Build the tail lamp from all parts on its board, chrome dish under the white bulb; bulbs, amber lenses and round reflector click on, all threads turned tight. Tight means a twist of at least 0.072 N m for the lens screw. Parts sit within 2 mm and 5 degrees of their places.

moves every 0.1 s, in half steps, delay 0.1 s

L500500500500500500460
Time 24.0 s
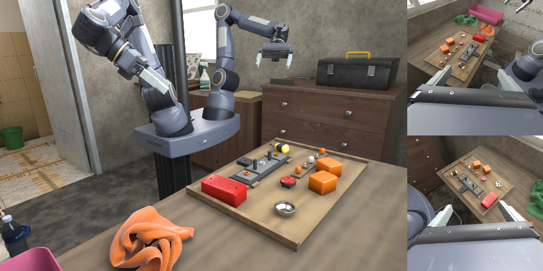C520 R471530424573568505511496401110e430468496 L564530521467554423407494536110e526473612

L498502492500500500460
R499498503 L497506477500500500460
R499498503 L495510457502498499500
L493516440502498499461
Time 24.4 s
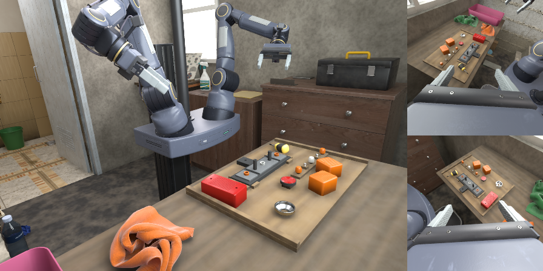C520 R471530424573568505511496401110e430468497 L564531516467554423407494536083e528472610

L491522423503498496500
L492526412503496496500
L489526406503496496500
L489528402
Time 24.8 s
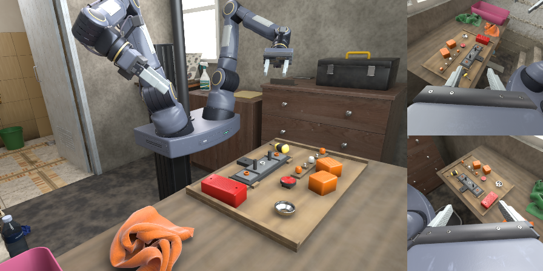C520 R471530424573568505511496401110e430468496 L562537498469557424406496534058e538470600

L490528404501496497500
L491530405503496496500
L491532405503496496500
L491532405
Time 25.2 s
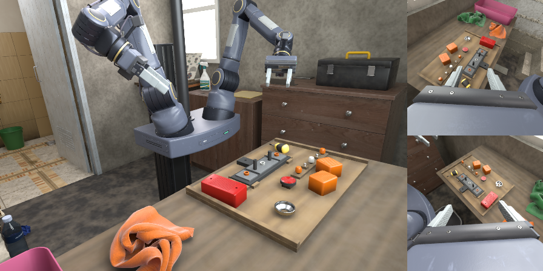C520 R471530424573568505511496401110e430468497 L559544476472559424405497532058e549470583

L489532406502496499500
L490534408503496496500
L489536406503496496500
L491536410503496496500
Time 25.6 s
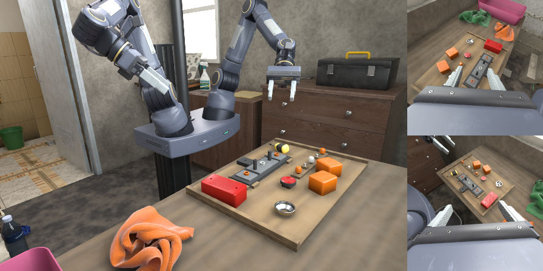C520 R471530424573568505511496401110e430468497 L557552456475561425405498530058e555473563

L491540410
L491542410501498497500
L492544409501496497500
L492546412503496496500
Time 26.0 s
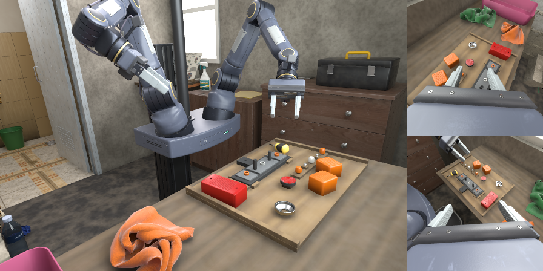C520 R471530424573568505511496401110e430468497 L555561436477563426404499528058e557480543

L492552416
L492556421502498499500
L496562428502496499500
L495572435501496497500
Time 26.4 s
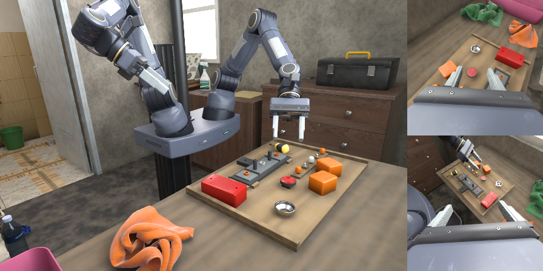C520 R471530424573568505511496401110e430468497 L553574418479565427404499526058e554491524

L496572454501498497500
L499568478
L503554494
L503538501
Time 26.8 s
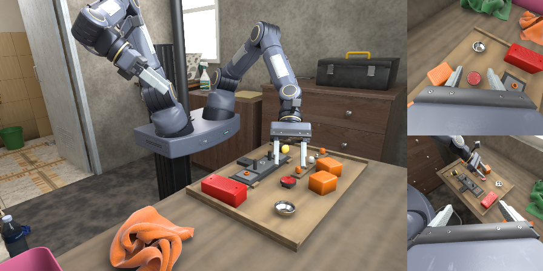C520 R471530424573568505511496401110e430468497 L552589411480566427403500526058e557502516

L501520502
L499508503
hold
hold
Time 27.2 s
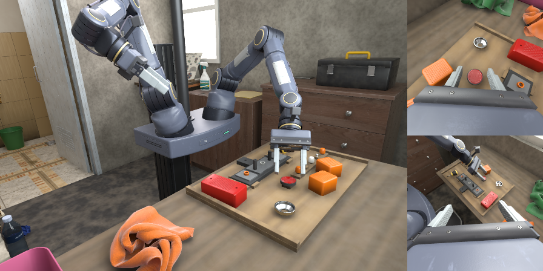C520 R471530424573568505511496401110e430468497 L552592411481566427403500526058e559504515

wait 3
L500496504
hold
L500496504
hold
hold
L499500503
L499510503
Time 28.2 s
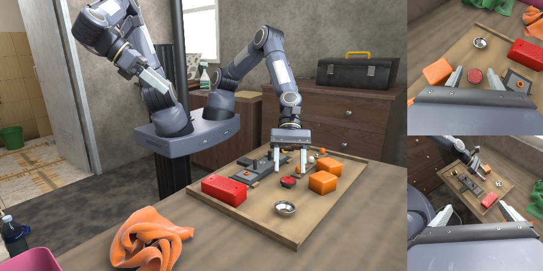C520 R471530424573568505511496401110e430468497 L552591411481566427403500526058e559504515

L497520504
L499524503
L500520504
L499510503
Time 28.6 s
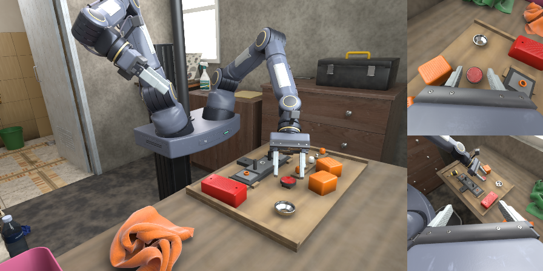C520 R471530424573568505511496401110e430468497 L552596411481566427403500526058e561507514

L499502503
hold
L501498502500500500470
hold
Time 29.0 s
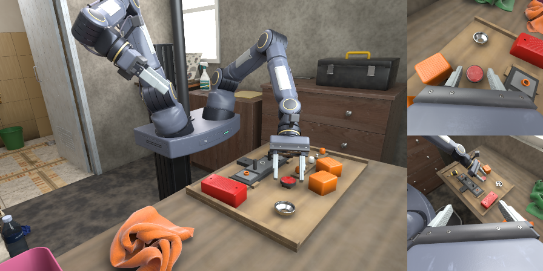C520 R471530424573568505511496401110e430468497 L552597411481566427403500526058e561508514

hold
hold
hold
hold
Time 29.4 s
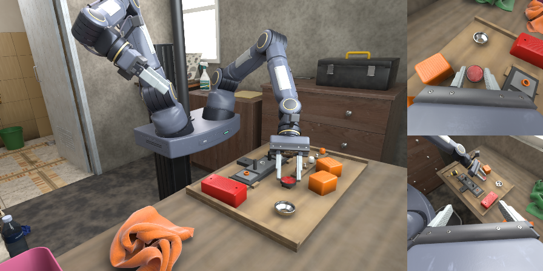C520 R471530424573568505511496401110e430468497 L552597411481566427403500526042e561508514

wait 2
L499482503
L498466505500498500500
L491454516500492500500
L482456530499484498500
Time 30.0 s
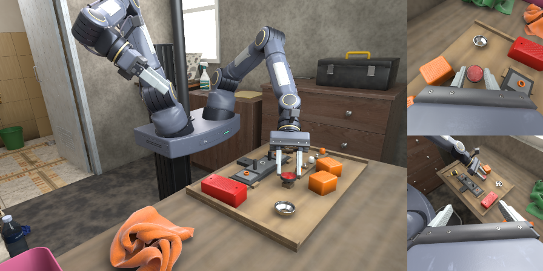C520 R471530424573568505511496401110e430468497 L551591412482566427403500523042e559503516

L470460550500476500500
L461470564500468500500
L458480570500464500500
L458490570500464500500
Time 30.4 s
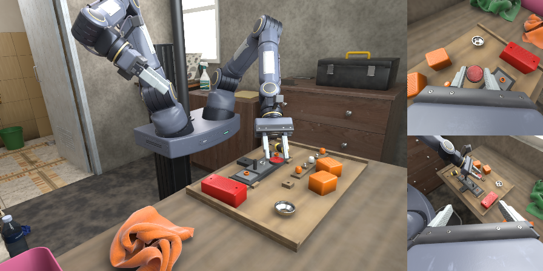C520 R471530424573568505511496401110e430468497 L544584424499566425400500501042e560494525

L457494573500464500500
L458498570500464500500
L456506571500464500500
L458512570500464500500
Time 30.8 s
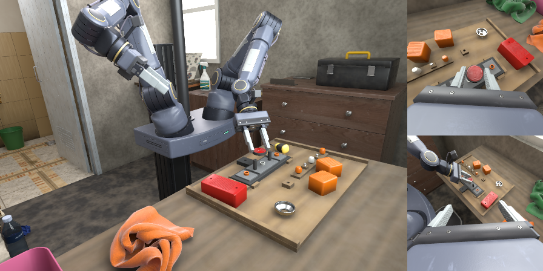C520 R471530424573568505511496401110e430468496 L534584440519566427403500474042e557491527

L466520559500470500500
L473528548502476499500
L485528528
L493522513500496500500
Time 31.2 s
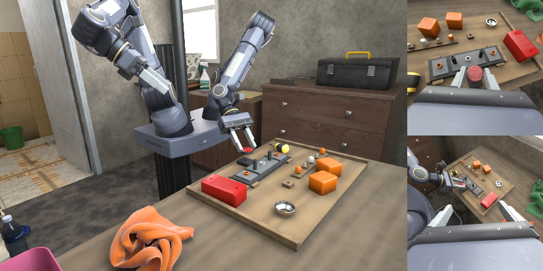C520 R471530424573568505511496401110e430468496 L528589449532566432409500458042e551492521

L500514504
hold
L501502502
hold
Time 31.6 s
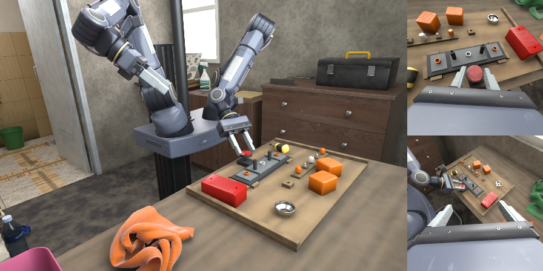C520 R471530424573568505511496401110e430468497 L528592450532566432409500458042e551494520

hold
L499498503
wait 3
L499502503
L499506503
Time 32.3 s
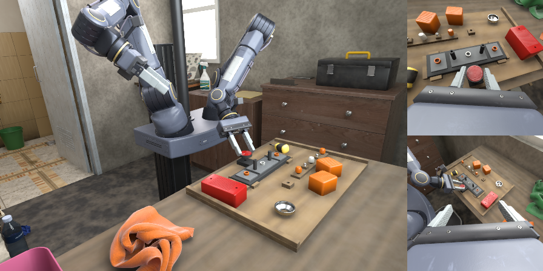C520 R471530424573568505511496401110e430468496 L528592450532566432409500458042e551494519

L499508503
L499512503
L500514504e495506491
L500512504
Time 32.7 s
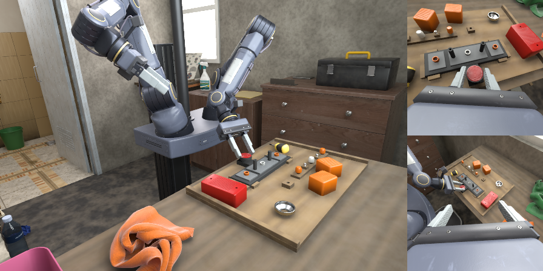C520 R471530424573568505511496401110e430468497 L528595450532566432409500458042e551496518

L499508503
L499506503
hold
L499502503501500502500
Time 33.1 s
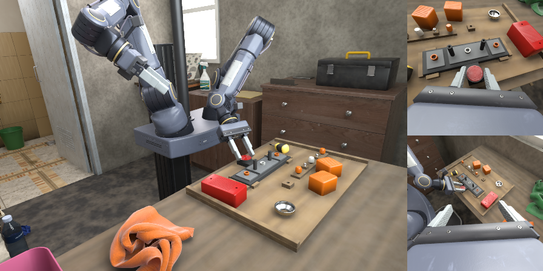C520 R471530424573568505511496401110e430468497 L528596450532565431409500458042e550496517

hold
hold
L499508503
L499512503
L499518503
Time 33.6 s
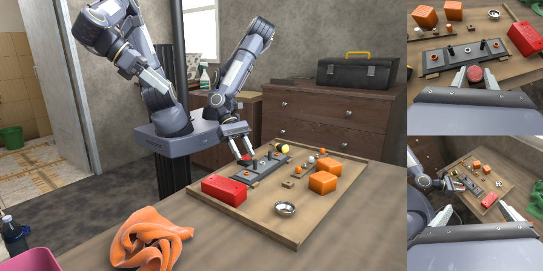C520 R471530424573568505511496401110e430467496 L528596450532565431409499458042e550497516

L499524503
L499526503
hold
L499526503
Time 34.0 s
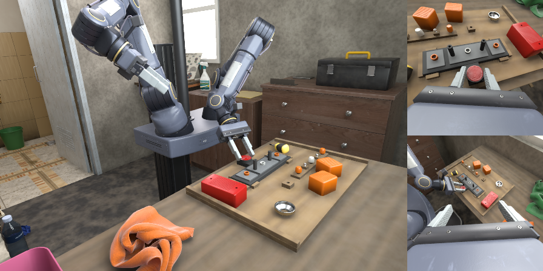C520 R471530424573568505511496401110e430467496 L528596450533564430410500457042e550497516

L499524503
L499516503
L499508503
L499502503
L499496503
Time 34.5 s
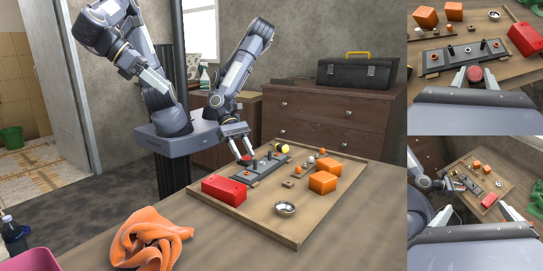C520 R471530424573568505511496401110e430468496 L528596450532565431410500457042e550497516

hold
hold
L499500503
L499504503
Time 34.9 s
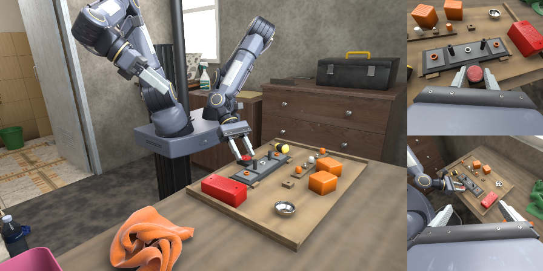C520 R471530424573568505511496401110e430468496 L528596450532566432410499457042e551496517

hold
hold
L499502503500500500510
L499502503500500500509
hold
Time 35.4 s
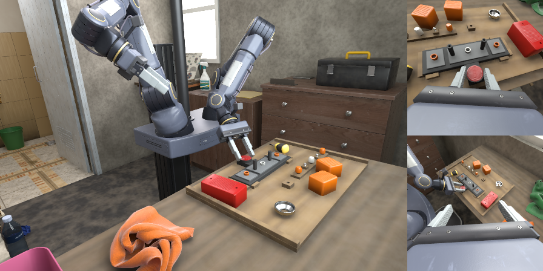C520 R471530424573568505511496401110e430468496 L528596450532566432410500457047e550497516

hold
hold
hold
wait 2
L500482504
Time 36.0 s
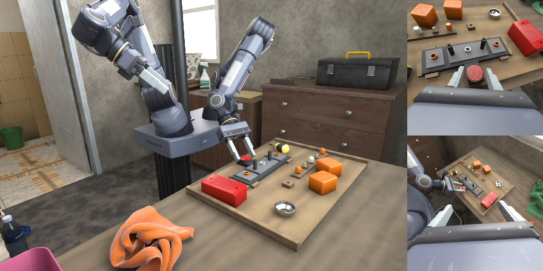C520 R471530424573568505511496401110e430468497 L528597450532566432409500457051e550497516

L505466504500500500480
L525456505498504501500
L551454507497508499500
L576460512495510498500
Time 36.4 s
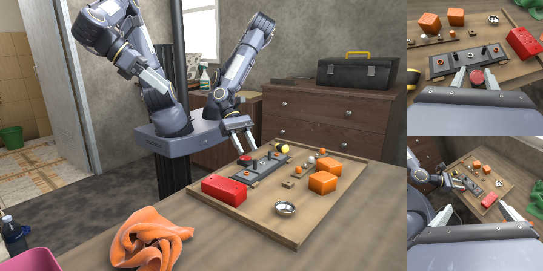C520 R471530424573568505511496401110e430468497 L533588450530565430408499460031e554491525

L592468515494514497500
L601476515494516497500
L603484515494516497500
L601488515492514498500
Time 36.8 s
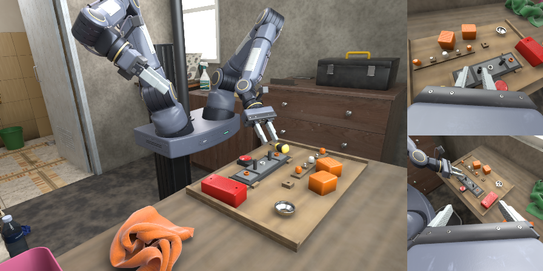C520 R471530424573568505511496401110e430468496 L554583453523561425405500470031e568488541

L601490515492514498500
L601496515493514499500
L601500515493514499500
L601504515492516498500
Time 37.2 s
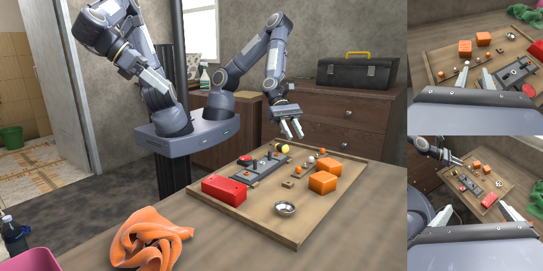C520 R471530424573568505511496401110e430468496 L577582455516557419402500481031e582494556

L593508514492514498500
L582516513495512498500
L563522512496510500500
L535526506
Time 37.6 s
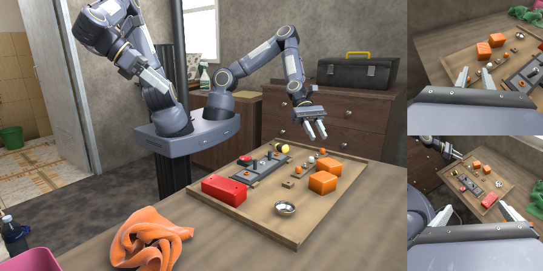C520 R471530424573568505511496401110e430468497 L594586458508554416400500490031e594507569

L513524502
L500512500
L498504501499500498500
hold
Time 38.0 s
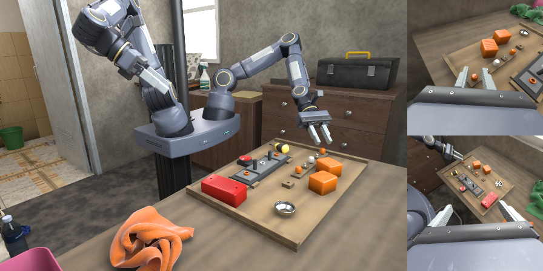C520 R471530424573568505511496401110e430468497 L596590458508553416400500491031e596512570

hold
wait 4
L500498500
hold
hold
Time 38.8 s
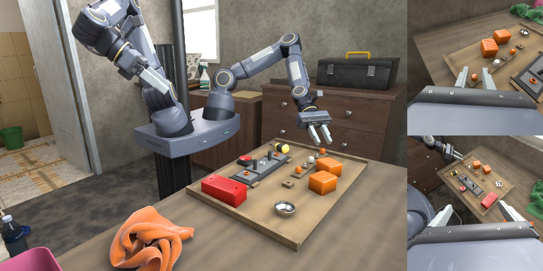C520 R471530424573568505511496401110e430468497 L596590458508553416400500491031e596512570

hold
L498514501
L498528501
L500530500
L498526501
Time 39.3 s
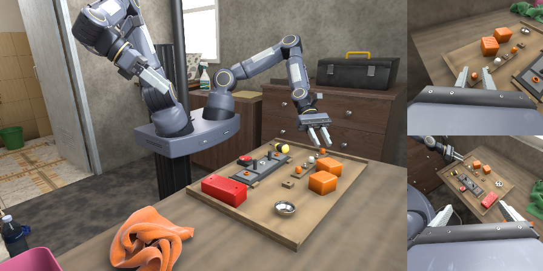C520 R471530424573568505511496401110e430468497 L596594457508553416400500491031e598516569

L497516504
L499504503
hold
L498498501500500500469
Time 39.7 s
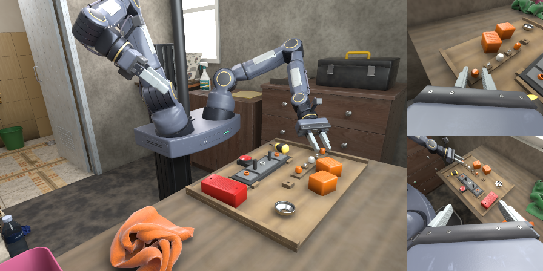C520 R471530424573568505511496401110e430468497 L596596457508553416400500491031e599518569

hold
hold
hold
hold
hold
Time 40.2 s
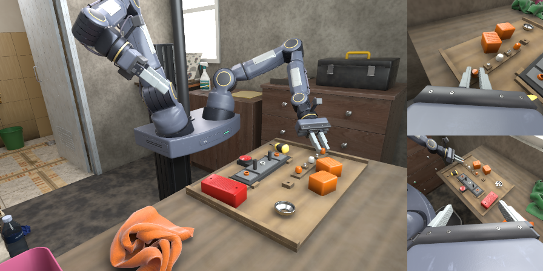C520 R471530424573568505511496401110e430468497 L596596458508553416400500491017e599518569

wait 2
L498482501
L497462499
L486446494500498500500
L467442486500496500500
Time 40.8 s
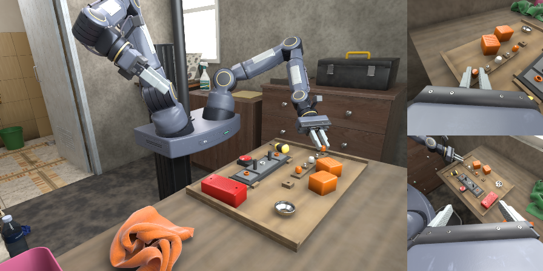C520 R471530424573568505511496401110e430468497 L596591457508553416400500490017e596511569

L440450473500492500500e451428447
L419464462500488500500e441432423
L411476456500486500500e438446413
L409484456500486500500e438460413
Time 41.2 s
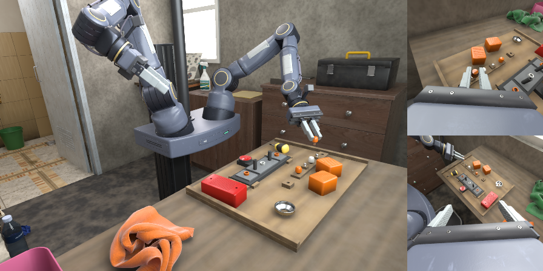C520 R471530424573568505511496401110e430468497 L582582450514553416401500484017e584498554

L407488457500488500500e436470414
L404492456500488500500
L406494455500486500500
L403498454500486500500
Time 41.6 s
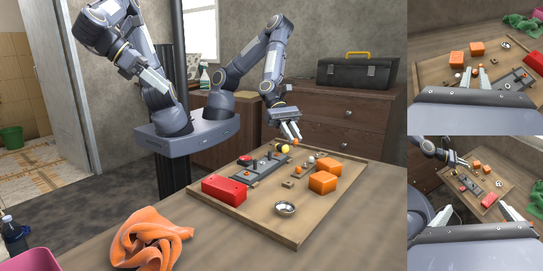C520 R471530424573568505511496401110e430467497 L561580440522553418403500474017e570493536

L409500456500488500500
L407502457500488500500
L407506457500486500500
L408510458500488500500
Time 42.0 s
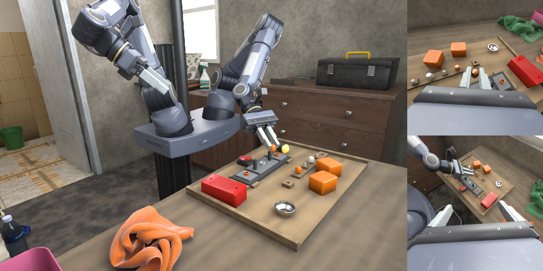C520 R471530424573568505511496401110e430467497 L541580430530553421407500465017e555495520

L420516465500490500500
L440520473500492500500
L465524485
L487520498498498501500
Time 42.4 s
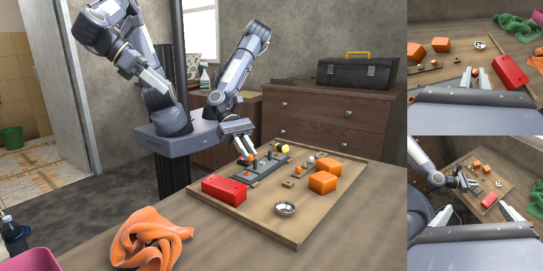C520 R471530424573568505511496401110e430467497 L525585423536554423409500458017e544501510

L498514501
L501506502
hold
hold
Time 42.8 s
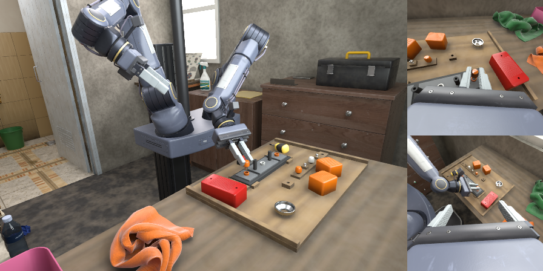C520 R471530424573568505511496401110e430467497 L525587422536553423410499457017e544503509

hold
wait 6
L499504503
L499508503
L501514502
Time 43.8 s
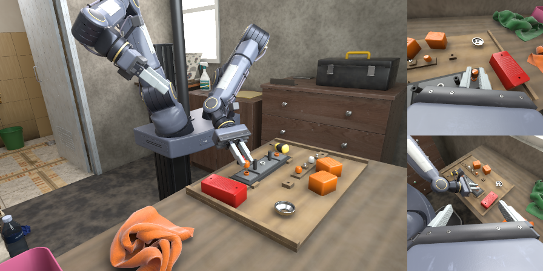C520 R471530424573568505511496401110e430467497 L525589422536553423410500457017e544504508

L501514502
L501512502
L501508502
L500504504
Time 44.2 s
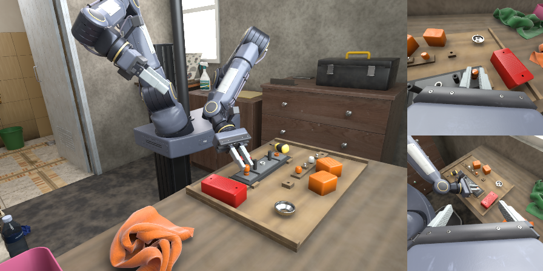C520 R471530424573568505511496401110e430467497 L525591422536553423410500457017e543506507

L500502504502500499500
hold
hold
L499508503
L499514503
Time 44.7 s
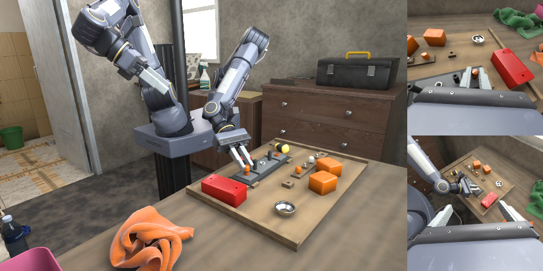C520 R471530424573568505511496401110e430467497 L525591422536553423410500457017e543506507

L500522504
L500528504
L500530504
hold
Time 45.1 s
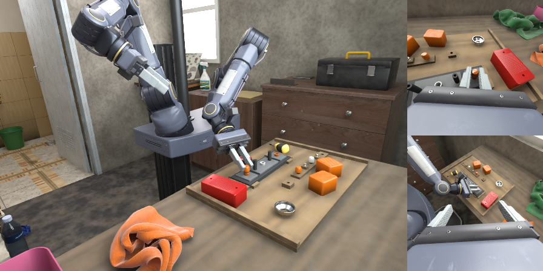C520 R471530424573568505511496401110e430467496 L525592422537551422410500457017e543507506

L500530504
L500528504
L500520504
L500510504
L500504504
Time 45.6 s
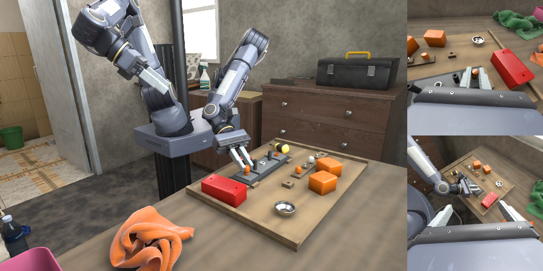C520 R471530424573568505511496401110e430467496 L525592422537551422410500457017e543506506

L500496504
hold
hold
L499498503
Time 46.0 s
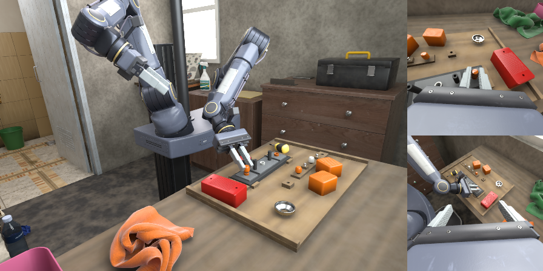C520 R471530424573568505511496401110e430467497 L525592422536553423410500457017e544506507

L499502503
hold
hold
L499502503500500500510
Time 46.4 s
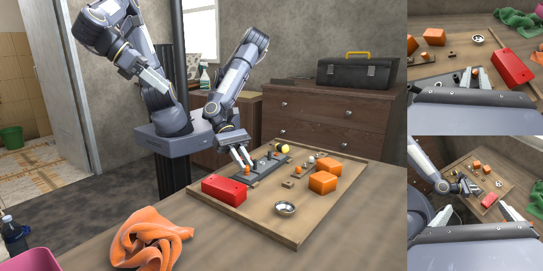C520 R471530424573568505511496401110e430467497 L525592422536553423410500457017e543506507

L499502503500500500509
hold
hold
hold
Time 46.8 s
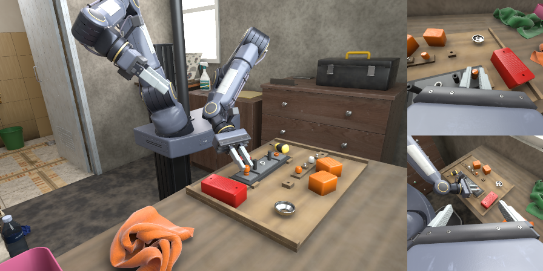C520 R471530424573568505511496401110e430467497 L525592422536553423410500457027e543506507

hold
L502498504
hold
hold
hold
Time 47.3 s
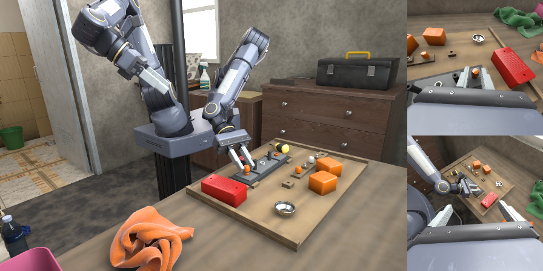C520 R471530424573568505511496401110e430467497 L525592422536553423410500457026e543506507

L499484503e493486508
L499466503
L499446503
L506436499500500500540
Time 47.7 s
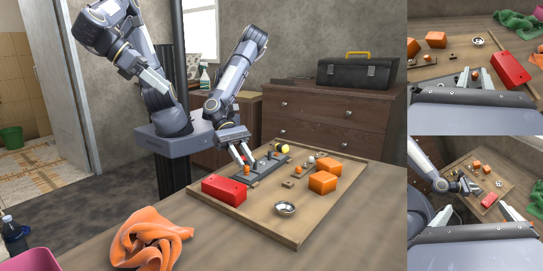C520 R471530424573568505511496401110e430468497 L525586422536553423410500457026e543501510

L532438492501498502540
L561448483501498502540
L582462475503498501540
L587478472503496501532
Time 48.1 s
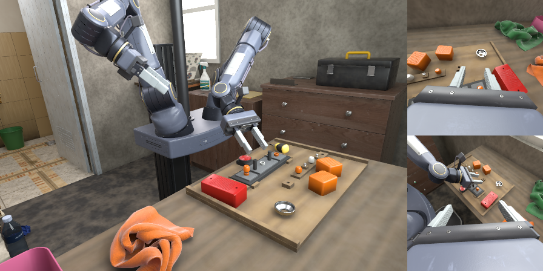C520 R471530424573568505511496401110e430468497 L536575418537554425410500456059e549496516

L590490473
L591498472501498502500
L594506473503496501500
L588512474
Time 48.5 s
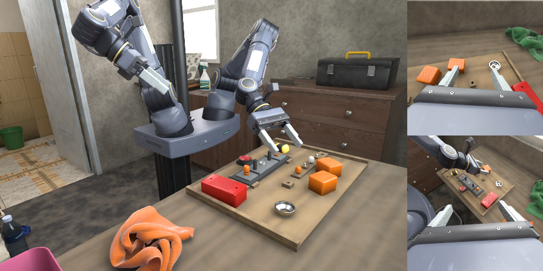C520 R471530424573568505511496401110e430468497 L556574411538556427411500454076e556500517

L586520475501498502500
L578528477501498502500
L560538482
L537542489500498500500
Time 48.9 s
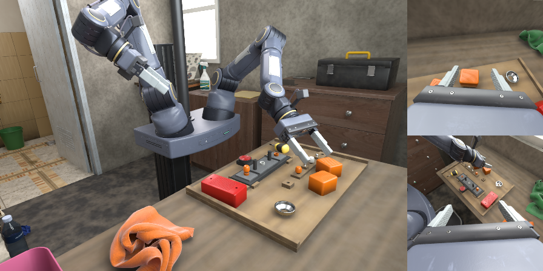C520 R471530424573568505511496401110e430468497 L573581406539557428412500453076e562507515

L517534498
L505524502
L499512503
L499504503
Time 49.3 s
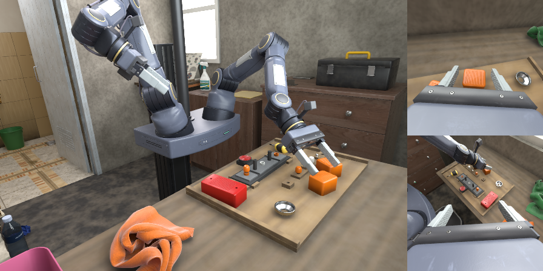C520 R471530424573568505511496401110e430468497 L575587405539557428412500452076e563511513

hold
hold
hold
L499508503
L499518503
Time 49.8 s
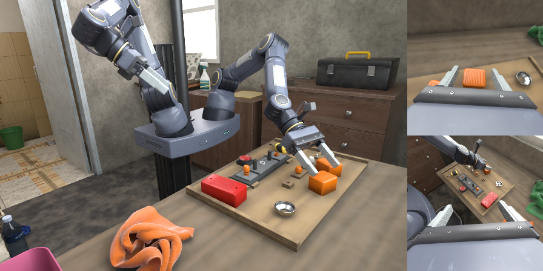C520 R471530424573568505511496401110e430468497 L575587405540557428412500452076e563512513

L501526502
L501526502
L500524504
L500518504
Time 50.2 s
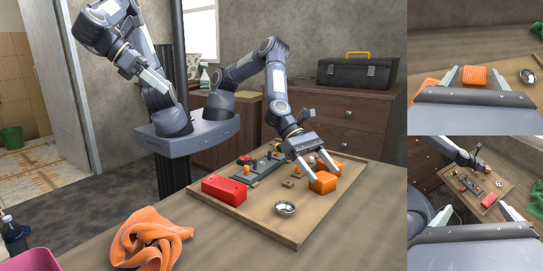C520 R471530424573568505511496401110e430468497 L575593405539557428412500452076e563516511

L501508502
hold
hold
L500498504500500500468
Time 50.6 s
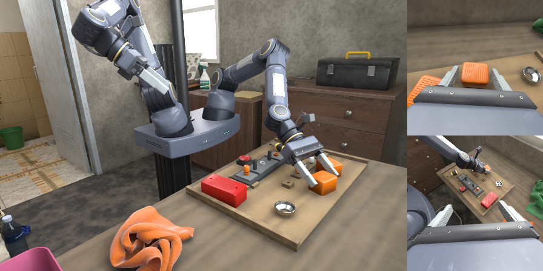C520 R471530424573568505511496401110e430468497 L575595405540557428412500452076e563516510

hold
L499498503
hold
hold
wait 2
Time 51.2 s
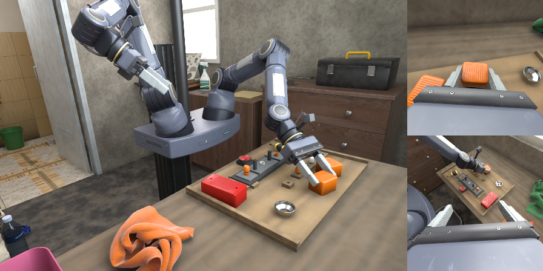C520 R471530424573568505511496401110e430468497 L575595405540557428412500452059e563516510

hold
L499482503
L497464504500502500500
L485448506500510500500
L473442510500518500500
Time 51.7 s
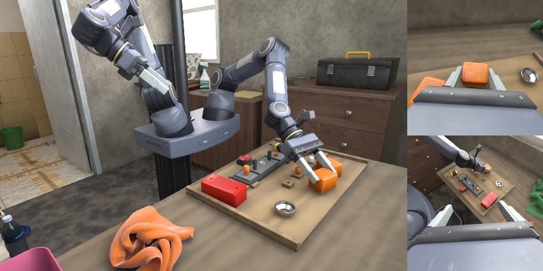C520 R471530424573568505511496401110e430468497 L574590405538557428412500453059e563512513

L462446513500528500500
L453454514500534500500
L449464516500536500500
L448472516500536500500
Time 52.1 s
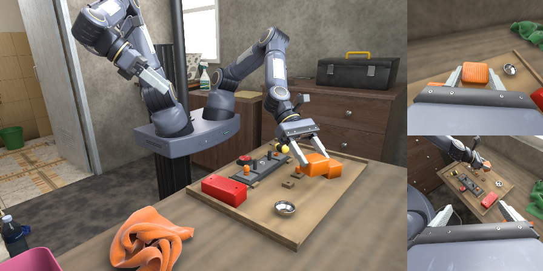C520 R471530424573568505511496401110e430468497 L565580407522557421404500473059e565504520

L449478518498536501500
L450482517498536501500
L449484518500538500500
L446486517500536500500
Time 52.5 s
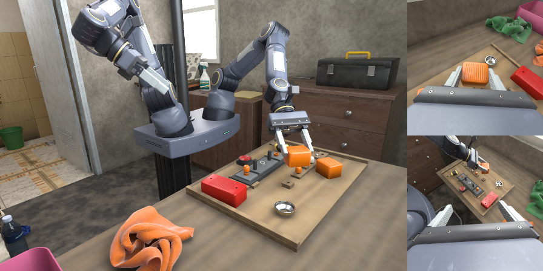C520 R471530424573568505511496401110e430468497 L554575411500557418400500500059e564498524

L446488517500536500500
L449492520500536500500
L448492521500538500500
L450496522500536500500
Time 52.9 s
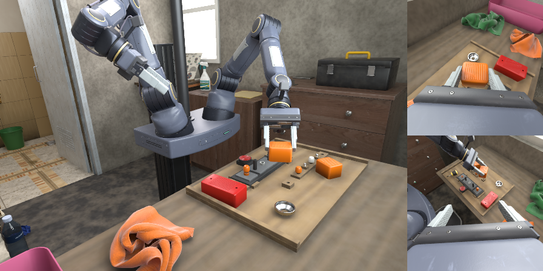C520 R471530424573568505511496401110e430468497 L543573414478557421404501527059e556493524

L449498523500536500500
L450500522501536502500
L449504523501538502500
L450508522500536500500
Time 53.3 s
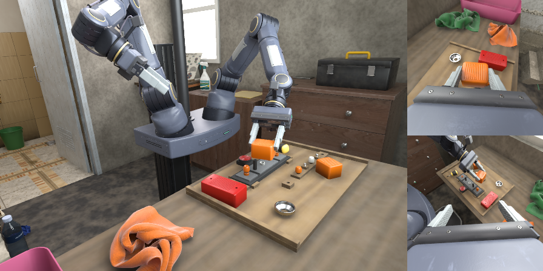C520 R471530424573568505511496401110e430468497 L532573419457557430415500553059e555494522

L458512520498530501500
L466516518498524501500
L479522511500514500500
L491520505500506500500
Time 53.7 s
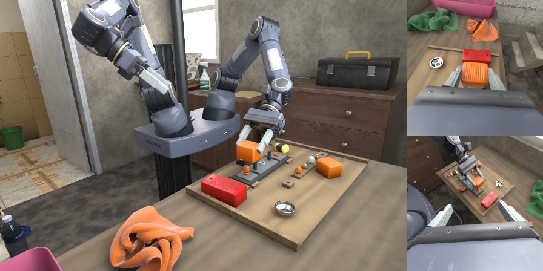C520 R471530424573568505511496401110e430468497 L523577422443557441428500569059e556497520

L499512503
L502504504
L499500503
hold
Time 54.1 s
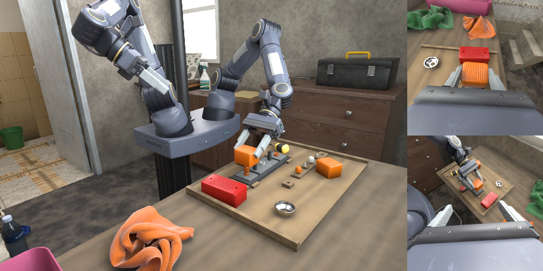C520 R471530424573568505511496401110e430468497 L523580422442557442429500570059e557498519

hold
hold
hold
L501506502
L501514502
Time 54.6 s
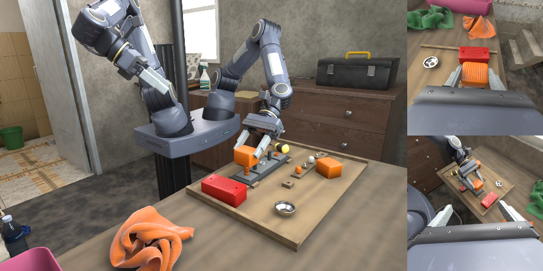C520 R471530424573568505511496401110e430468497 L523580422442557442429500570059e557499519

L499524503
L499532503
L501536502
L501534502
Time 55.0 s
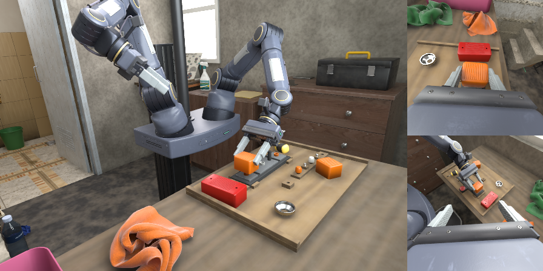C520 R471530424573568505511496401110e430468497 L523587422442557442429500570059e559503516

L499526503
L500516504
L500508504
L499502503502500499500
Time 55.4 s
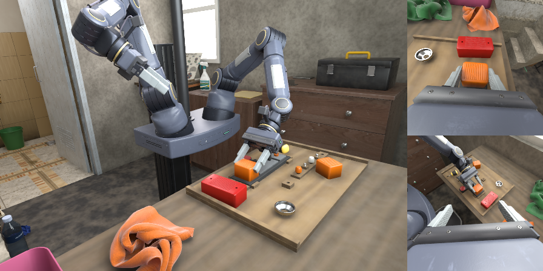C520 R471530424573568505511496401110e430468497 L523591422442557441429500570059e561506515

hold
hold
L499508503
L499514503
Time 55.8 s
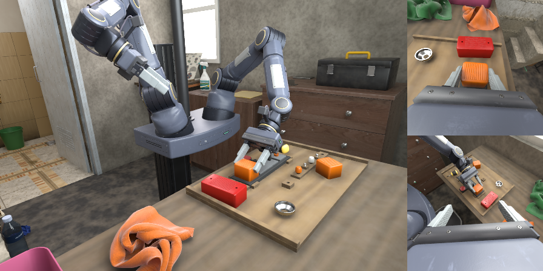C520 R471530424573568505511496401110e430468497 L523591422443557442429500570059e560506515

L500520504
L500526504
L499528503502500499500
hold
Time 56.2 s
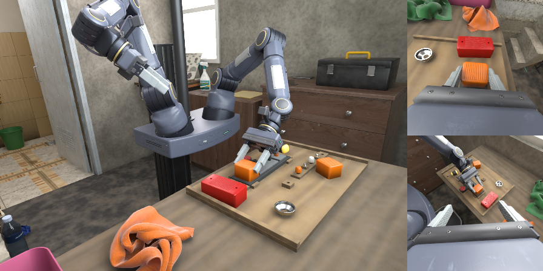C520 R471530424573568505511496401110e430468496 L523591422442557441429500570059e561506515

L499530503
L499528503
L500520504
L500510504
L499502503
L499496503
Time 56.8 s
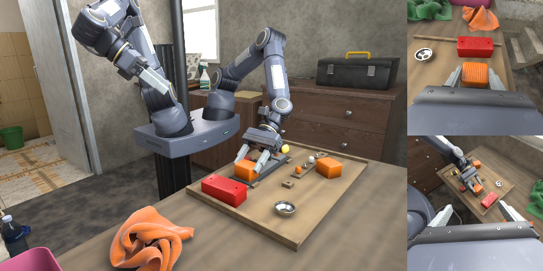C520 R471530424573568505511496401110e430468496 L523591422442557441429500570059e561506515

hold
hold
L500498504
L500502504
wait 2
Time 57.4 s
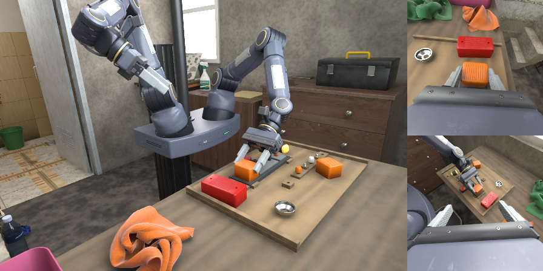C520 R471530424573568505511496401110e430468497 L523591422442557441429500570059e561506515

L499502503502500499510
L499502503502500499509
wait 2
L499500503
hold
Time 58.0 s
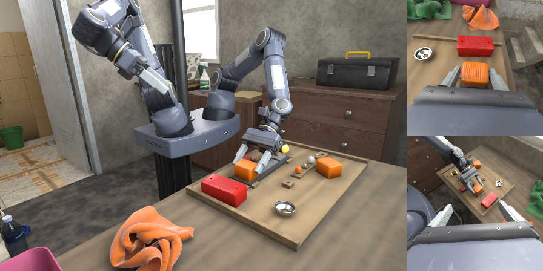C520 R471530424573568505511496401110e430468497 L523592422443557442429500570068e560506515

hold
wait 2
L499482503
L499464503
L501444502
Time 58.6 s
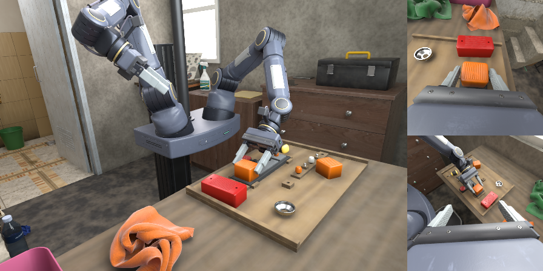C520 R471530424573568505511496401110e430468497 L523589422443558442429500570068e559503516

L504434495500498500496
L515440469498492501500
L529460439496484502500
L537480420497480504500
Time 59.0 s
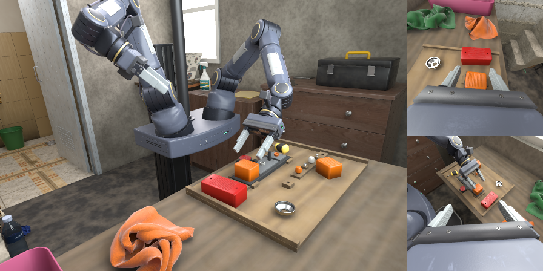C520 R471530424573568505511496401110e430468497 L525577417445557439426500567068e555500516

L541494410496476502500
L543510410496476502500
L544520411496476502500
L540534418496478500500
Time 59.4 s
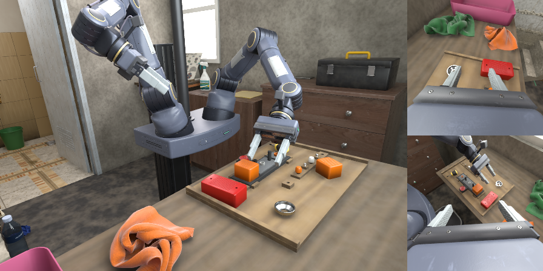C520 R471530424573568505511496401110e430468497 L534578398455555430416499554064e550511506

L536544427496480500500
L526552447496486500500
L518554470496490502500
L510546488498494501500
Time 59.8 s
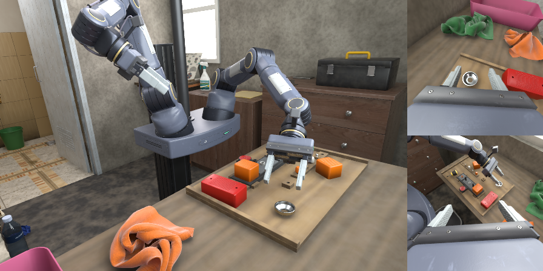C520 R471530424573568505511496401110e430468497 L540588383463553424410500543064e547528499

L502528499
L499514503
hold
hold
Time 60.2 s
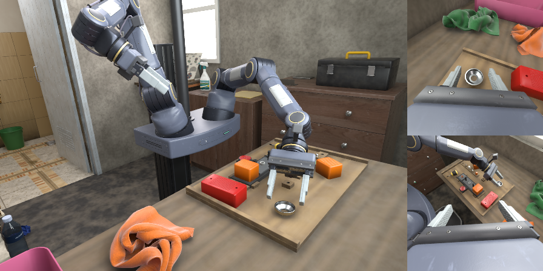C520 R471530424573568505511496401110e430468497 L541593382464553423409500542064e548531498

hold
hold
L501510502
L501522502
L500526504
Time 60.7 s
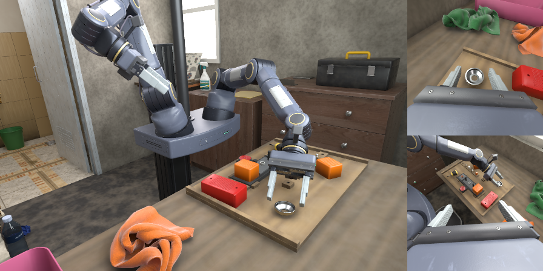C520 R471530424573568505511496401110e430468497 L541596382464553423409500542064e548533498

L500520504
L499510503
hold
L499498503
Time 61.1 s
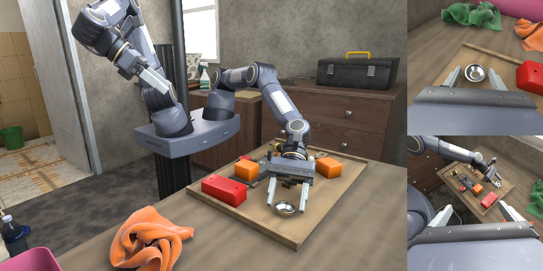C520 R471530424573568505511496401110e430468497 L541599382464553423409500542064e548535497

L499498503500500500479
hold
hold
hold
hold
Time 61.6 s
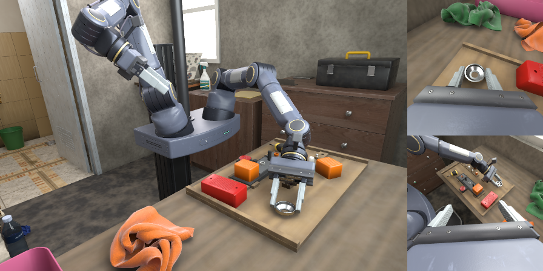C520 R471530424573568505511496401110e430468497 L541599382464553423409500542048e548535497

hold
L500496504500500500495
hold
L501498502
hold
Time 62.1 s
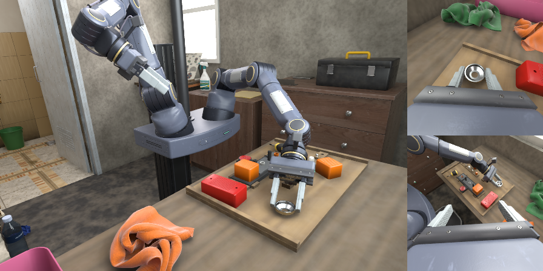C520 R471530424573568505511496401110e430468497 L541599382464553423409500542048e548535497

L499498503
L499494503
L500480504
L500464509
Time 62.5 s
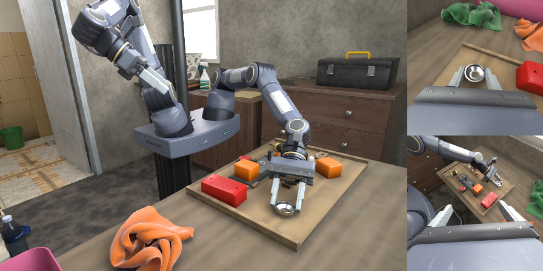C520 R471530424573568505511496401110e430468497 L541598382464553423409500542048e548534497

L499448528
L498440548
L498442573
L497454592
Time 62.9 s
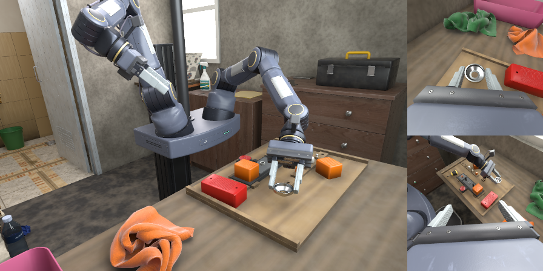C520 R471530424573568505511496401110e430468497 L541586391465553423409500542048e553516505

L496466604
L495474609
L494484612
L495492611
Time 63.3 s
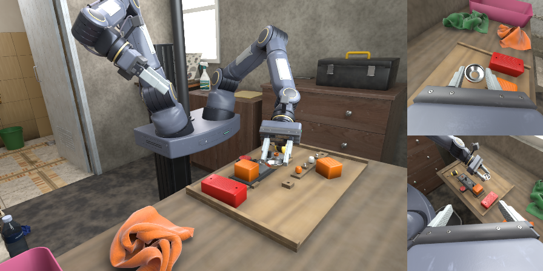C520 R471530424573568505511496401110e430468497 L540580414465553423409500542048e567503522

L495502611
L496514604
L496532582
L498544551
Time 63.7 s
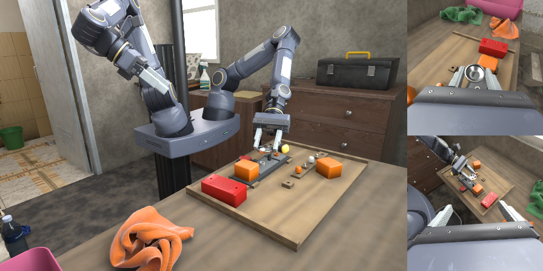C520 R471530424573568505511496401110e430468497 L539583435465553423409500542048e587510540

L498542526
L500528509
L499516503
L501508502
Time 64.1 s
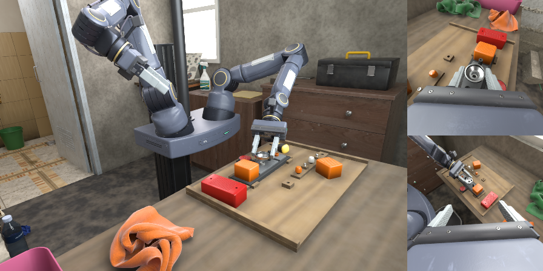C520 R471530424573568505511496401110e430468497 L539590438464553423409500542048e595523544

hold
hold
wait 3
L498504501
L498508501501500502500
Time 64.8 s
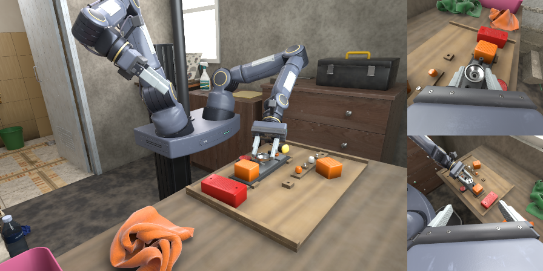C520 R471530424573568505511496401110e430468497 L539591438464553423409500542048e595525544

L499512503
L499514503
L499514503
L501508502
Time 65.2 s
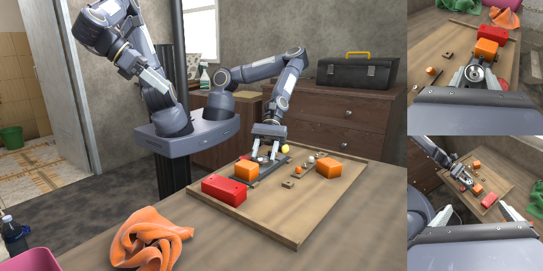C520 R471530424573568505511496401110e430468497 L539594438464553423409499542048e596528543

L499504503
hold
hold
L499502503500500500510
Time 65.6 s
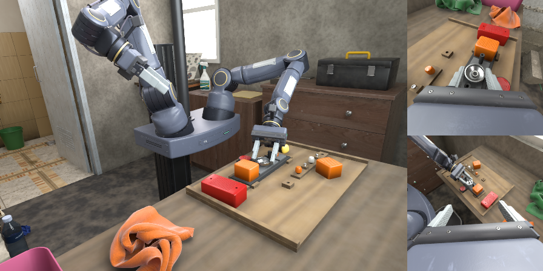C520 R471530424573568505511496401110e430468497 L539594438464553423409499542048e596529543

L499502503500500500508
hold
hold
hold
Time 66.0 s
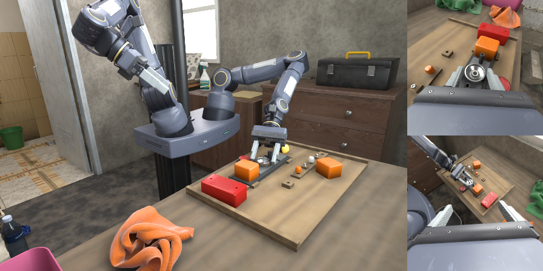C520 R471530424573568505511496401110e430468497 L539595438464553423409499542058e597530543

hold
hold
hold
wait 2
L499484503e496482500
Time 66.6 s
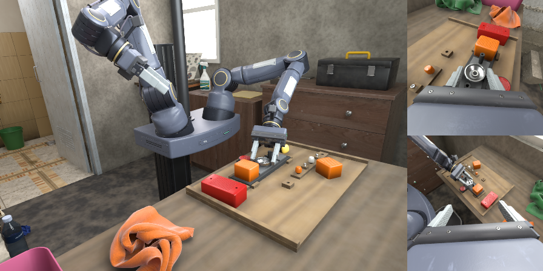C520 R471530424573568505511496401110e430468497 L539595438464553423409499542056e596530543

L501468502e489460501
L501450502
L508444502500496500475
L529450503502488499500
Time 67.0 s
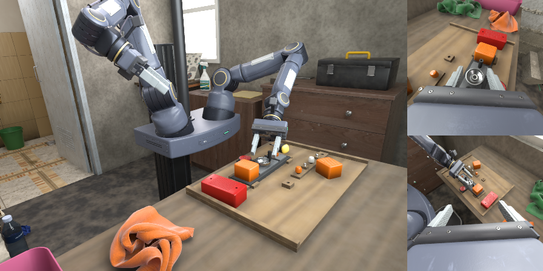C520 R471530424573568505511496401110e430468497 L540585438465553423409499541056e592517544

L551466507504482498500
L573478509505474497500
L584486510505468497500
L592494510505468497500
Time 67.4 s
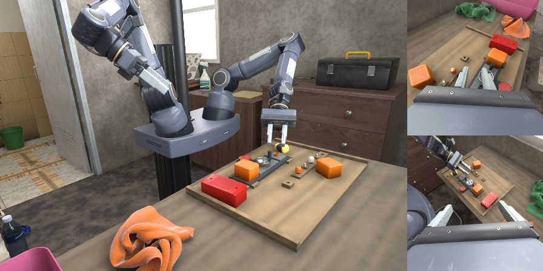C520 R471530424573568505511496401110e430468497 L554580439480556420403500524031e593512551

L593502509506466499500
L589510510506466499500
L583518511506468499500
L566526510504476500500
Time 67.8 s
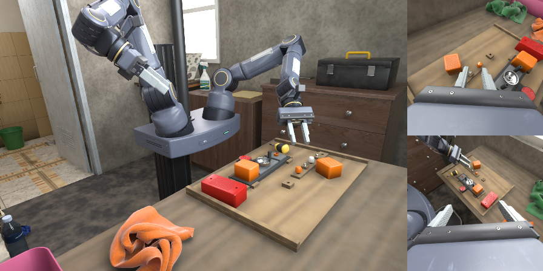C520 R471530424573568505511496401110e430468497 L574582441500560420400500499031e596515555

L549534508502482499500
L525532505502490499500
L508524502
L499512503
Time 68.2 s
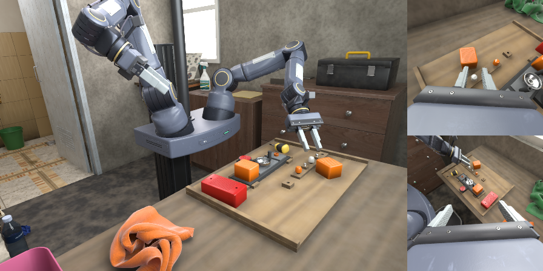C520 R471530424573568505511496401110e430468497 L580589441507562422400500491031e598521556

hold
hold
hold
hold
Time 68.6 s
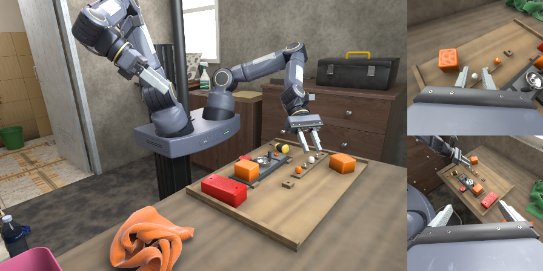C520 R471530424573568505511496401110e430468497 L580590441507562422400500491031e598522556

L498512501
L498526501
L499528503
L499522503
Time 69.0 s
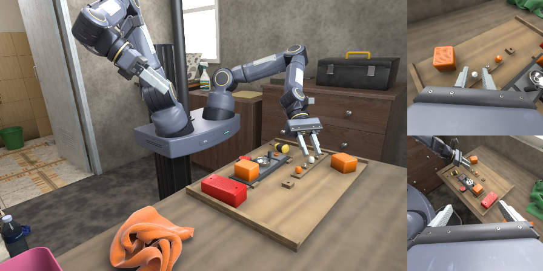C520 R471530424573568505511496401110e430468497 L580594441507562422400500491031e600526555

L499512503
hold
hold
L498498501500500500469
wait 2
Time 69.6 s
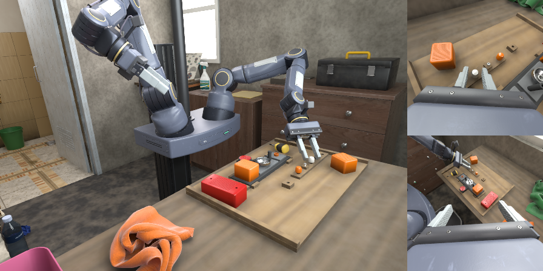C520 R471530424573568505511496401110e430468497 L580596441507562422400500491031e600528555

hold
hold
hold
hold
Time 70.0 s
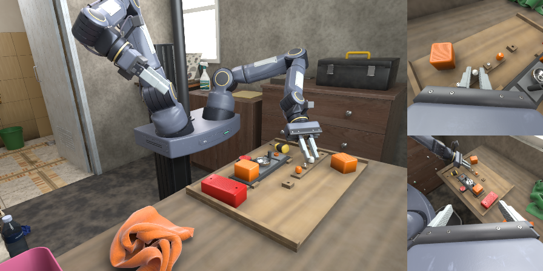C520 R471530424573568505511496401110e430468497 L580596441507562422400500491017e600528555

hold
L501482502
L498466501
L482450500500494500500
L465440498500488500500
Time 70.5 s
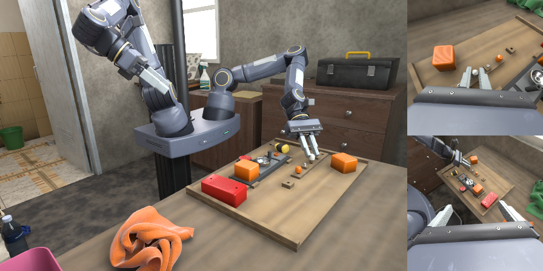C520 R471530424573568505511496401110e430468497 L580591441508562422400500490017e598522555

L441442495500478500500e487484471
L422456494500470500500
L409468491500466500500
L405480492500464500500
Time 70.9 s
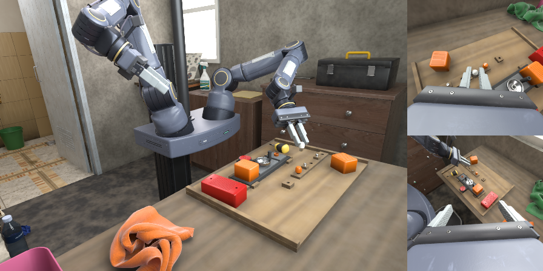C520 R471530424573568505511496401110e430467496 L566580440521562424404500473017e593519544

L405492492500464500500
L409502494500466500500
L423516496500470500500
L445526500500478500500
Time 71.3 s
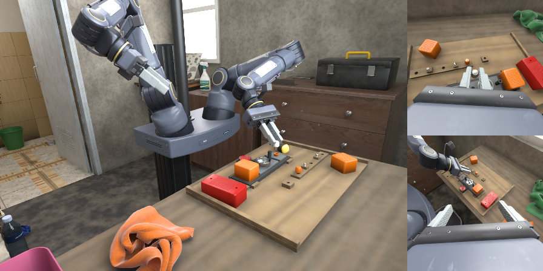C520 R471530424573568505511496401110e430467497 L546580438539562432414499449017e579520522

L469526501500488500500
L488522502
L499514503
L502506504500500500500
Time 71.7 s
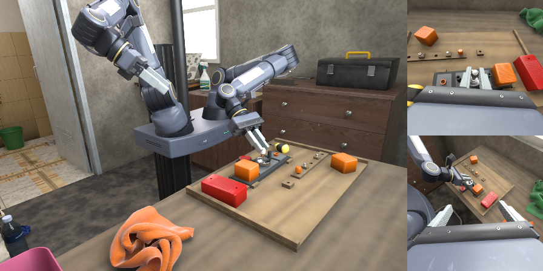C520 R471530424573568505511496401110e430467497 L540585438545562436418500443017e575523517

L501502502
hold
hold
hold
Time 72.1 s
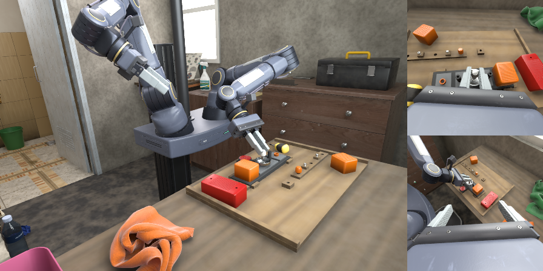C520 R471530424573568505511496401110e430467497 L540586438545562436418500442017e575523516

hold
L499502503
L499506503
L501512502
L501514502
L499516503
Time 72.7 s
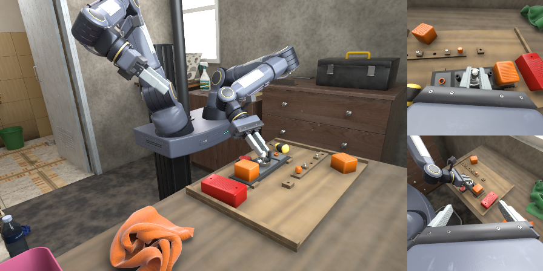C520 R471530424573568505511496401110e430467496 L540588438545562436418500443017e575525516

L499514503
L501510502
L501508502
hold
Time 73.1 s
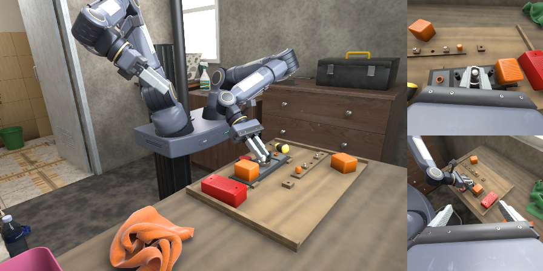C520 R471530424573568505511496401110e430467496 L540591438545562436418500442017e575526515

hold
L499508503
L499514503
L499520503
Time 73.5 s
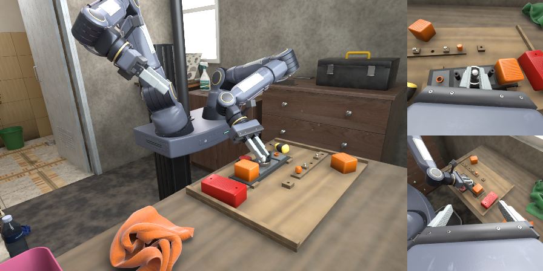C520 R471530424573568505511496401110e430467496 L540591438546561435418500442017e575526515

L499526503
L501528502
L501528502
hold
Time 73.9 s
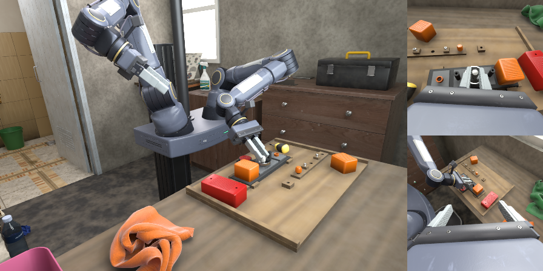C520 R471530424573568505511496401110e430467496 L540591438546560434418500442017e575527514

L501526502
L501518502
L499510503
L499502503e504506503
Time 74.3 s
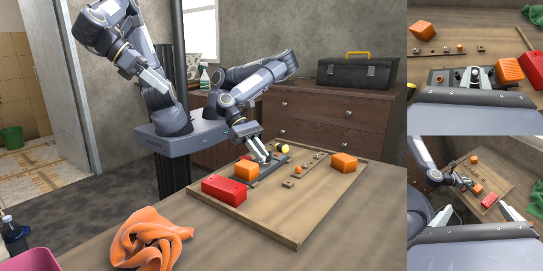C520 R471530424573568505511496401110e430467496 L540591438546560435418500443017e575526515

L499496503
hold
hold
L499498503
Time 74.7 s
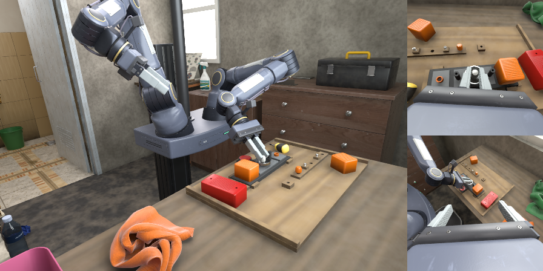C520 R471530424573568505511496401110e430468497 L540591438545562436418500443017e575527515

L499502503
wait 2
L501502502500500500510
L501502502500500500508
hold
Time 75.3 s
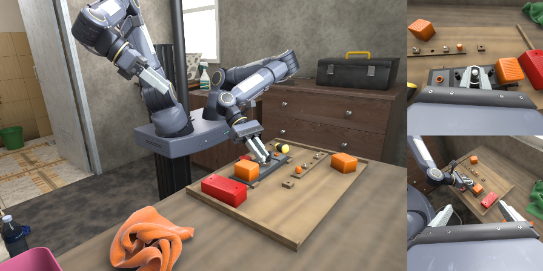C520 R471530424573568505511496401110e430468497 L540591438545561435418500443017e575527515

hold
hold
hold
L499498503
hold
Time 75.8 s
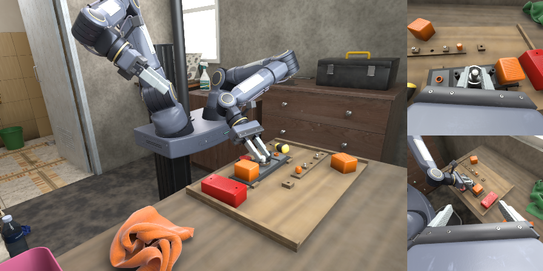C520 R471530424573568505511496401110e430468497 L540592438545562436418500443025e575527515

hold
R494510492500506500500 L499482503
R487522480501516497500 L499462503
R479536468500524496500 L495442498500498500500
R471544459500530496500 L488430490500496500540
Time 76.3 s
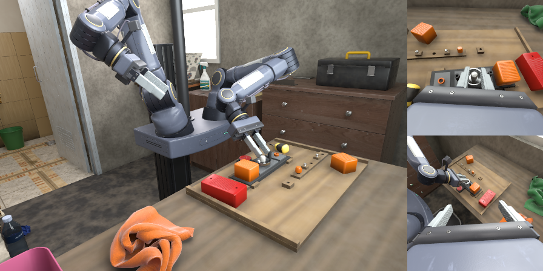C520 R468535420574567497500496400110e431468494 L540584437545562436418500442025e575523516

R468550453502534495500 L467438468497492499540
R467552450502536495500 L448454444495488496540
R466554448502536495500 L434470431495486496540
R467552450499534494500 L433484429494484497540
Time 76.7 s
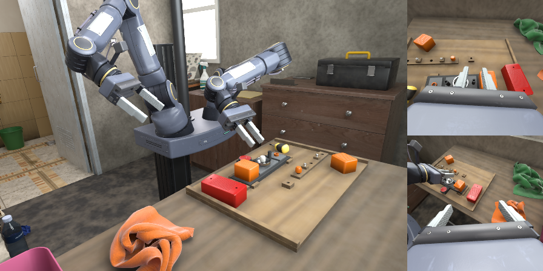C520 R461546408574564479474498403110e431469487 L530574426552560438423500436045e561520507

R468552452497534495500 L431496430493484495531
R468550452498536496500 L431506430494486494500e390540445
R465552451500538496500 L431518430495486496500
R466552452499536494500 L439528435495486496500
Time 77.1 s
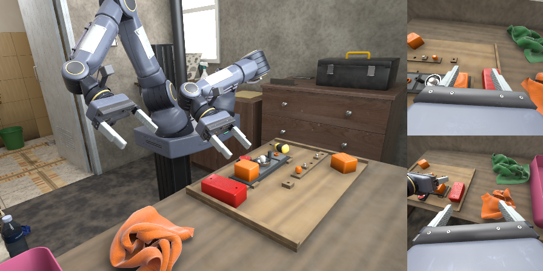C520 R454558397568561459449499414110e431471478 L515575410561556443432500427076e536528495

R467548454497532495500 L453540450495490496500
R470544460498530496500 L467546468495494496500
R478532471498522496500 L485540485
R486518482497514499500 L495528496
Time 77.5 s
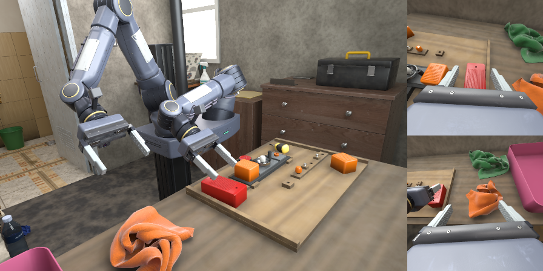C520 R447568388560558445432501426110e430475469 L507584402565553446436500423076e519538492

R494508492497508499500 L501516502
hold
R499498503500500500500
hold
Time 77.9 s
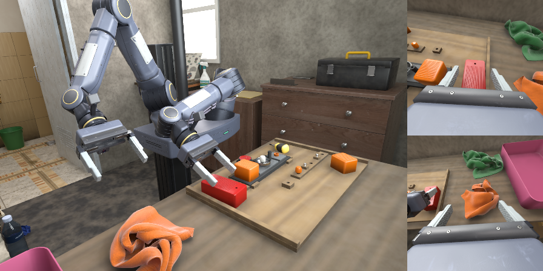C520 R446569386559557443430500429110e430476468 L507587402565553445436500423076e519539492

hold
hold
R500496504
R501494506
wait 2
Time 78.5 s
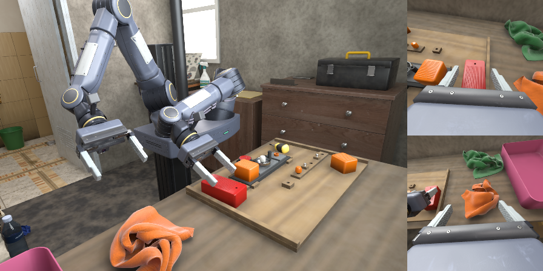C520 R446569387558557443430500429110e430475468 L507587402565553445436500423076e519539492

hold
R499498503 L501508502
L501518502500498500500
L500526504
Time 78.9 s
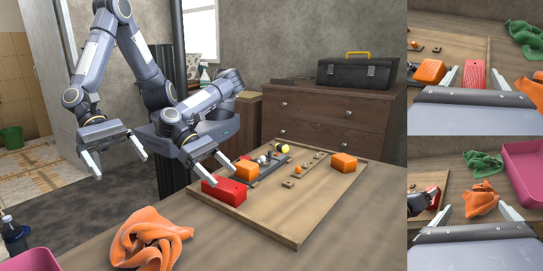C520 R446569387558557443430500429110e430475468 L507589402565553446436500423076e519540492

L500528504
L501524502
L501518502
L499508503
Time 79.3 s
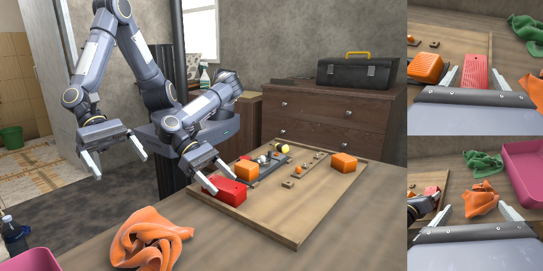C520 R446569387558557443430500429110e430475468 L507594402566553446436500423076e518544492

L500502504
L500498504500500500476
hold
hold
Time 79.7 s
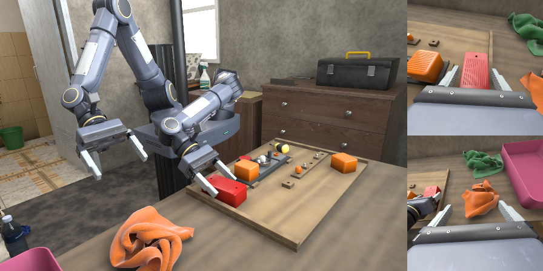C520 R446569387558557443430500429110e430475468 L507595402566553446436500423076e518544492

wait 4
L499498503500500500492
hold
hold
L499482503
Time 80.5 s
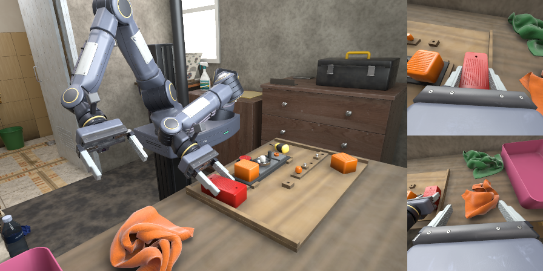C520 R446569387558557443430500429110e430475468 L507595402566553446436500423060e518544492

L502464504500502500500
L506448506497506499500
L509444509496510497500
L515446515495520496500
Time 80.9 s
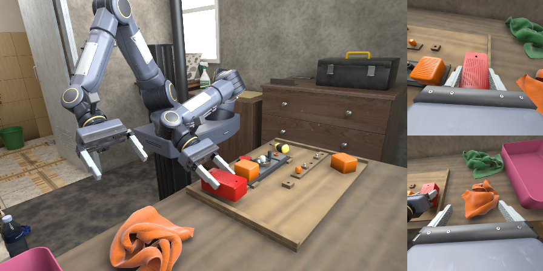C520 R446569387559557443430500429110e430475468 L508587402564552444434500425060e523537492

L522454520494530494500
L526466523493534495500
L526472523493534495500
L524478524493534495500
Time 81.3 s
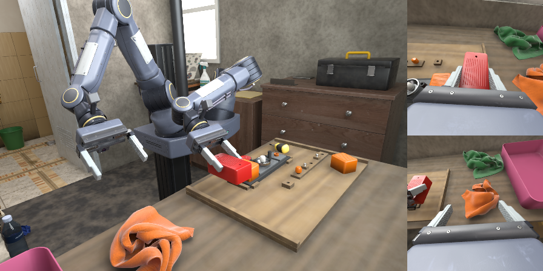C520 R447569387559557443430500429110e430475468 L512578406552547428419500441060e542527497

L523480526493536495500
L523482526494536497500
L523484526495536498500e583486546
L523488526496536500500
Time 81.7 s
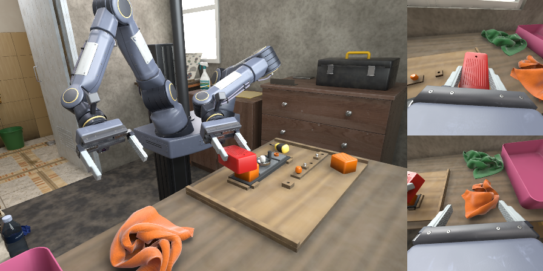C520 R446569387559557443430500429110e430475468 L517574411532541415406500465060e560521506

L524488528496538500500
L522490529497538499500
L523492531497538499500
L521494532500538500500
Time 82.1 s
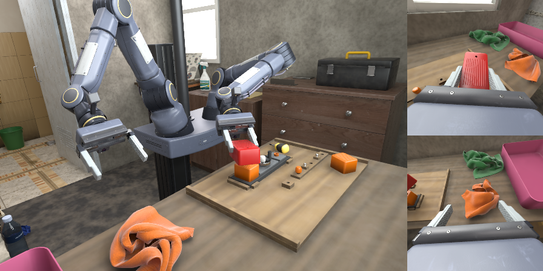C520 R446569387559557443430500429110e430475468 L522572417507539408400500493060e576519519

L521496532503536501500
L523496531504536500500
L524498533504538500500
L522500533504536500500
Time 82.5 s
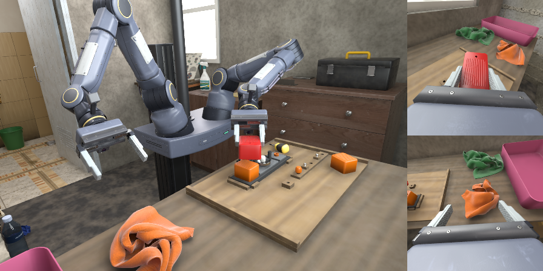C520 R446569387559557443430500429110e430475468 L527572423481541411402500520060e585516532

L522500533505536497500
L522502533507536496500
L522504533507536496500
L520508534509536495500
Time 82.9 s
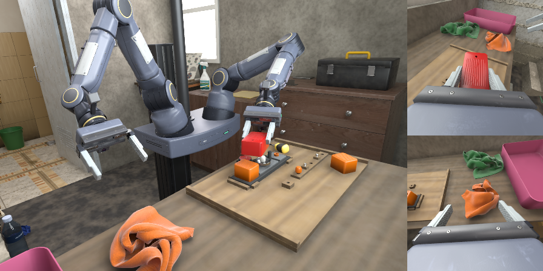C520 R446569387559557443430500429110e430475468 L532573430460546421411500546060e586510540

L523510535509536495500
L520514533509532495500
L517520527507526496500
L509520518503516496500
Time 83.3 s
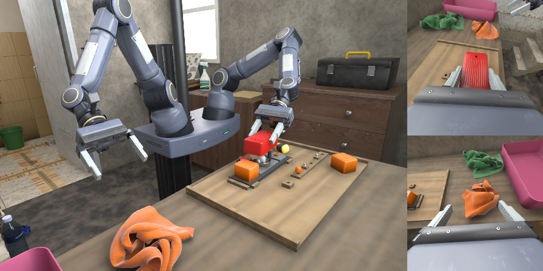C520 R446569387558557443430500429110e430475468 L537576436443552436425500566060e585507540

L502520508
L500514504500502500500
L501506502
hold
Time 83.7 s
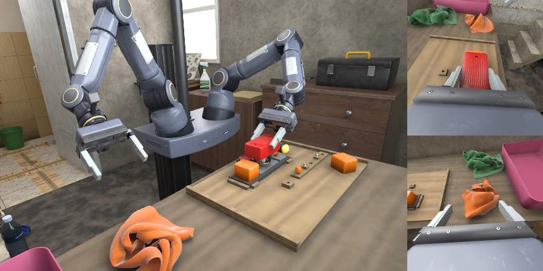C520 R446569387558557443430500429110e430475468 L538580438441553440429500570060e586509540

hold
hold
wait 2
L499504503
L497510504
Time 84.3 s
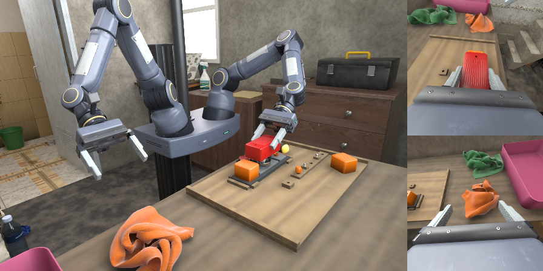C520 R446569387558557443430500429110e430475468 L538580438441553440429500570060e586509539

L499516503
L499520503497498499500
L502528504
L500530504500500500500
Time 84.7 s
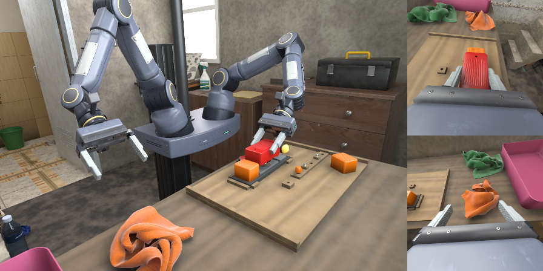C520 R446569387558557443430500429110e430475468 L538585438441553439428501569060e588513539

L501528502
L499524503
L499518503
L499512503
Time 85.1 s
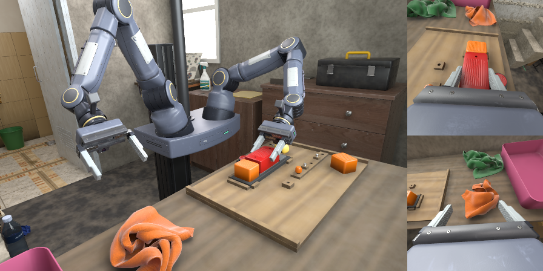C520 R446569387558557443430500429110e430475468 L538591438441553439428500570060e589517537

hold
hold
L499502503500500500510
L499502503500500500508
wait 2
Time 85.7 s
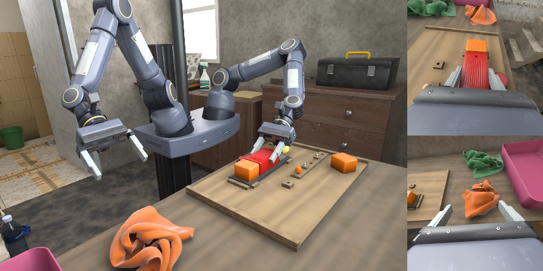C520 R446569387558557443430500429110e430475468 L538591438441553439428500570060e589518537

hold
hold
hold
hold
L501484502
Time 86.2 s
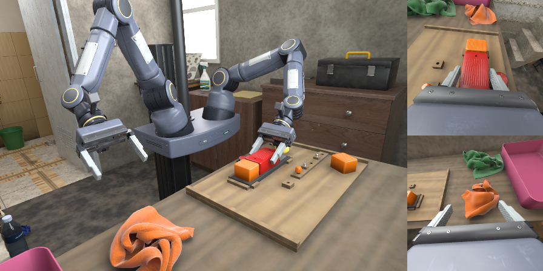C520 R446569387558557443430500429110e430475468 L538592438441553439428500570068e589518537

L501466502e496482509
L500448504
L504438503500498500463
L519444492500492500500
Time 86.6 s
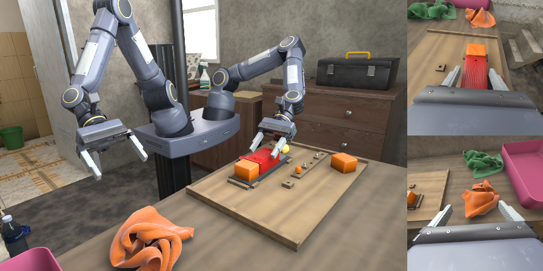C520 R446569387558557443430500429110e430475468 L538584438441553439428500569068e587511540

L539462484502486499500
L561480474504478498500
L580498467504470498500
L582518466504468498500
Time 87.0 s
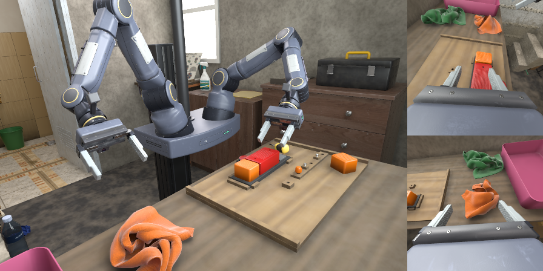C520 R446569387558557443430500429110e430475468 L548577433450555433420500560049e584506540

L576530469503470496500
L556542477503478496500
L536546488502486499500
L516538496
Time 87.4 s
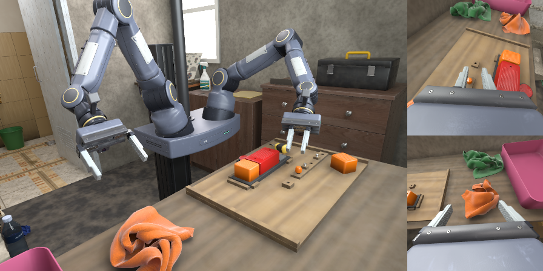C520 R446569387558557443430500429110e430475468 L562585426464557426410500544031e585511536

L505526502
L499512503
hold
hold
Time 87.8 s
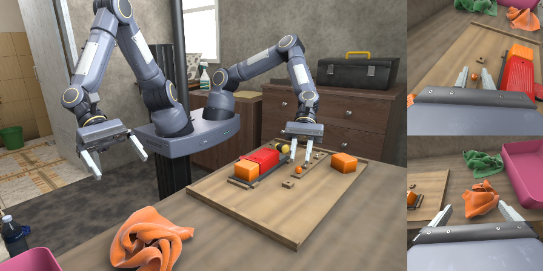C520 R446569387558557443430500429110e430475468 L564590426465557426409500542031e586514536

hold
hold
L499514503
L499528503
L501532502
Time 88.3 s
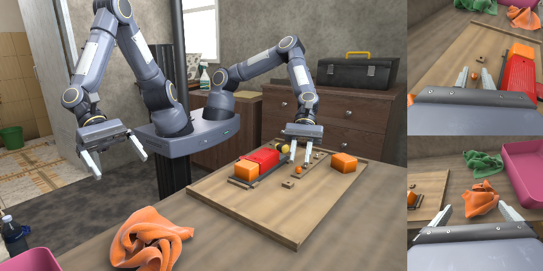C520 R446569387558557443430500429110e430475468 L564593426465557426409500542031e587516535

L501526502
L499512503
L499504503
hold
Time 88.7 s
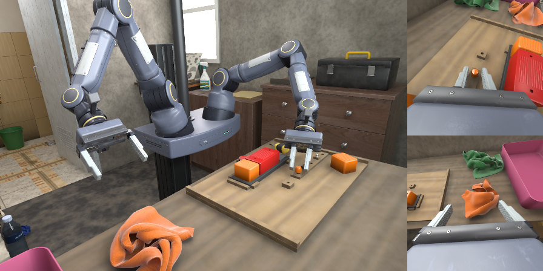C520 R446569387558557443430500429110e430475468 L563597426465557426409500542031e588519534

L501498502500500500469
hold
hold
hold
hold
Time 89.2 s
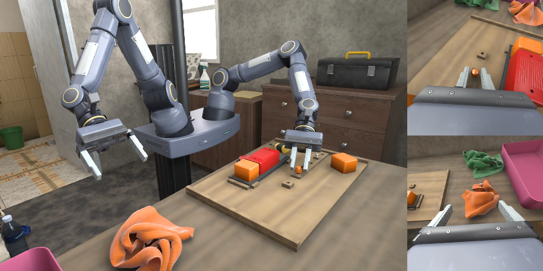C520 R446569387558557443430500429110e430475468 L564597426465557426409500542018e588519534

hold
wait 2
L499484503
L498466505499498498500
L495450516499496498500
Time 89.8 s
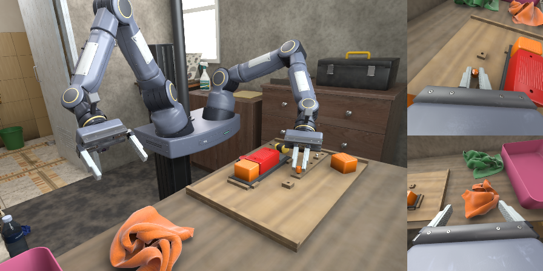C520 R446569387558557443430500429110e430475468 L564594426466557426409500542017e587516535

L490442532500494500500
L483448557501492502500
L473458578500488500500
L471476586500484500500
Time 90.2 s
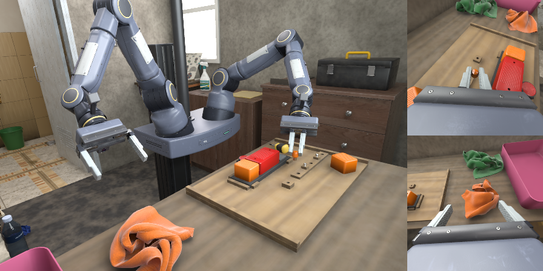C520 R446569387559557443430500429110e430475468 L561584434470558424407500536017e586505546

L471494586500484500500
L473512573500488500500
L481522553501492502500
L489526531501496502500
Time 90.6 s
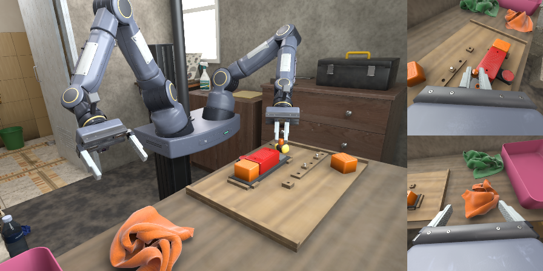C520 R446569387559557443430500429110e430475468 L555584451479558421404500526017e591506558

L495522512500498500500
L497514504
L501506502
hold
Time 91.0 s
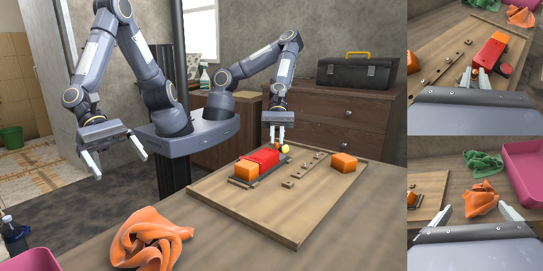C520 R446569387558557443430500429110e430475468 L554588453480558421403500525017e594510558

hold
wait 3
L498504501
L498508501
L500512500
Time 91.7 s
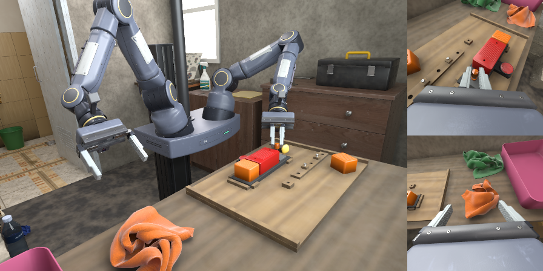C520 R446569387558557443430500429110e430475468 L554589453480558421403500525017e594511558

L501514502
L499514503
L500512504
hold
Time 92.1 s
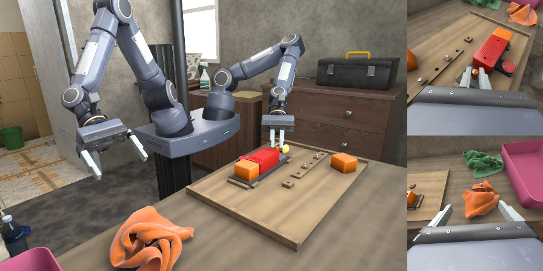C520 R446569387558557443430500429110e430475468 L554592453480558421403500525017e596514558

L499504503
hold
hold
L499508503
L499514503
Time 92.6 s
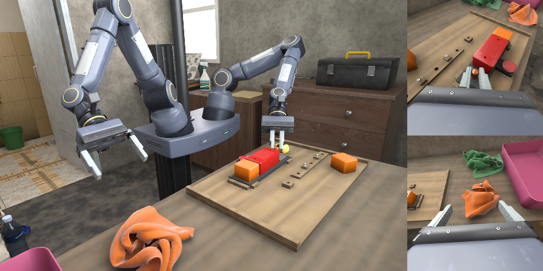C520 R446569387558557443430500429110e430475468 L554592453480557421403500525017e596515558

L499520503
L499524503e501508488
L501526502e500506487
hold
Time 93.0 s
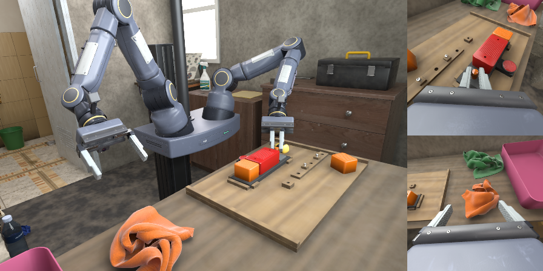C520 R446569387559557443430500429110e430475468 L554592453479556420403501525017e597517558

hold
hold
L499518503
L499510503
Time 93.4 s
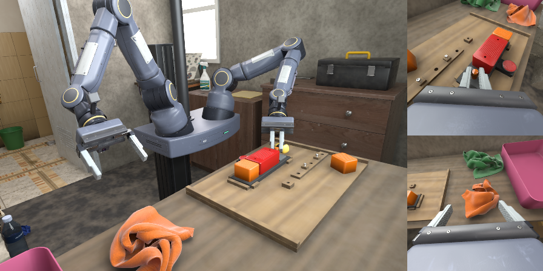C520 R446569387559557443430500429110e430475468 L554592453479556420403500525017e597517558

L499502503
L499498503
L499496503
hold
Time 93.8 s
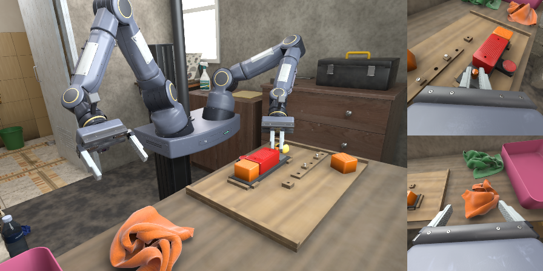C520 R447569387558557443430500429110e430475468 L554592453479558421403500525017e595514557

L499500503
L501504502
hold
hold
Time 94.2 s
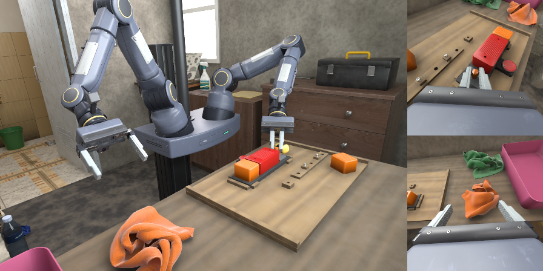C520 R446569387558557443430500429110e430475468 L554592453479557421403500525017e596514557

L501504502502498499510
L501504502502498499509
hold
hold
L499498503500500500500
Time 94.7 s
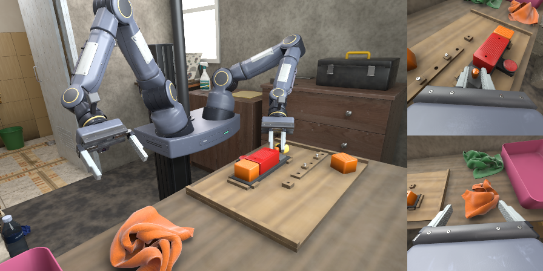C520 R447569387558557443430500429110e430475468 L554593453480558421403500524027e595514557

hold
L499498503
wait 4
R515498508500498500466 L499484503
R533498512500494500500 L499468503
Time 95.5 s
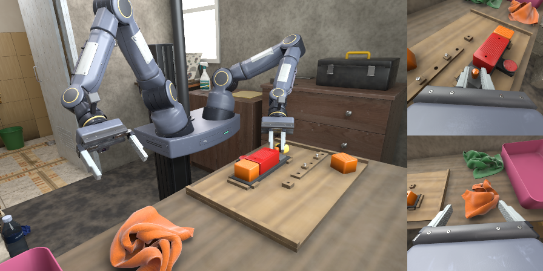C520 R447569387558557443430500429110e430475468 L554592453480558421403500524026e595513557

R553498519501490502500 L498448505
R569500524501486502500 L498436508500496500500
R586500529501482502500 L497430520500488500500
R595502534501480502500 L495436532500480500500
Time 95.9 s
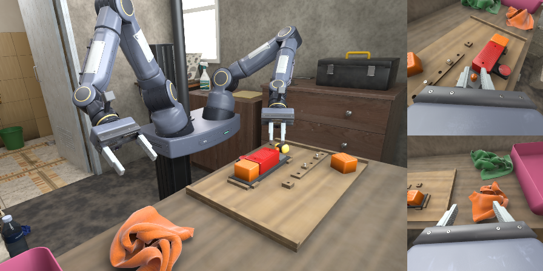C520 R460569391563558448436500423076e431474470 L554581454482558421403500522026e587499561

R600500535500480500500 L493448542498472501500
R601500532500480500500 L491462548498468501500
R602502534501480502500 L493474551500466500500
R602502534501480502500 L491484552499466498500
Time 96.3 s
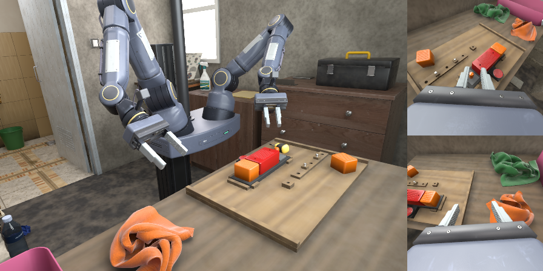C520 R482570397569559459449500414076e433474470 L553571463499558418400499501026e580489568

R597502533501482502500 L490492550499466498500
R599502533501480502500 L490496550500468500500
R597502533501480502500 L494498540500476500500
R597502533501480502500 L496500527500484500500
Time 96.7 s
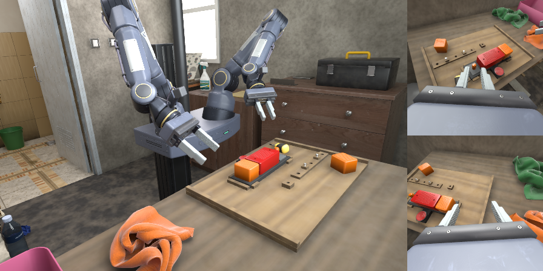C520 R503571404573561470462500408076e437475465 L551569474519557420403500477026e576485569

R597502533500480500500 L499500514500490500500
R597502534500480500500
R597504534501482502500
R597504534501482502500 L499500503
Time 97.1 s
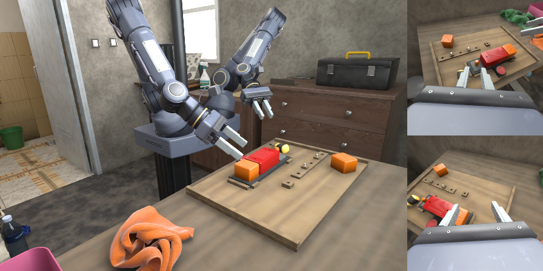C520 R525572410577562481476500403076e444478458 L551569476524557421404500471026e575485568

R597504534500480500500
R597504533498480501500
R596506531499480503500
R595506534501482502500
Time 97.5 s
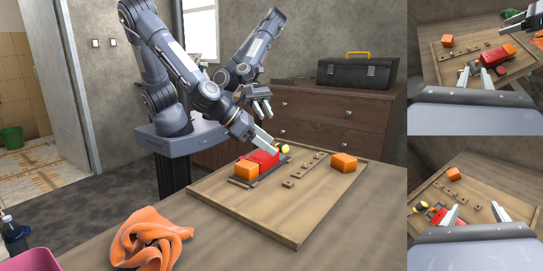C520 R547573417578563493491500400076e456482452 L551569476524557422404500471026e575485568

R595506534501482502500
R597506533498480501500
R597508533498480501500
R595510534500480500500
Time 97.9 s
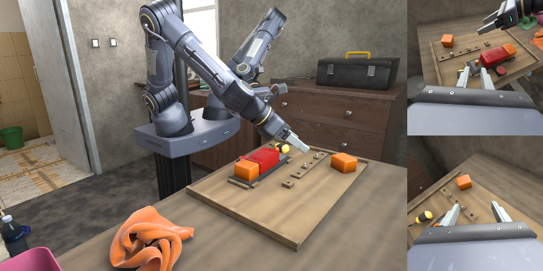C520 R568575424577564504506500400076e473487450 L551569476524557422404500471026e575485568

R595510534501480502500
R591514531499482503500
R592516533498482501500
R587520531498482501500
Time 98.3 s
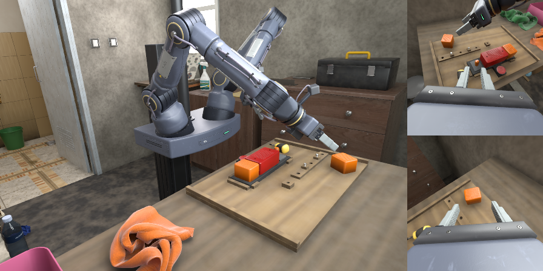C520 R589578431574565516520500402076e491496452 L551569476524557422404500471026e575485568

R572526525500486500500
R553528519500490500500
R529528512
R509524504499498498500
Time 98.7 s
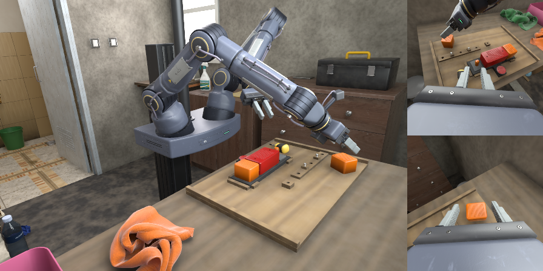C520 R604584435572566523530500405076e502505453 L551569476524557422404500471026e575485568

hold
R497502499
hold
hold
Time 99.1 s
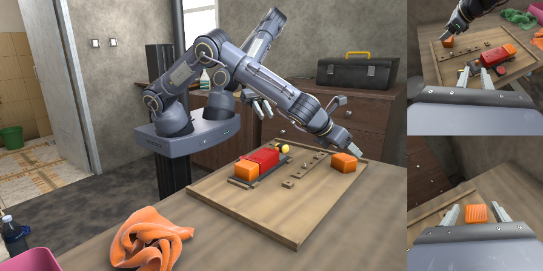C520 R604587435572566523530500405076e502506452 L551569476524557421404500471026e575485568

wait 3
R497498499 L496498500
hold
hold
L498500501
hold
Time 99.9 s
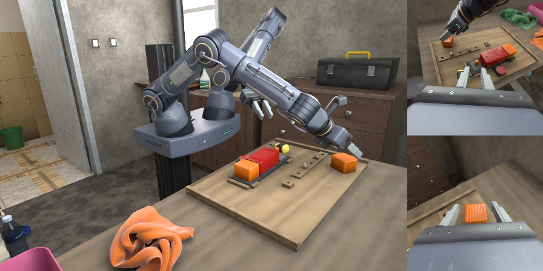C520 R604587435572566523530500405076e502506452 L550569476524557421404500471026e575485568

R498500501
R496508502
R496518502
R496526500
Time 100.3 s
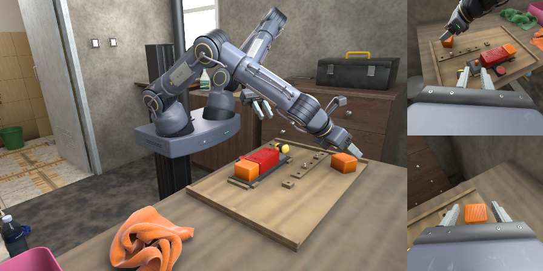C520 R604588435572566523530500405076e503507451 L550569476524557421404500471026e575485567

R497528499
R498526501
R499518503
hold
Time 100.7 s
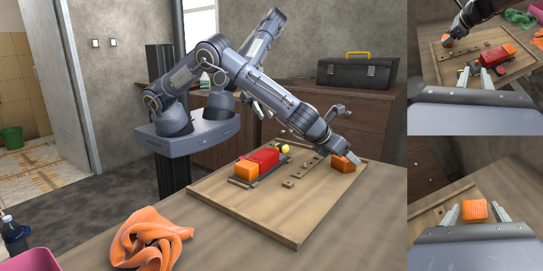C520 R604594435572566523530500405076e503511449 L550569476524557421404500471026e575485567

hold
R498498501500500500468
hold
hold
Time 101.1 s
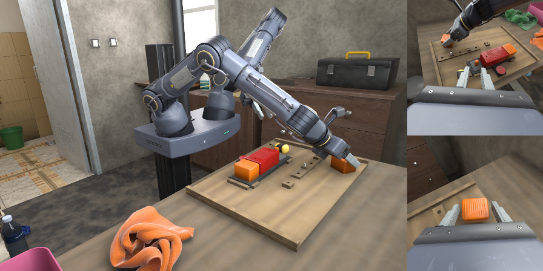C520 R604595435572566523530500405069e503511449 L550569476524557421404500471026e575485567

hold
hold
hold
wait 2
R496484502
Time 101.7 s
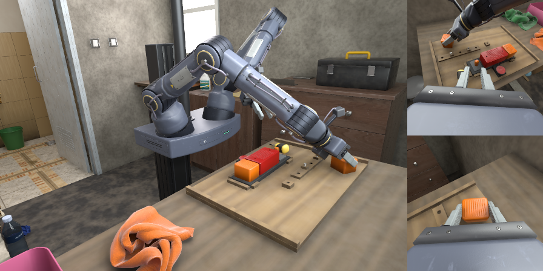C520 R604595435572566523530500405059e503511449 L550569476524557421404500471026e575485567

R495466503
R483448507500496500500
R471438513500490500500
R449438523500484500500
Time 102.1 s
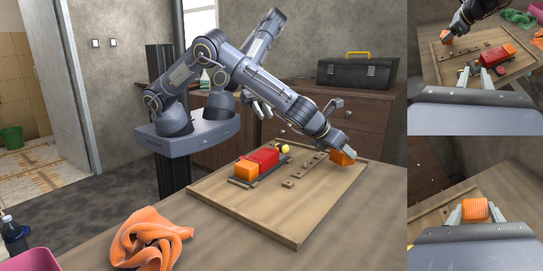C520 R601586436571566525533500406059e500504451 L550569476523557421404500471026e575485567

R428442531500480500500
R416454538500476500500
R409466542500472500500
R406478541501472502500
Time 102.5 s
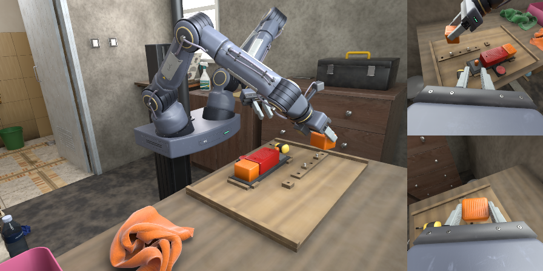C520 R584576444566566536549499413059e487493452 L550569476523557421404500471026e575485567

R404484542501472502500
R404494542500472500500
R408502540500472500500
R423514534501476502500
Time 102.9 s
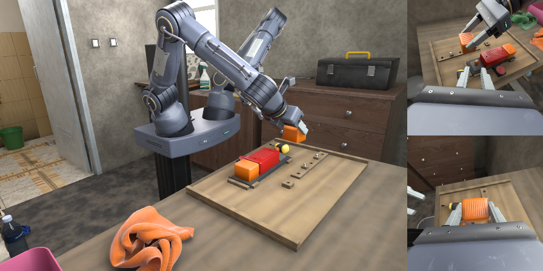C520 R564574453557566549565499424059e475487452 L550569476523557421404500471026e575485567

R443524525503482501500
R467526515502490499500
R488522507500496500500
R496514502
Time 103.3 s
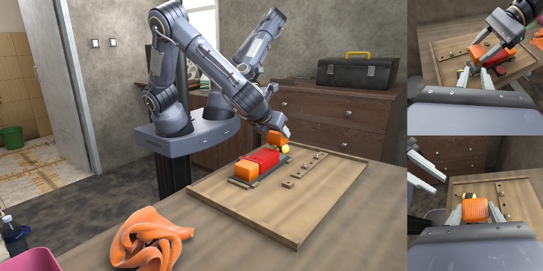C520 R556579456553565554571500430059e473487450 L550569476524557421404500471026e575485567

R498506501
hold
hold
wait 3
R498506501
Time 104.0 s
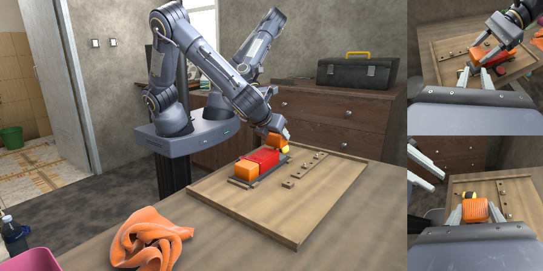C520 R556580456553566554571500430059e473488450 L550569476524557421404500471026e575485567

R498516501
R498526501
R498532501499500498500
R499534503
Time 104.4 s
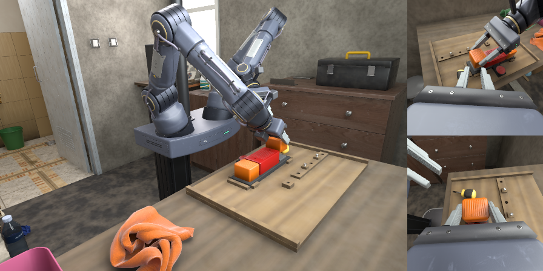C520 R556585456553566554572500430059e475491447 L550569476524557421404500471026e575485567

R499534503
R498526501
R498516501
R499508503
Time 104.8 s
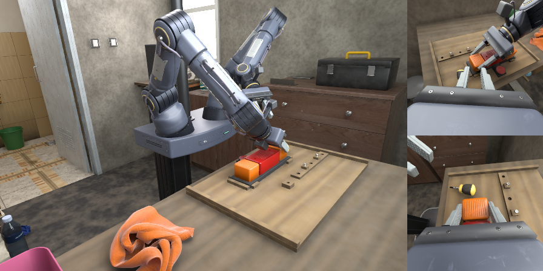C520 R556591456553565554572500430059e476494445 L550569476524557421404500471026e575485567

R498504501
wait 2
R498508501
R498512501
R498518501
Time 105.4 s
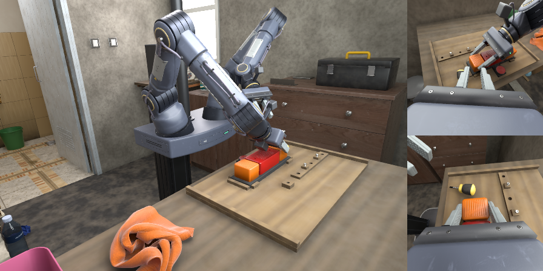C520 R556591456553565554572500430059e477494444 L550569476524557421404500471026e575485567

R498522501
R498524501
R498524501
hold
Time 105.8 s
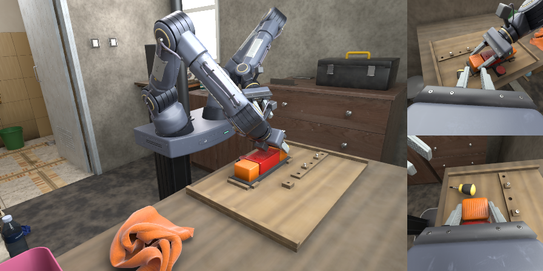C520 R556591456553565555572500430059e477495444 L550569476524557421404500471026e575485567

hold
R498516501
R498510501
R498502501 L500498500
R498498501
R498496501
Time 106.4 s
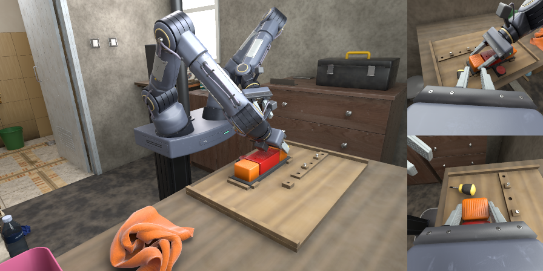C520 R556591456553565554572500430059e477495444 L551569476523557422404500471026e575485567

hold
R498500501
R498504501
hold
hold
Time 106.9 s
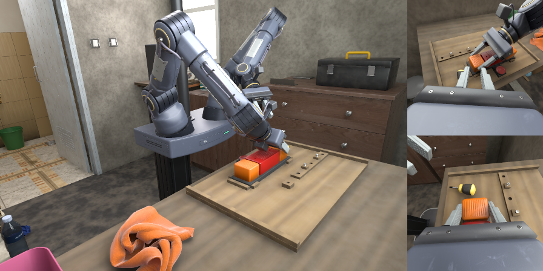C520 R556591456553565554572500430059e477494444 L550569476524557421404500471026e575485567

R498504501498500501510
R498504501498500501509
hold
hold
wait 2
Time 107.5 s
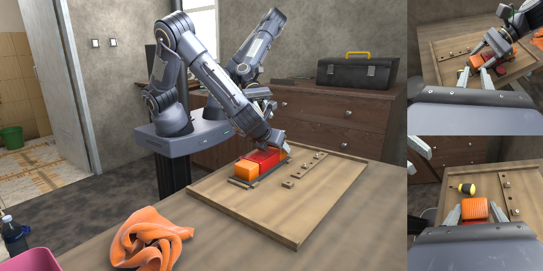C520 R556592456553565554571500430068e477495444 L551569476524557422404500471026e575485567

hold
hold
R498482501
R498462501
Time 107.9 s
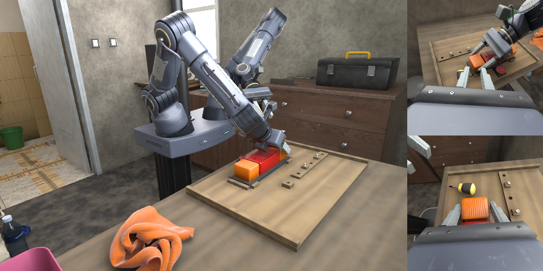C520 R556591456553565554571500430068e476494445 L551569476524557421404500471026e575485568

R496442502
R494428501500502500500
R477430499500510500500
R455440497502518499500
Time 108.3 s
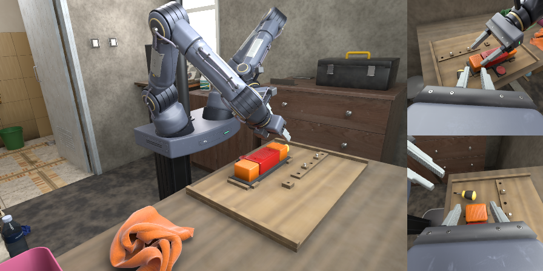C520 R554577456555565552569499428068e470485451 L551569476523557421404500471026e575485567

R436456491504528498500
R423468487503534496500 L500500500502500499496
R417478488503536496500 L506502490508498502500
R415484489503536496500 L515504476516496505500
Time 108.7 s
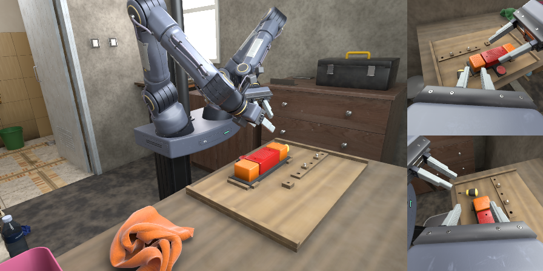C520 R538570453567563539550500414068e452477460 L551570475524560423404500471026e575484567

R416490486503536496500 L522508461524492507500
R415494484503536496500 L527510452531490511500
R417496488501534497500 L526510447532490513500
R415498489501534497500 L528512447532490513500
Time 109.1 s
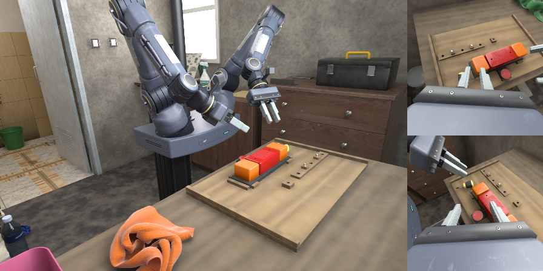C520 R520568450577561520525500403068e438472472 L557572465523576439407500464022e571483559

R417500488501534497500 L528514451532490513500
R416502486500536496500 L528516451534492514500
R424502488500532496500 L527516452533492516500
R433502488501528497500 L526518450533490516500
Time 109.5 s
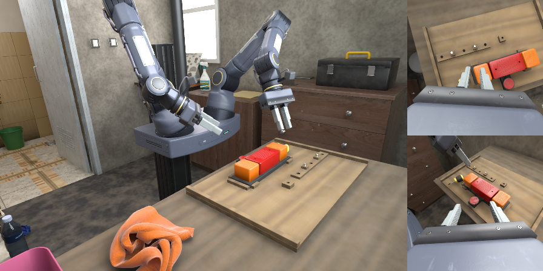C520 R502568447582558499499500400068e430469485 L563575453518591462409500458022e576493545

R453502493502520499500 L526518450531490515500
R469502496500512500500 L527520449531490515500
R484502499500506500500 L529526448529490516500
R494500501 L527532449529490516500
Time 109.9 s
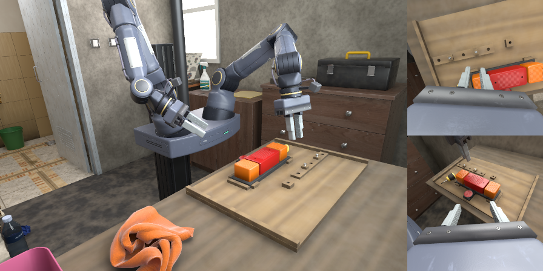C520 R494569446581557490488500401068e429469489 L568581442508599486413500452022e575508526

L522540461523492513500
L516544471516494509500
L510538485509496504500
L505528497
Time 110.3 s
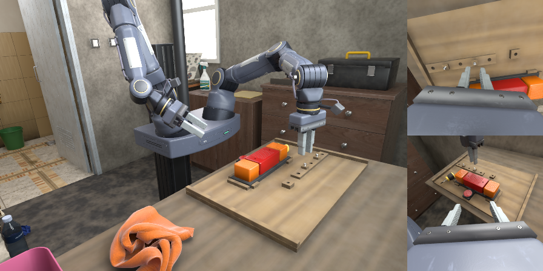C520 R494569446581557490488501401068e429469489 L572590435500600500415500448022e570522513

L501514502
hold
L501498502
hold
hold
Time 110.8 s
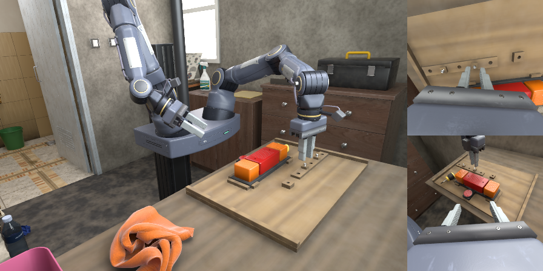C520 R494569446581557490488501401068e429469489 L572592435501600500415500448022e570523513

hold
hold
L502498504
R500500504
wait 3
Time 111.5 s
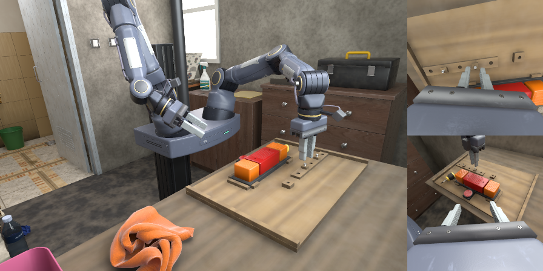C520 R494569446581557490488500401068e429469489 L572592435501600500415500448022e570522513

L500510504
L500520504
L500524504
L501520502
L501512502
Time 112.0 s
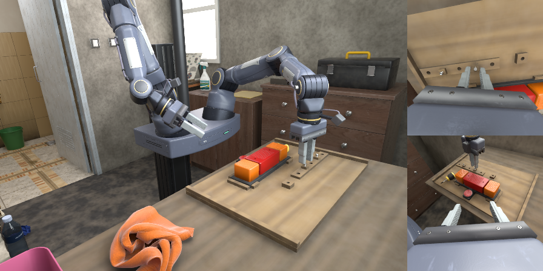C520 R494569446581557490488501401068e429469489 L572596435501600500415501448022e571524513

hold
hold
L499498503501500502478
hold
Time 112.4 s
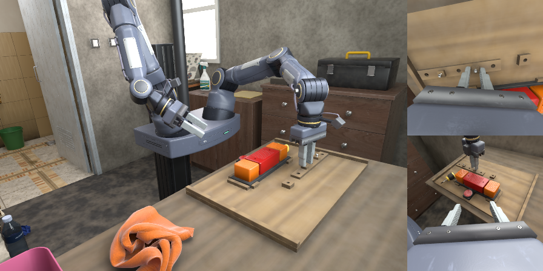C520 R494569446581557490488500401068e429469489 L573597435500600500415500447022e571525512

hold
L499498503
hold
hold
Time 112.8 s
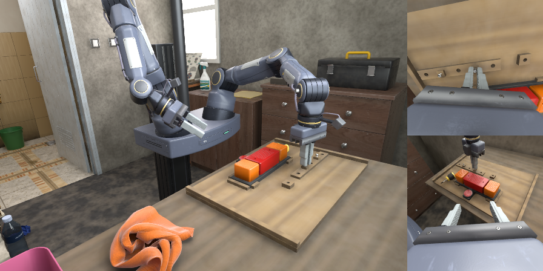C520 R494569446581557490488501401068e429469489 L572597435500600501415500448008e571525512

hold
hold
L499484503
L499466503
L499448503
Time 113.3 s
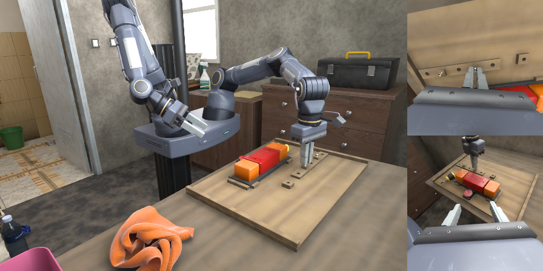C520 R494569446581557490488501401068e429469489 L572594435500600500415500448007e571524513

L497436504500498500500
L486432507500492500500
L470438516500484500500
L456448523500474500500
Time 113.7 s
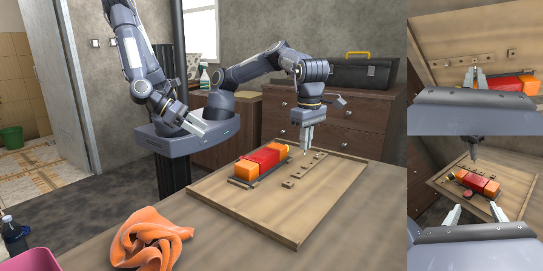C520 R494569446581557490488501401068e429469489 L569580437500600500418500442007e569516515

L448462525500470500500
L443474525500468500500
L443484528500466500500
L443494528500466500500
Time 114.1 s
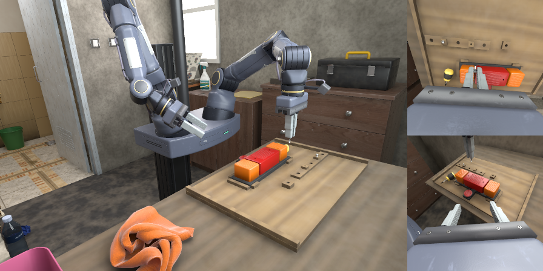C520 R494569446581557490488501401068e429469489 L557574442500600500435500424007e568508519

L444502527500468500500
L453512523501474502500
L466520518498480501500
R501498502 L481524510498488501500
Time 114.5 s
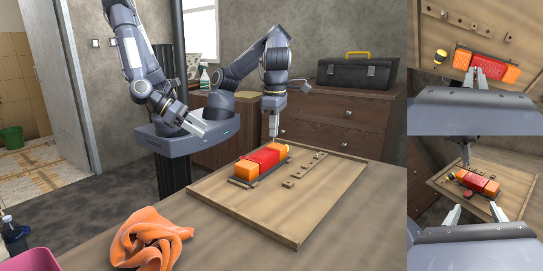C520 R494569446581557490488501401068e429469489 L547578447500600500452500412007e567504521

L494518506
L499512503
L501506502
hold
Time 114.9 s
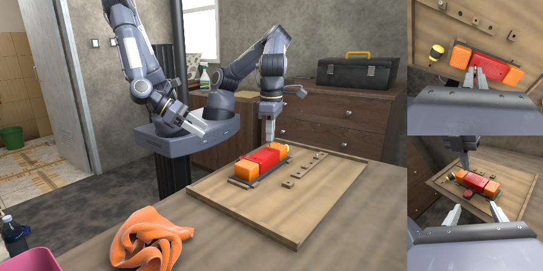C520 R494569446581557490488501401068e429469489 L547580447500600500453500412007e567505521

hold
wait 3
L500504504
L500510504
L500516504
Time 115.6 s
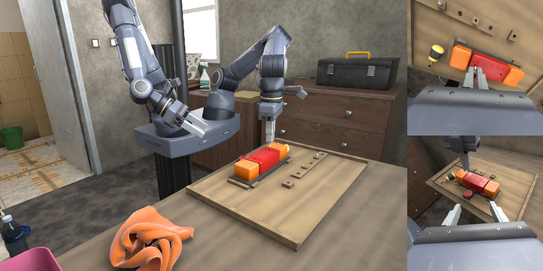C520 R494569446581557490488501401068e429469489 L547581447500600500452500412007e567505521

L500516504
L499514503
L501510502
hold
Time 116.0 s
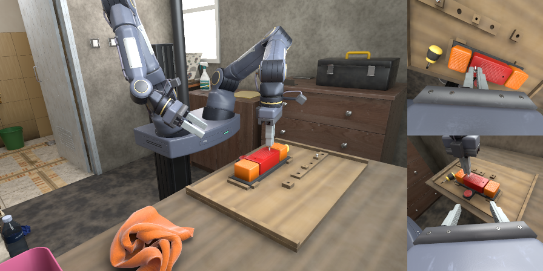C520 R494569446581557490488501401068e429469489 L547585447500600500453500412007e568506520

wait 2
L499502503
L499506503
L499510503
L499510503
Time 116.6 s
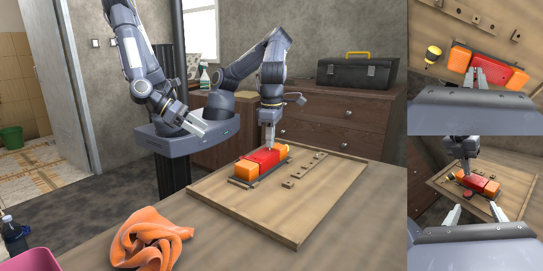C520 R494569446581557490488501401068e429469489 L547586447500600500452500412007e568507520

L499508503
L499506503
hold
hold
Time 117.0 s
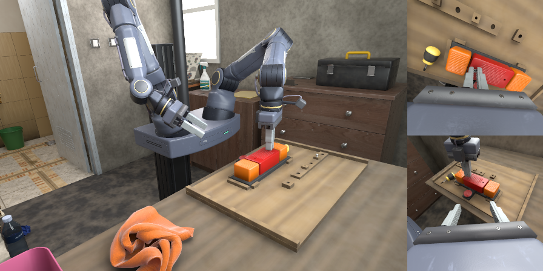C520 R494569446581557490488500401068e429469489 L547587447500600499452499412007e568507519

L500502504500546500500
L502502504500590500500
L501502502500606500500
L501502502500610500500
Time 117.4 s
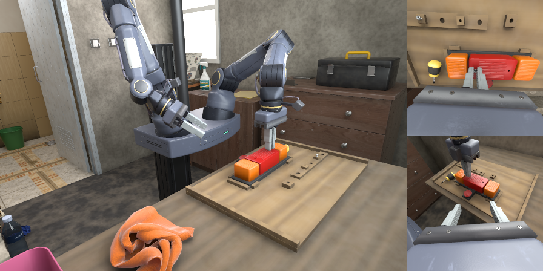C520 R494569446581557490488501401068e429469489 L547587447500600500414500448007e570510519

L501502502500610500500
L501502502500610500500
L501502502500612500500
L501502502499612498500
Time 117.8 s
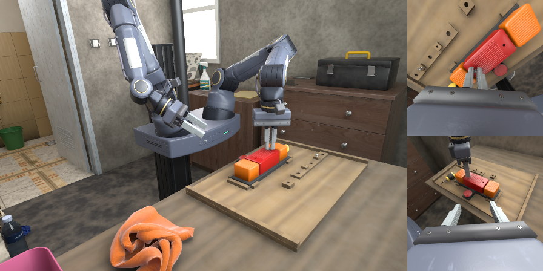C520 R494569446581557490488501401068e429469489 L547587447500600500404500527007e573515519

L500502500498612501500
L500502500500610500500
L500502500500610500500
L500502500498612501500
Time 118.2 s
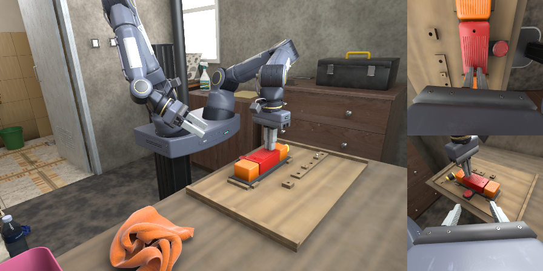C520 R494569446581557490488500401068e429469489 L547587447500600500454500589007e575519519

L498502501498612501500
L498502501498612501500
L498502501500610500500
L498502501499610498500
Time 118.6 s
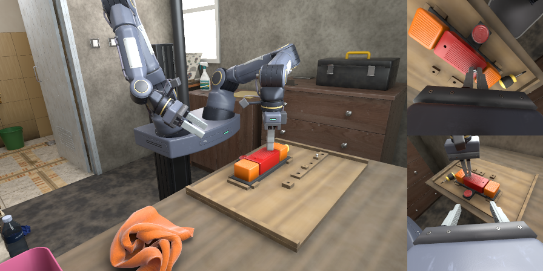C520 R494569446581557490488500401068e429469489 L547587446500600500534500594007e577522518

L496500502498612501500
L496500502498610501500
L496500502500610500500
L497500504500608500500
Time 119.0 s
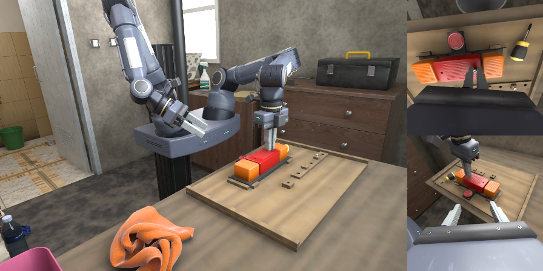C520 R494569446581557490488500401068e429469489 L547587446500600500592500539007e578525518

L497500504500598500500
L497500504500578500511
L497500504500546500500
L497500504500518500500
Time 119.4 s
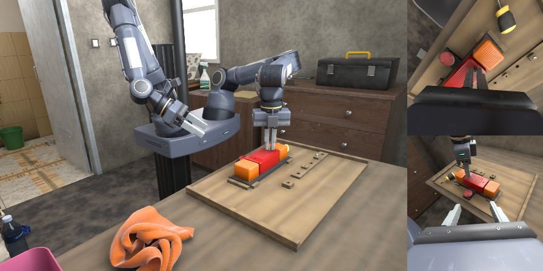C520 R494569446581557490488500401068e429469489 L547587447500600500599500483007e579527518

hold
hold
hold
L501498502500492500500
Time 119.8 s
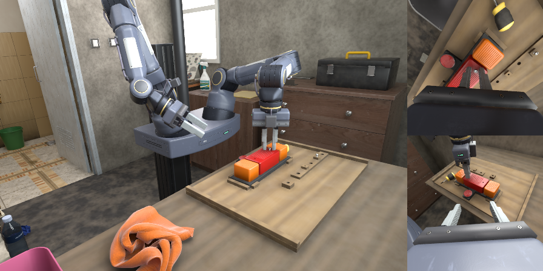C520 R494569446581557490488501401068e429469489 L546588447500600500598500482018e579527518

L501498502500456500500e500502500
L501498502498418501500
L501498502498398501500
L502498504500396500500
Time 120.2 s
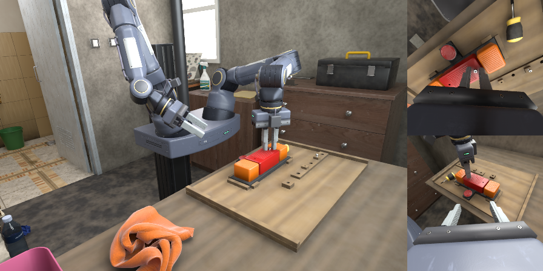C520 R494569446581557490488501401068e429469489 L547588447500600499595500532018e578526518

L501498502500396500500
L499498503500398500500
L499498503500394500500
L499498503501396502500
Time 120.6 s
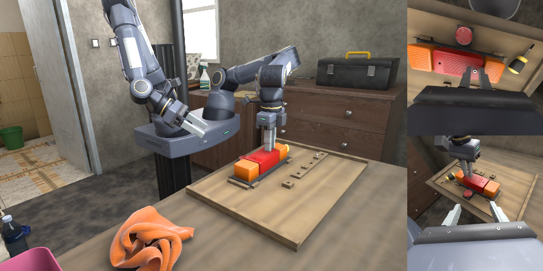C520 R494569446581557490488500401068e429469489 L546588447500600500544500590018e577522519

L501498502500396500500
L499498503498394501500
L499498503498394501500e496488502
L499500503500396500500
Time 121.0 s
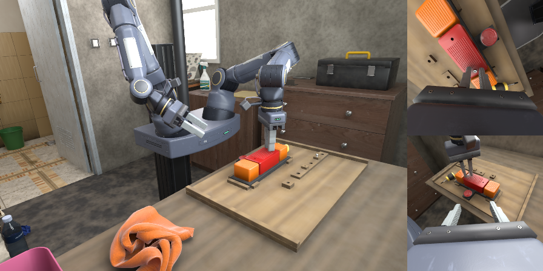C520 R494569446581557490488500401068e429469489 L547587447500600500468500595018e576519519

L499500503500396500500
L499498503500394500500
L501496502500394500500
L501498502500398500500
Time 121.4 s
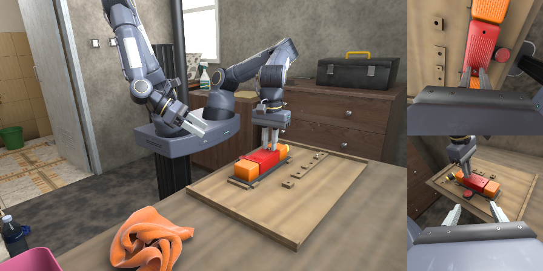C520 R494569446581557490488501401068e429469489 L546587447500600500411500545018e574515519

L500500504500394500500
L499498503500394500500
L499498503500396500500
L501498502500394500500
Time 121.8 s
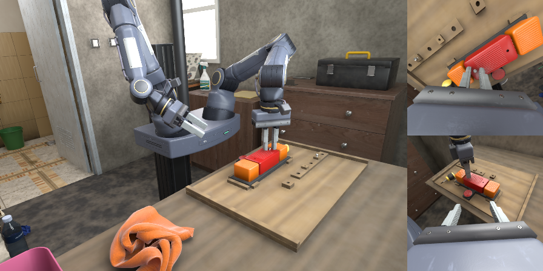C520 R494569446581557490488501401068e429469489 L547588447500600500405500469018e571511519

L499498503500396500500
L499498503500394500500
L499498503500396500500
L501498502500396500500
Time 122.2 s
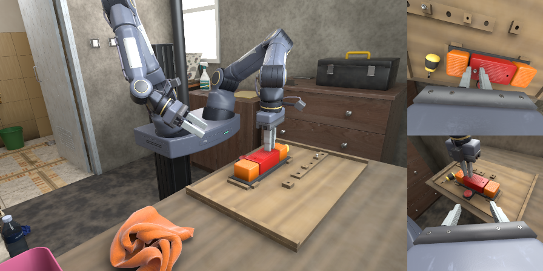C520 R494569446581557490488501401068e429469489 L546588447500600500455500411018e567507519

L501498502500396500500
L499498503500396500500
L499498503500396500500
L499498503500398500500
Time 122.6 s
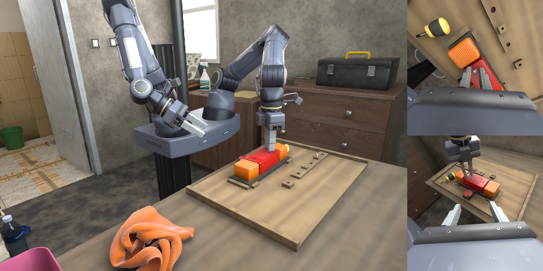C520 R494569446581557490488501401068e429469489 L546587446500600500530500405018e563503519

L502500504500408500500
L499500503500426500500
L499500503500458500500
L499500503500484500500
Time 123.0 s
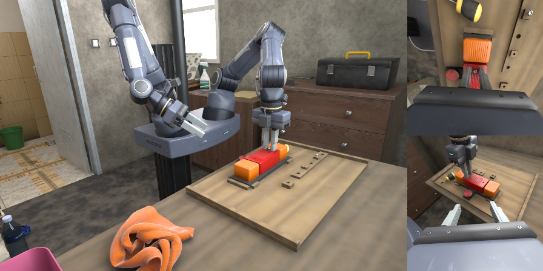C520 R494569446581557490488501401068e429469489 L546588447500600500575500434018e560501519

hold
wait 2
L501498502500502500482
hold
hold
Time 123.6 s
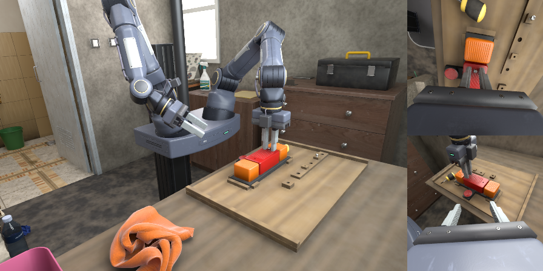C520 R494569446581557490488501401068e429469489 L547588446500600500575500434018e560501518

hold
hold
hold
L500500504500522500500
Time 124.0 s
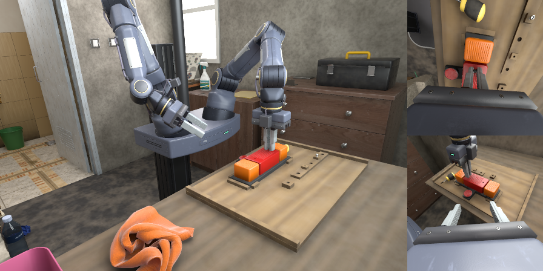C520 R494569446581557490488501401068e429469489 L547588446500600500575500434008e560501518

L500500504498564501500
L499500503500594500500
L499500503499602498500
L499500503498602501500
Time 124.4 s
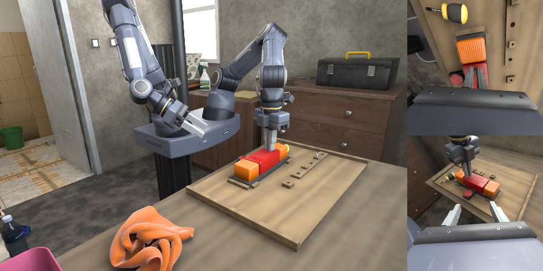C520 R494569446581557490488501401068e429469489 L547588447500600500534500406008e564504519

L499498503498604501500
L499498503500604500500
L499498503500604500500
L499498503498602501500
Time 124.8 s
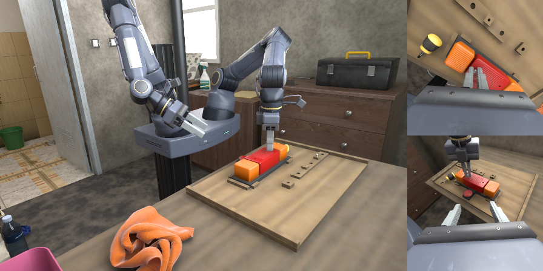C520 R494569446581557490488501401068e429469489 L547588447500600500458500409008e568508519

L499498503498602501500
L499498503500604500500
L501498502500602500500
L501498502498604501500
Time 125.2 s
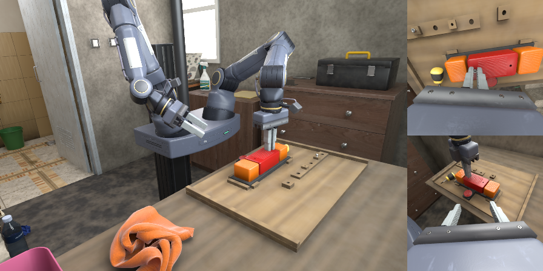C520 R494569446581557490488501401068e429469489 L547588447500600500407500464008e571512519

L499498503498604501500
L499498503498604501500
L499498503500602500500
L499498503500602500500
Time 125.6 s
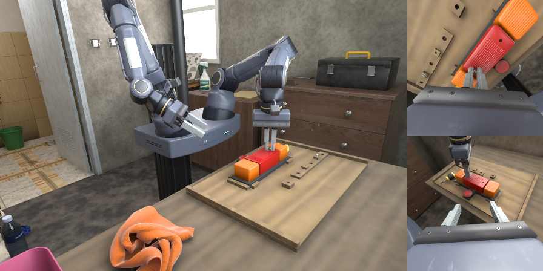C520 R494569446581557490488501401068e429469489 L547588447500600500408500539008e574516519

L499498503498604501500
L499498503498602501500
L499498503500602500500
L499498503500606500500
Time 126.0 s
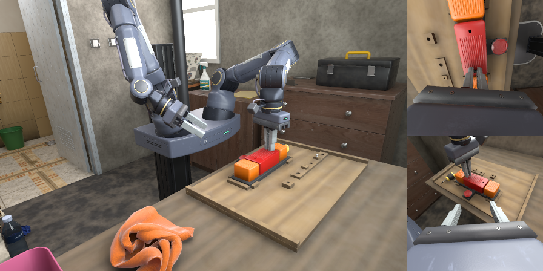C520 R494569446581557490488501401068e429469489 L547588447500600500462500592008e576520519

L499498503500604500500
L499498503500602500500
L499498503500602500500
L499498503498604501500
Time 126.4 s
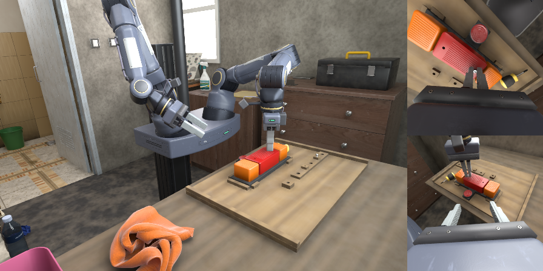C520 R494569446581557490488501401068e429469489 L547588447500600500537500593008e577523518

L499498503498604501500
L499498503500604500500
L499498503499604498500
L499498503499598498500
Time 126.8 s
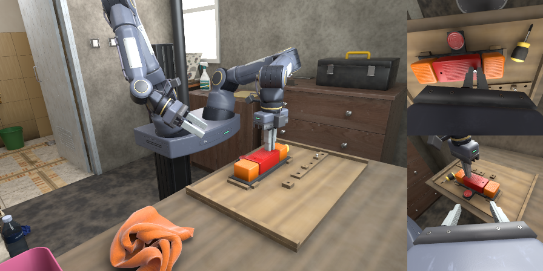C520 R494569446581557490488501401068e429469489 L547588447500600500592500540008e578526518

L499498503500584500500e504516498
L499498503500558500510
L499498503500526500500
hold
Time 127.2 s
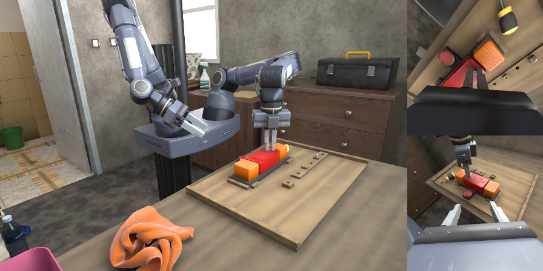C520 R494569446581557490488501401068e429469489 L547588447500600500599500487008e579528518

hold
L501498502500476500500
L501496502500434500500
L499496503500406500500
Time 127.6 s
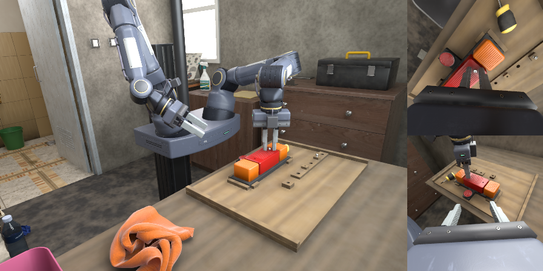C520 R494569446581557490488500401068e429469489 L547588446500600500600500500018e578527518

L499496503500398500500
L499496503500394500500
L499498503500396500500e498494501
L502498504500396500500
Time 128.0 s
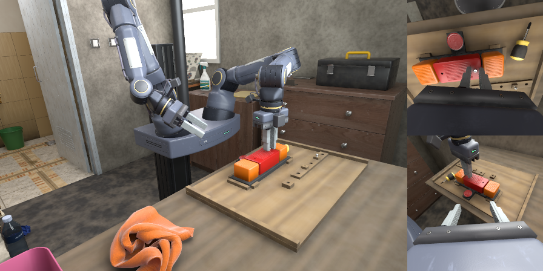C520 R494569446581557490488500401068e429469489 L546587447500600500571500570018e577524518

L502500504498396501500
L499498503498394501500
L499498503500396500500
L499498503500398500500
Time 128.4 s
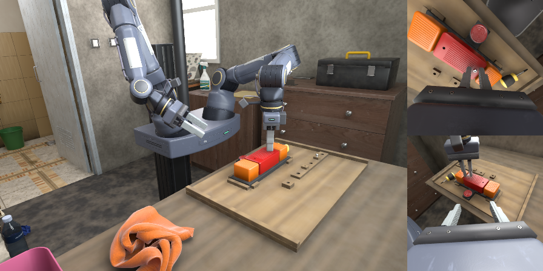C520 R494569446581557490488501401068e429469489 L547588447500600500500500600018e577521519

L501498502500398500500
L499498503500396500500
L499498503500394500500
L499498503500394500500
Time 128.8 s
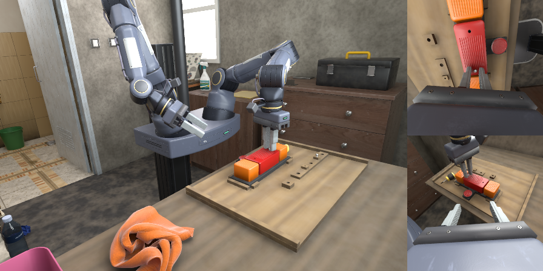C520 R494569446581557490488501401068e429469489 L547588447500600500431500572018e575517519

L501498502498394501500
L501498502498394501500
L499498503500396500500
L499498503500398500500
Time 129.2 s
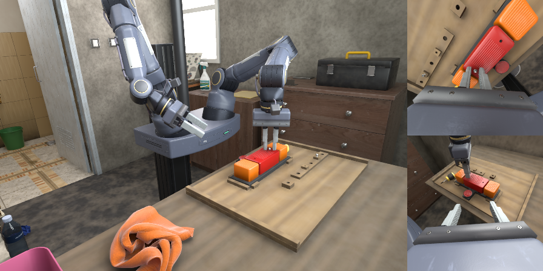C520 R494569446581557490488501401068e429469489 L547587447500600500400500501018e572513519

L499500503500394500500
L499498503500394500500
L499498503500396500500
L501498502500394500500
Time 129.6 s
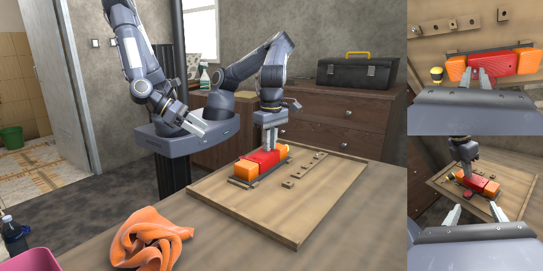C520 R494569446581557490488501401068e429469489 L546587447500600500428500430018e569509519

L499498503500396500500
L499498503500396500500
L499498503500396500500
L501498502500396500500
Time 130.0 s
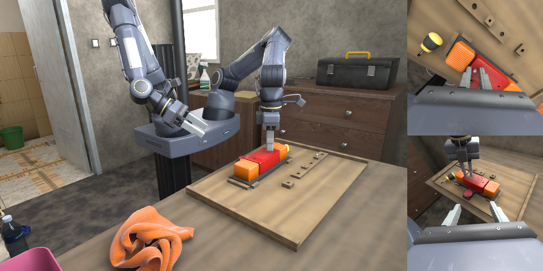C520 R494569446581557490488501401068e429469489 L546588447500600500498500400018e565505519

L501498502498394501500
L500498504500402500500
L500498504500414500500
L499500503500442500500
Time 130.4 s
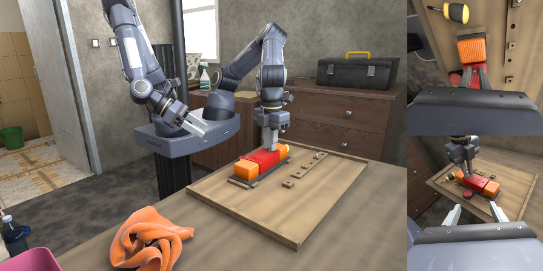C520 R494569446581557490488501401068e429469489 L546588447500600500566500425018e561501519

L499500503500472500500
L499500503
L501500502
hold
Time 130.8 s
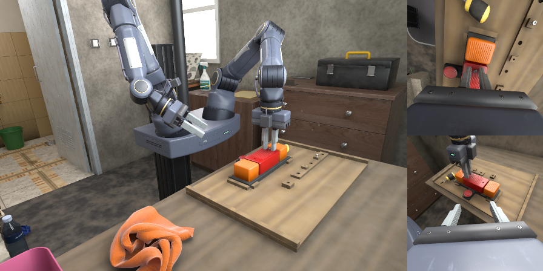C520 R494569446581557490488501401068e429469489 L546588447500600500580500440018e560501519

hold
hold
L499498503500500500482
hold
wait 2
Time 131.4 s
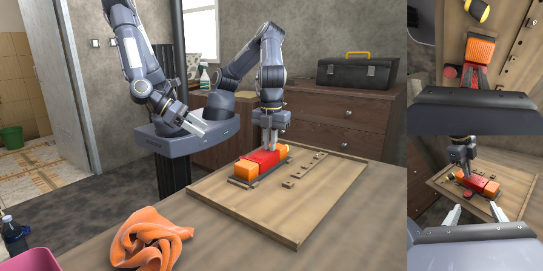C520 R494569446581557490488501401068e429469489 L547588447500600500580500440008e560501519

hold
hold
L499498503498524501500
L499498503498566501500
L499498503500596500500
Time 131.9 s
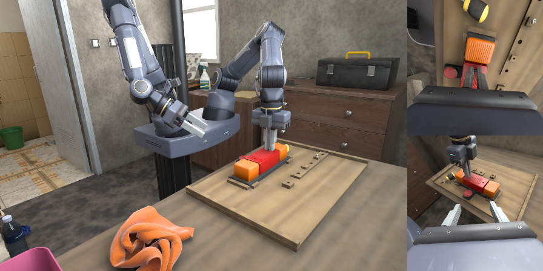C520 R494569446581557490488501401068e429469489 L547588447500600500571500429008e562502519

L499498503500604500500
L499498503500606500500
L501498502500606500500
L501498502500606500500
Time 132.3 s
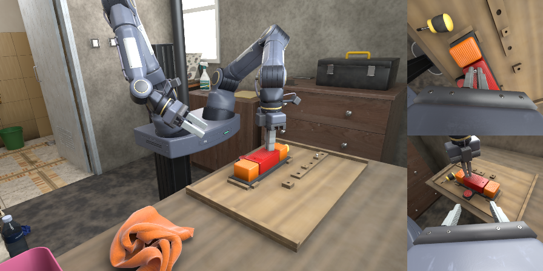C520 R494569446581557490488501401068e429469489 L546588447500600500501500400008e566506519

L499498503498604501500
L499498503498604501500
L499498503500606500500
L499498503500604500500
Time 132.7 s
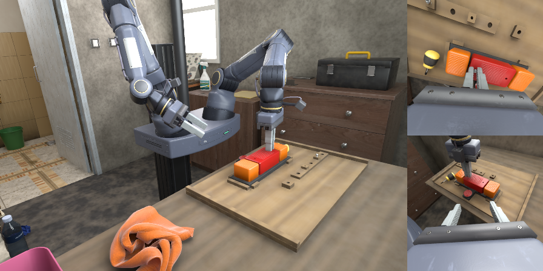C520 R494569446581557490488501401068e429469489 L547588447500600500430500429008e570510519

L499498503498604501500
L499498503498606501500
L499498503500606500500
L499498503500604500500
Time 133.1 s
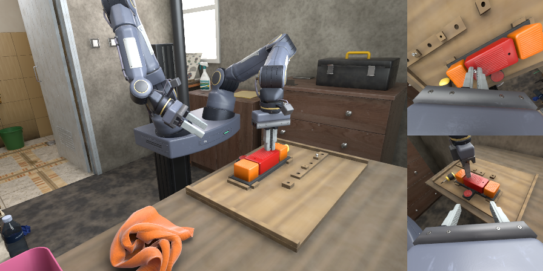C520 R494569446581557490488501401068e429469489 L547588447500600500400500499008e573514519

L499498503500604500500
L499498503498606501500
L499498503498606501500
L499498503500608500500
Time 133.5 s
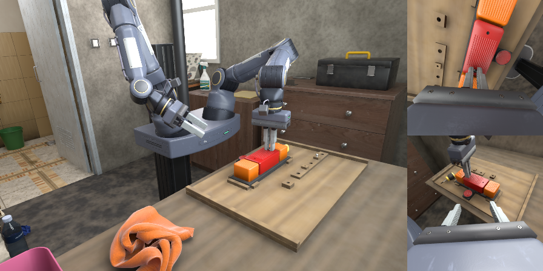C520 R494569446581557490488501401068e429469489 L547588447500600500429500571008e575518519

L499498503500604500500
L499498503500604500500
L499498503500604500500
L499498503500606500500
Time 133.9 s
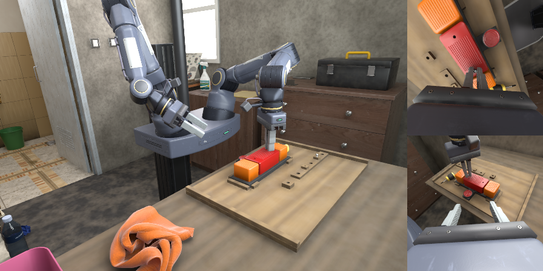C520 R494569446581557490488501401068e429469489 L547588447500600500499500600008e577522519

L499498503500606500500
L499498503498606501500
L499498503498604501500
L499498503500604500500
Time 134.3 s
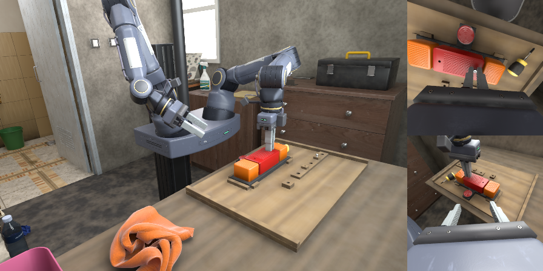C520 R494569446581557490488501401068e429469489 L547588447500600500571501570008e578525519

L499498503500604500500
L499498503500598500500e504516498
L499498503500586500500
L499498503500562500510
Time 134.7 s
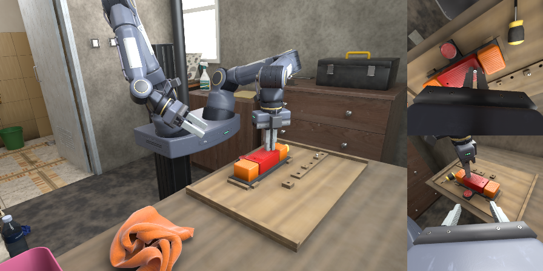C520 R494569446581557490488501401068e429469489 L547588447500600500600500503008e579528518

L501498502500526500500
hold
hold
hold
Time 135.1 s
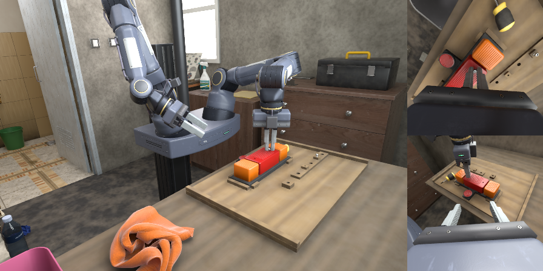C520 R494569446581557490488500401068e429469489 L547588447500600500599500484015e579528518

hold
L499496503500478500500
L499496503500436500500
L499496503500406500500
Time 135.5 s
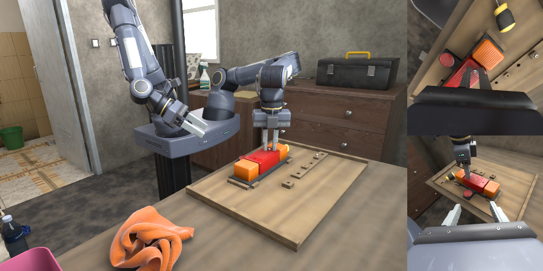C520 R494569446581557490488501401068e429469489 L547588446500600500600500497018e578527518

L499496503500398500500e499492503
L499496503500396500500
L499498503500396500500
L499498503500394500500
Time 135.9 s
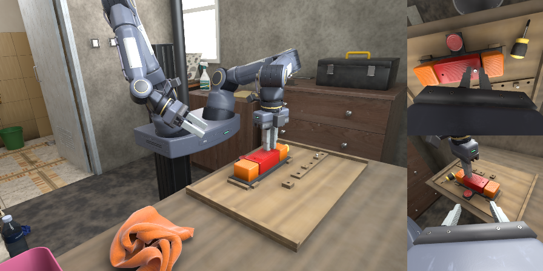C520 R494569446581557490488500401068e429469489 L547587447500600500574500567018e578524518

L499498503500396500500
L501498502500394500500
L502498504500396500500
L499498503500396500500
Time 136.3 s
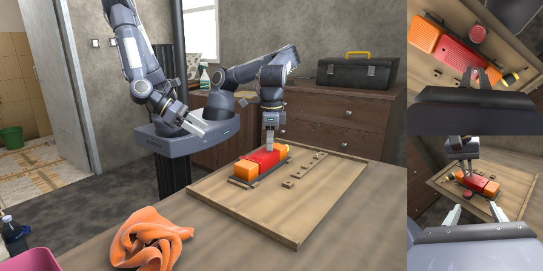C520 R494569446581557490488501401068e429469489 L547587447500600500505500600018e576521519

L499498503500396500500
L499498503500396500500
L499498503500396500500
L501498502500396500500e494488501
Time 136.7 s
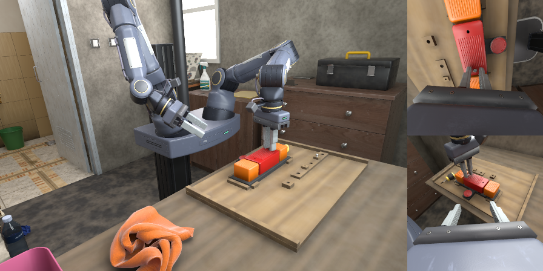C520 R494569446581557490488501401068e429469489 L547587447500600500433500574018e574517519

L501498502500398500500
L499498503500396500500
L499498503500396500500
L499498503500396500500
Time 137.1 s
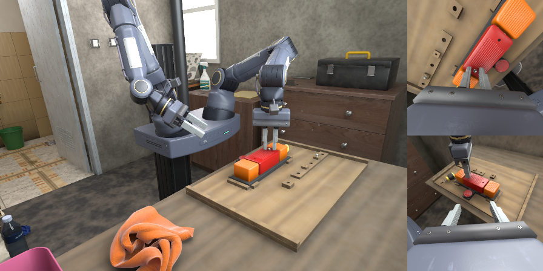C520 R494569446581557490488501401068e429469489 L546587447500600500400500505018e572514519

L499498503500398500500
L500498504500394500500
L501498502500394500500
L501498502500394500500
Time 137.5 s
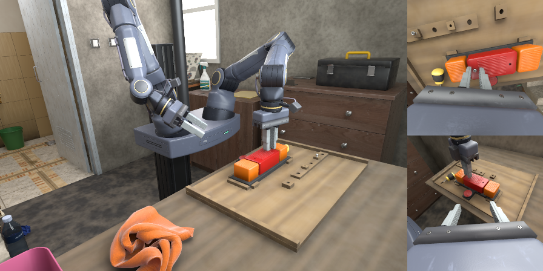C520 R494569446581557490488501401068e429469489 L547587447500600500425500433018e569509519

L501500502500396500500
L499498503500396500500
L499498503500398500500
L500498504500398500500
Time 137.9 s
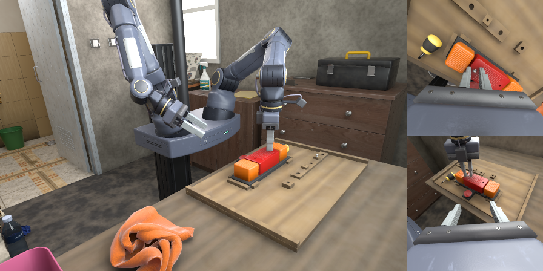C520 R494569446581557490488501401068e429469489 L547587446500600499494499400018e566505519

L500498504500396500500
L499498503500402500500
L499500503500416500500
L501500502500442500500
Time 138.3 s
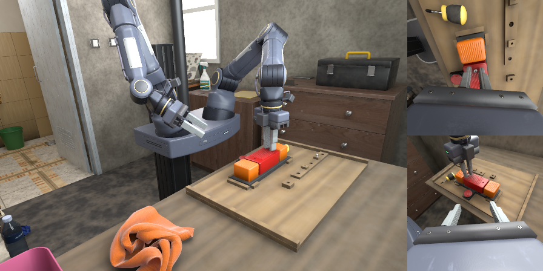C520 R494569446581557490488501401068e429469489 L547587447500600499563499422018e562502519

L501500502500472500500
L499500503500492500500
hold
hold
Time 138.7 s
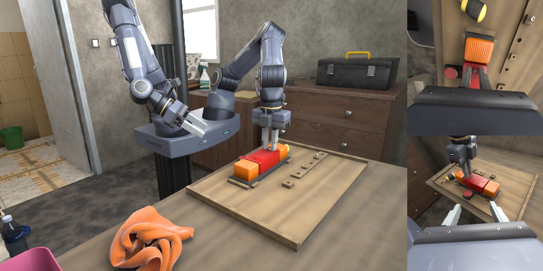C520 R494569446581557490488501401068e429469489 L547588447500600500577500436018e561501519

hold
L501500502
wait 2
L499500503500500500482
hold
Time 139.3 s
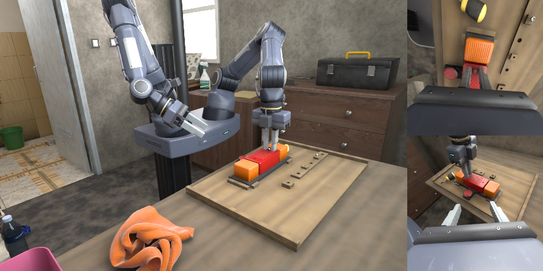C520 R494569446581557490488501401068e429469489 L547588447500600500577500436018e561501519

hold
hold
hold
hold
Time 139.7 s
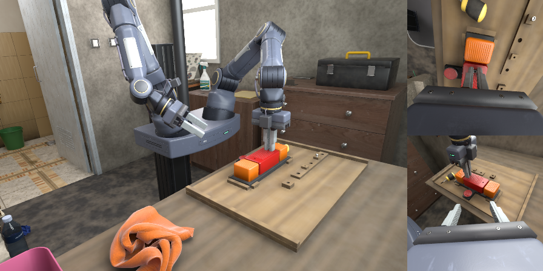C520 R494569446581557490488501401068e429469489 L547588447500600500577500436008e561501519

L499498503500508500500
L499498503500544500500
L499498503500580500500
L500498504500598500500
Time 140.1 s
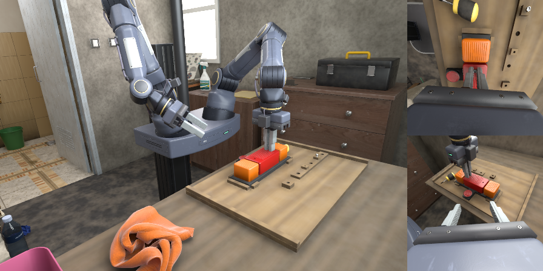C520 R494569446581557490488501401068e429469489 L546588447500600500554500416008e563503519

L502498504500604500500
L501498502500606500500
L501498502500602500500
L499498503498602501500
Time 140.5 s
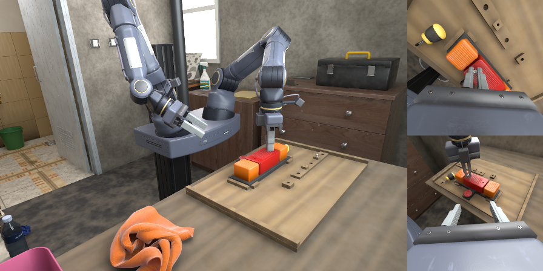C520 R494569446581557490488501401068e429469489 L547588447500600500479500402008e567507519

L499498503498606501500
L499498503500604500500
L499498503500604500500
L499498503498602501500
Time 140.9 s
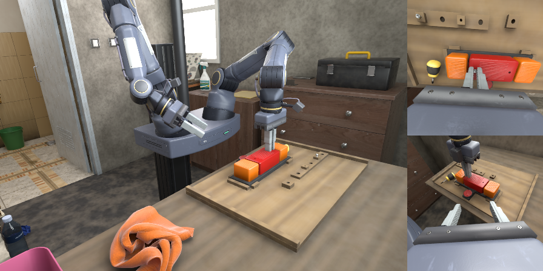C520 R494569446581557490488501401068e429469489 L547588447500600500417500445008e571511519

L499498503498604501500
L499498503500604500500
L499498503500604500500
L499498503498604501500
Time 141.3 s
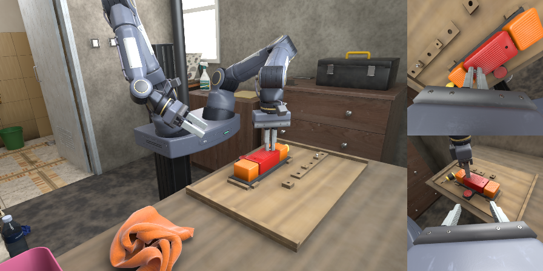C520 R494569446581557490488501401068e429469489 L547588447500600500402500520008e573515519

L499498503498602501500
L499498503500604500500
L499498503500604500500
L499498503500604500500
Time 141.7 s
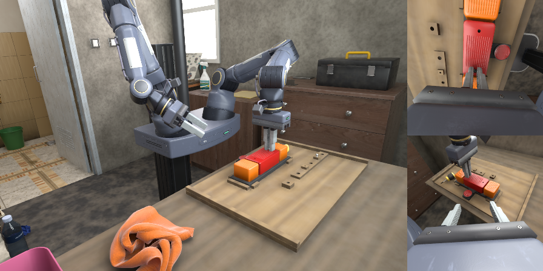C520 R494569446581557490488501401068e429469489 L547588447500600500443500582008e575519519

L499498503500604500500
L499498503498602501500
L499498503500604500500
L499498503500606500500
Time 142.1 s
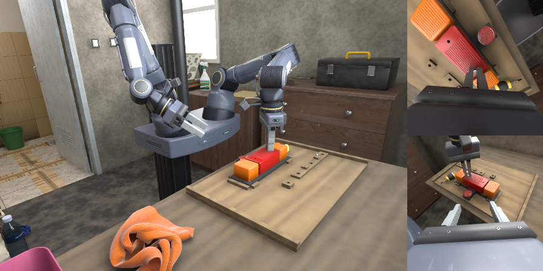C520 R494569446581557490488501401068e429469489 L547588447500600500517500599008e577522519

L499498503500604500500
L499498503500604500500
L499498503500602500500
L499498503500602500500e506520499
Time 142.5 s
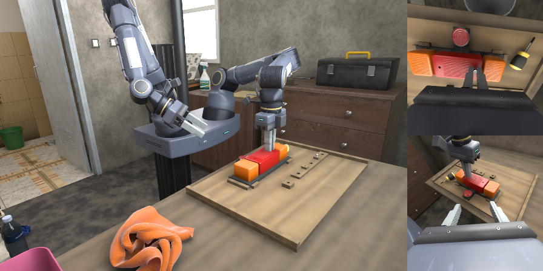C520 R494569446581557490488501401068e429469489 L547588447500600500581500558008e578525518

L499498503500602500500
L499498503500592500500
L499498503500574500510
L499498503500544500500
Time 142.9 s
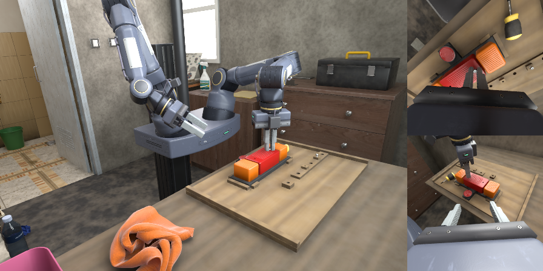C520 R494569446581557490488501401068e429469489 L547588447500600500600500495008e579528518

hold
hold
L501498502
hold
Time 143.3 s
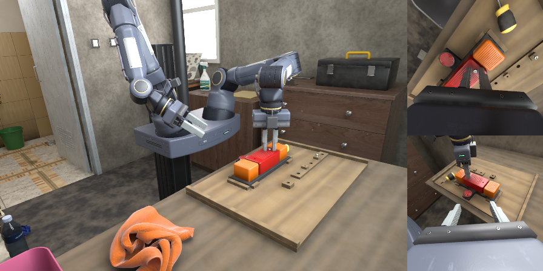C520 R494569446581557490488500401068e429469489 L546588447500600500599500488018e579528518

L501498502498492501500
L499496503498456501500
L500496504500418500500
L499496503500398500500
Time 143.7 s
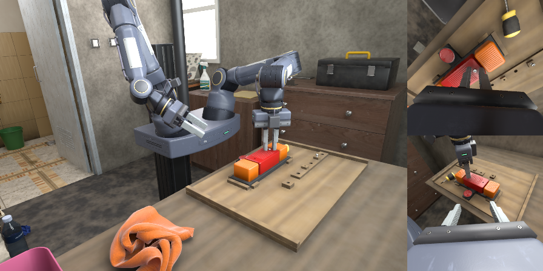C520 R494569446581557490488501401068e429469489 L547588447500600500598500520018e579527518

L499496503500396500500
L499496503500394500500e497494499
L499498503501394502500
L501500502501396502500
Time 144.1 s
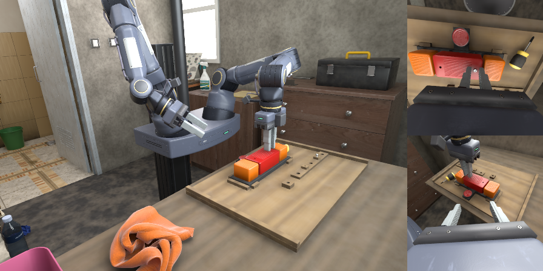C520 R494569446581557490488500401068e429469489 L547588447500600500555500584018e578525518

L501498502500396500500
L499498503500394500500
L499498503500394500500
L499498503500394500500
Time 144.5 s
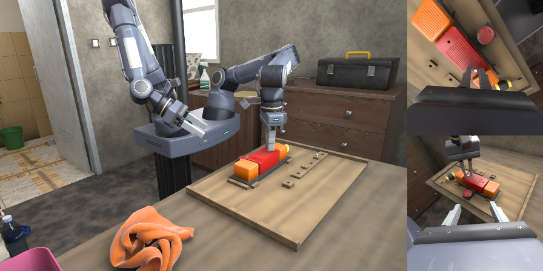C520 R494569446581557490488501401068e429469489 L547588447500600500479500598018e576521519

L501498502500396500500
L499498503500396500500
L499498503500394500500
L499498503500394500500
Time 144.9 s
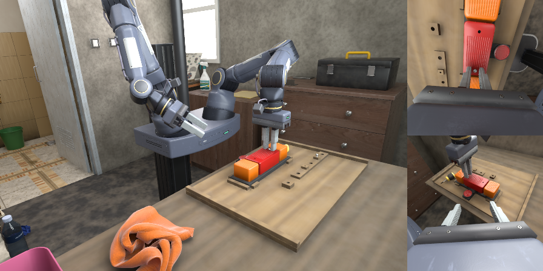C520 R494569446581557490488501401068e429469489 L547588447500600500416500554018e575517519

L499498503500396500500
L499498503500394500500
L501498502500396500500
L501498502500394500500
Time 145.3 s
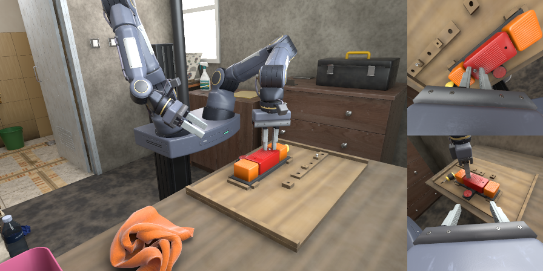C520 R494569446581557490488501401068e429469489 L546588446499600500403499478018e572513519

L500500504500396500500
L499498503500396500500
L499498503500398500500
L501498502500394500500
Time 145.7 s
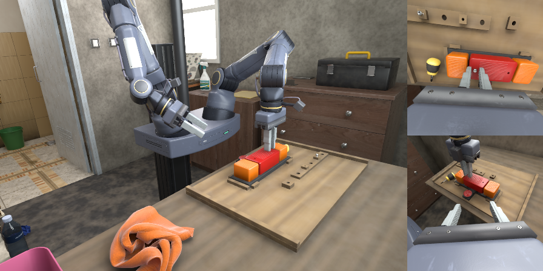C520 R494569446581557490488501401068e429469489 L546588447499600500447499415018e569509519

L499498503500396500500
L499498503500394500500
L500498504500396500500
L501498502500394500500
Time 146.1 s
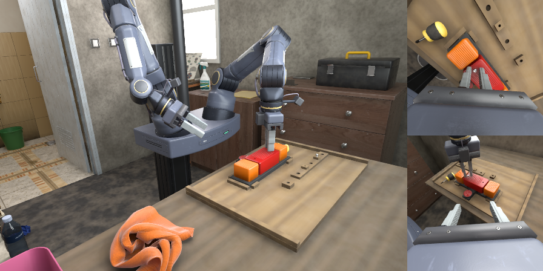C520 R494569446581557490488501401068e429469489 L547588447500600499523499403018e565504519

L501498502500398500500
L499498503500408500500
L499498503500426500500
L499500503501458502500
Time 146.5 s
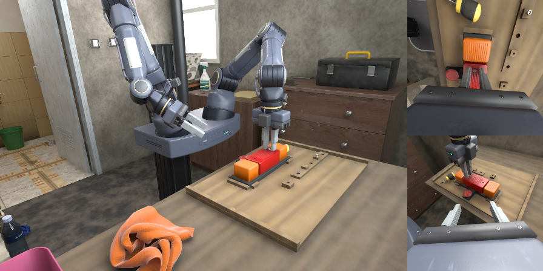C520 R494569446581557490488501401068e429469489 L547588447500600500579500439018e561501519

L499502503500486500500
L502502504500498500500
hold
hold
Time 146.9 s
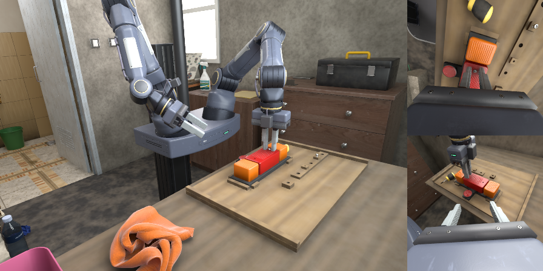C520 R494569446581557490488501401068e429469489 L547588447500600500583500444018e561501519

hold
L499500503
hold
L499500503
L499500503500500500482
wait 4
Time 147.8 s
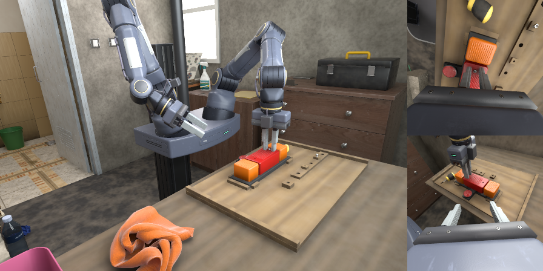C520 R494569446581557490488501401068e429469489 L547588447500600500583500444009e561501519

hold
L501500502500508500500
L501500502500544500500
L501500502500582500500
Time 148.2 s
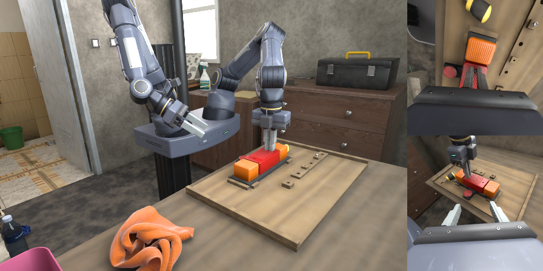C520 R494569446581557490488501401068e429469489 L547588447500600500574500433008e561502519

L501500502498602501500
L499500503498604501500
L499500503500604500500
L499500503500604500500
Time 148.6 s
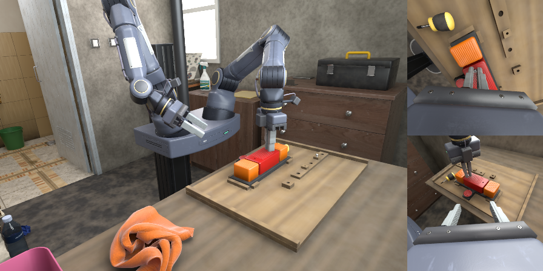C520 R494569446581557490488501401068e429469489 L547588447500600500506500400008e566506519

L499500503498604501500
L499500503498606501500
L499500503500604500500
L499500503500606500500
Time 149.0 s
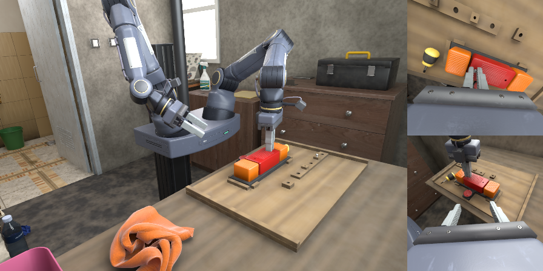C520 R494569446581557490488501401068e429469489 L547588447500600500433500426008e570510519

L499500503498604501500
L499500503500606500500
L499500503500606500500
L499502503498604501500
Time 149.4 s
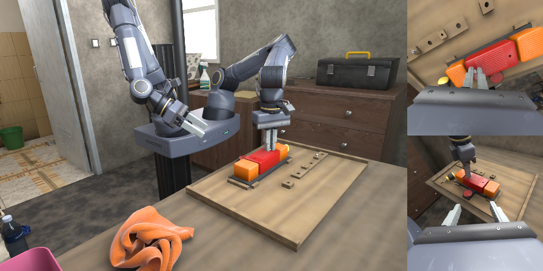C520 R494569446581557490488501401068e429469489 L547588447500600500400500495008e573514519

L499502503498604501500
L499502503500606500500
L499502503500606500500
L499502503500606500500
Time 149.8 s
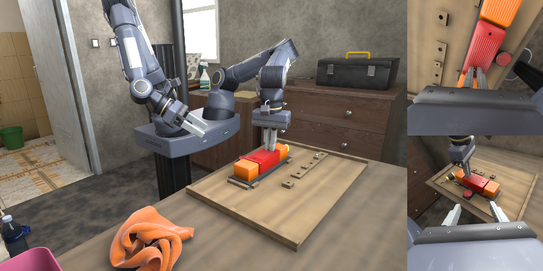C520 R494569446581557490488500401068e429469489 L547588447500600500426500567008e575518519

L499502503500604500500
L499502503500606500500
L499502503500606500500
L499502503500606500500
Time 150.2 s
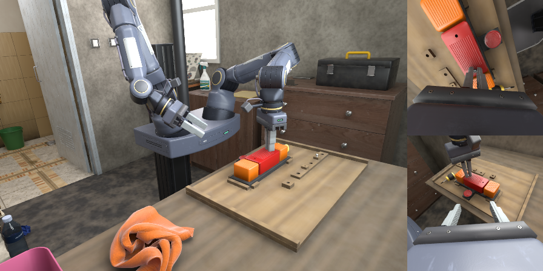C520 R494569446581557490488501401068e429469489 L547588447500600500496500600008e577521519

L499502503500604500500
L499502503500608500500
L499502503500606500500e509524500
L499502503500606500500
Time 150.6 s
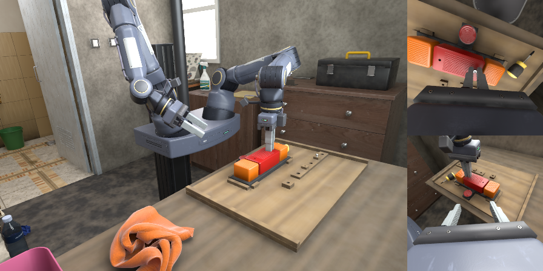C520 R494569446581557490488500401068e429469489 L547588447500600500567500574008e578525518

L499502503500606500500
L499502503500602500500
L499502503500592500500
L499502503500574500500
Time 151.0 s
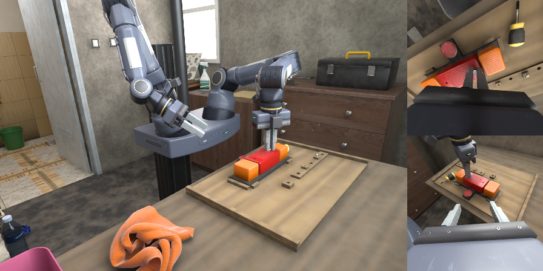C520 R494569446581557490488500401068e429469489 L547588447500600500600500508008e579528518

L499502503500544500500
hold
hold
hold
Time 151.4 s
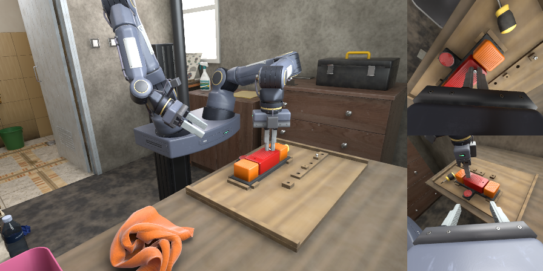C520 R494569446581557490488500401068e429469489 L547588447500600500599500489008e579528518

L499502503500500500510
hold
hold
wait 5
R486498496498506501500 L496502502500458500500
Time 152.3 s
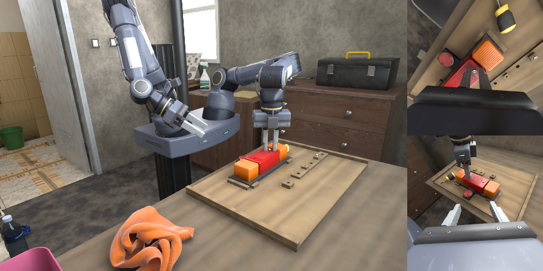C520 R494569446581557490488500401068e429469489 L547588447500600500599500488017e579528518

R474498489498512501500 L496500502500416500500
R460498480500518500500 L499500503500398500500
R452498473500522500500 L502498504498398501500
R449498473500524500500 L502498504498398501500e499492503
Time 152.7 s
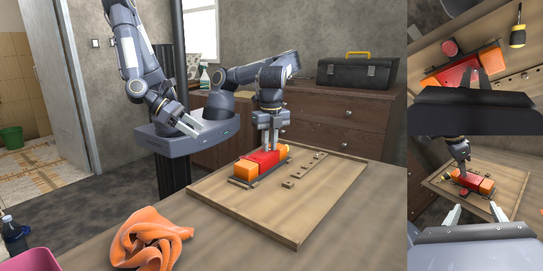C520 R488569442580558482478500402068e428468492 L546588446500600500589500545018e578526518

R454498477500522500500 L499496503501398502500
R464498483500516500500 L497496504501398502500
R476498488500510500500 L499496503500400500500
R488500495 L501496502500398500500
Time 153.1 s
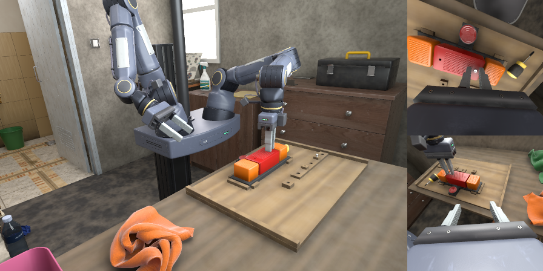C520 R479569437577557471464500407068e428468495 L546588447500600500534500594018e577523519

R498500501498502501500 L501496502500398500500
R501498502 L499496503500400500500
L499496503500400500500
R499498503 L499496503500400500500
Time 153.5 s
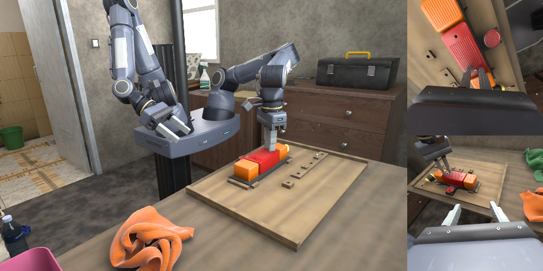C520 R478569437576558470463500407068e428468495 L547587447500600500460500592018e575519519

L499496503500398500500
L501496502500398500500e496490500
L499496503500400500500
L502496504500400500500
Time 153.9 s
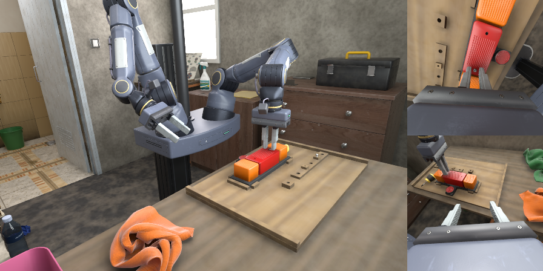C520 R478569437576558470463500407068e428468495 L546587447500600500408500539018e574516519

L499496503500402500500
L499496503500410500500
L501494502500428500500
L506486503500458500500
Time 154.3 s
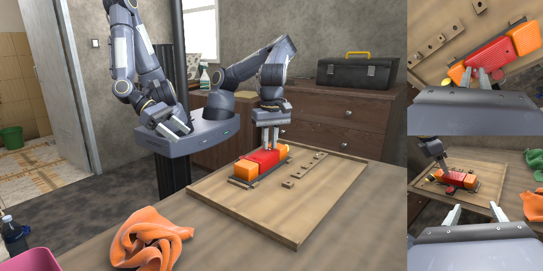C520 R478569437576558470463500407068e428468495 L546586447500600500404500472018e572512519

L516476505500480500504
L537472505500484500500
L557476509500480500500
L572484512500474500500
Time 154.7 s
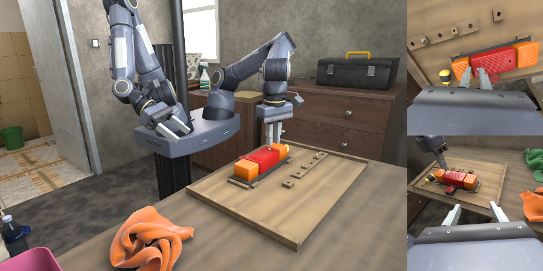C520 R478569437576558470463500407068e428468495 L552582447500600500412500453022e573510522

L583490512499470498500
L591498513499468498500
L592504512500468500500
L591514513500468500500
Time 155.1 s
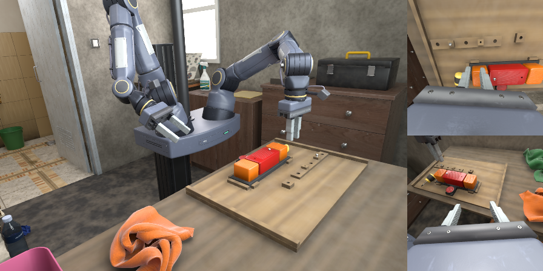C520 R478569437576558470463500407068e428468495 L571581449500600500424500435022e578511527

L579524512500470500500
L565532511500476500500
L542536507500486500500
L521532505499494498500
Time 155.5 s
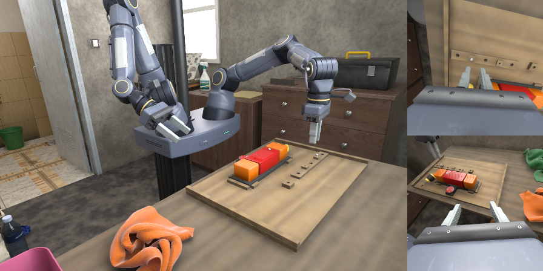C520 R478569437576558470463500407068e428468495 L587586451499600500439500421022e582516528

L505524502499498498500
L498512501
hold
hold
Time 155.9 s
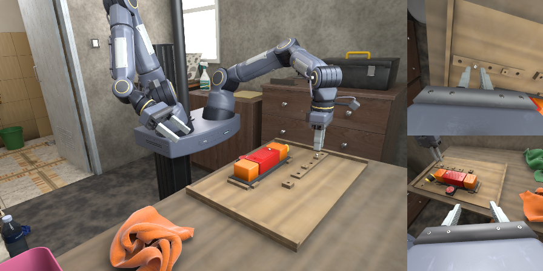C520 R478569437576558470463500407068e428468495 L588591451500600500440500420022e583517528

hold
hold
L499510503
L499522503
L499526503
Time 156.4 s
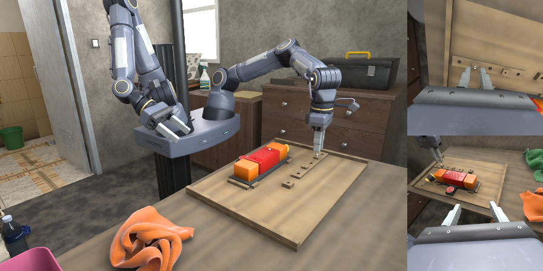C520 R478569437576558470463500407068e428468495 L588594451500600500440500420022e583518527

L499522503
L499510503
L499502503
hold
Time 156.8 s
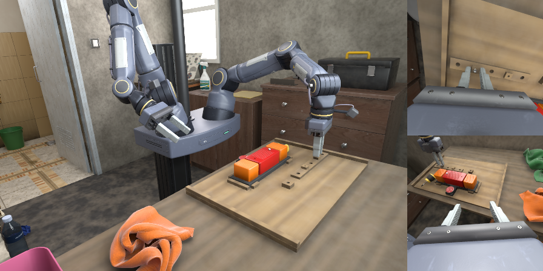C520 R478569437576558470463500407068e428468495 L588597451500600500440500420022e583520527

L499498503500500500478
hold
hold
hold
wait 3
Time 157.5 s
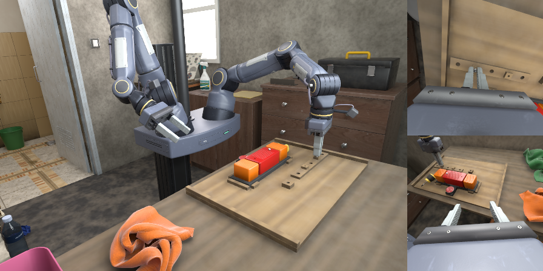C520 R478569437576558470463500407068e428468495 L588597451500600500440500420007e583520527

hold
L500482500
L498460501
L496438500500498500500
L488428499500494500500
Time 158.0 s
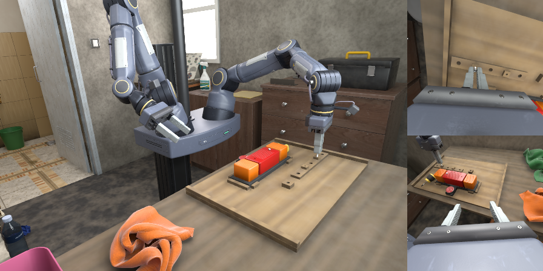C520 R478569437576558470463500407068e428468495 L588591451500600500440500420007e582516528

L466430491500486500500
L441442482500476500500
L421454474500468500500
L410466471500464500500
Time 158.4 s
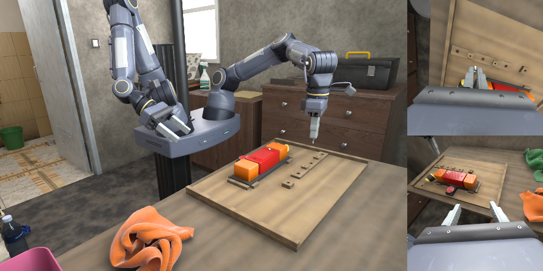C520 R478569437576558469463500407068e428468495 L579577448500600500452500412007e576510525

L407476470500464500500
L404482469500462500500
L404490469500462500500
L405494471498462501500
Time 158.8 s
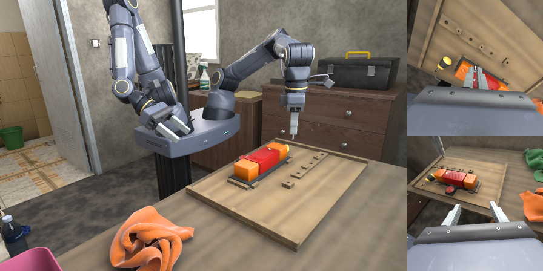C520 R478569437576558470463500407068e428468495 L558573441500600500478500402007e565507517

L405500471498462501500
L407506470500464500500
L421516474500468500500
L441524482498474501500
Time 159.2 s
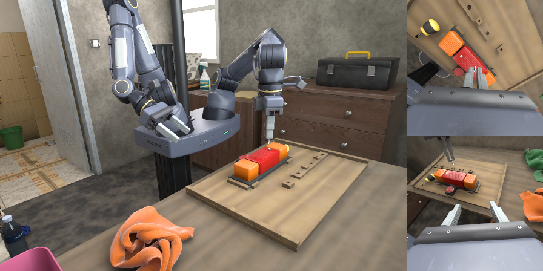C520 R478569437576558470463500407068e428468495 L538573434500600500505500400007e554509510

L463526490498484501500
L485522497
L499514503
L502506504
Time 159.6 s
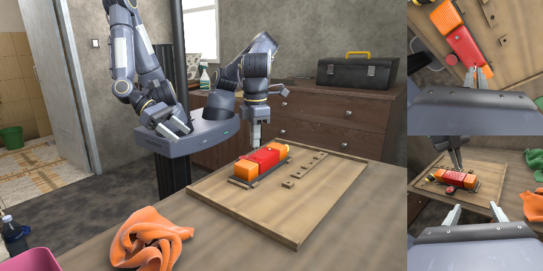C520 R478569437576558470463500407068e428468495 L532579432500600500515500401007e552511507

L499500503500500500500
L499498503
hold
hold
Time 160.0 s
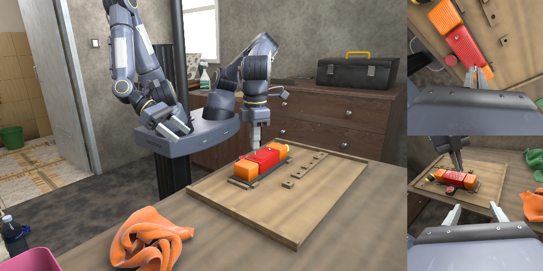C520 R478569437576558470463500407068e428468495 L532579432500600500515500401007e552511507

hold
L499502503
L499506503
L502510504
L502512504
L500512504
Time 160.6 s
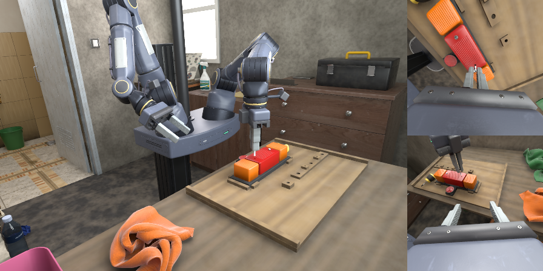C520 R478569437576558470463500407068e428468495 L532581432500600500515500401007e552512507

L499512503
L499510503
L499506503
hold
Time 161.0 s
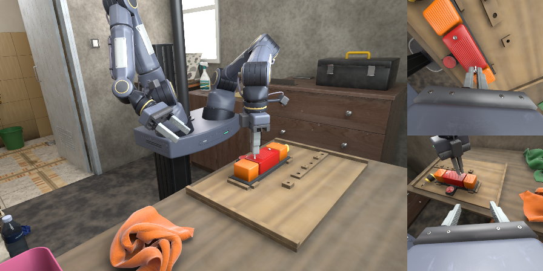C520 R478569437576558470463500407068e428468495 L532584432500600500515500401007e552512507

hold
hold
L501502502
L501506502
L500510504
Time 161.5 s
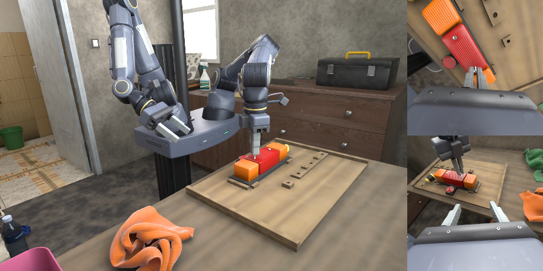C520 R478569437576558470463500407068e428468495 L532585432500600500515500401007e553513506

L500510504
L501508502
L501504502
L499502503
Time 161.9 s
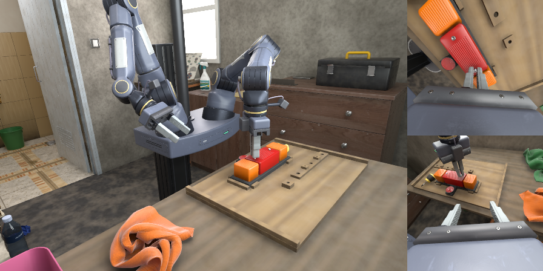C520 R478569437576558470463500407068e428468495 L532587432500600500515500401007e553514506

hold
hold
L499500503500544500500
L499500503500588500500
L499500503500606500500
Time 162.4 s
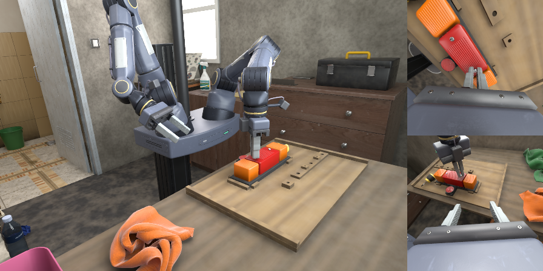C520 R478569437576558470463500407068e428468495 L532587432500600500493500400007e554515506

L500500504500606500500
L500500504500604500500
L502500504500606500500
L502500504500608500500
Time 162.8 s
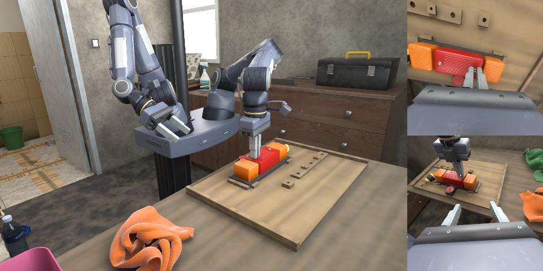C520 R478569437576558470463500407068e428468495 L532587432501600500424500435007e556518506

L502500504500604500500
L501500502500604500500
L501500502500604500500
L501500502500606500500
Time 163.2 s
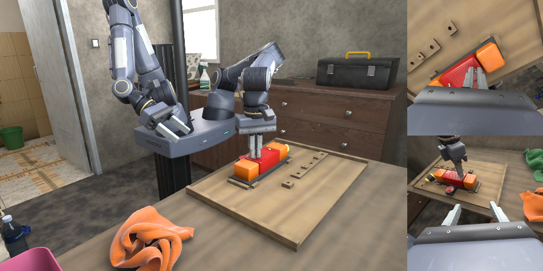C520 R478569437576558470463500407068e428468495 L532587432500600500400500507007e558520506

L501500502500606500500
L501498502500604500500
L501498502500604500500
L501498502500606500500
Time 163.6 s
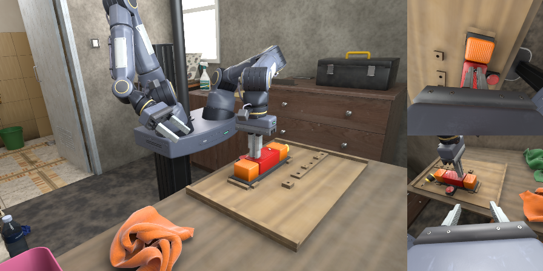C520 R478569437576558470463500407068e428468495 L532587432500600500435500576007e560523505

L500498500500606500500
L500498500500604500500
L499498503500604500500
L499498503500606500500
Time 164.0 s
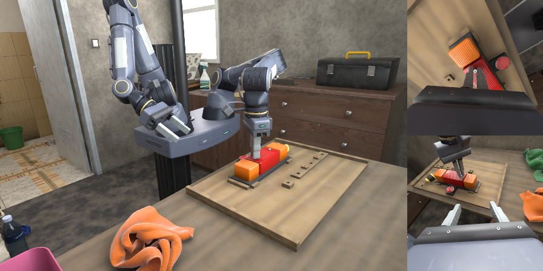C520 R478569437576558470463500407068e428468495 L532587432500600500508500600007e560526505

L499498503500606500500
L499498503500604500500
L499498503500606500500
L499498503500606500500
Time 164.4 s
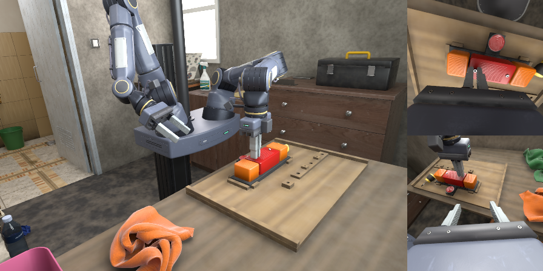C520 R478569437576558470463500407068e428468495 L532587432500600500576500565007e561528505

L497498504500602500500
L497498504500592500500
L499498503500576500511
L499498503500546500500
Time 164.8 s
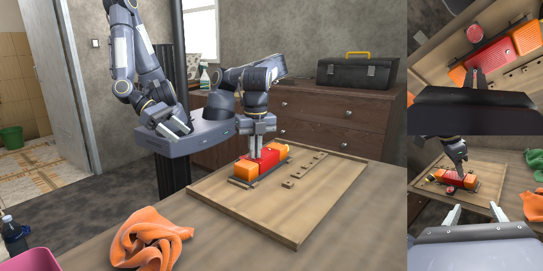C520 R478569437576558470463500407068e428468495 L532587432500600500600500499007e561529504

hold
hold
hold
hold
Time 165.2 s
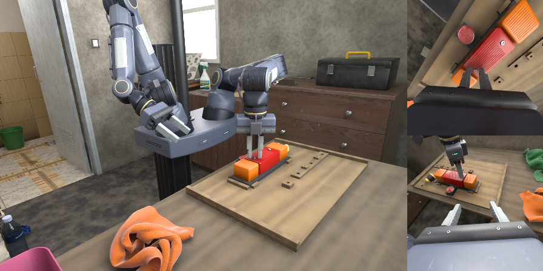C520 R478569437576558470463500407068e428468495 L532587432500600500599500486018e561529504

L501498502500492500500
L502500504500456500500
L502502504500414500500
L502500504500394500500
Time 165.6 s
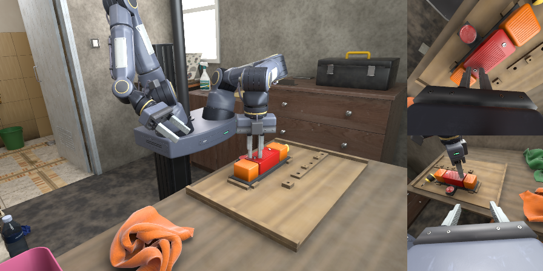C520 R478569437576558470463500407068e428468495 L532587432500600500600500509018e561529504

L499498503500392500500
L499498503500392500500
L499498503500390500500
L499498503500392500500
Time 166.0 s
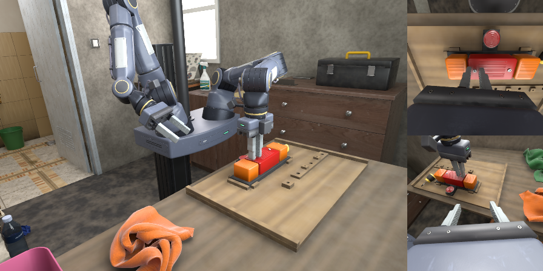C520 R478569437576558470463500407068e428468495 L532587432500600500562500579018e561527505

L499498503499392498500
L499498503497390499500
L499498503498392501500
L502498504500390500500
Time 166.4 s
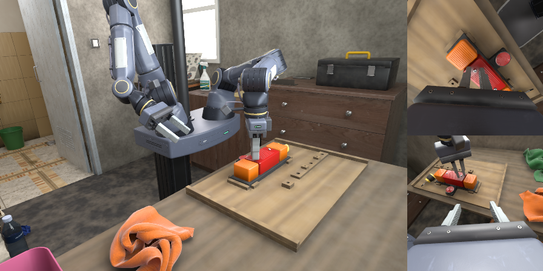C520 R478569437576558470463500407068e428468495 L532587432500600500485500599018e560524505

L501498502500392500500
L501498502500390500500
L499498503498390501500
L499498503500392500500
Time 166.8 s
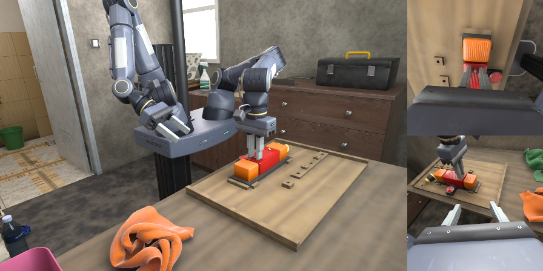C520 R478569437576558470463500407068e428468495 L532587432500600500418500557018e559522505

L499498503500390500500
L499498503500392500500
L500498504500390500500
L499498503500394500500
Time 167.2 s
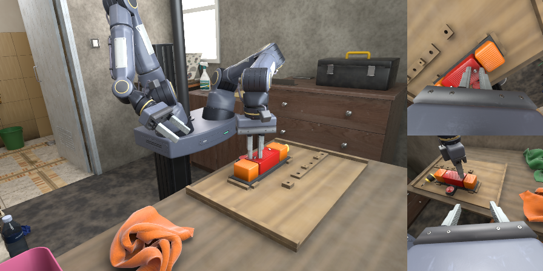C520 R478569437576558470463500407068e428468495 L532587432500600500402500478018e557519506

L501498502500392500500
L501498502499392498500
L499498503499392498500
L499498503500394500500
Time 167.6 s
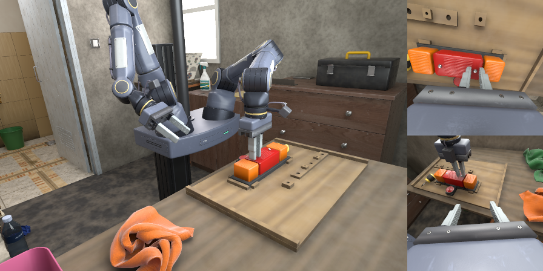C520 R478569437576558470463500407068e428468495 L532587432500600500449500414018e555516506

L499498503500392500500
L500498504500390500500
L500498504500392500500
L501498502498406501500
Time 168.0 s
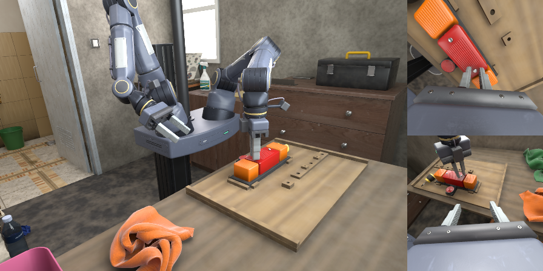C520 R478569437576558470463500407068e428468495 L532587432500600500528500404018e552514506

L501498502498424501500
L500500504500454500500
L499502503
hold
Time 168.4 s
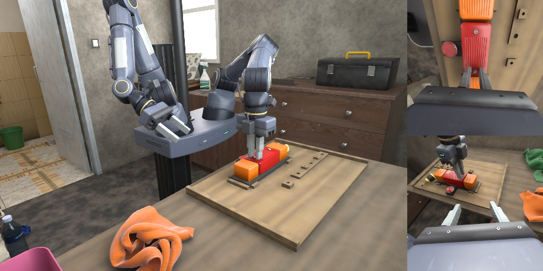C520 R478569437576558470463500407068e428468495 L532587432500600500568500427018e551512506

hold
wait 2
L499500503
hold
L501500502500500500482
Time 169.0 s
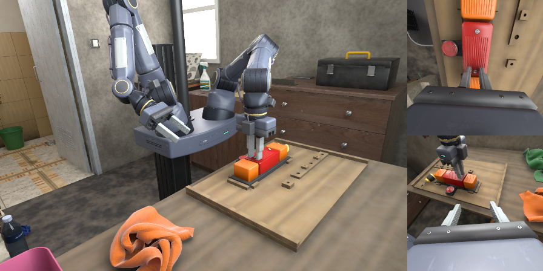C520 R478569437576558470463500407068e428468495 L532588432500600500568500427018e551512506

hold
hold
hold
hold
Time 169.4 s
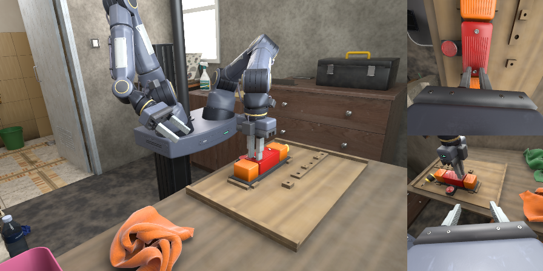C520 R478569437576558470463500407068e428468495 L532588432500600500568500427015e551513506

hold
L499498503500508500500
L499498503500546500500
L500498504500586500500
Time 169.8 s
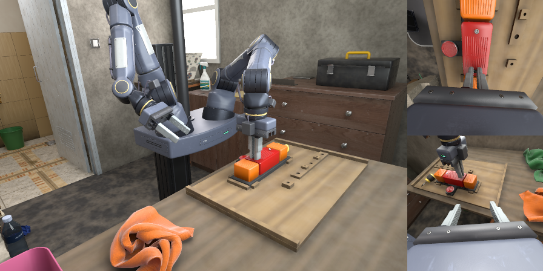C520 R478569437576558470463500407068e428468495 L532588432500600500563500422008e552513506

L500498504500606500500
L499498503500608500500
L499498503500608500500
L499498503500608500500
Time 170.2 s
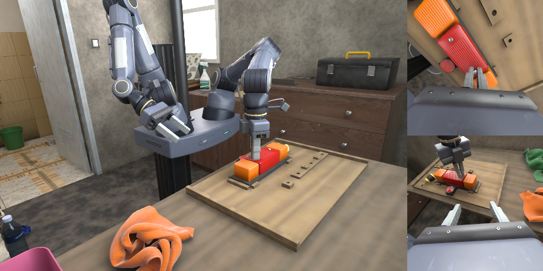C520 R478569437576558470463500407068e428468495 L532588432500600500491500400008e555516506

L499498503500608500500
L499498503500610500500
L499498503500608500500
L500498504500608500500
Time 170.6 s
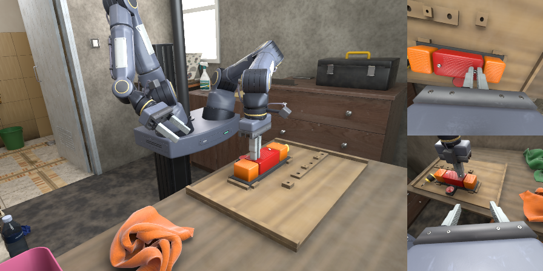C520 R478569437576558470463500407068e428468495 L532588432500600500421500439008e557519505

L500498504500610500500
L499498503500608500500
L501498502500610500500
L501498502500608500500
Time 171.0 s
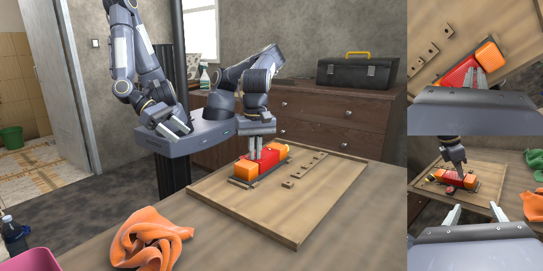C520 R478569437576558470463500407068e428468495 L532588432500600500401500516008e559522505

L501498502500608500500
L499498503500608500500
L499498503500610500500
L499498503500610500500
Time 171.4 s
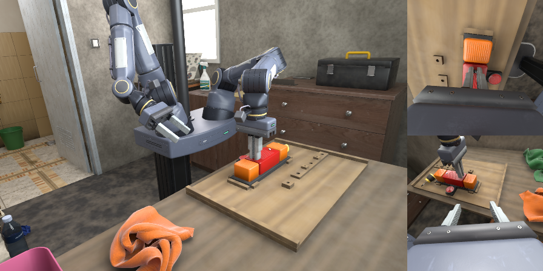C520 R478569437576558470463500407068e428468495 L532588432500600500444500583008e560525505

L499498503500608500500
L499498503500608500500
L499498503500610500500
L499498503500608500500
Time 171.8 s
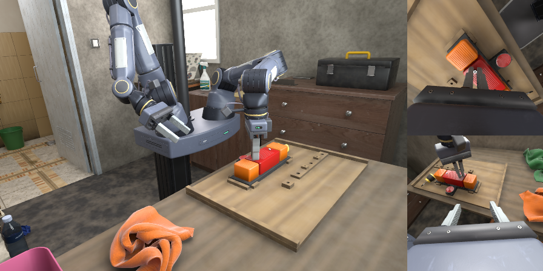C520 R478569437576558470463500407068e428468495 L532588432500600500522500598008e561527505

L499498503500610500500
L499498503500610500500
L501498502500610500500
L501498502500606500500
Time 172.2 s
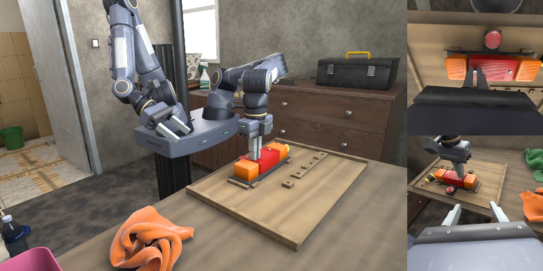C520 R478569437576558470463500407068e428468495 L532588432500600500586500550008e562529505

L501498502500594500500
L499498503500578500510
L499498503500548500500
hold
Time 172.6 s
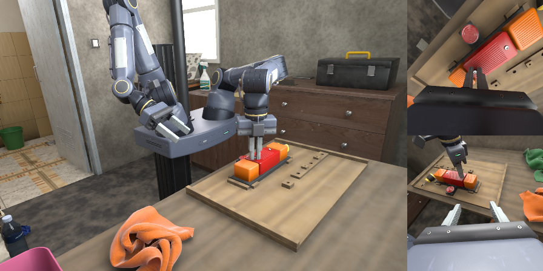C520 R478569437576558470463500407068e428468495 L532588432500600500599500488008e562530504

hold
L500498504500492500500
L500498504500454500500
L501496502500414500500
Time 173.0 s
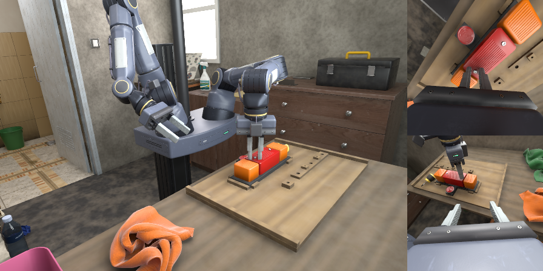C520 R478569437576558470463500407068e428468495 L532588432500600500600500492018e562530504

L499496503500394500500
L499496503500390500500
L501498502500390500500
L501498502500392500500
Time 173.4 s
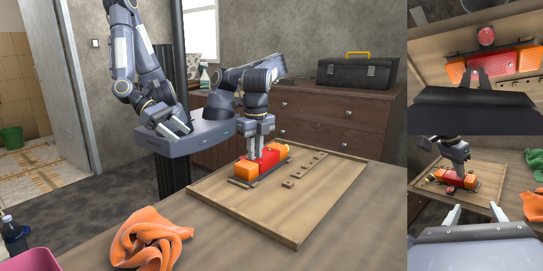C520 R478569437576558470463500407068e428468495 L532588432500600500576500565018e561528504

L499498503499394498500
L500498504499392498500
L499498503498390501500
L499498503498390501500
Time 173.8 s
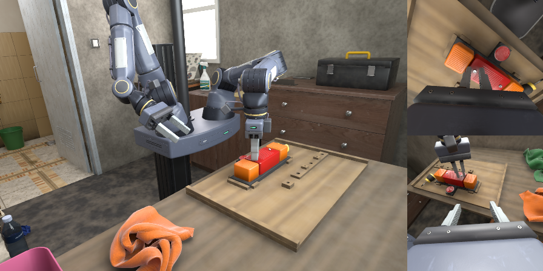C520 R478569437576558470463500407068e428468495 L532588432501600500505500600018e560525505

L499498503500392500500
L499498503500390500500
L501498502500390500500
L502498504500390500500
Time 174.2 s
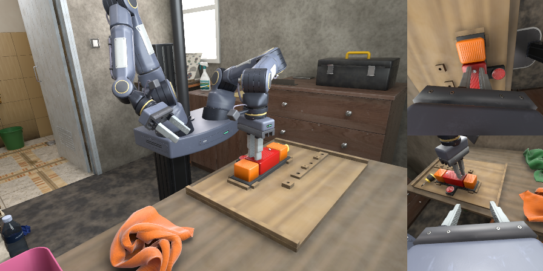C520 R478569437576558470463500407068e428468495 L532588432500600500431500572018e559523505

L499498503498392501500
L499498503498392501500
L499498503500390500500
L499498503500390500500
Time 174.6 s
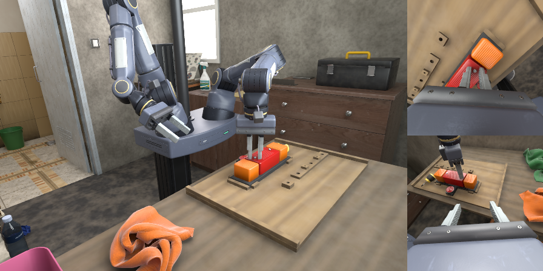C520 R478569437576558470463500407068e428468495 L532588432500600500400500499018e558520505

L502498504500392500500
L502498504500392500500
L499498503500392500500
L499498503500390500500
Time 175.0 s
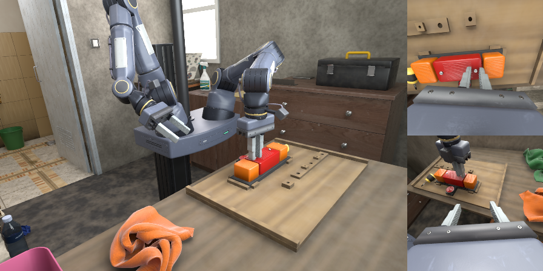C520 R478569437576558470463500407068e428468495 L532588432500600500432500426018e556518506

L501498502500392500500
L499498503500390500500
L499498503500390500500
L499498503500392500500
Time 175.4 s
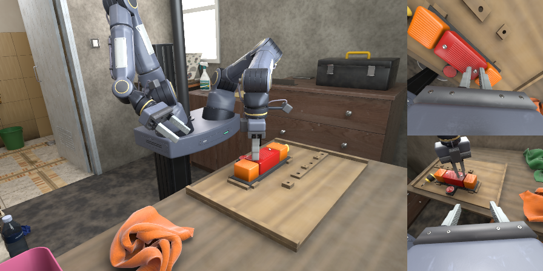C520 R478569437576558470463500407068e428468495 L532588432500600500507500400018e554515506

L501498502500406500500
L501498502500422500500
L499500503500452500500
L500502504
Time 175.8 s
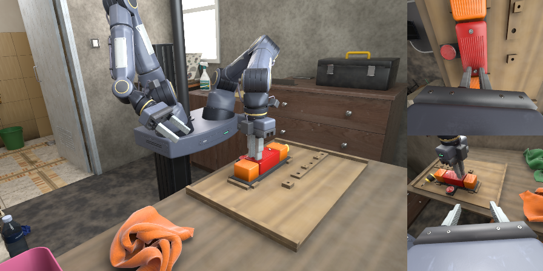C520 R478569437576558470463500407068e428468495 L532588432500600500566500425018e552513506

hold
hold
hold
L499498503500500500482
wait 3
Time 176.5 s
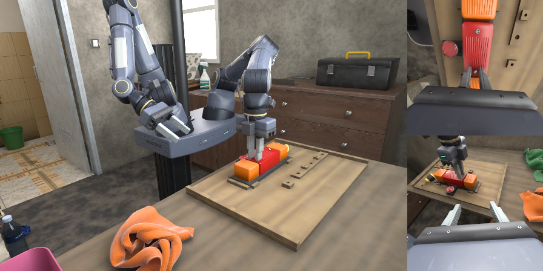C520 R478569437576558470463500407068e428468495 L532588432500600500568500427018e552513506

hold
hold
hold
hold
L501498502500524500500
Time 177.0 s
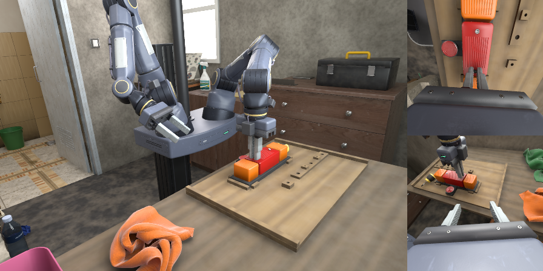C520 R478569437576558470463500407068e428468495 L532588432500600500568500427008e552513506

L501500502500568500500
L501500502500598500500
L499500503500608500500
L499500503500608500500
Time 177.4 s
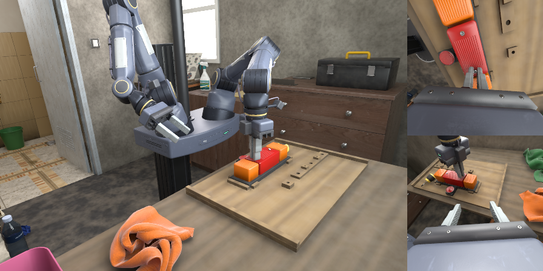C520 R478569437576558470463500407068e428468495 L532588432500600500521500402008e554515506

L499500503500608500500
L499500503500610500500
L500500504500610500500
L500500504500610500500
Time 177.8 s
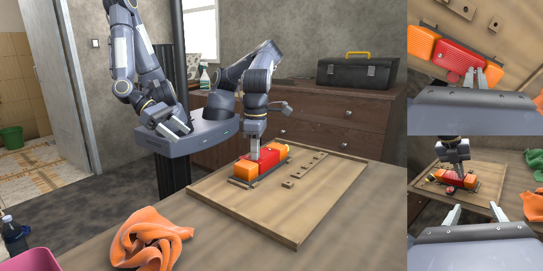C520 R478569437576558470463500407068e428468495 L532588432500600500443500418008e556518505

L500500504500610500500
L499500503500610500500
L499500503500608500500
L499500503500610500500
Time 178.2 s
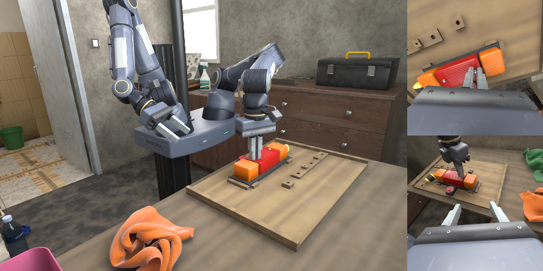C520 R478569437576558470463500407068e428468495 L532588432500600500401500484008e558521505

L499500503500610500500
L502500504500608500500
L502500504500610500500
L502500504500608500500
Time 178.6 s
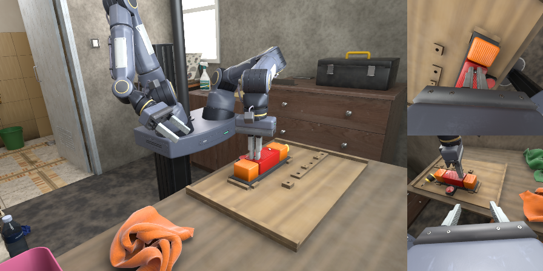C520 R478569437576558470463500407068e428468495 L532588432500600500422500562008e560524505

L501500502500608500500
L501500502500608500500
L499500503500612500500
L499500503500610500500
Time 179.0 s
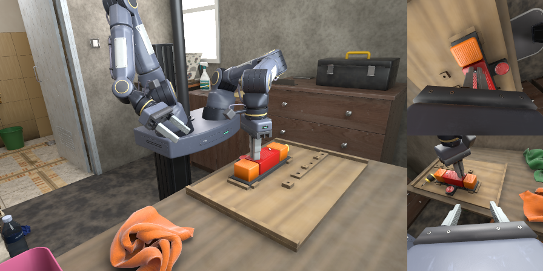C520 R478569437576558470463500407068e428468495 L532588432500600500491500600008e561526505

L499500503500610500500
L499500503500606500500
L499500503500608500500
L499500503500608500500
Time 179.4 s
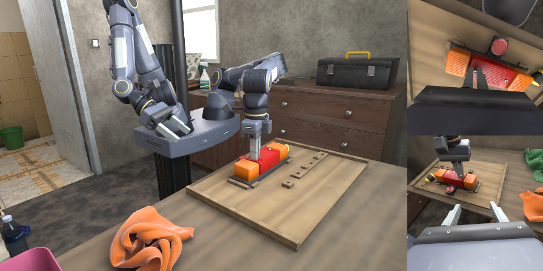C520 R478569437576558470463500407068e428468495 L532588432500600500566500575008e561528505

L499500503500610500500
L499502503500602500500
L499502503500590500500
L499502503500564500510
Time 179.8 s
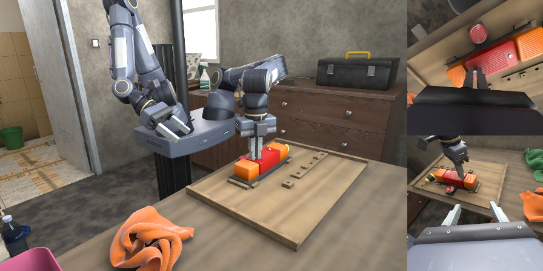C520 R478569437576558470463500407068e428468495 L532588432500600500600500507008e562530504

L499502503500530500500
hold
hold
hold
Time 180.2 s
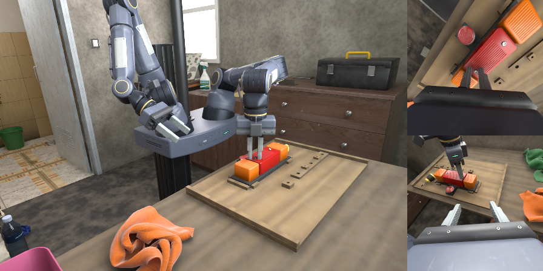C520 R478569437576558470463500407068e428468495 L532588432500600500599500485018e562530504

hold
L501500502500474500500
L501498502500432500500
L501498502500400500500
L500496500498392501500
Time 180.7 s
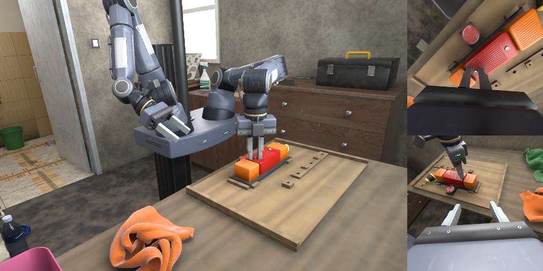C520 R478569437576558470463500407068e428468495 L532588432500600500598500518018e561529504

L500496500497390499500
L500496500500388500500
L499498503500388500500
L499498503500390500500
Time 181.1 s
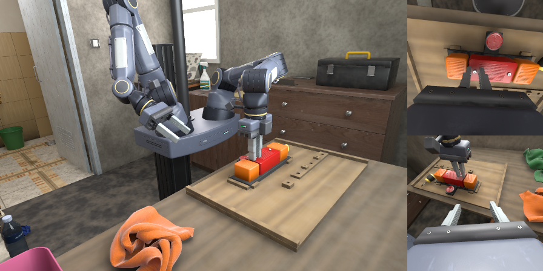C520 R478569437576558470463500407068e428468495 L532588432500600500554500584018e561527505

L500498504500390500500
L501498502498390501500
L499498503498392501500
L499498503500390500500
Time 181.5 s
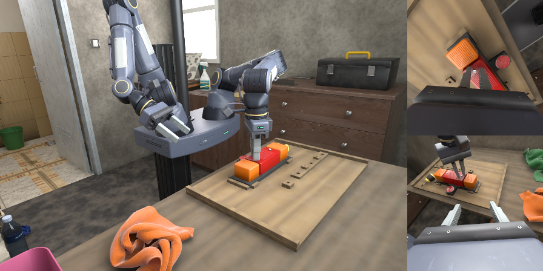C520 R478569437576558470463500407068e428468495 L532588432500600500475500597018e560525505

L499498503500392500500
L501498502500392500500
L500498504500392500500
L499498503500390500500
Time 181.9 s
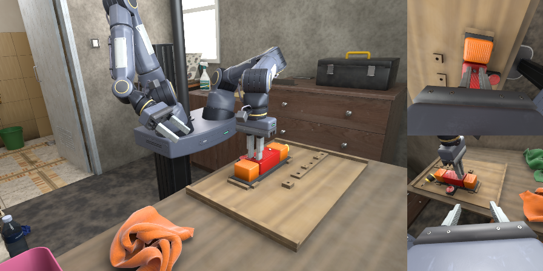C520 R478569437576558470463500407068e428468495 L532588432500600500412500548018e559522505

L499498503500390500500
L501498502500392500500
L501498502500390500500
L499498503500390500500
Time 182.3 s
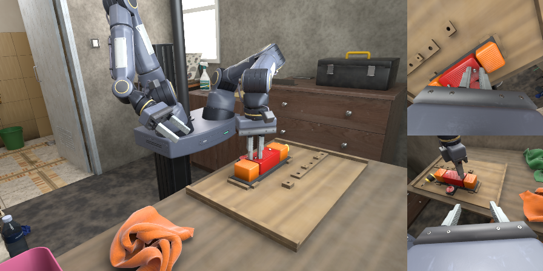C520 R478569437576558470463500407068e428468495 L532588432500600500405500469018e557520505

L499498503499392498500
L499498503500392500500
L500498504500390500500
L502498504500390500500
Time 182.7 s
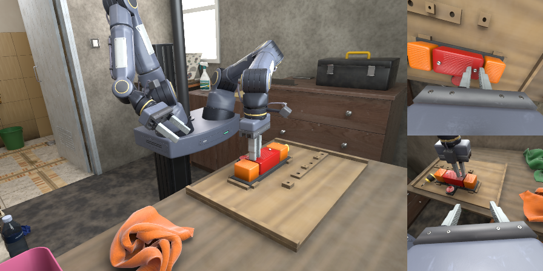C520 R478569437576558470463500407068e428468495 L532588432500600500458500409018e555517506

L499498503500390500500
L499498503500390500500
L499498503500400500500
L501498502500412500500
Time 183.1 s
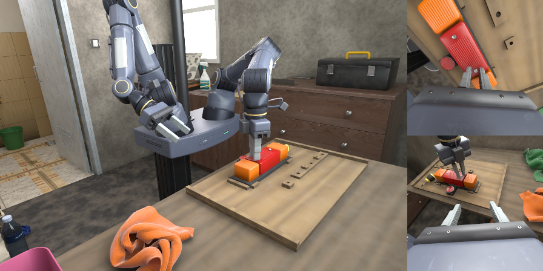C520 R478569437576558470463500407068e428468495 L532588432500600500537500407018e553514506

L501500502500438500500
L499502503500472500500
hold
hold
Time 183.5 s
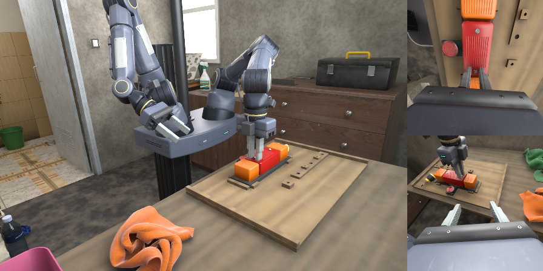C520 R478569437576558470463500407068e428468495 L532588432500600500568500427018e552513506

hold
hold
L500500504500500500482
hold
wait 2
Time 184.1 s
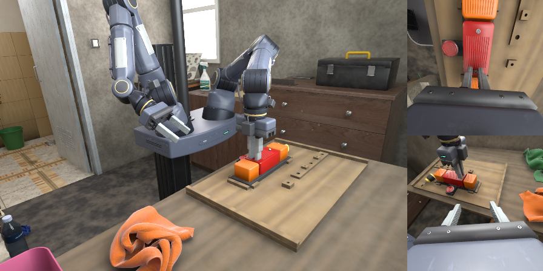C520 R478569437576558470463500407068e428468495 L532588432500600500568500427008e552513506

hold
hold
L501500502500526500500
L501500502500568500500
L499500503500598500500
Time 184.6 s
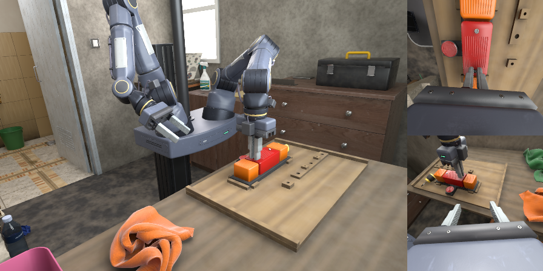C520 R478569437576558470463500407068e428468495 L532588432500600500557500418008e553514506

L499500503500610500500
L499500503500612500500
L499500503500610500500
L499500503500610500500
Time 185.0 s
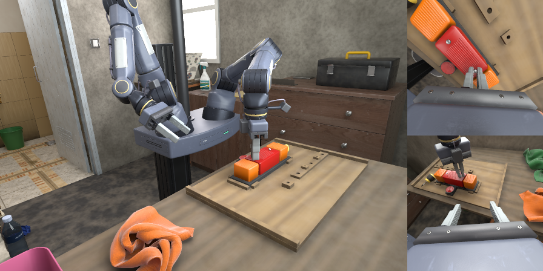C520 R478569437576558470463500407068e428468495 L532588432500600500481500402008e555517506

L499500503500610500500
L499500503500610500500
L499500503500610500500
L499500503500610500500
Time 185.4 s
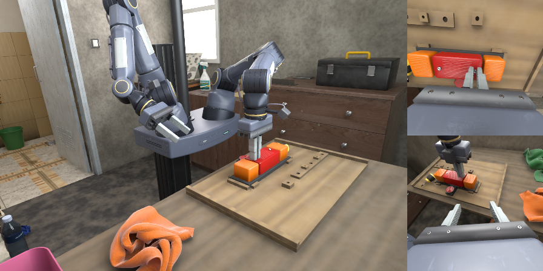C520 R478569437576558470463500407068e428468495 L532588432500600500415500447008e557520505

L499502503500608500500
L499502503500610500500
L499502503500610500500
L499502503500612500500
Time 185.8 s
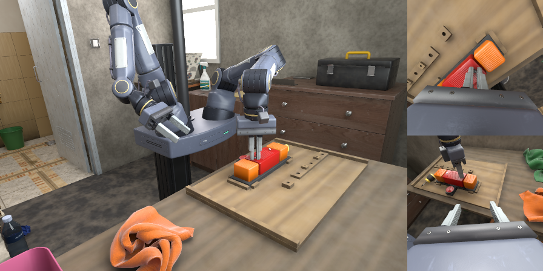C520 R478569437576558470463500407068e428468495 L532588432500600500403500525008e559523505

L499502503500610500500
L500502504500608500500
L500502504500608500500
L499502503500608500500
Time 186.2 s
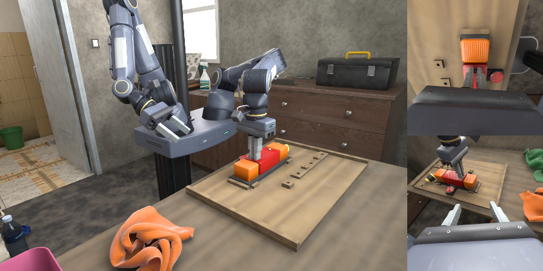C520 R478569437576558470463500407068e428468495 L532588432500600500453500588008e560525505

L499502503500608500500
L499502503500610500500
L501502502500610500500
L501502502500610500500
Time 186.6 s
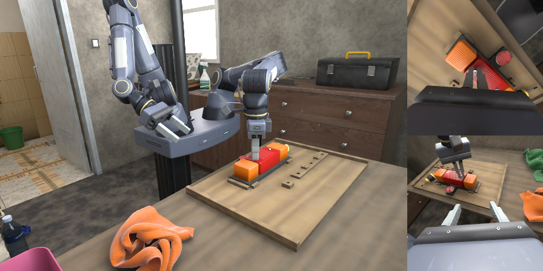C520 R478569437576558470463500407068e428468495 L532588432500600500531500595008e561528505

L501502502500612500500
L499502503500608500500
L499502503500606500500
L499502503500604500500
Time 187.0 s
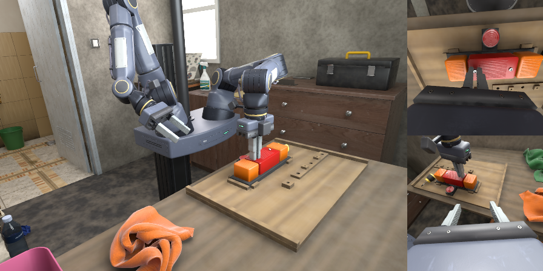C520 R478569437576558470463500407068e428468495 L532588432500600500591500542008e561529504

L499502503500588500500
L499502503500562500510
L499502503500530500500
hold
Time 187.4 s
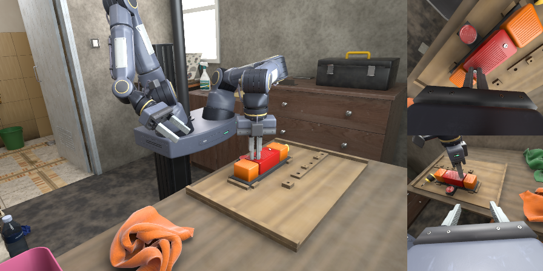C520 R478569437576558470463500407068e428468495 L532588432500600500599500487008e562530504

hold
L504502503
hold
L504502503500474500500
L504500503500430500500
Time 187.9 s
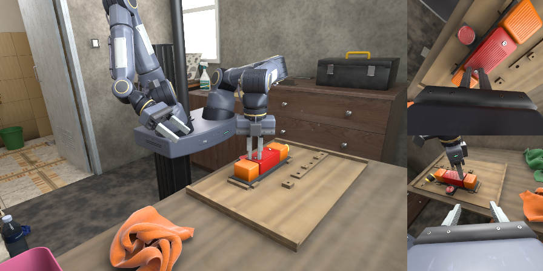C520 R478569437576558470463500407068e428468495 L532588432500600500599500487018e562530504

L502498504500400500500
L499498503500390500500
L500498500500390500500
L500498500500388500500
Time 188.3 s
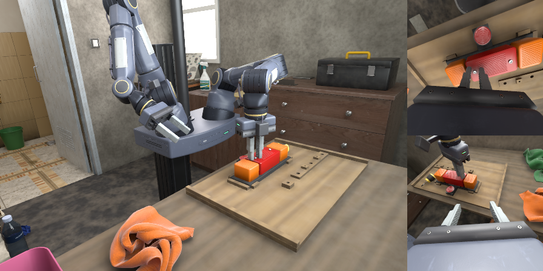C520 R478569437576558470463500407068e428468495 L532588432500600500583500556018e561528504

L499498503499392498500
L500498504497392499500
L501498502498390501500
L500498500498392501500
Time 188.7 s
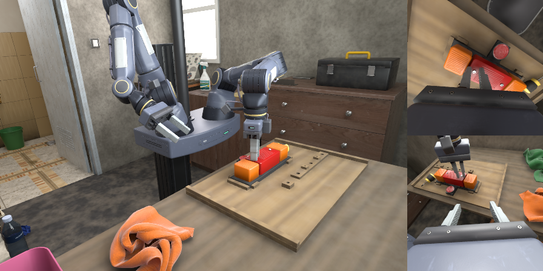C520 R478569437576558470463500407068e428468495 L532588432500600500517500599018e561526505

L499498503500388500500
L499498503500392500500
L501498502500390500500
L499498503498392501500
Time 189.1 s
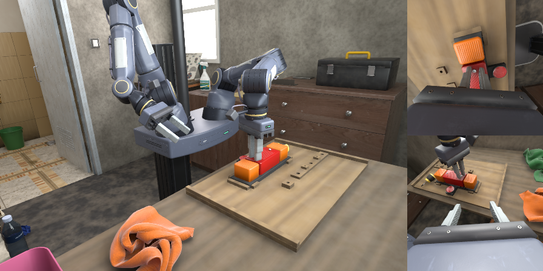C520 R478569437576558470463500407068e428468495 L532588432500600500439500579018e559524505

L500498504498390501500
L500498504500394500500
L499498503500392500500
L501498502500392500500
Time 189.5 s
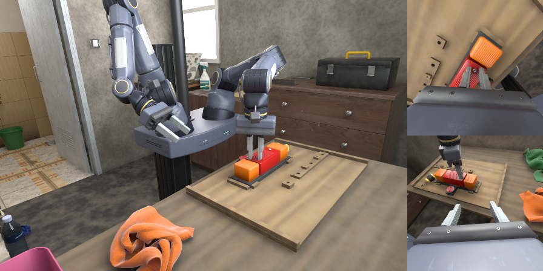C520 R478569437576558470463500407068e428468495 L532588432500600500400500510018e558521505

L499498503500390500500
L501498502500392500500
L500498500500388500500
L499498503500390500500
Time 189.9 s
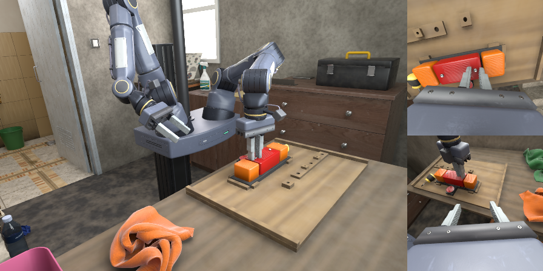C520 R478569437576558470463500407068e428468495 L532588432500600500425500434018e556519505

L499498503500390500500
L500500504499392498500
L499498503499390498500
L499498503500392500500
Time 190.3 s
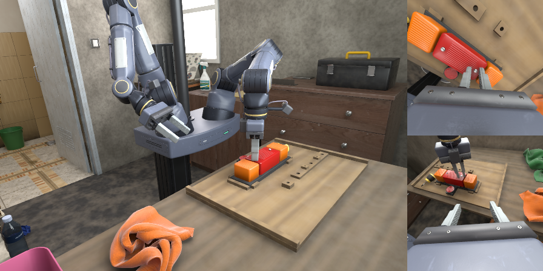C520 R478569437576558470463500407068e428468495 L532588432500600500497500400018e554515506

L501498502500398500500
L501498502500410500500
L499500503498436501500
L500502504500472500500
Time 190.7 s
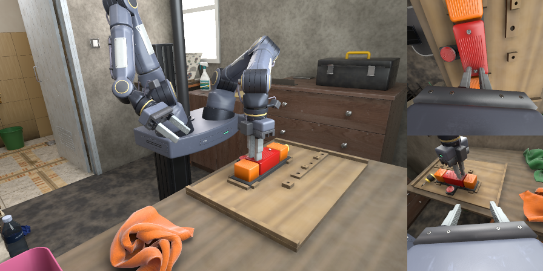C520 R478569437576558470463500407068e428468495 L532588432500600500563500422018e552513506

hold
L501502502500500500500
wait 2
L499502503500502500482
hold
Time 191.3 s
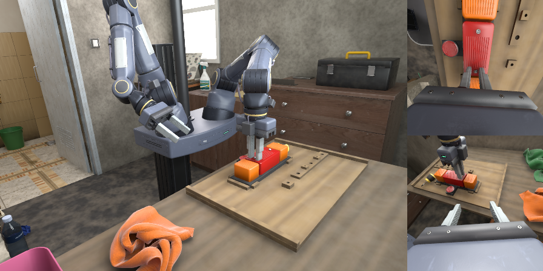C520 R478569437576558470463500407068e428468495 L532588432500600500569500427018e552513506

hold
hold
hold
hold
L500502504500526500500
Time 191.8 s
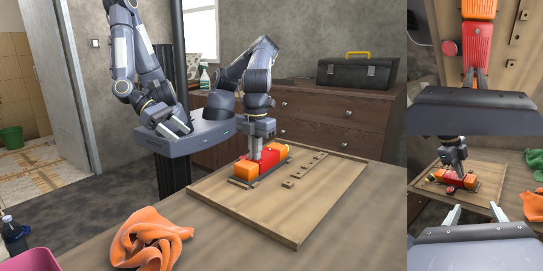C520 R478569437576558470463500407068e428468495 L532588432500600500568500427008e552513506

L500502504500568500500
L500502504500600500500
L499502503500610500500
L499502503500610500500
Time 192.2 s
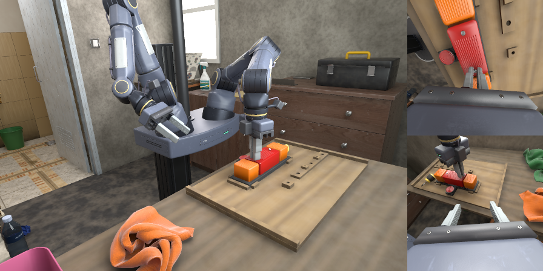C520 R478569437576558470463500407068e428468495 L532588432500600500522500403008e554516506

L499502503500612500500
L500502504500612500500
L500502504500612500500
L500502504500612500500
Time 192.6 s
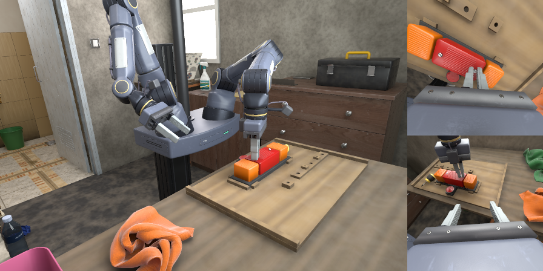C520 R478569437576558470463500407068e428468495 L532588432500600500444500417008e556519505

L500502504500610500500
L500504504500610500500
L499504503500612500500
L500504504500612500500
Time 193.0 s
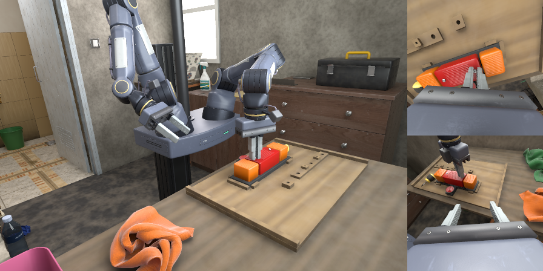C520 R478569437576558470463500407068e428468495 L532588432500600500401500484008e558521505

L500504504500612500500
L500506504500610500500
L500506504500610500500
L502506504500612500500
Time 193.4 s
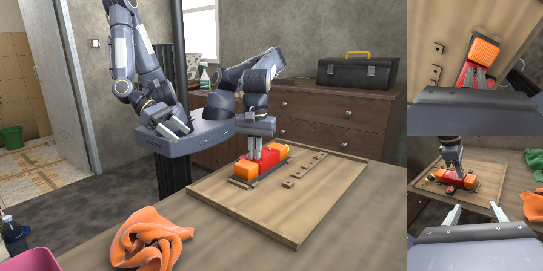C520 R478569437576558470463500407068e428468495 L532588432500600500420500560008e560524505

L502506504500614500500
L502506504500610500500
L501506502500612500500
L501506502500612500500
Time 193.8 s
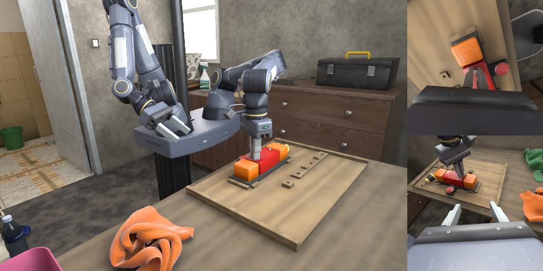C520 R478569437576558470463500407068e428468495 L532588432500600500489500599008e560526505

L501506502500614500500
L499506503500614500500
L499506503500614500500
L500506504500612500500
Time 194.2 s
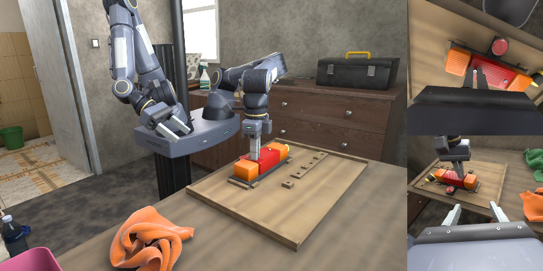C520 R478569437576558470463500407068e428468495 L532588432500600500566500575008e561529504

L500506504500612500500
L500506504500606500500
L501506502500592500500
L501506502500566500500
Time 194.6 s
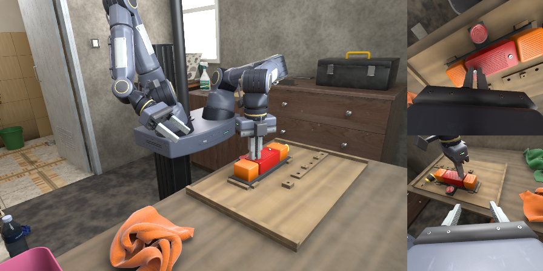C520 R478569437576558470463500407068e428468495 L532588432500600500600500508008e562530504

L501506502500534500500
hold
hold
L499506503500502500510
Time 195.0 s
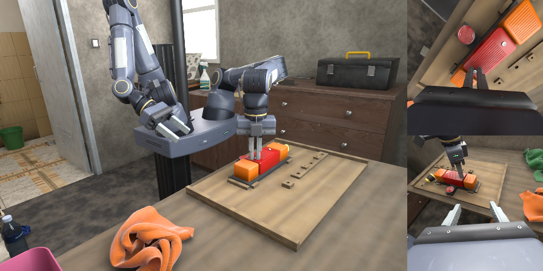C520 R478569437576558470463500407068e428468495 L532588432500600500599500487008e562530504

hold
hold
hold
L504506503
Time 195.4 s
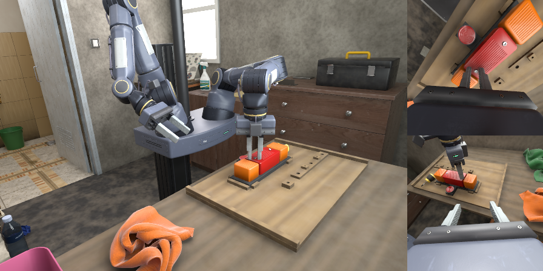C520 R478569437576558470463500407068e428468495 L531588432500600500599500487018e562530504

hold
hold
L502490504
L502472504499500498540
L501446506499502498540
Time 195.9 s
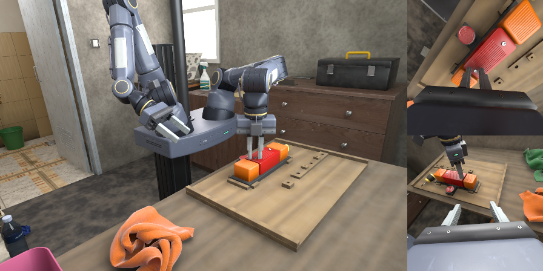C520 R478569437576558470463500407068e428468495 L532586432500600500599500487018e561529504

L499428512500502500540
L498416522500500500540
L497414533500500500540
L496426543500500500530
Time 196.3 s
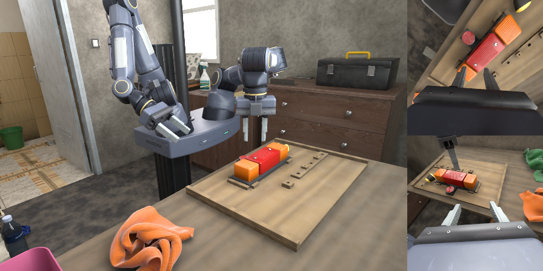C520 R478569437576558470463500407068e428468495 L532569436500600500599500486055e562520508

L498450547
L497470542
L498486530
L499496516
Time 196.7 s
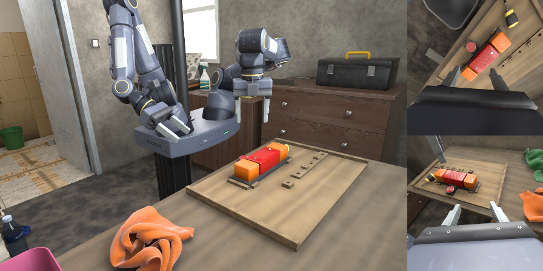C520 R478569437576558470463500407068e428468495 L531562444500600500599500486070e566515513

hold
hold
hold
hold
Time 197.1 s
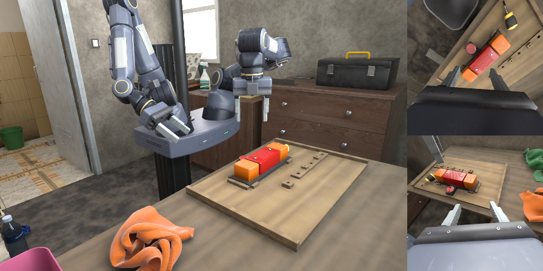C520 R478569437576558470463500407068e428468495 L531562444500600500599500486070e566515513

hold
hold
hold
hold
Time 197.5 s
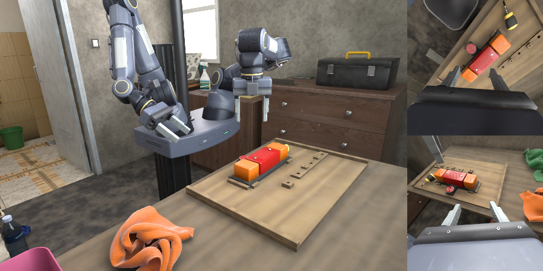C520 R478569437576558470463500407068e428468495 L531562444500600500599500486070e566515513

done
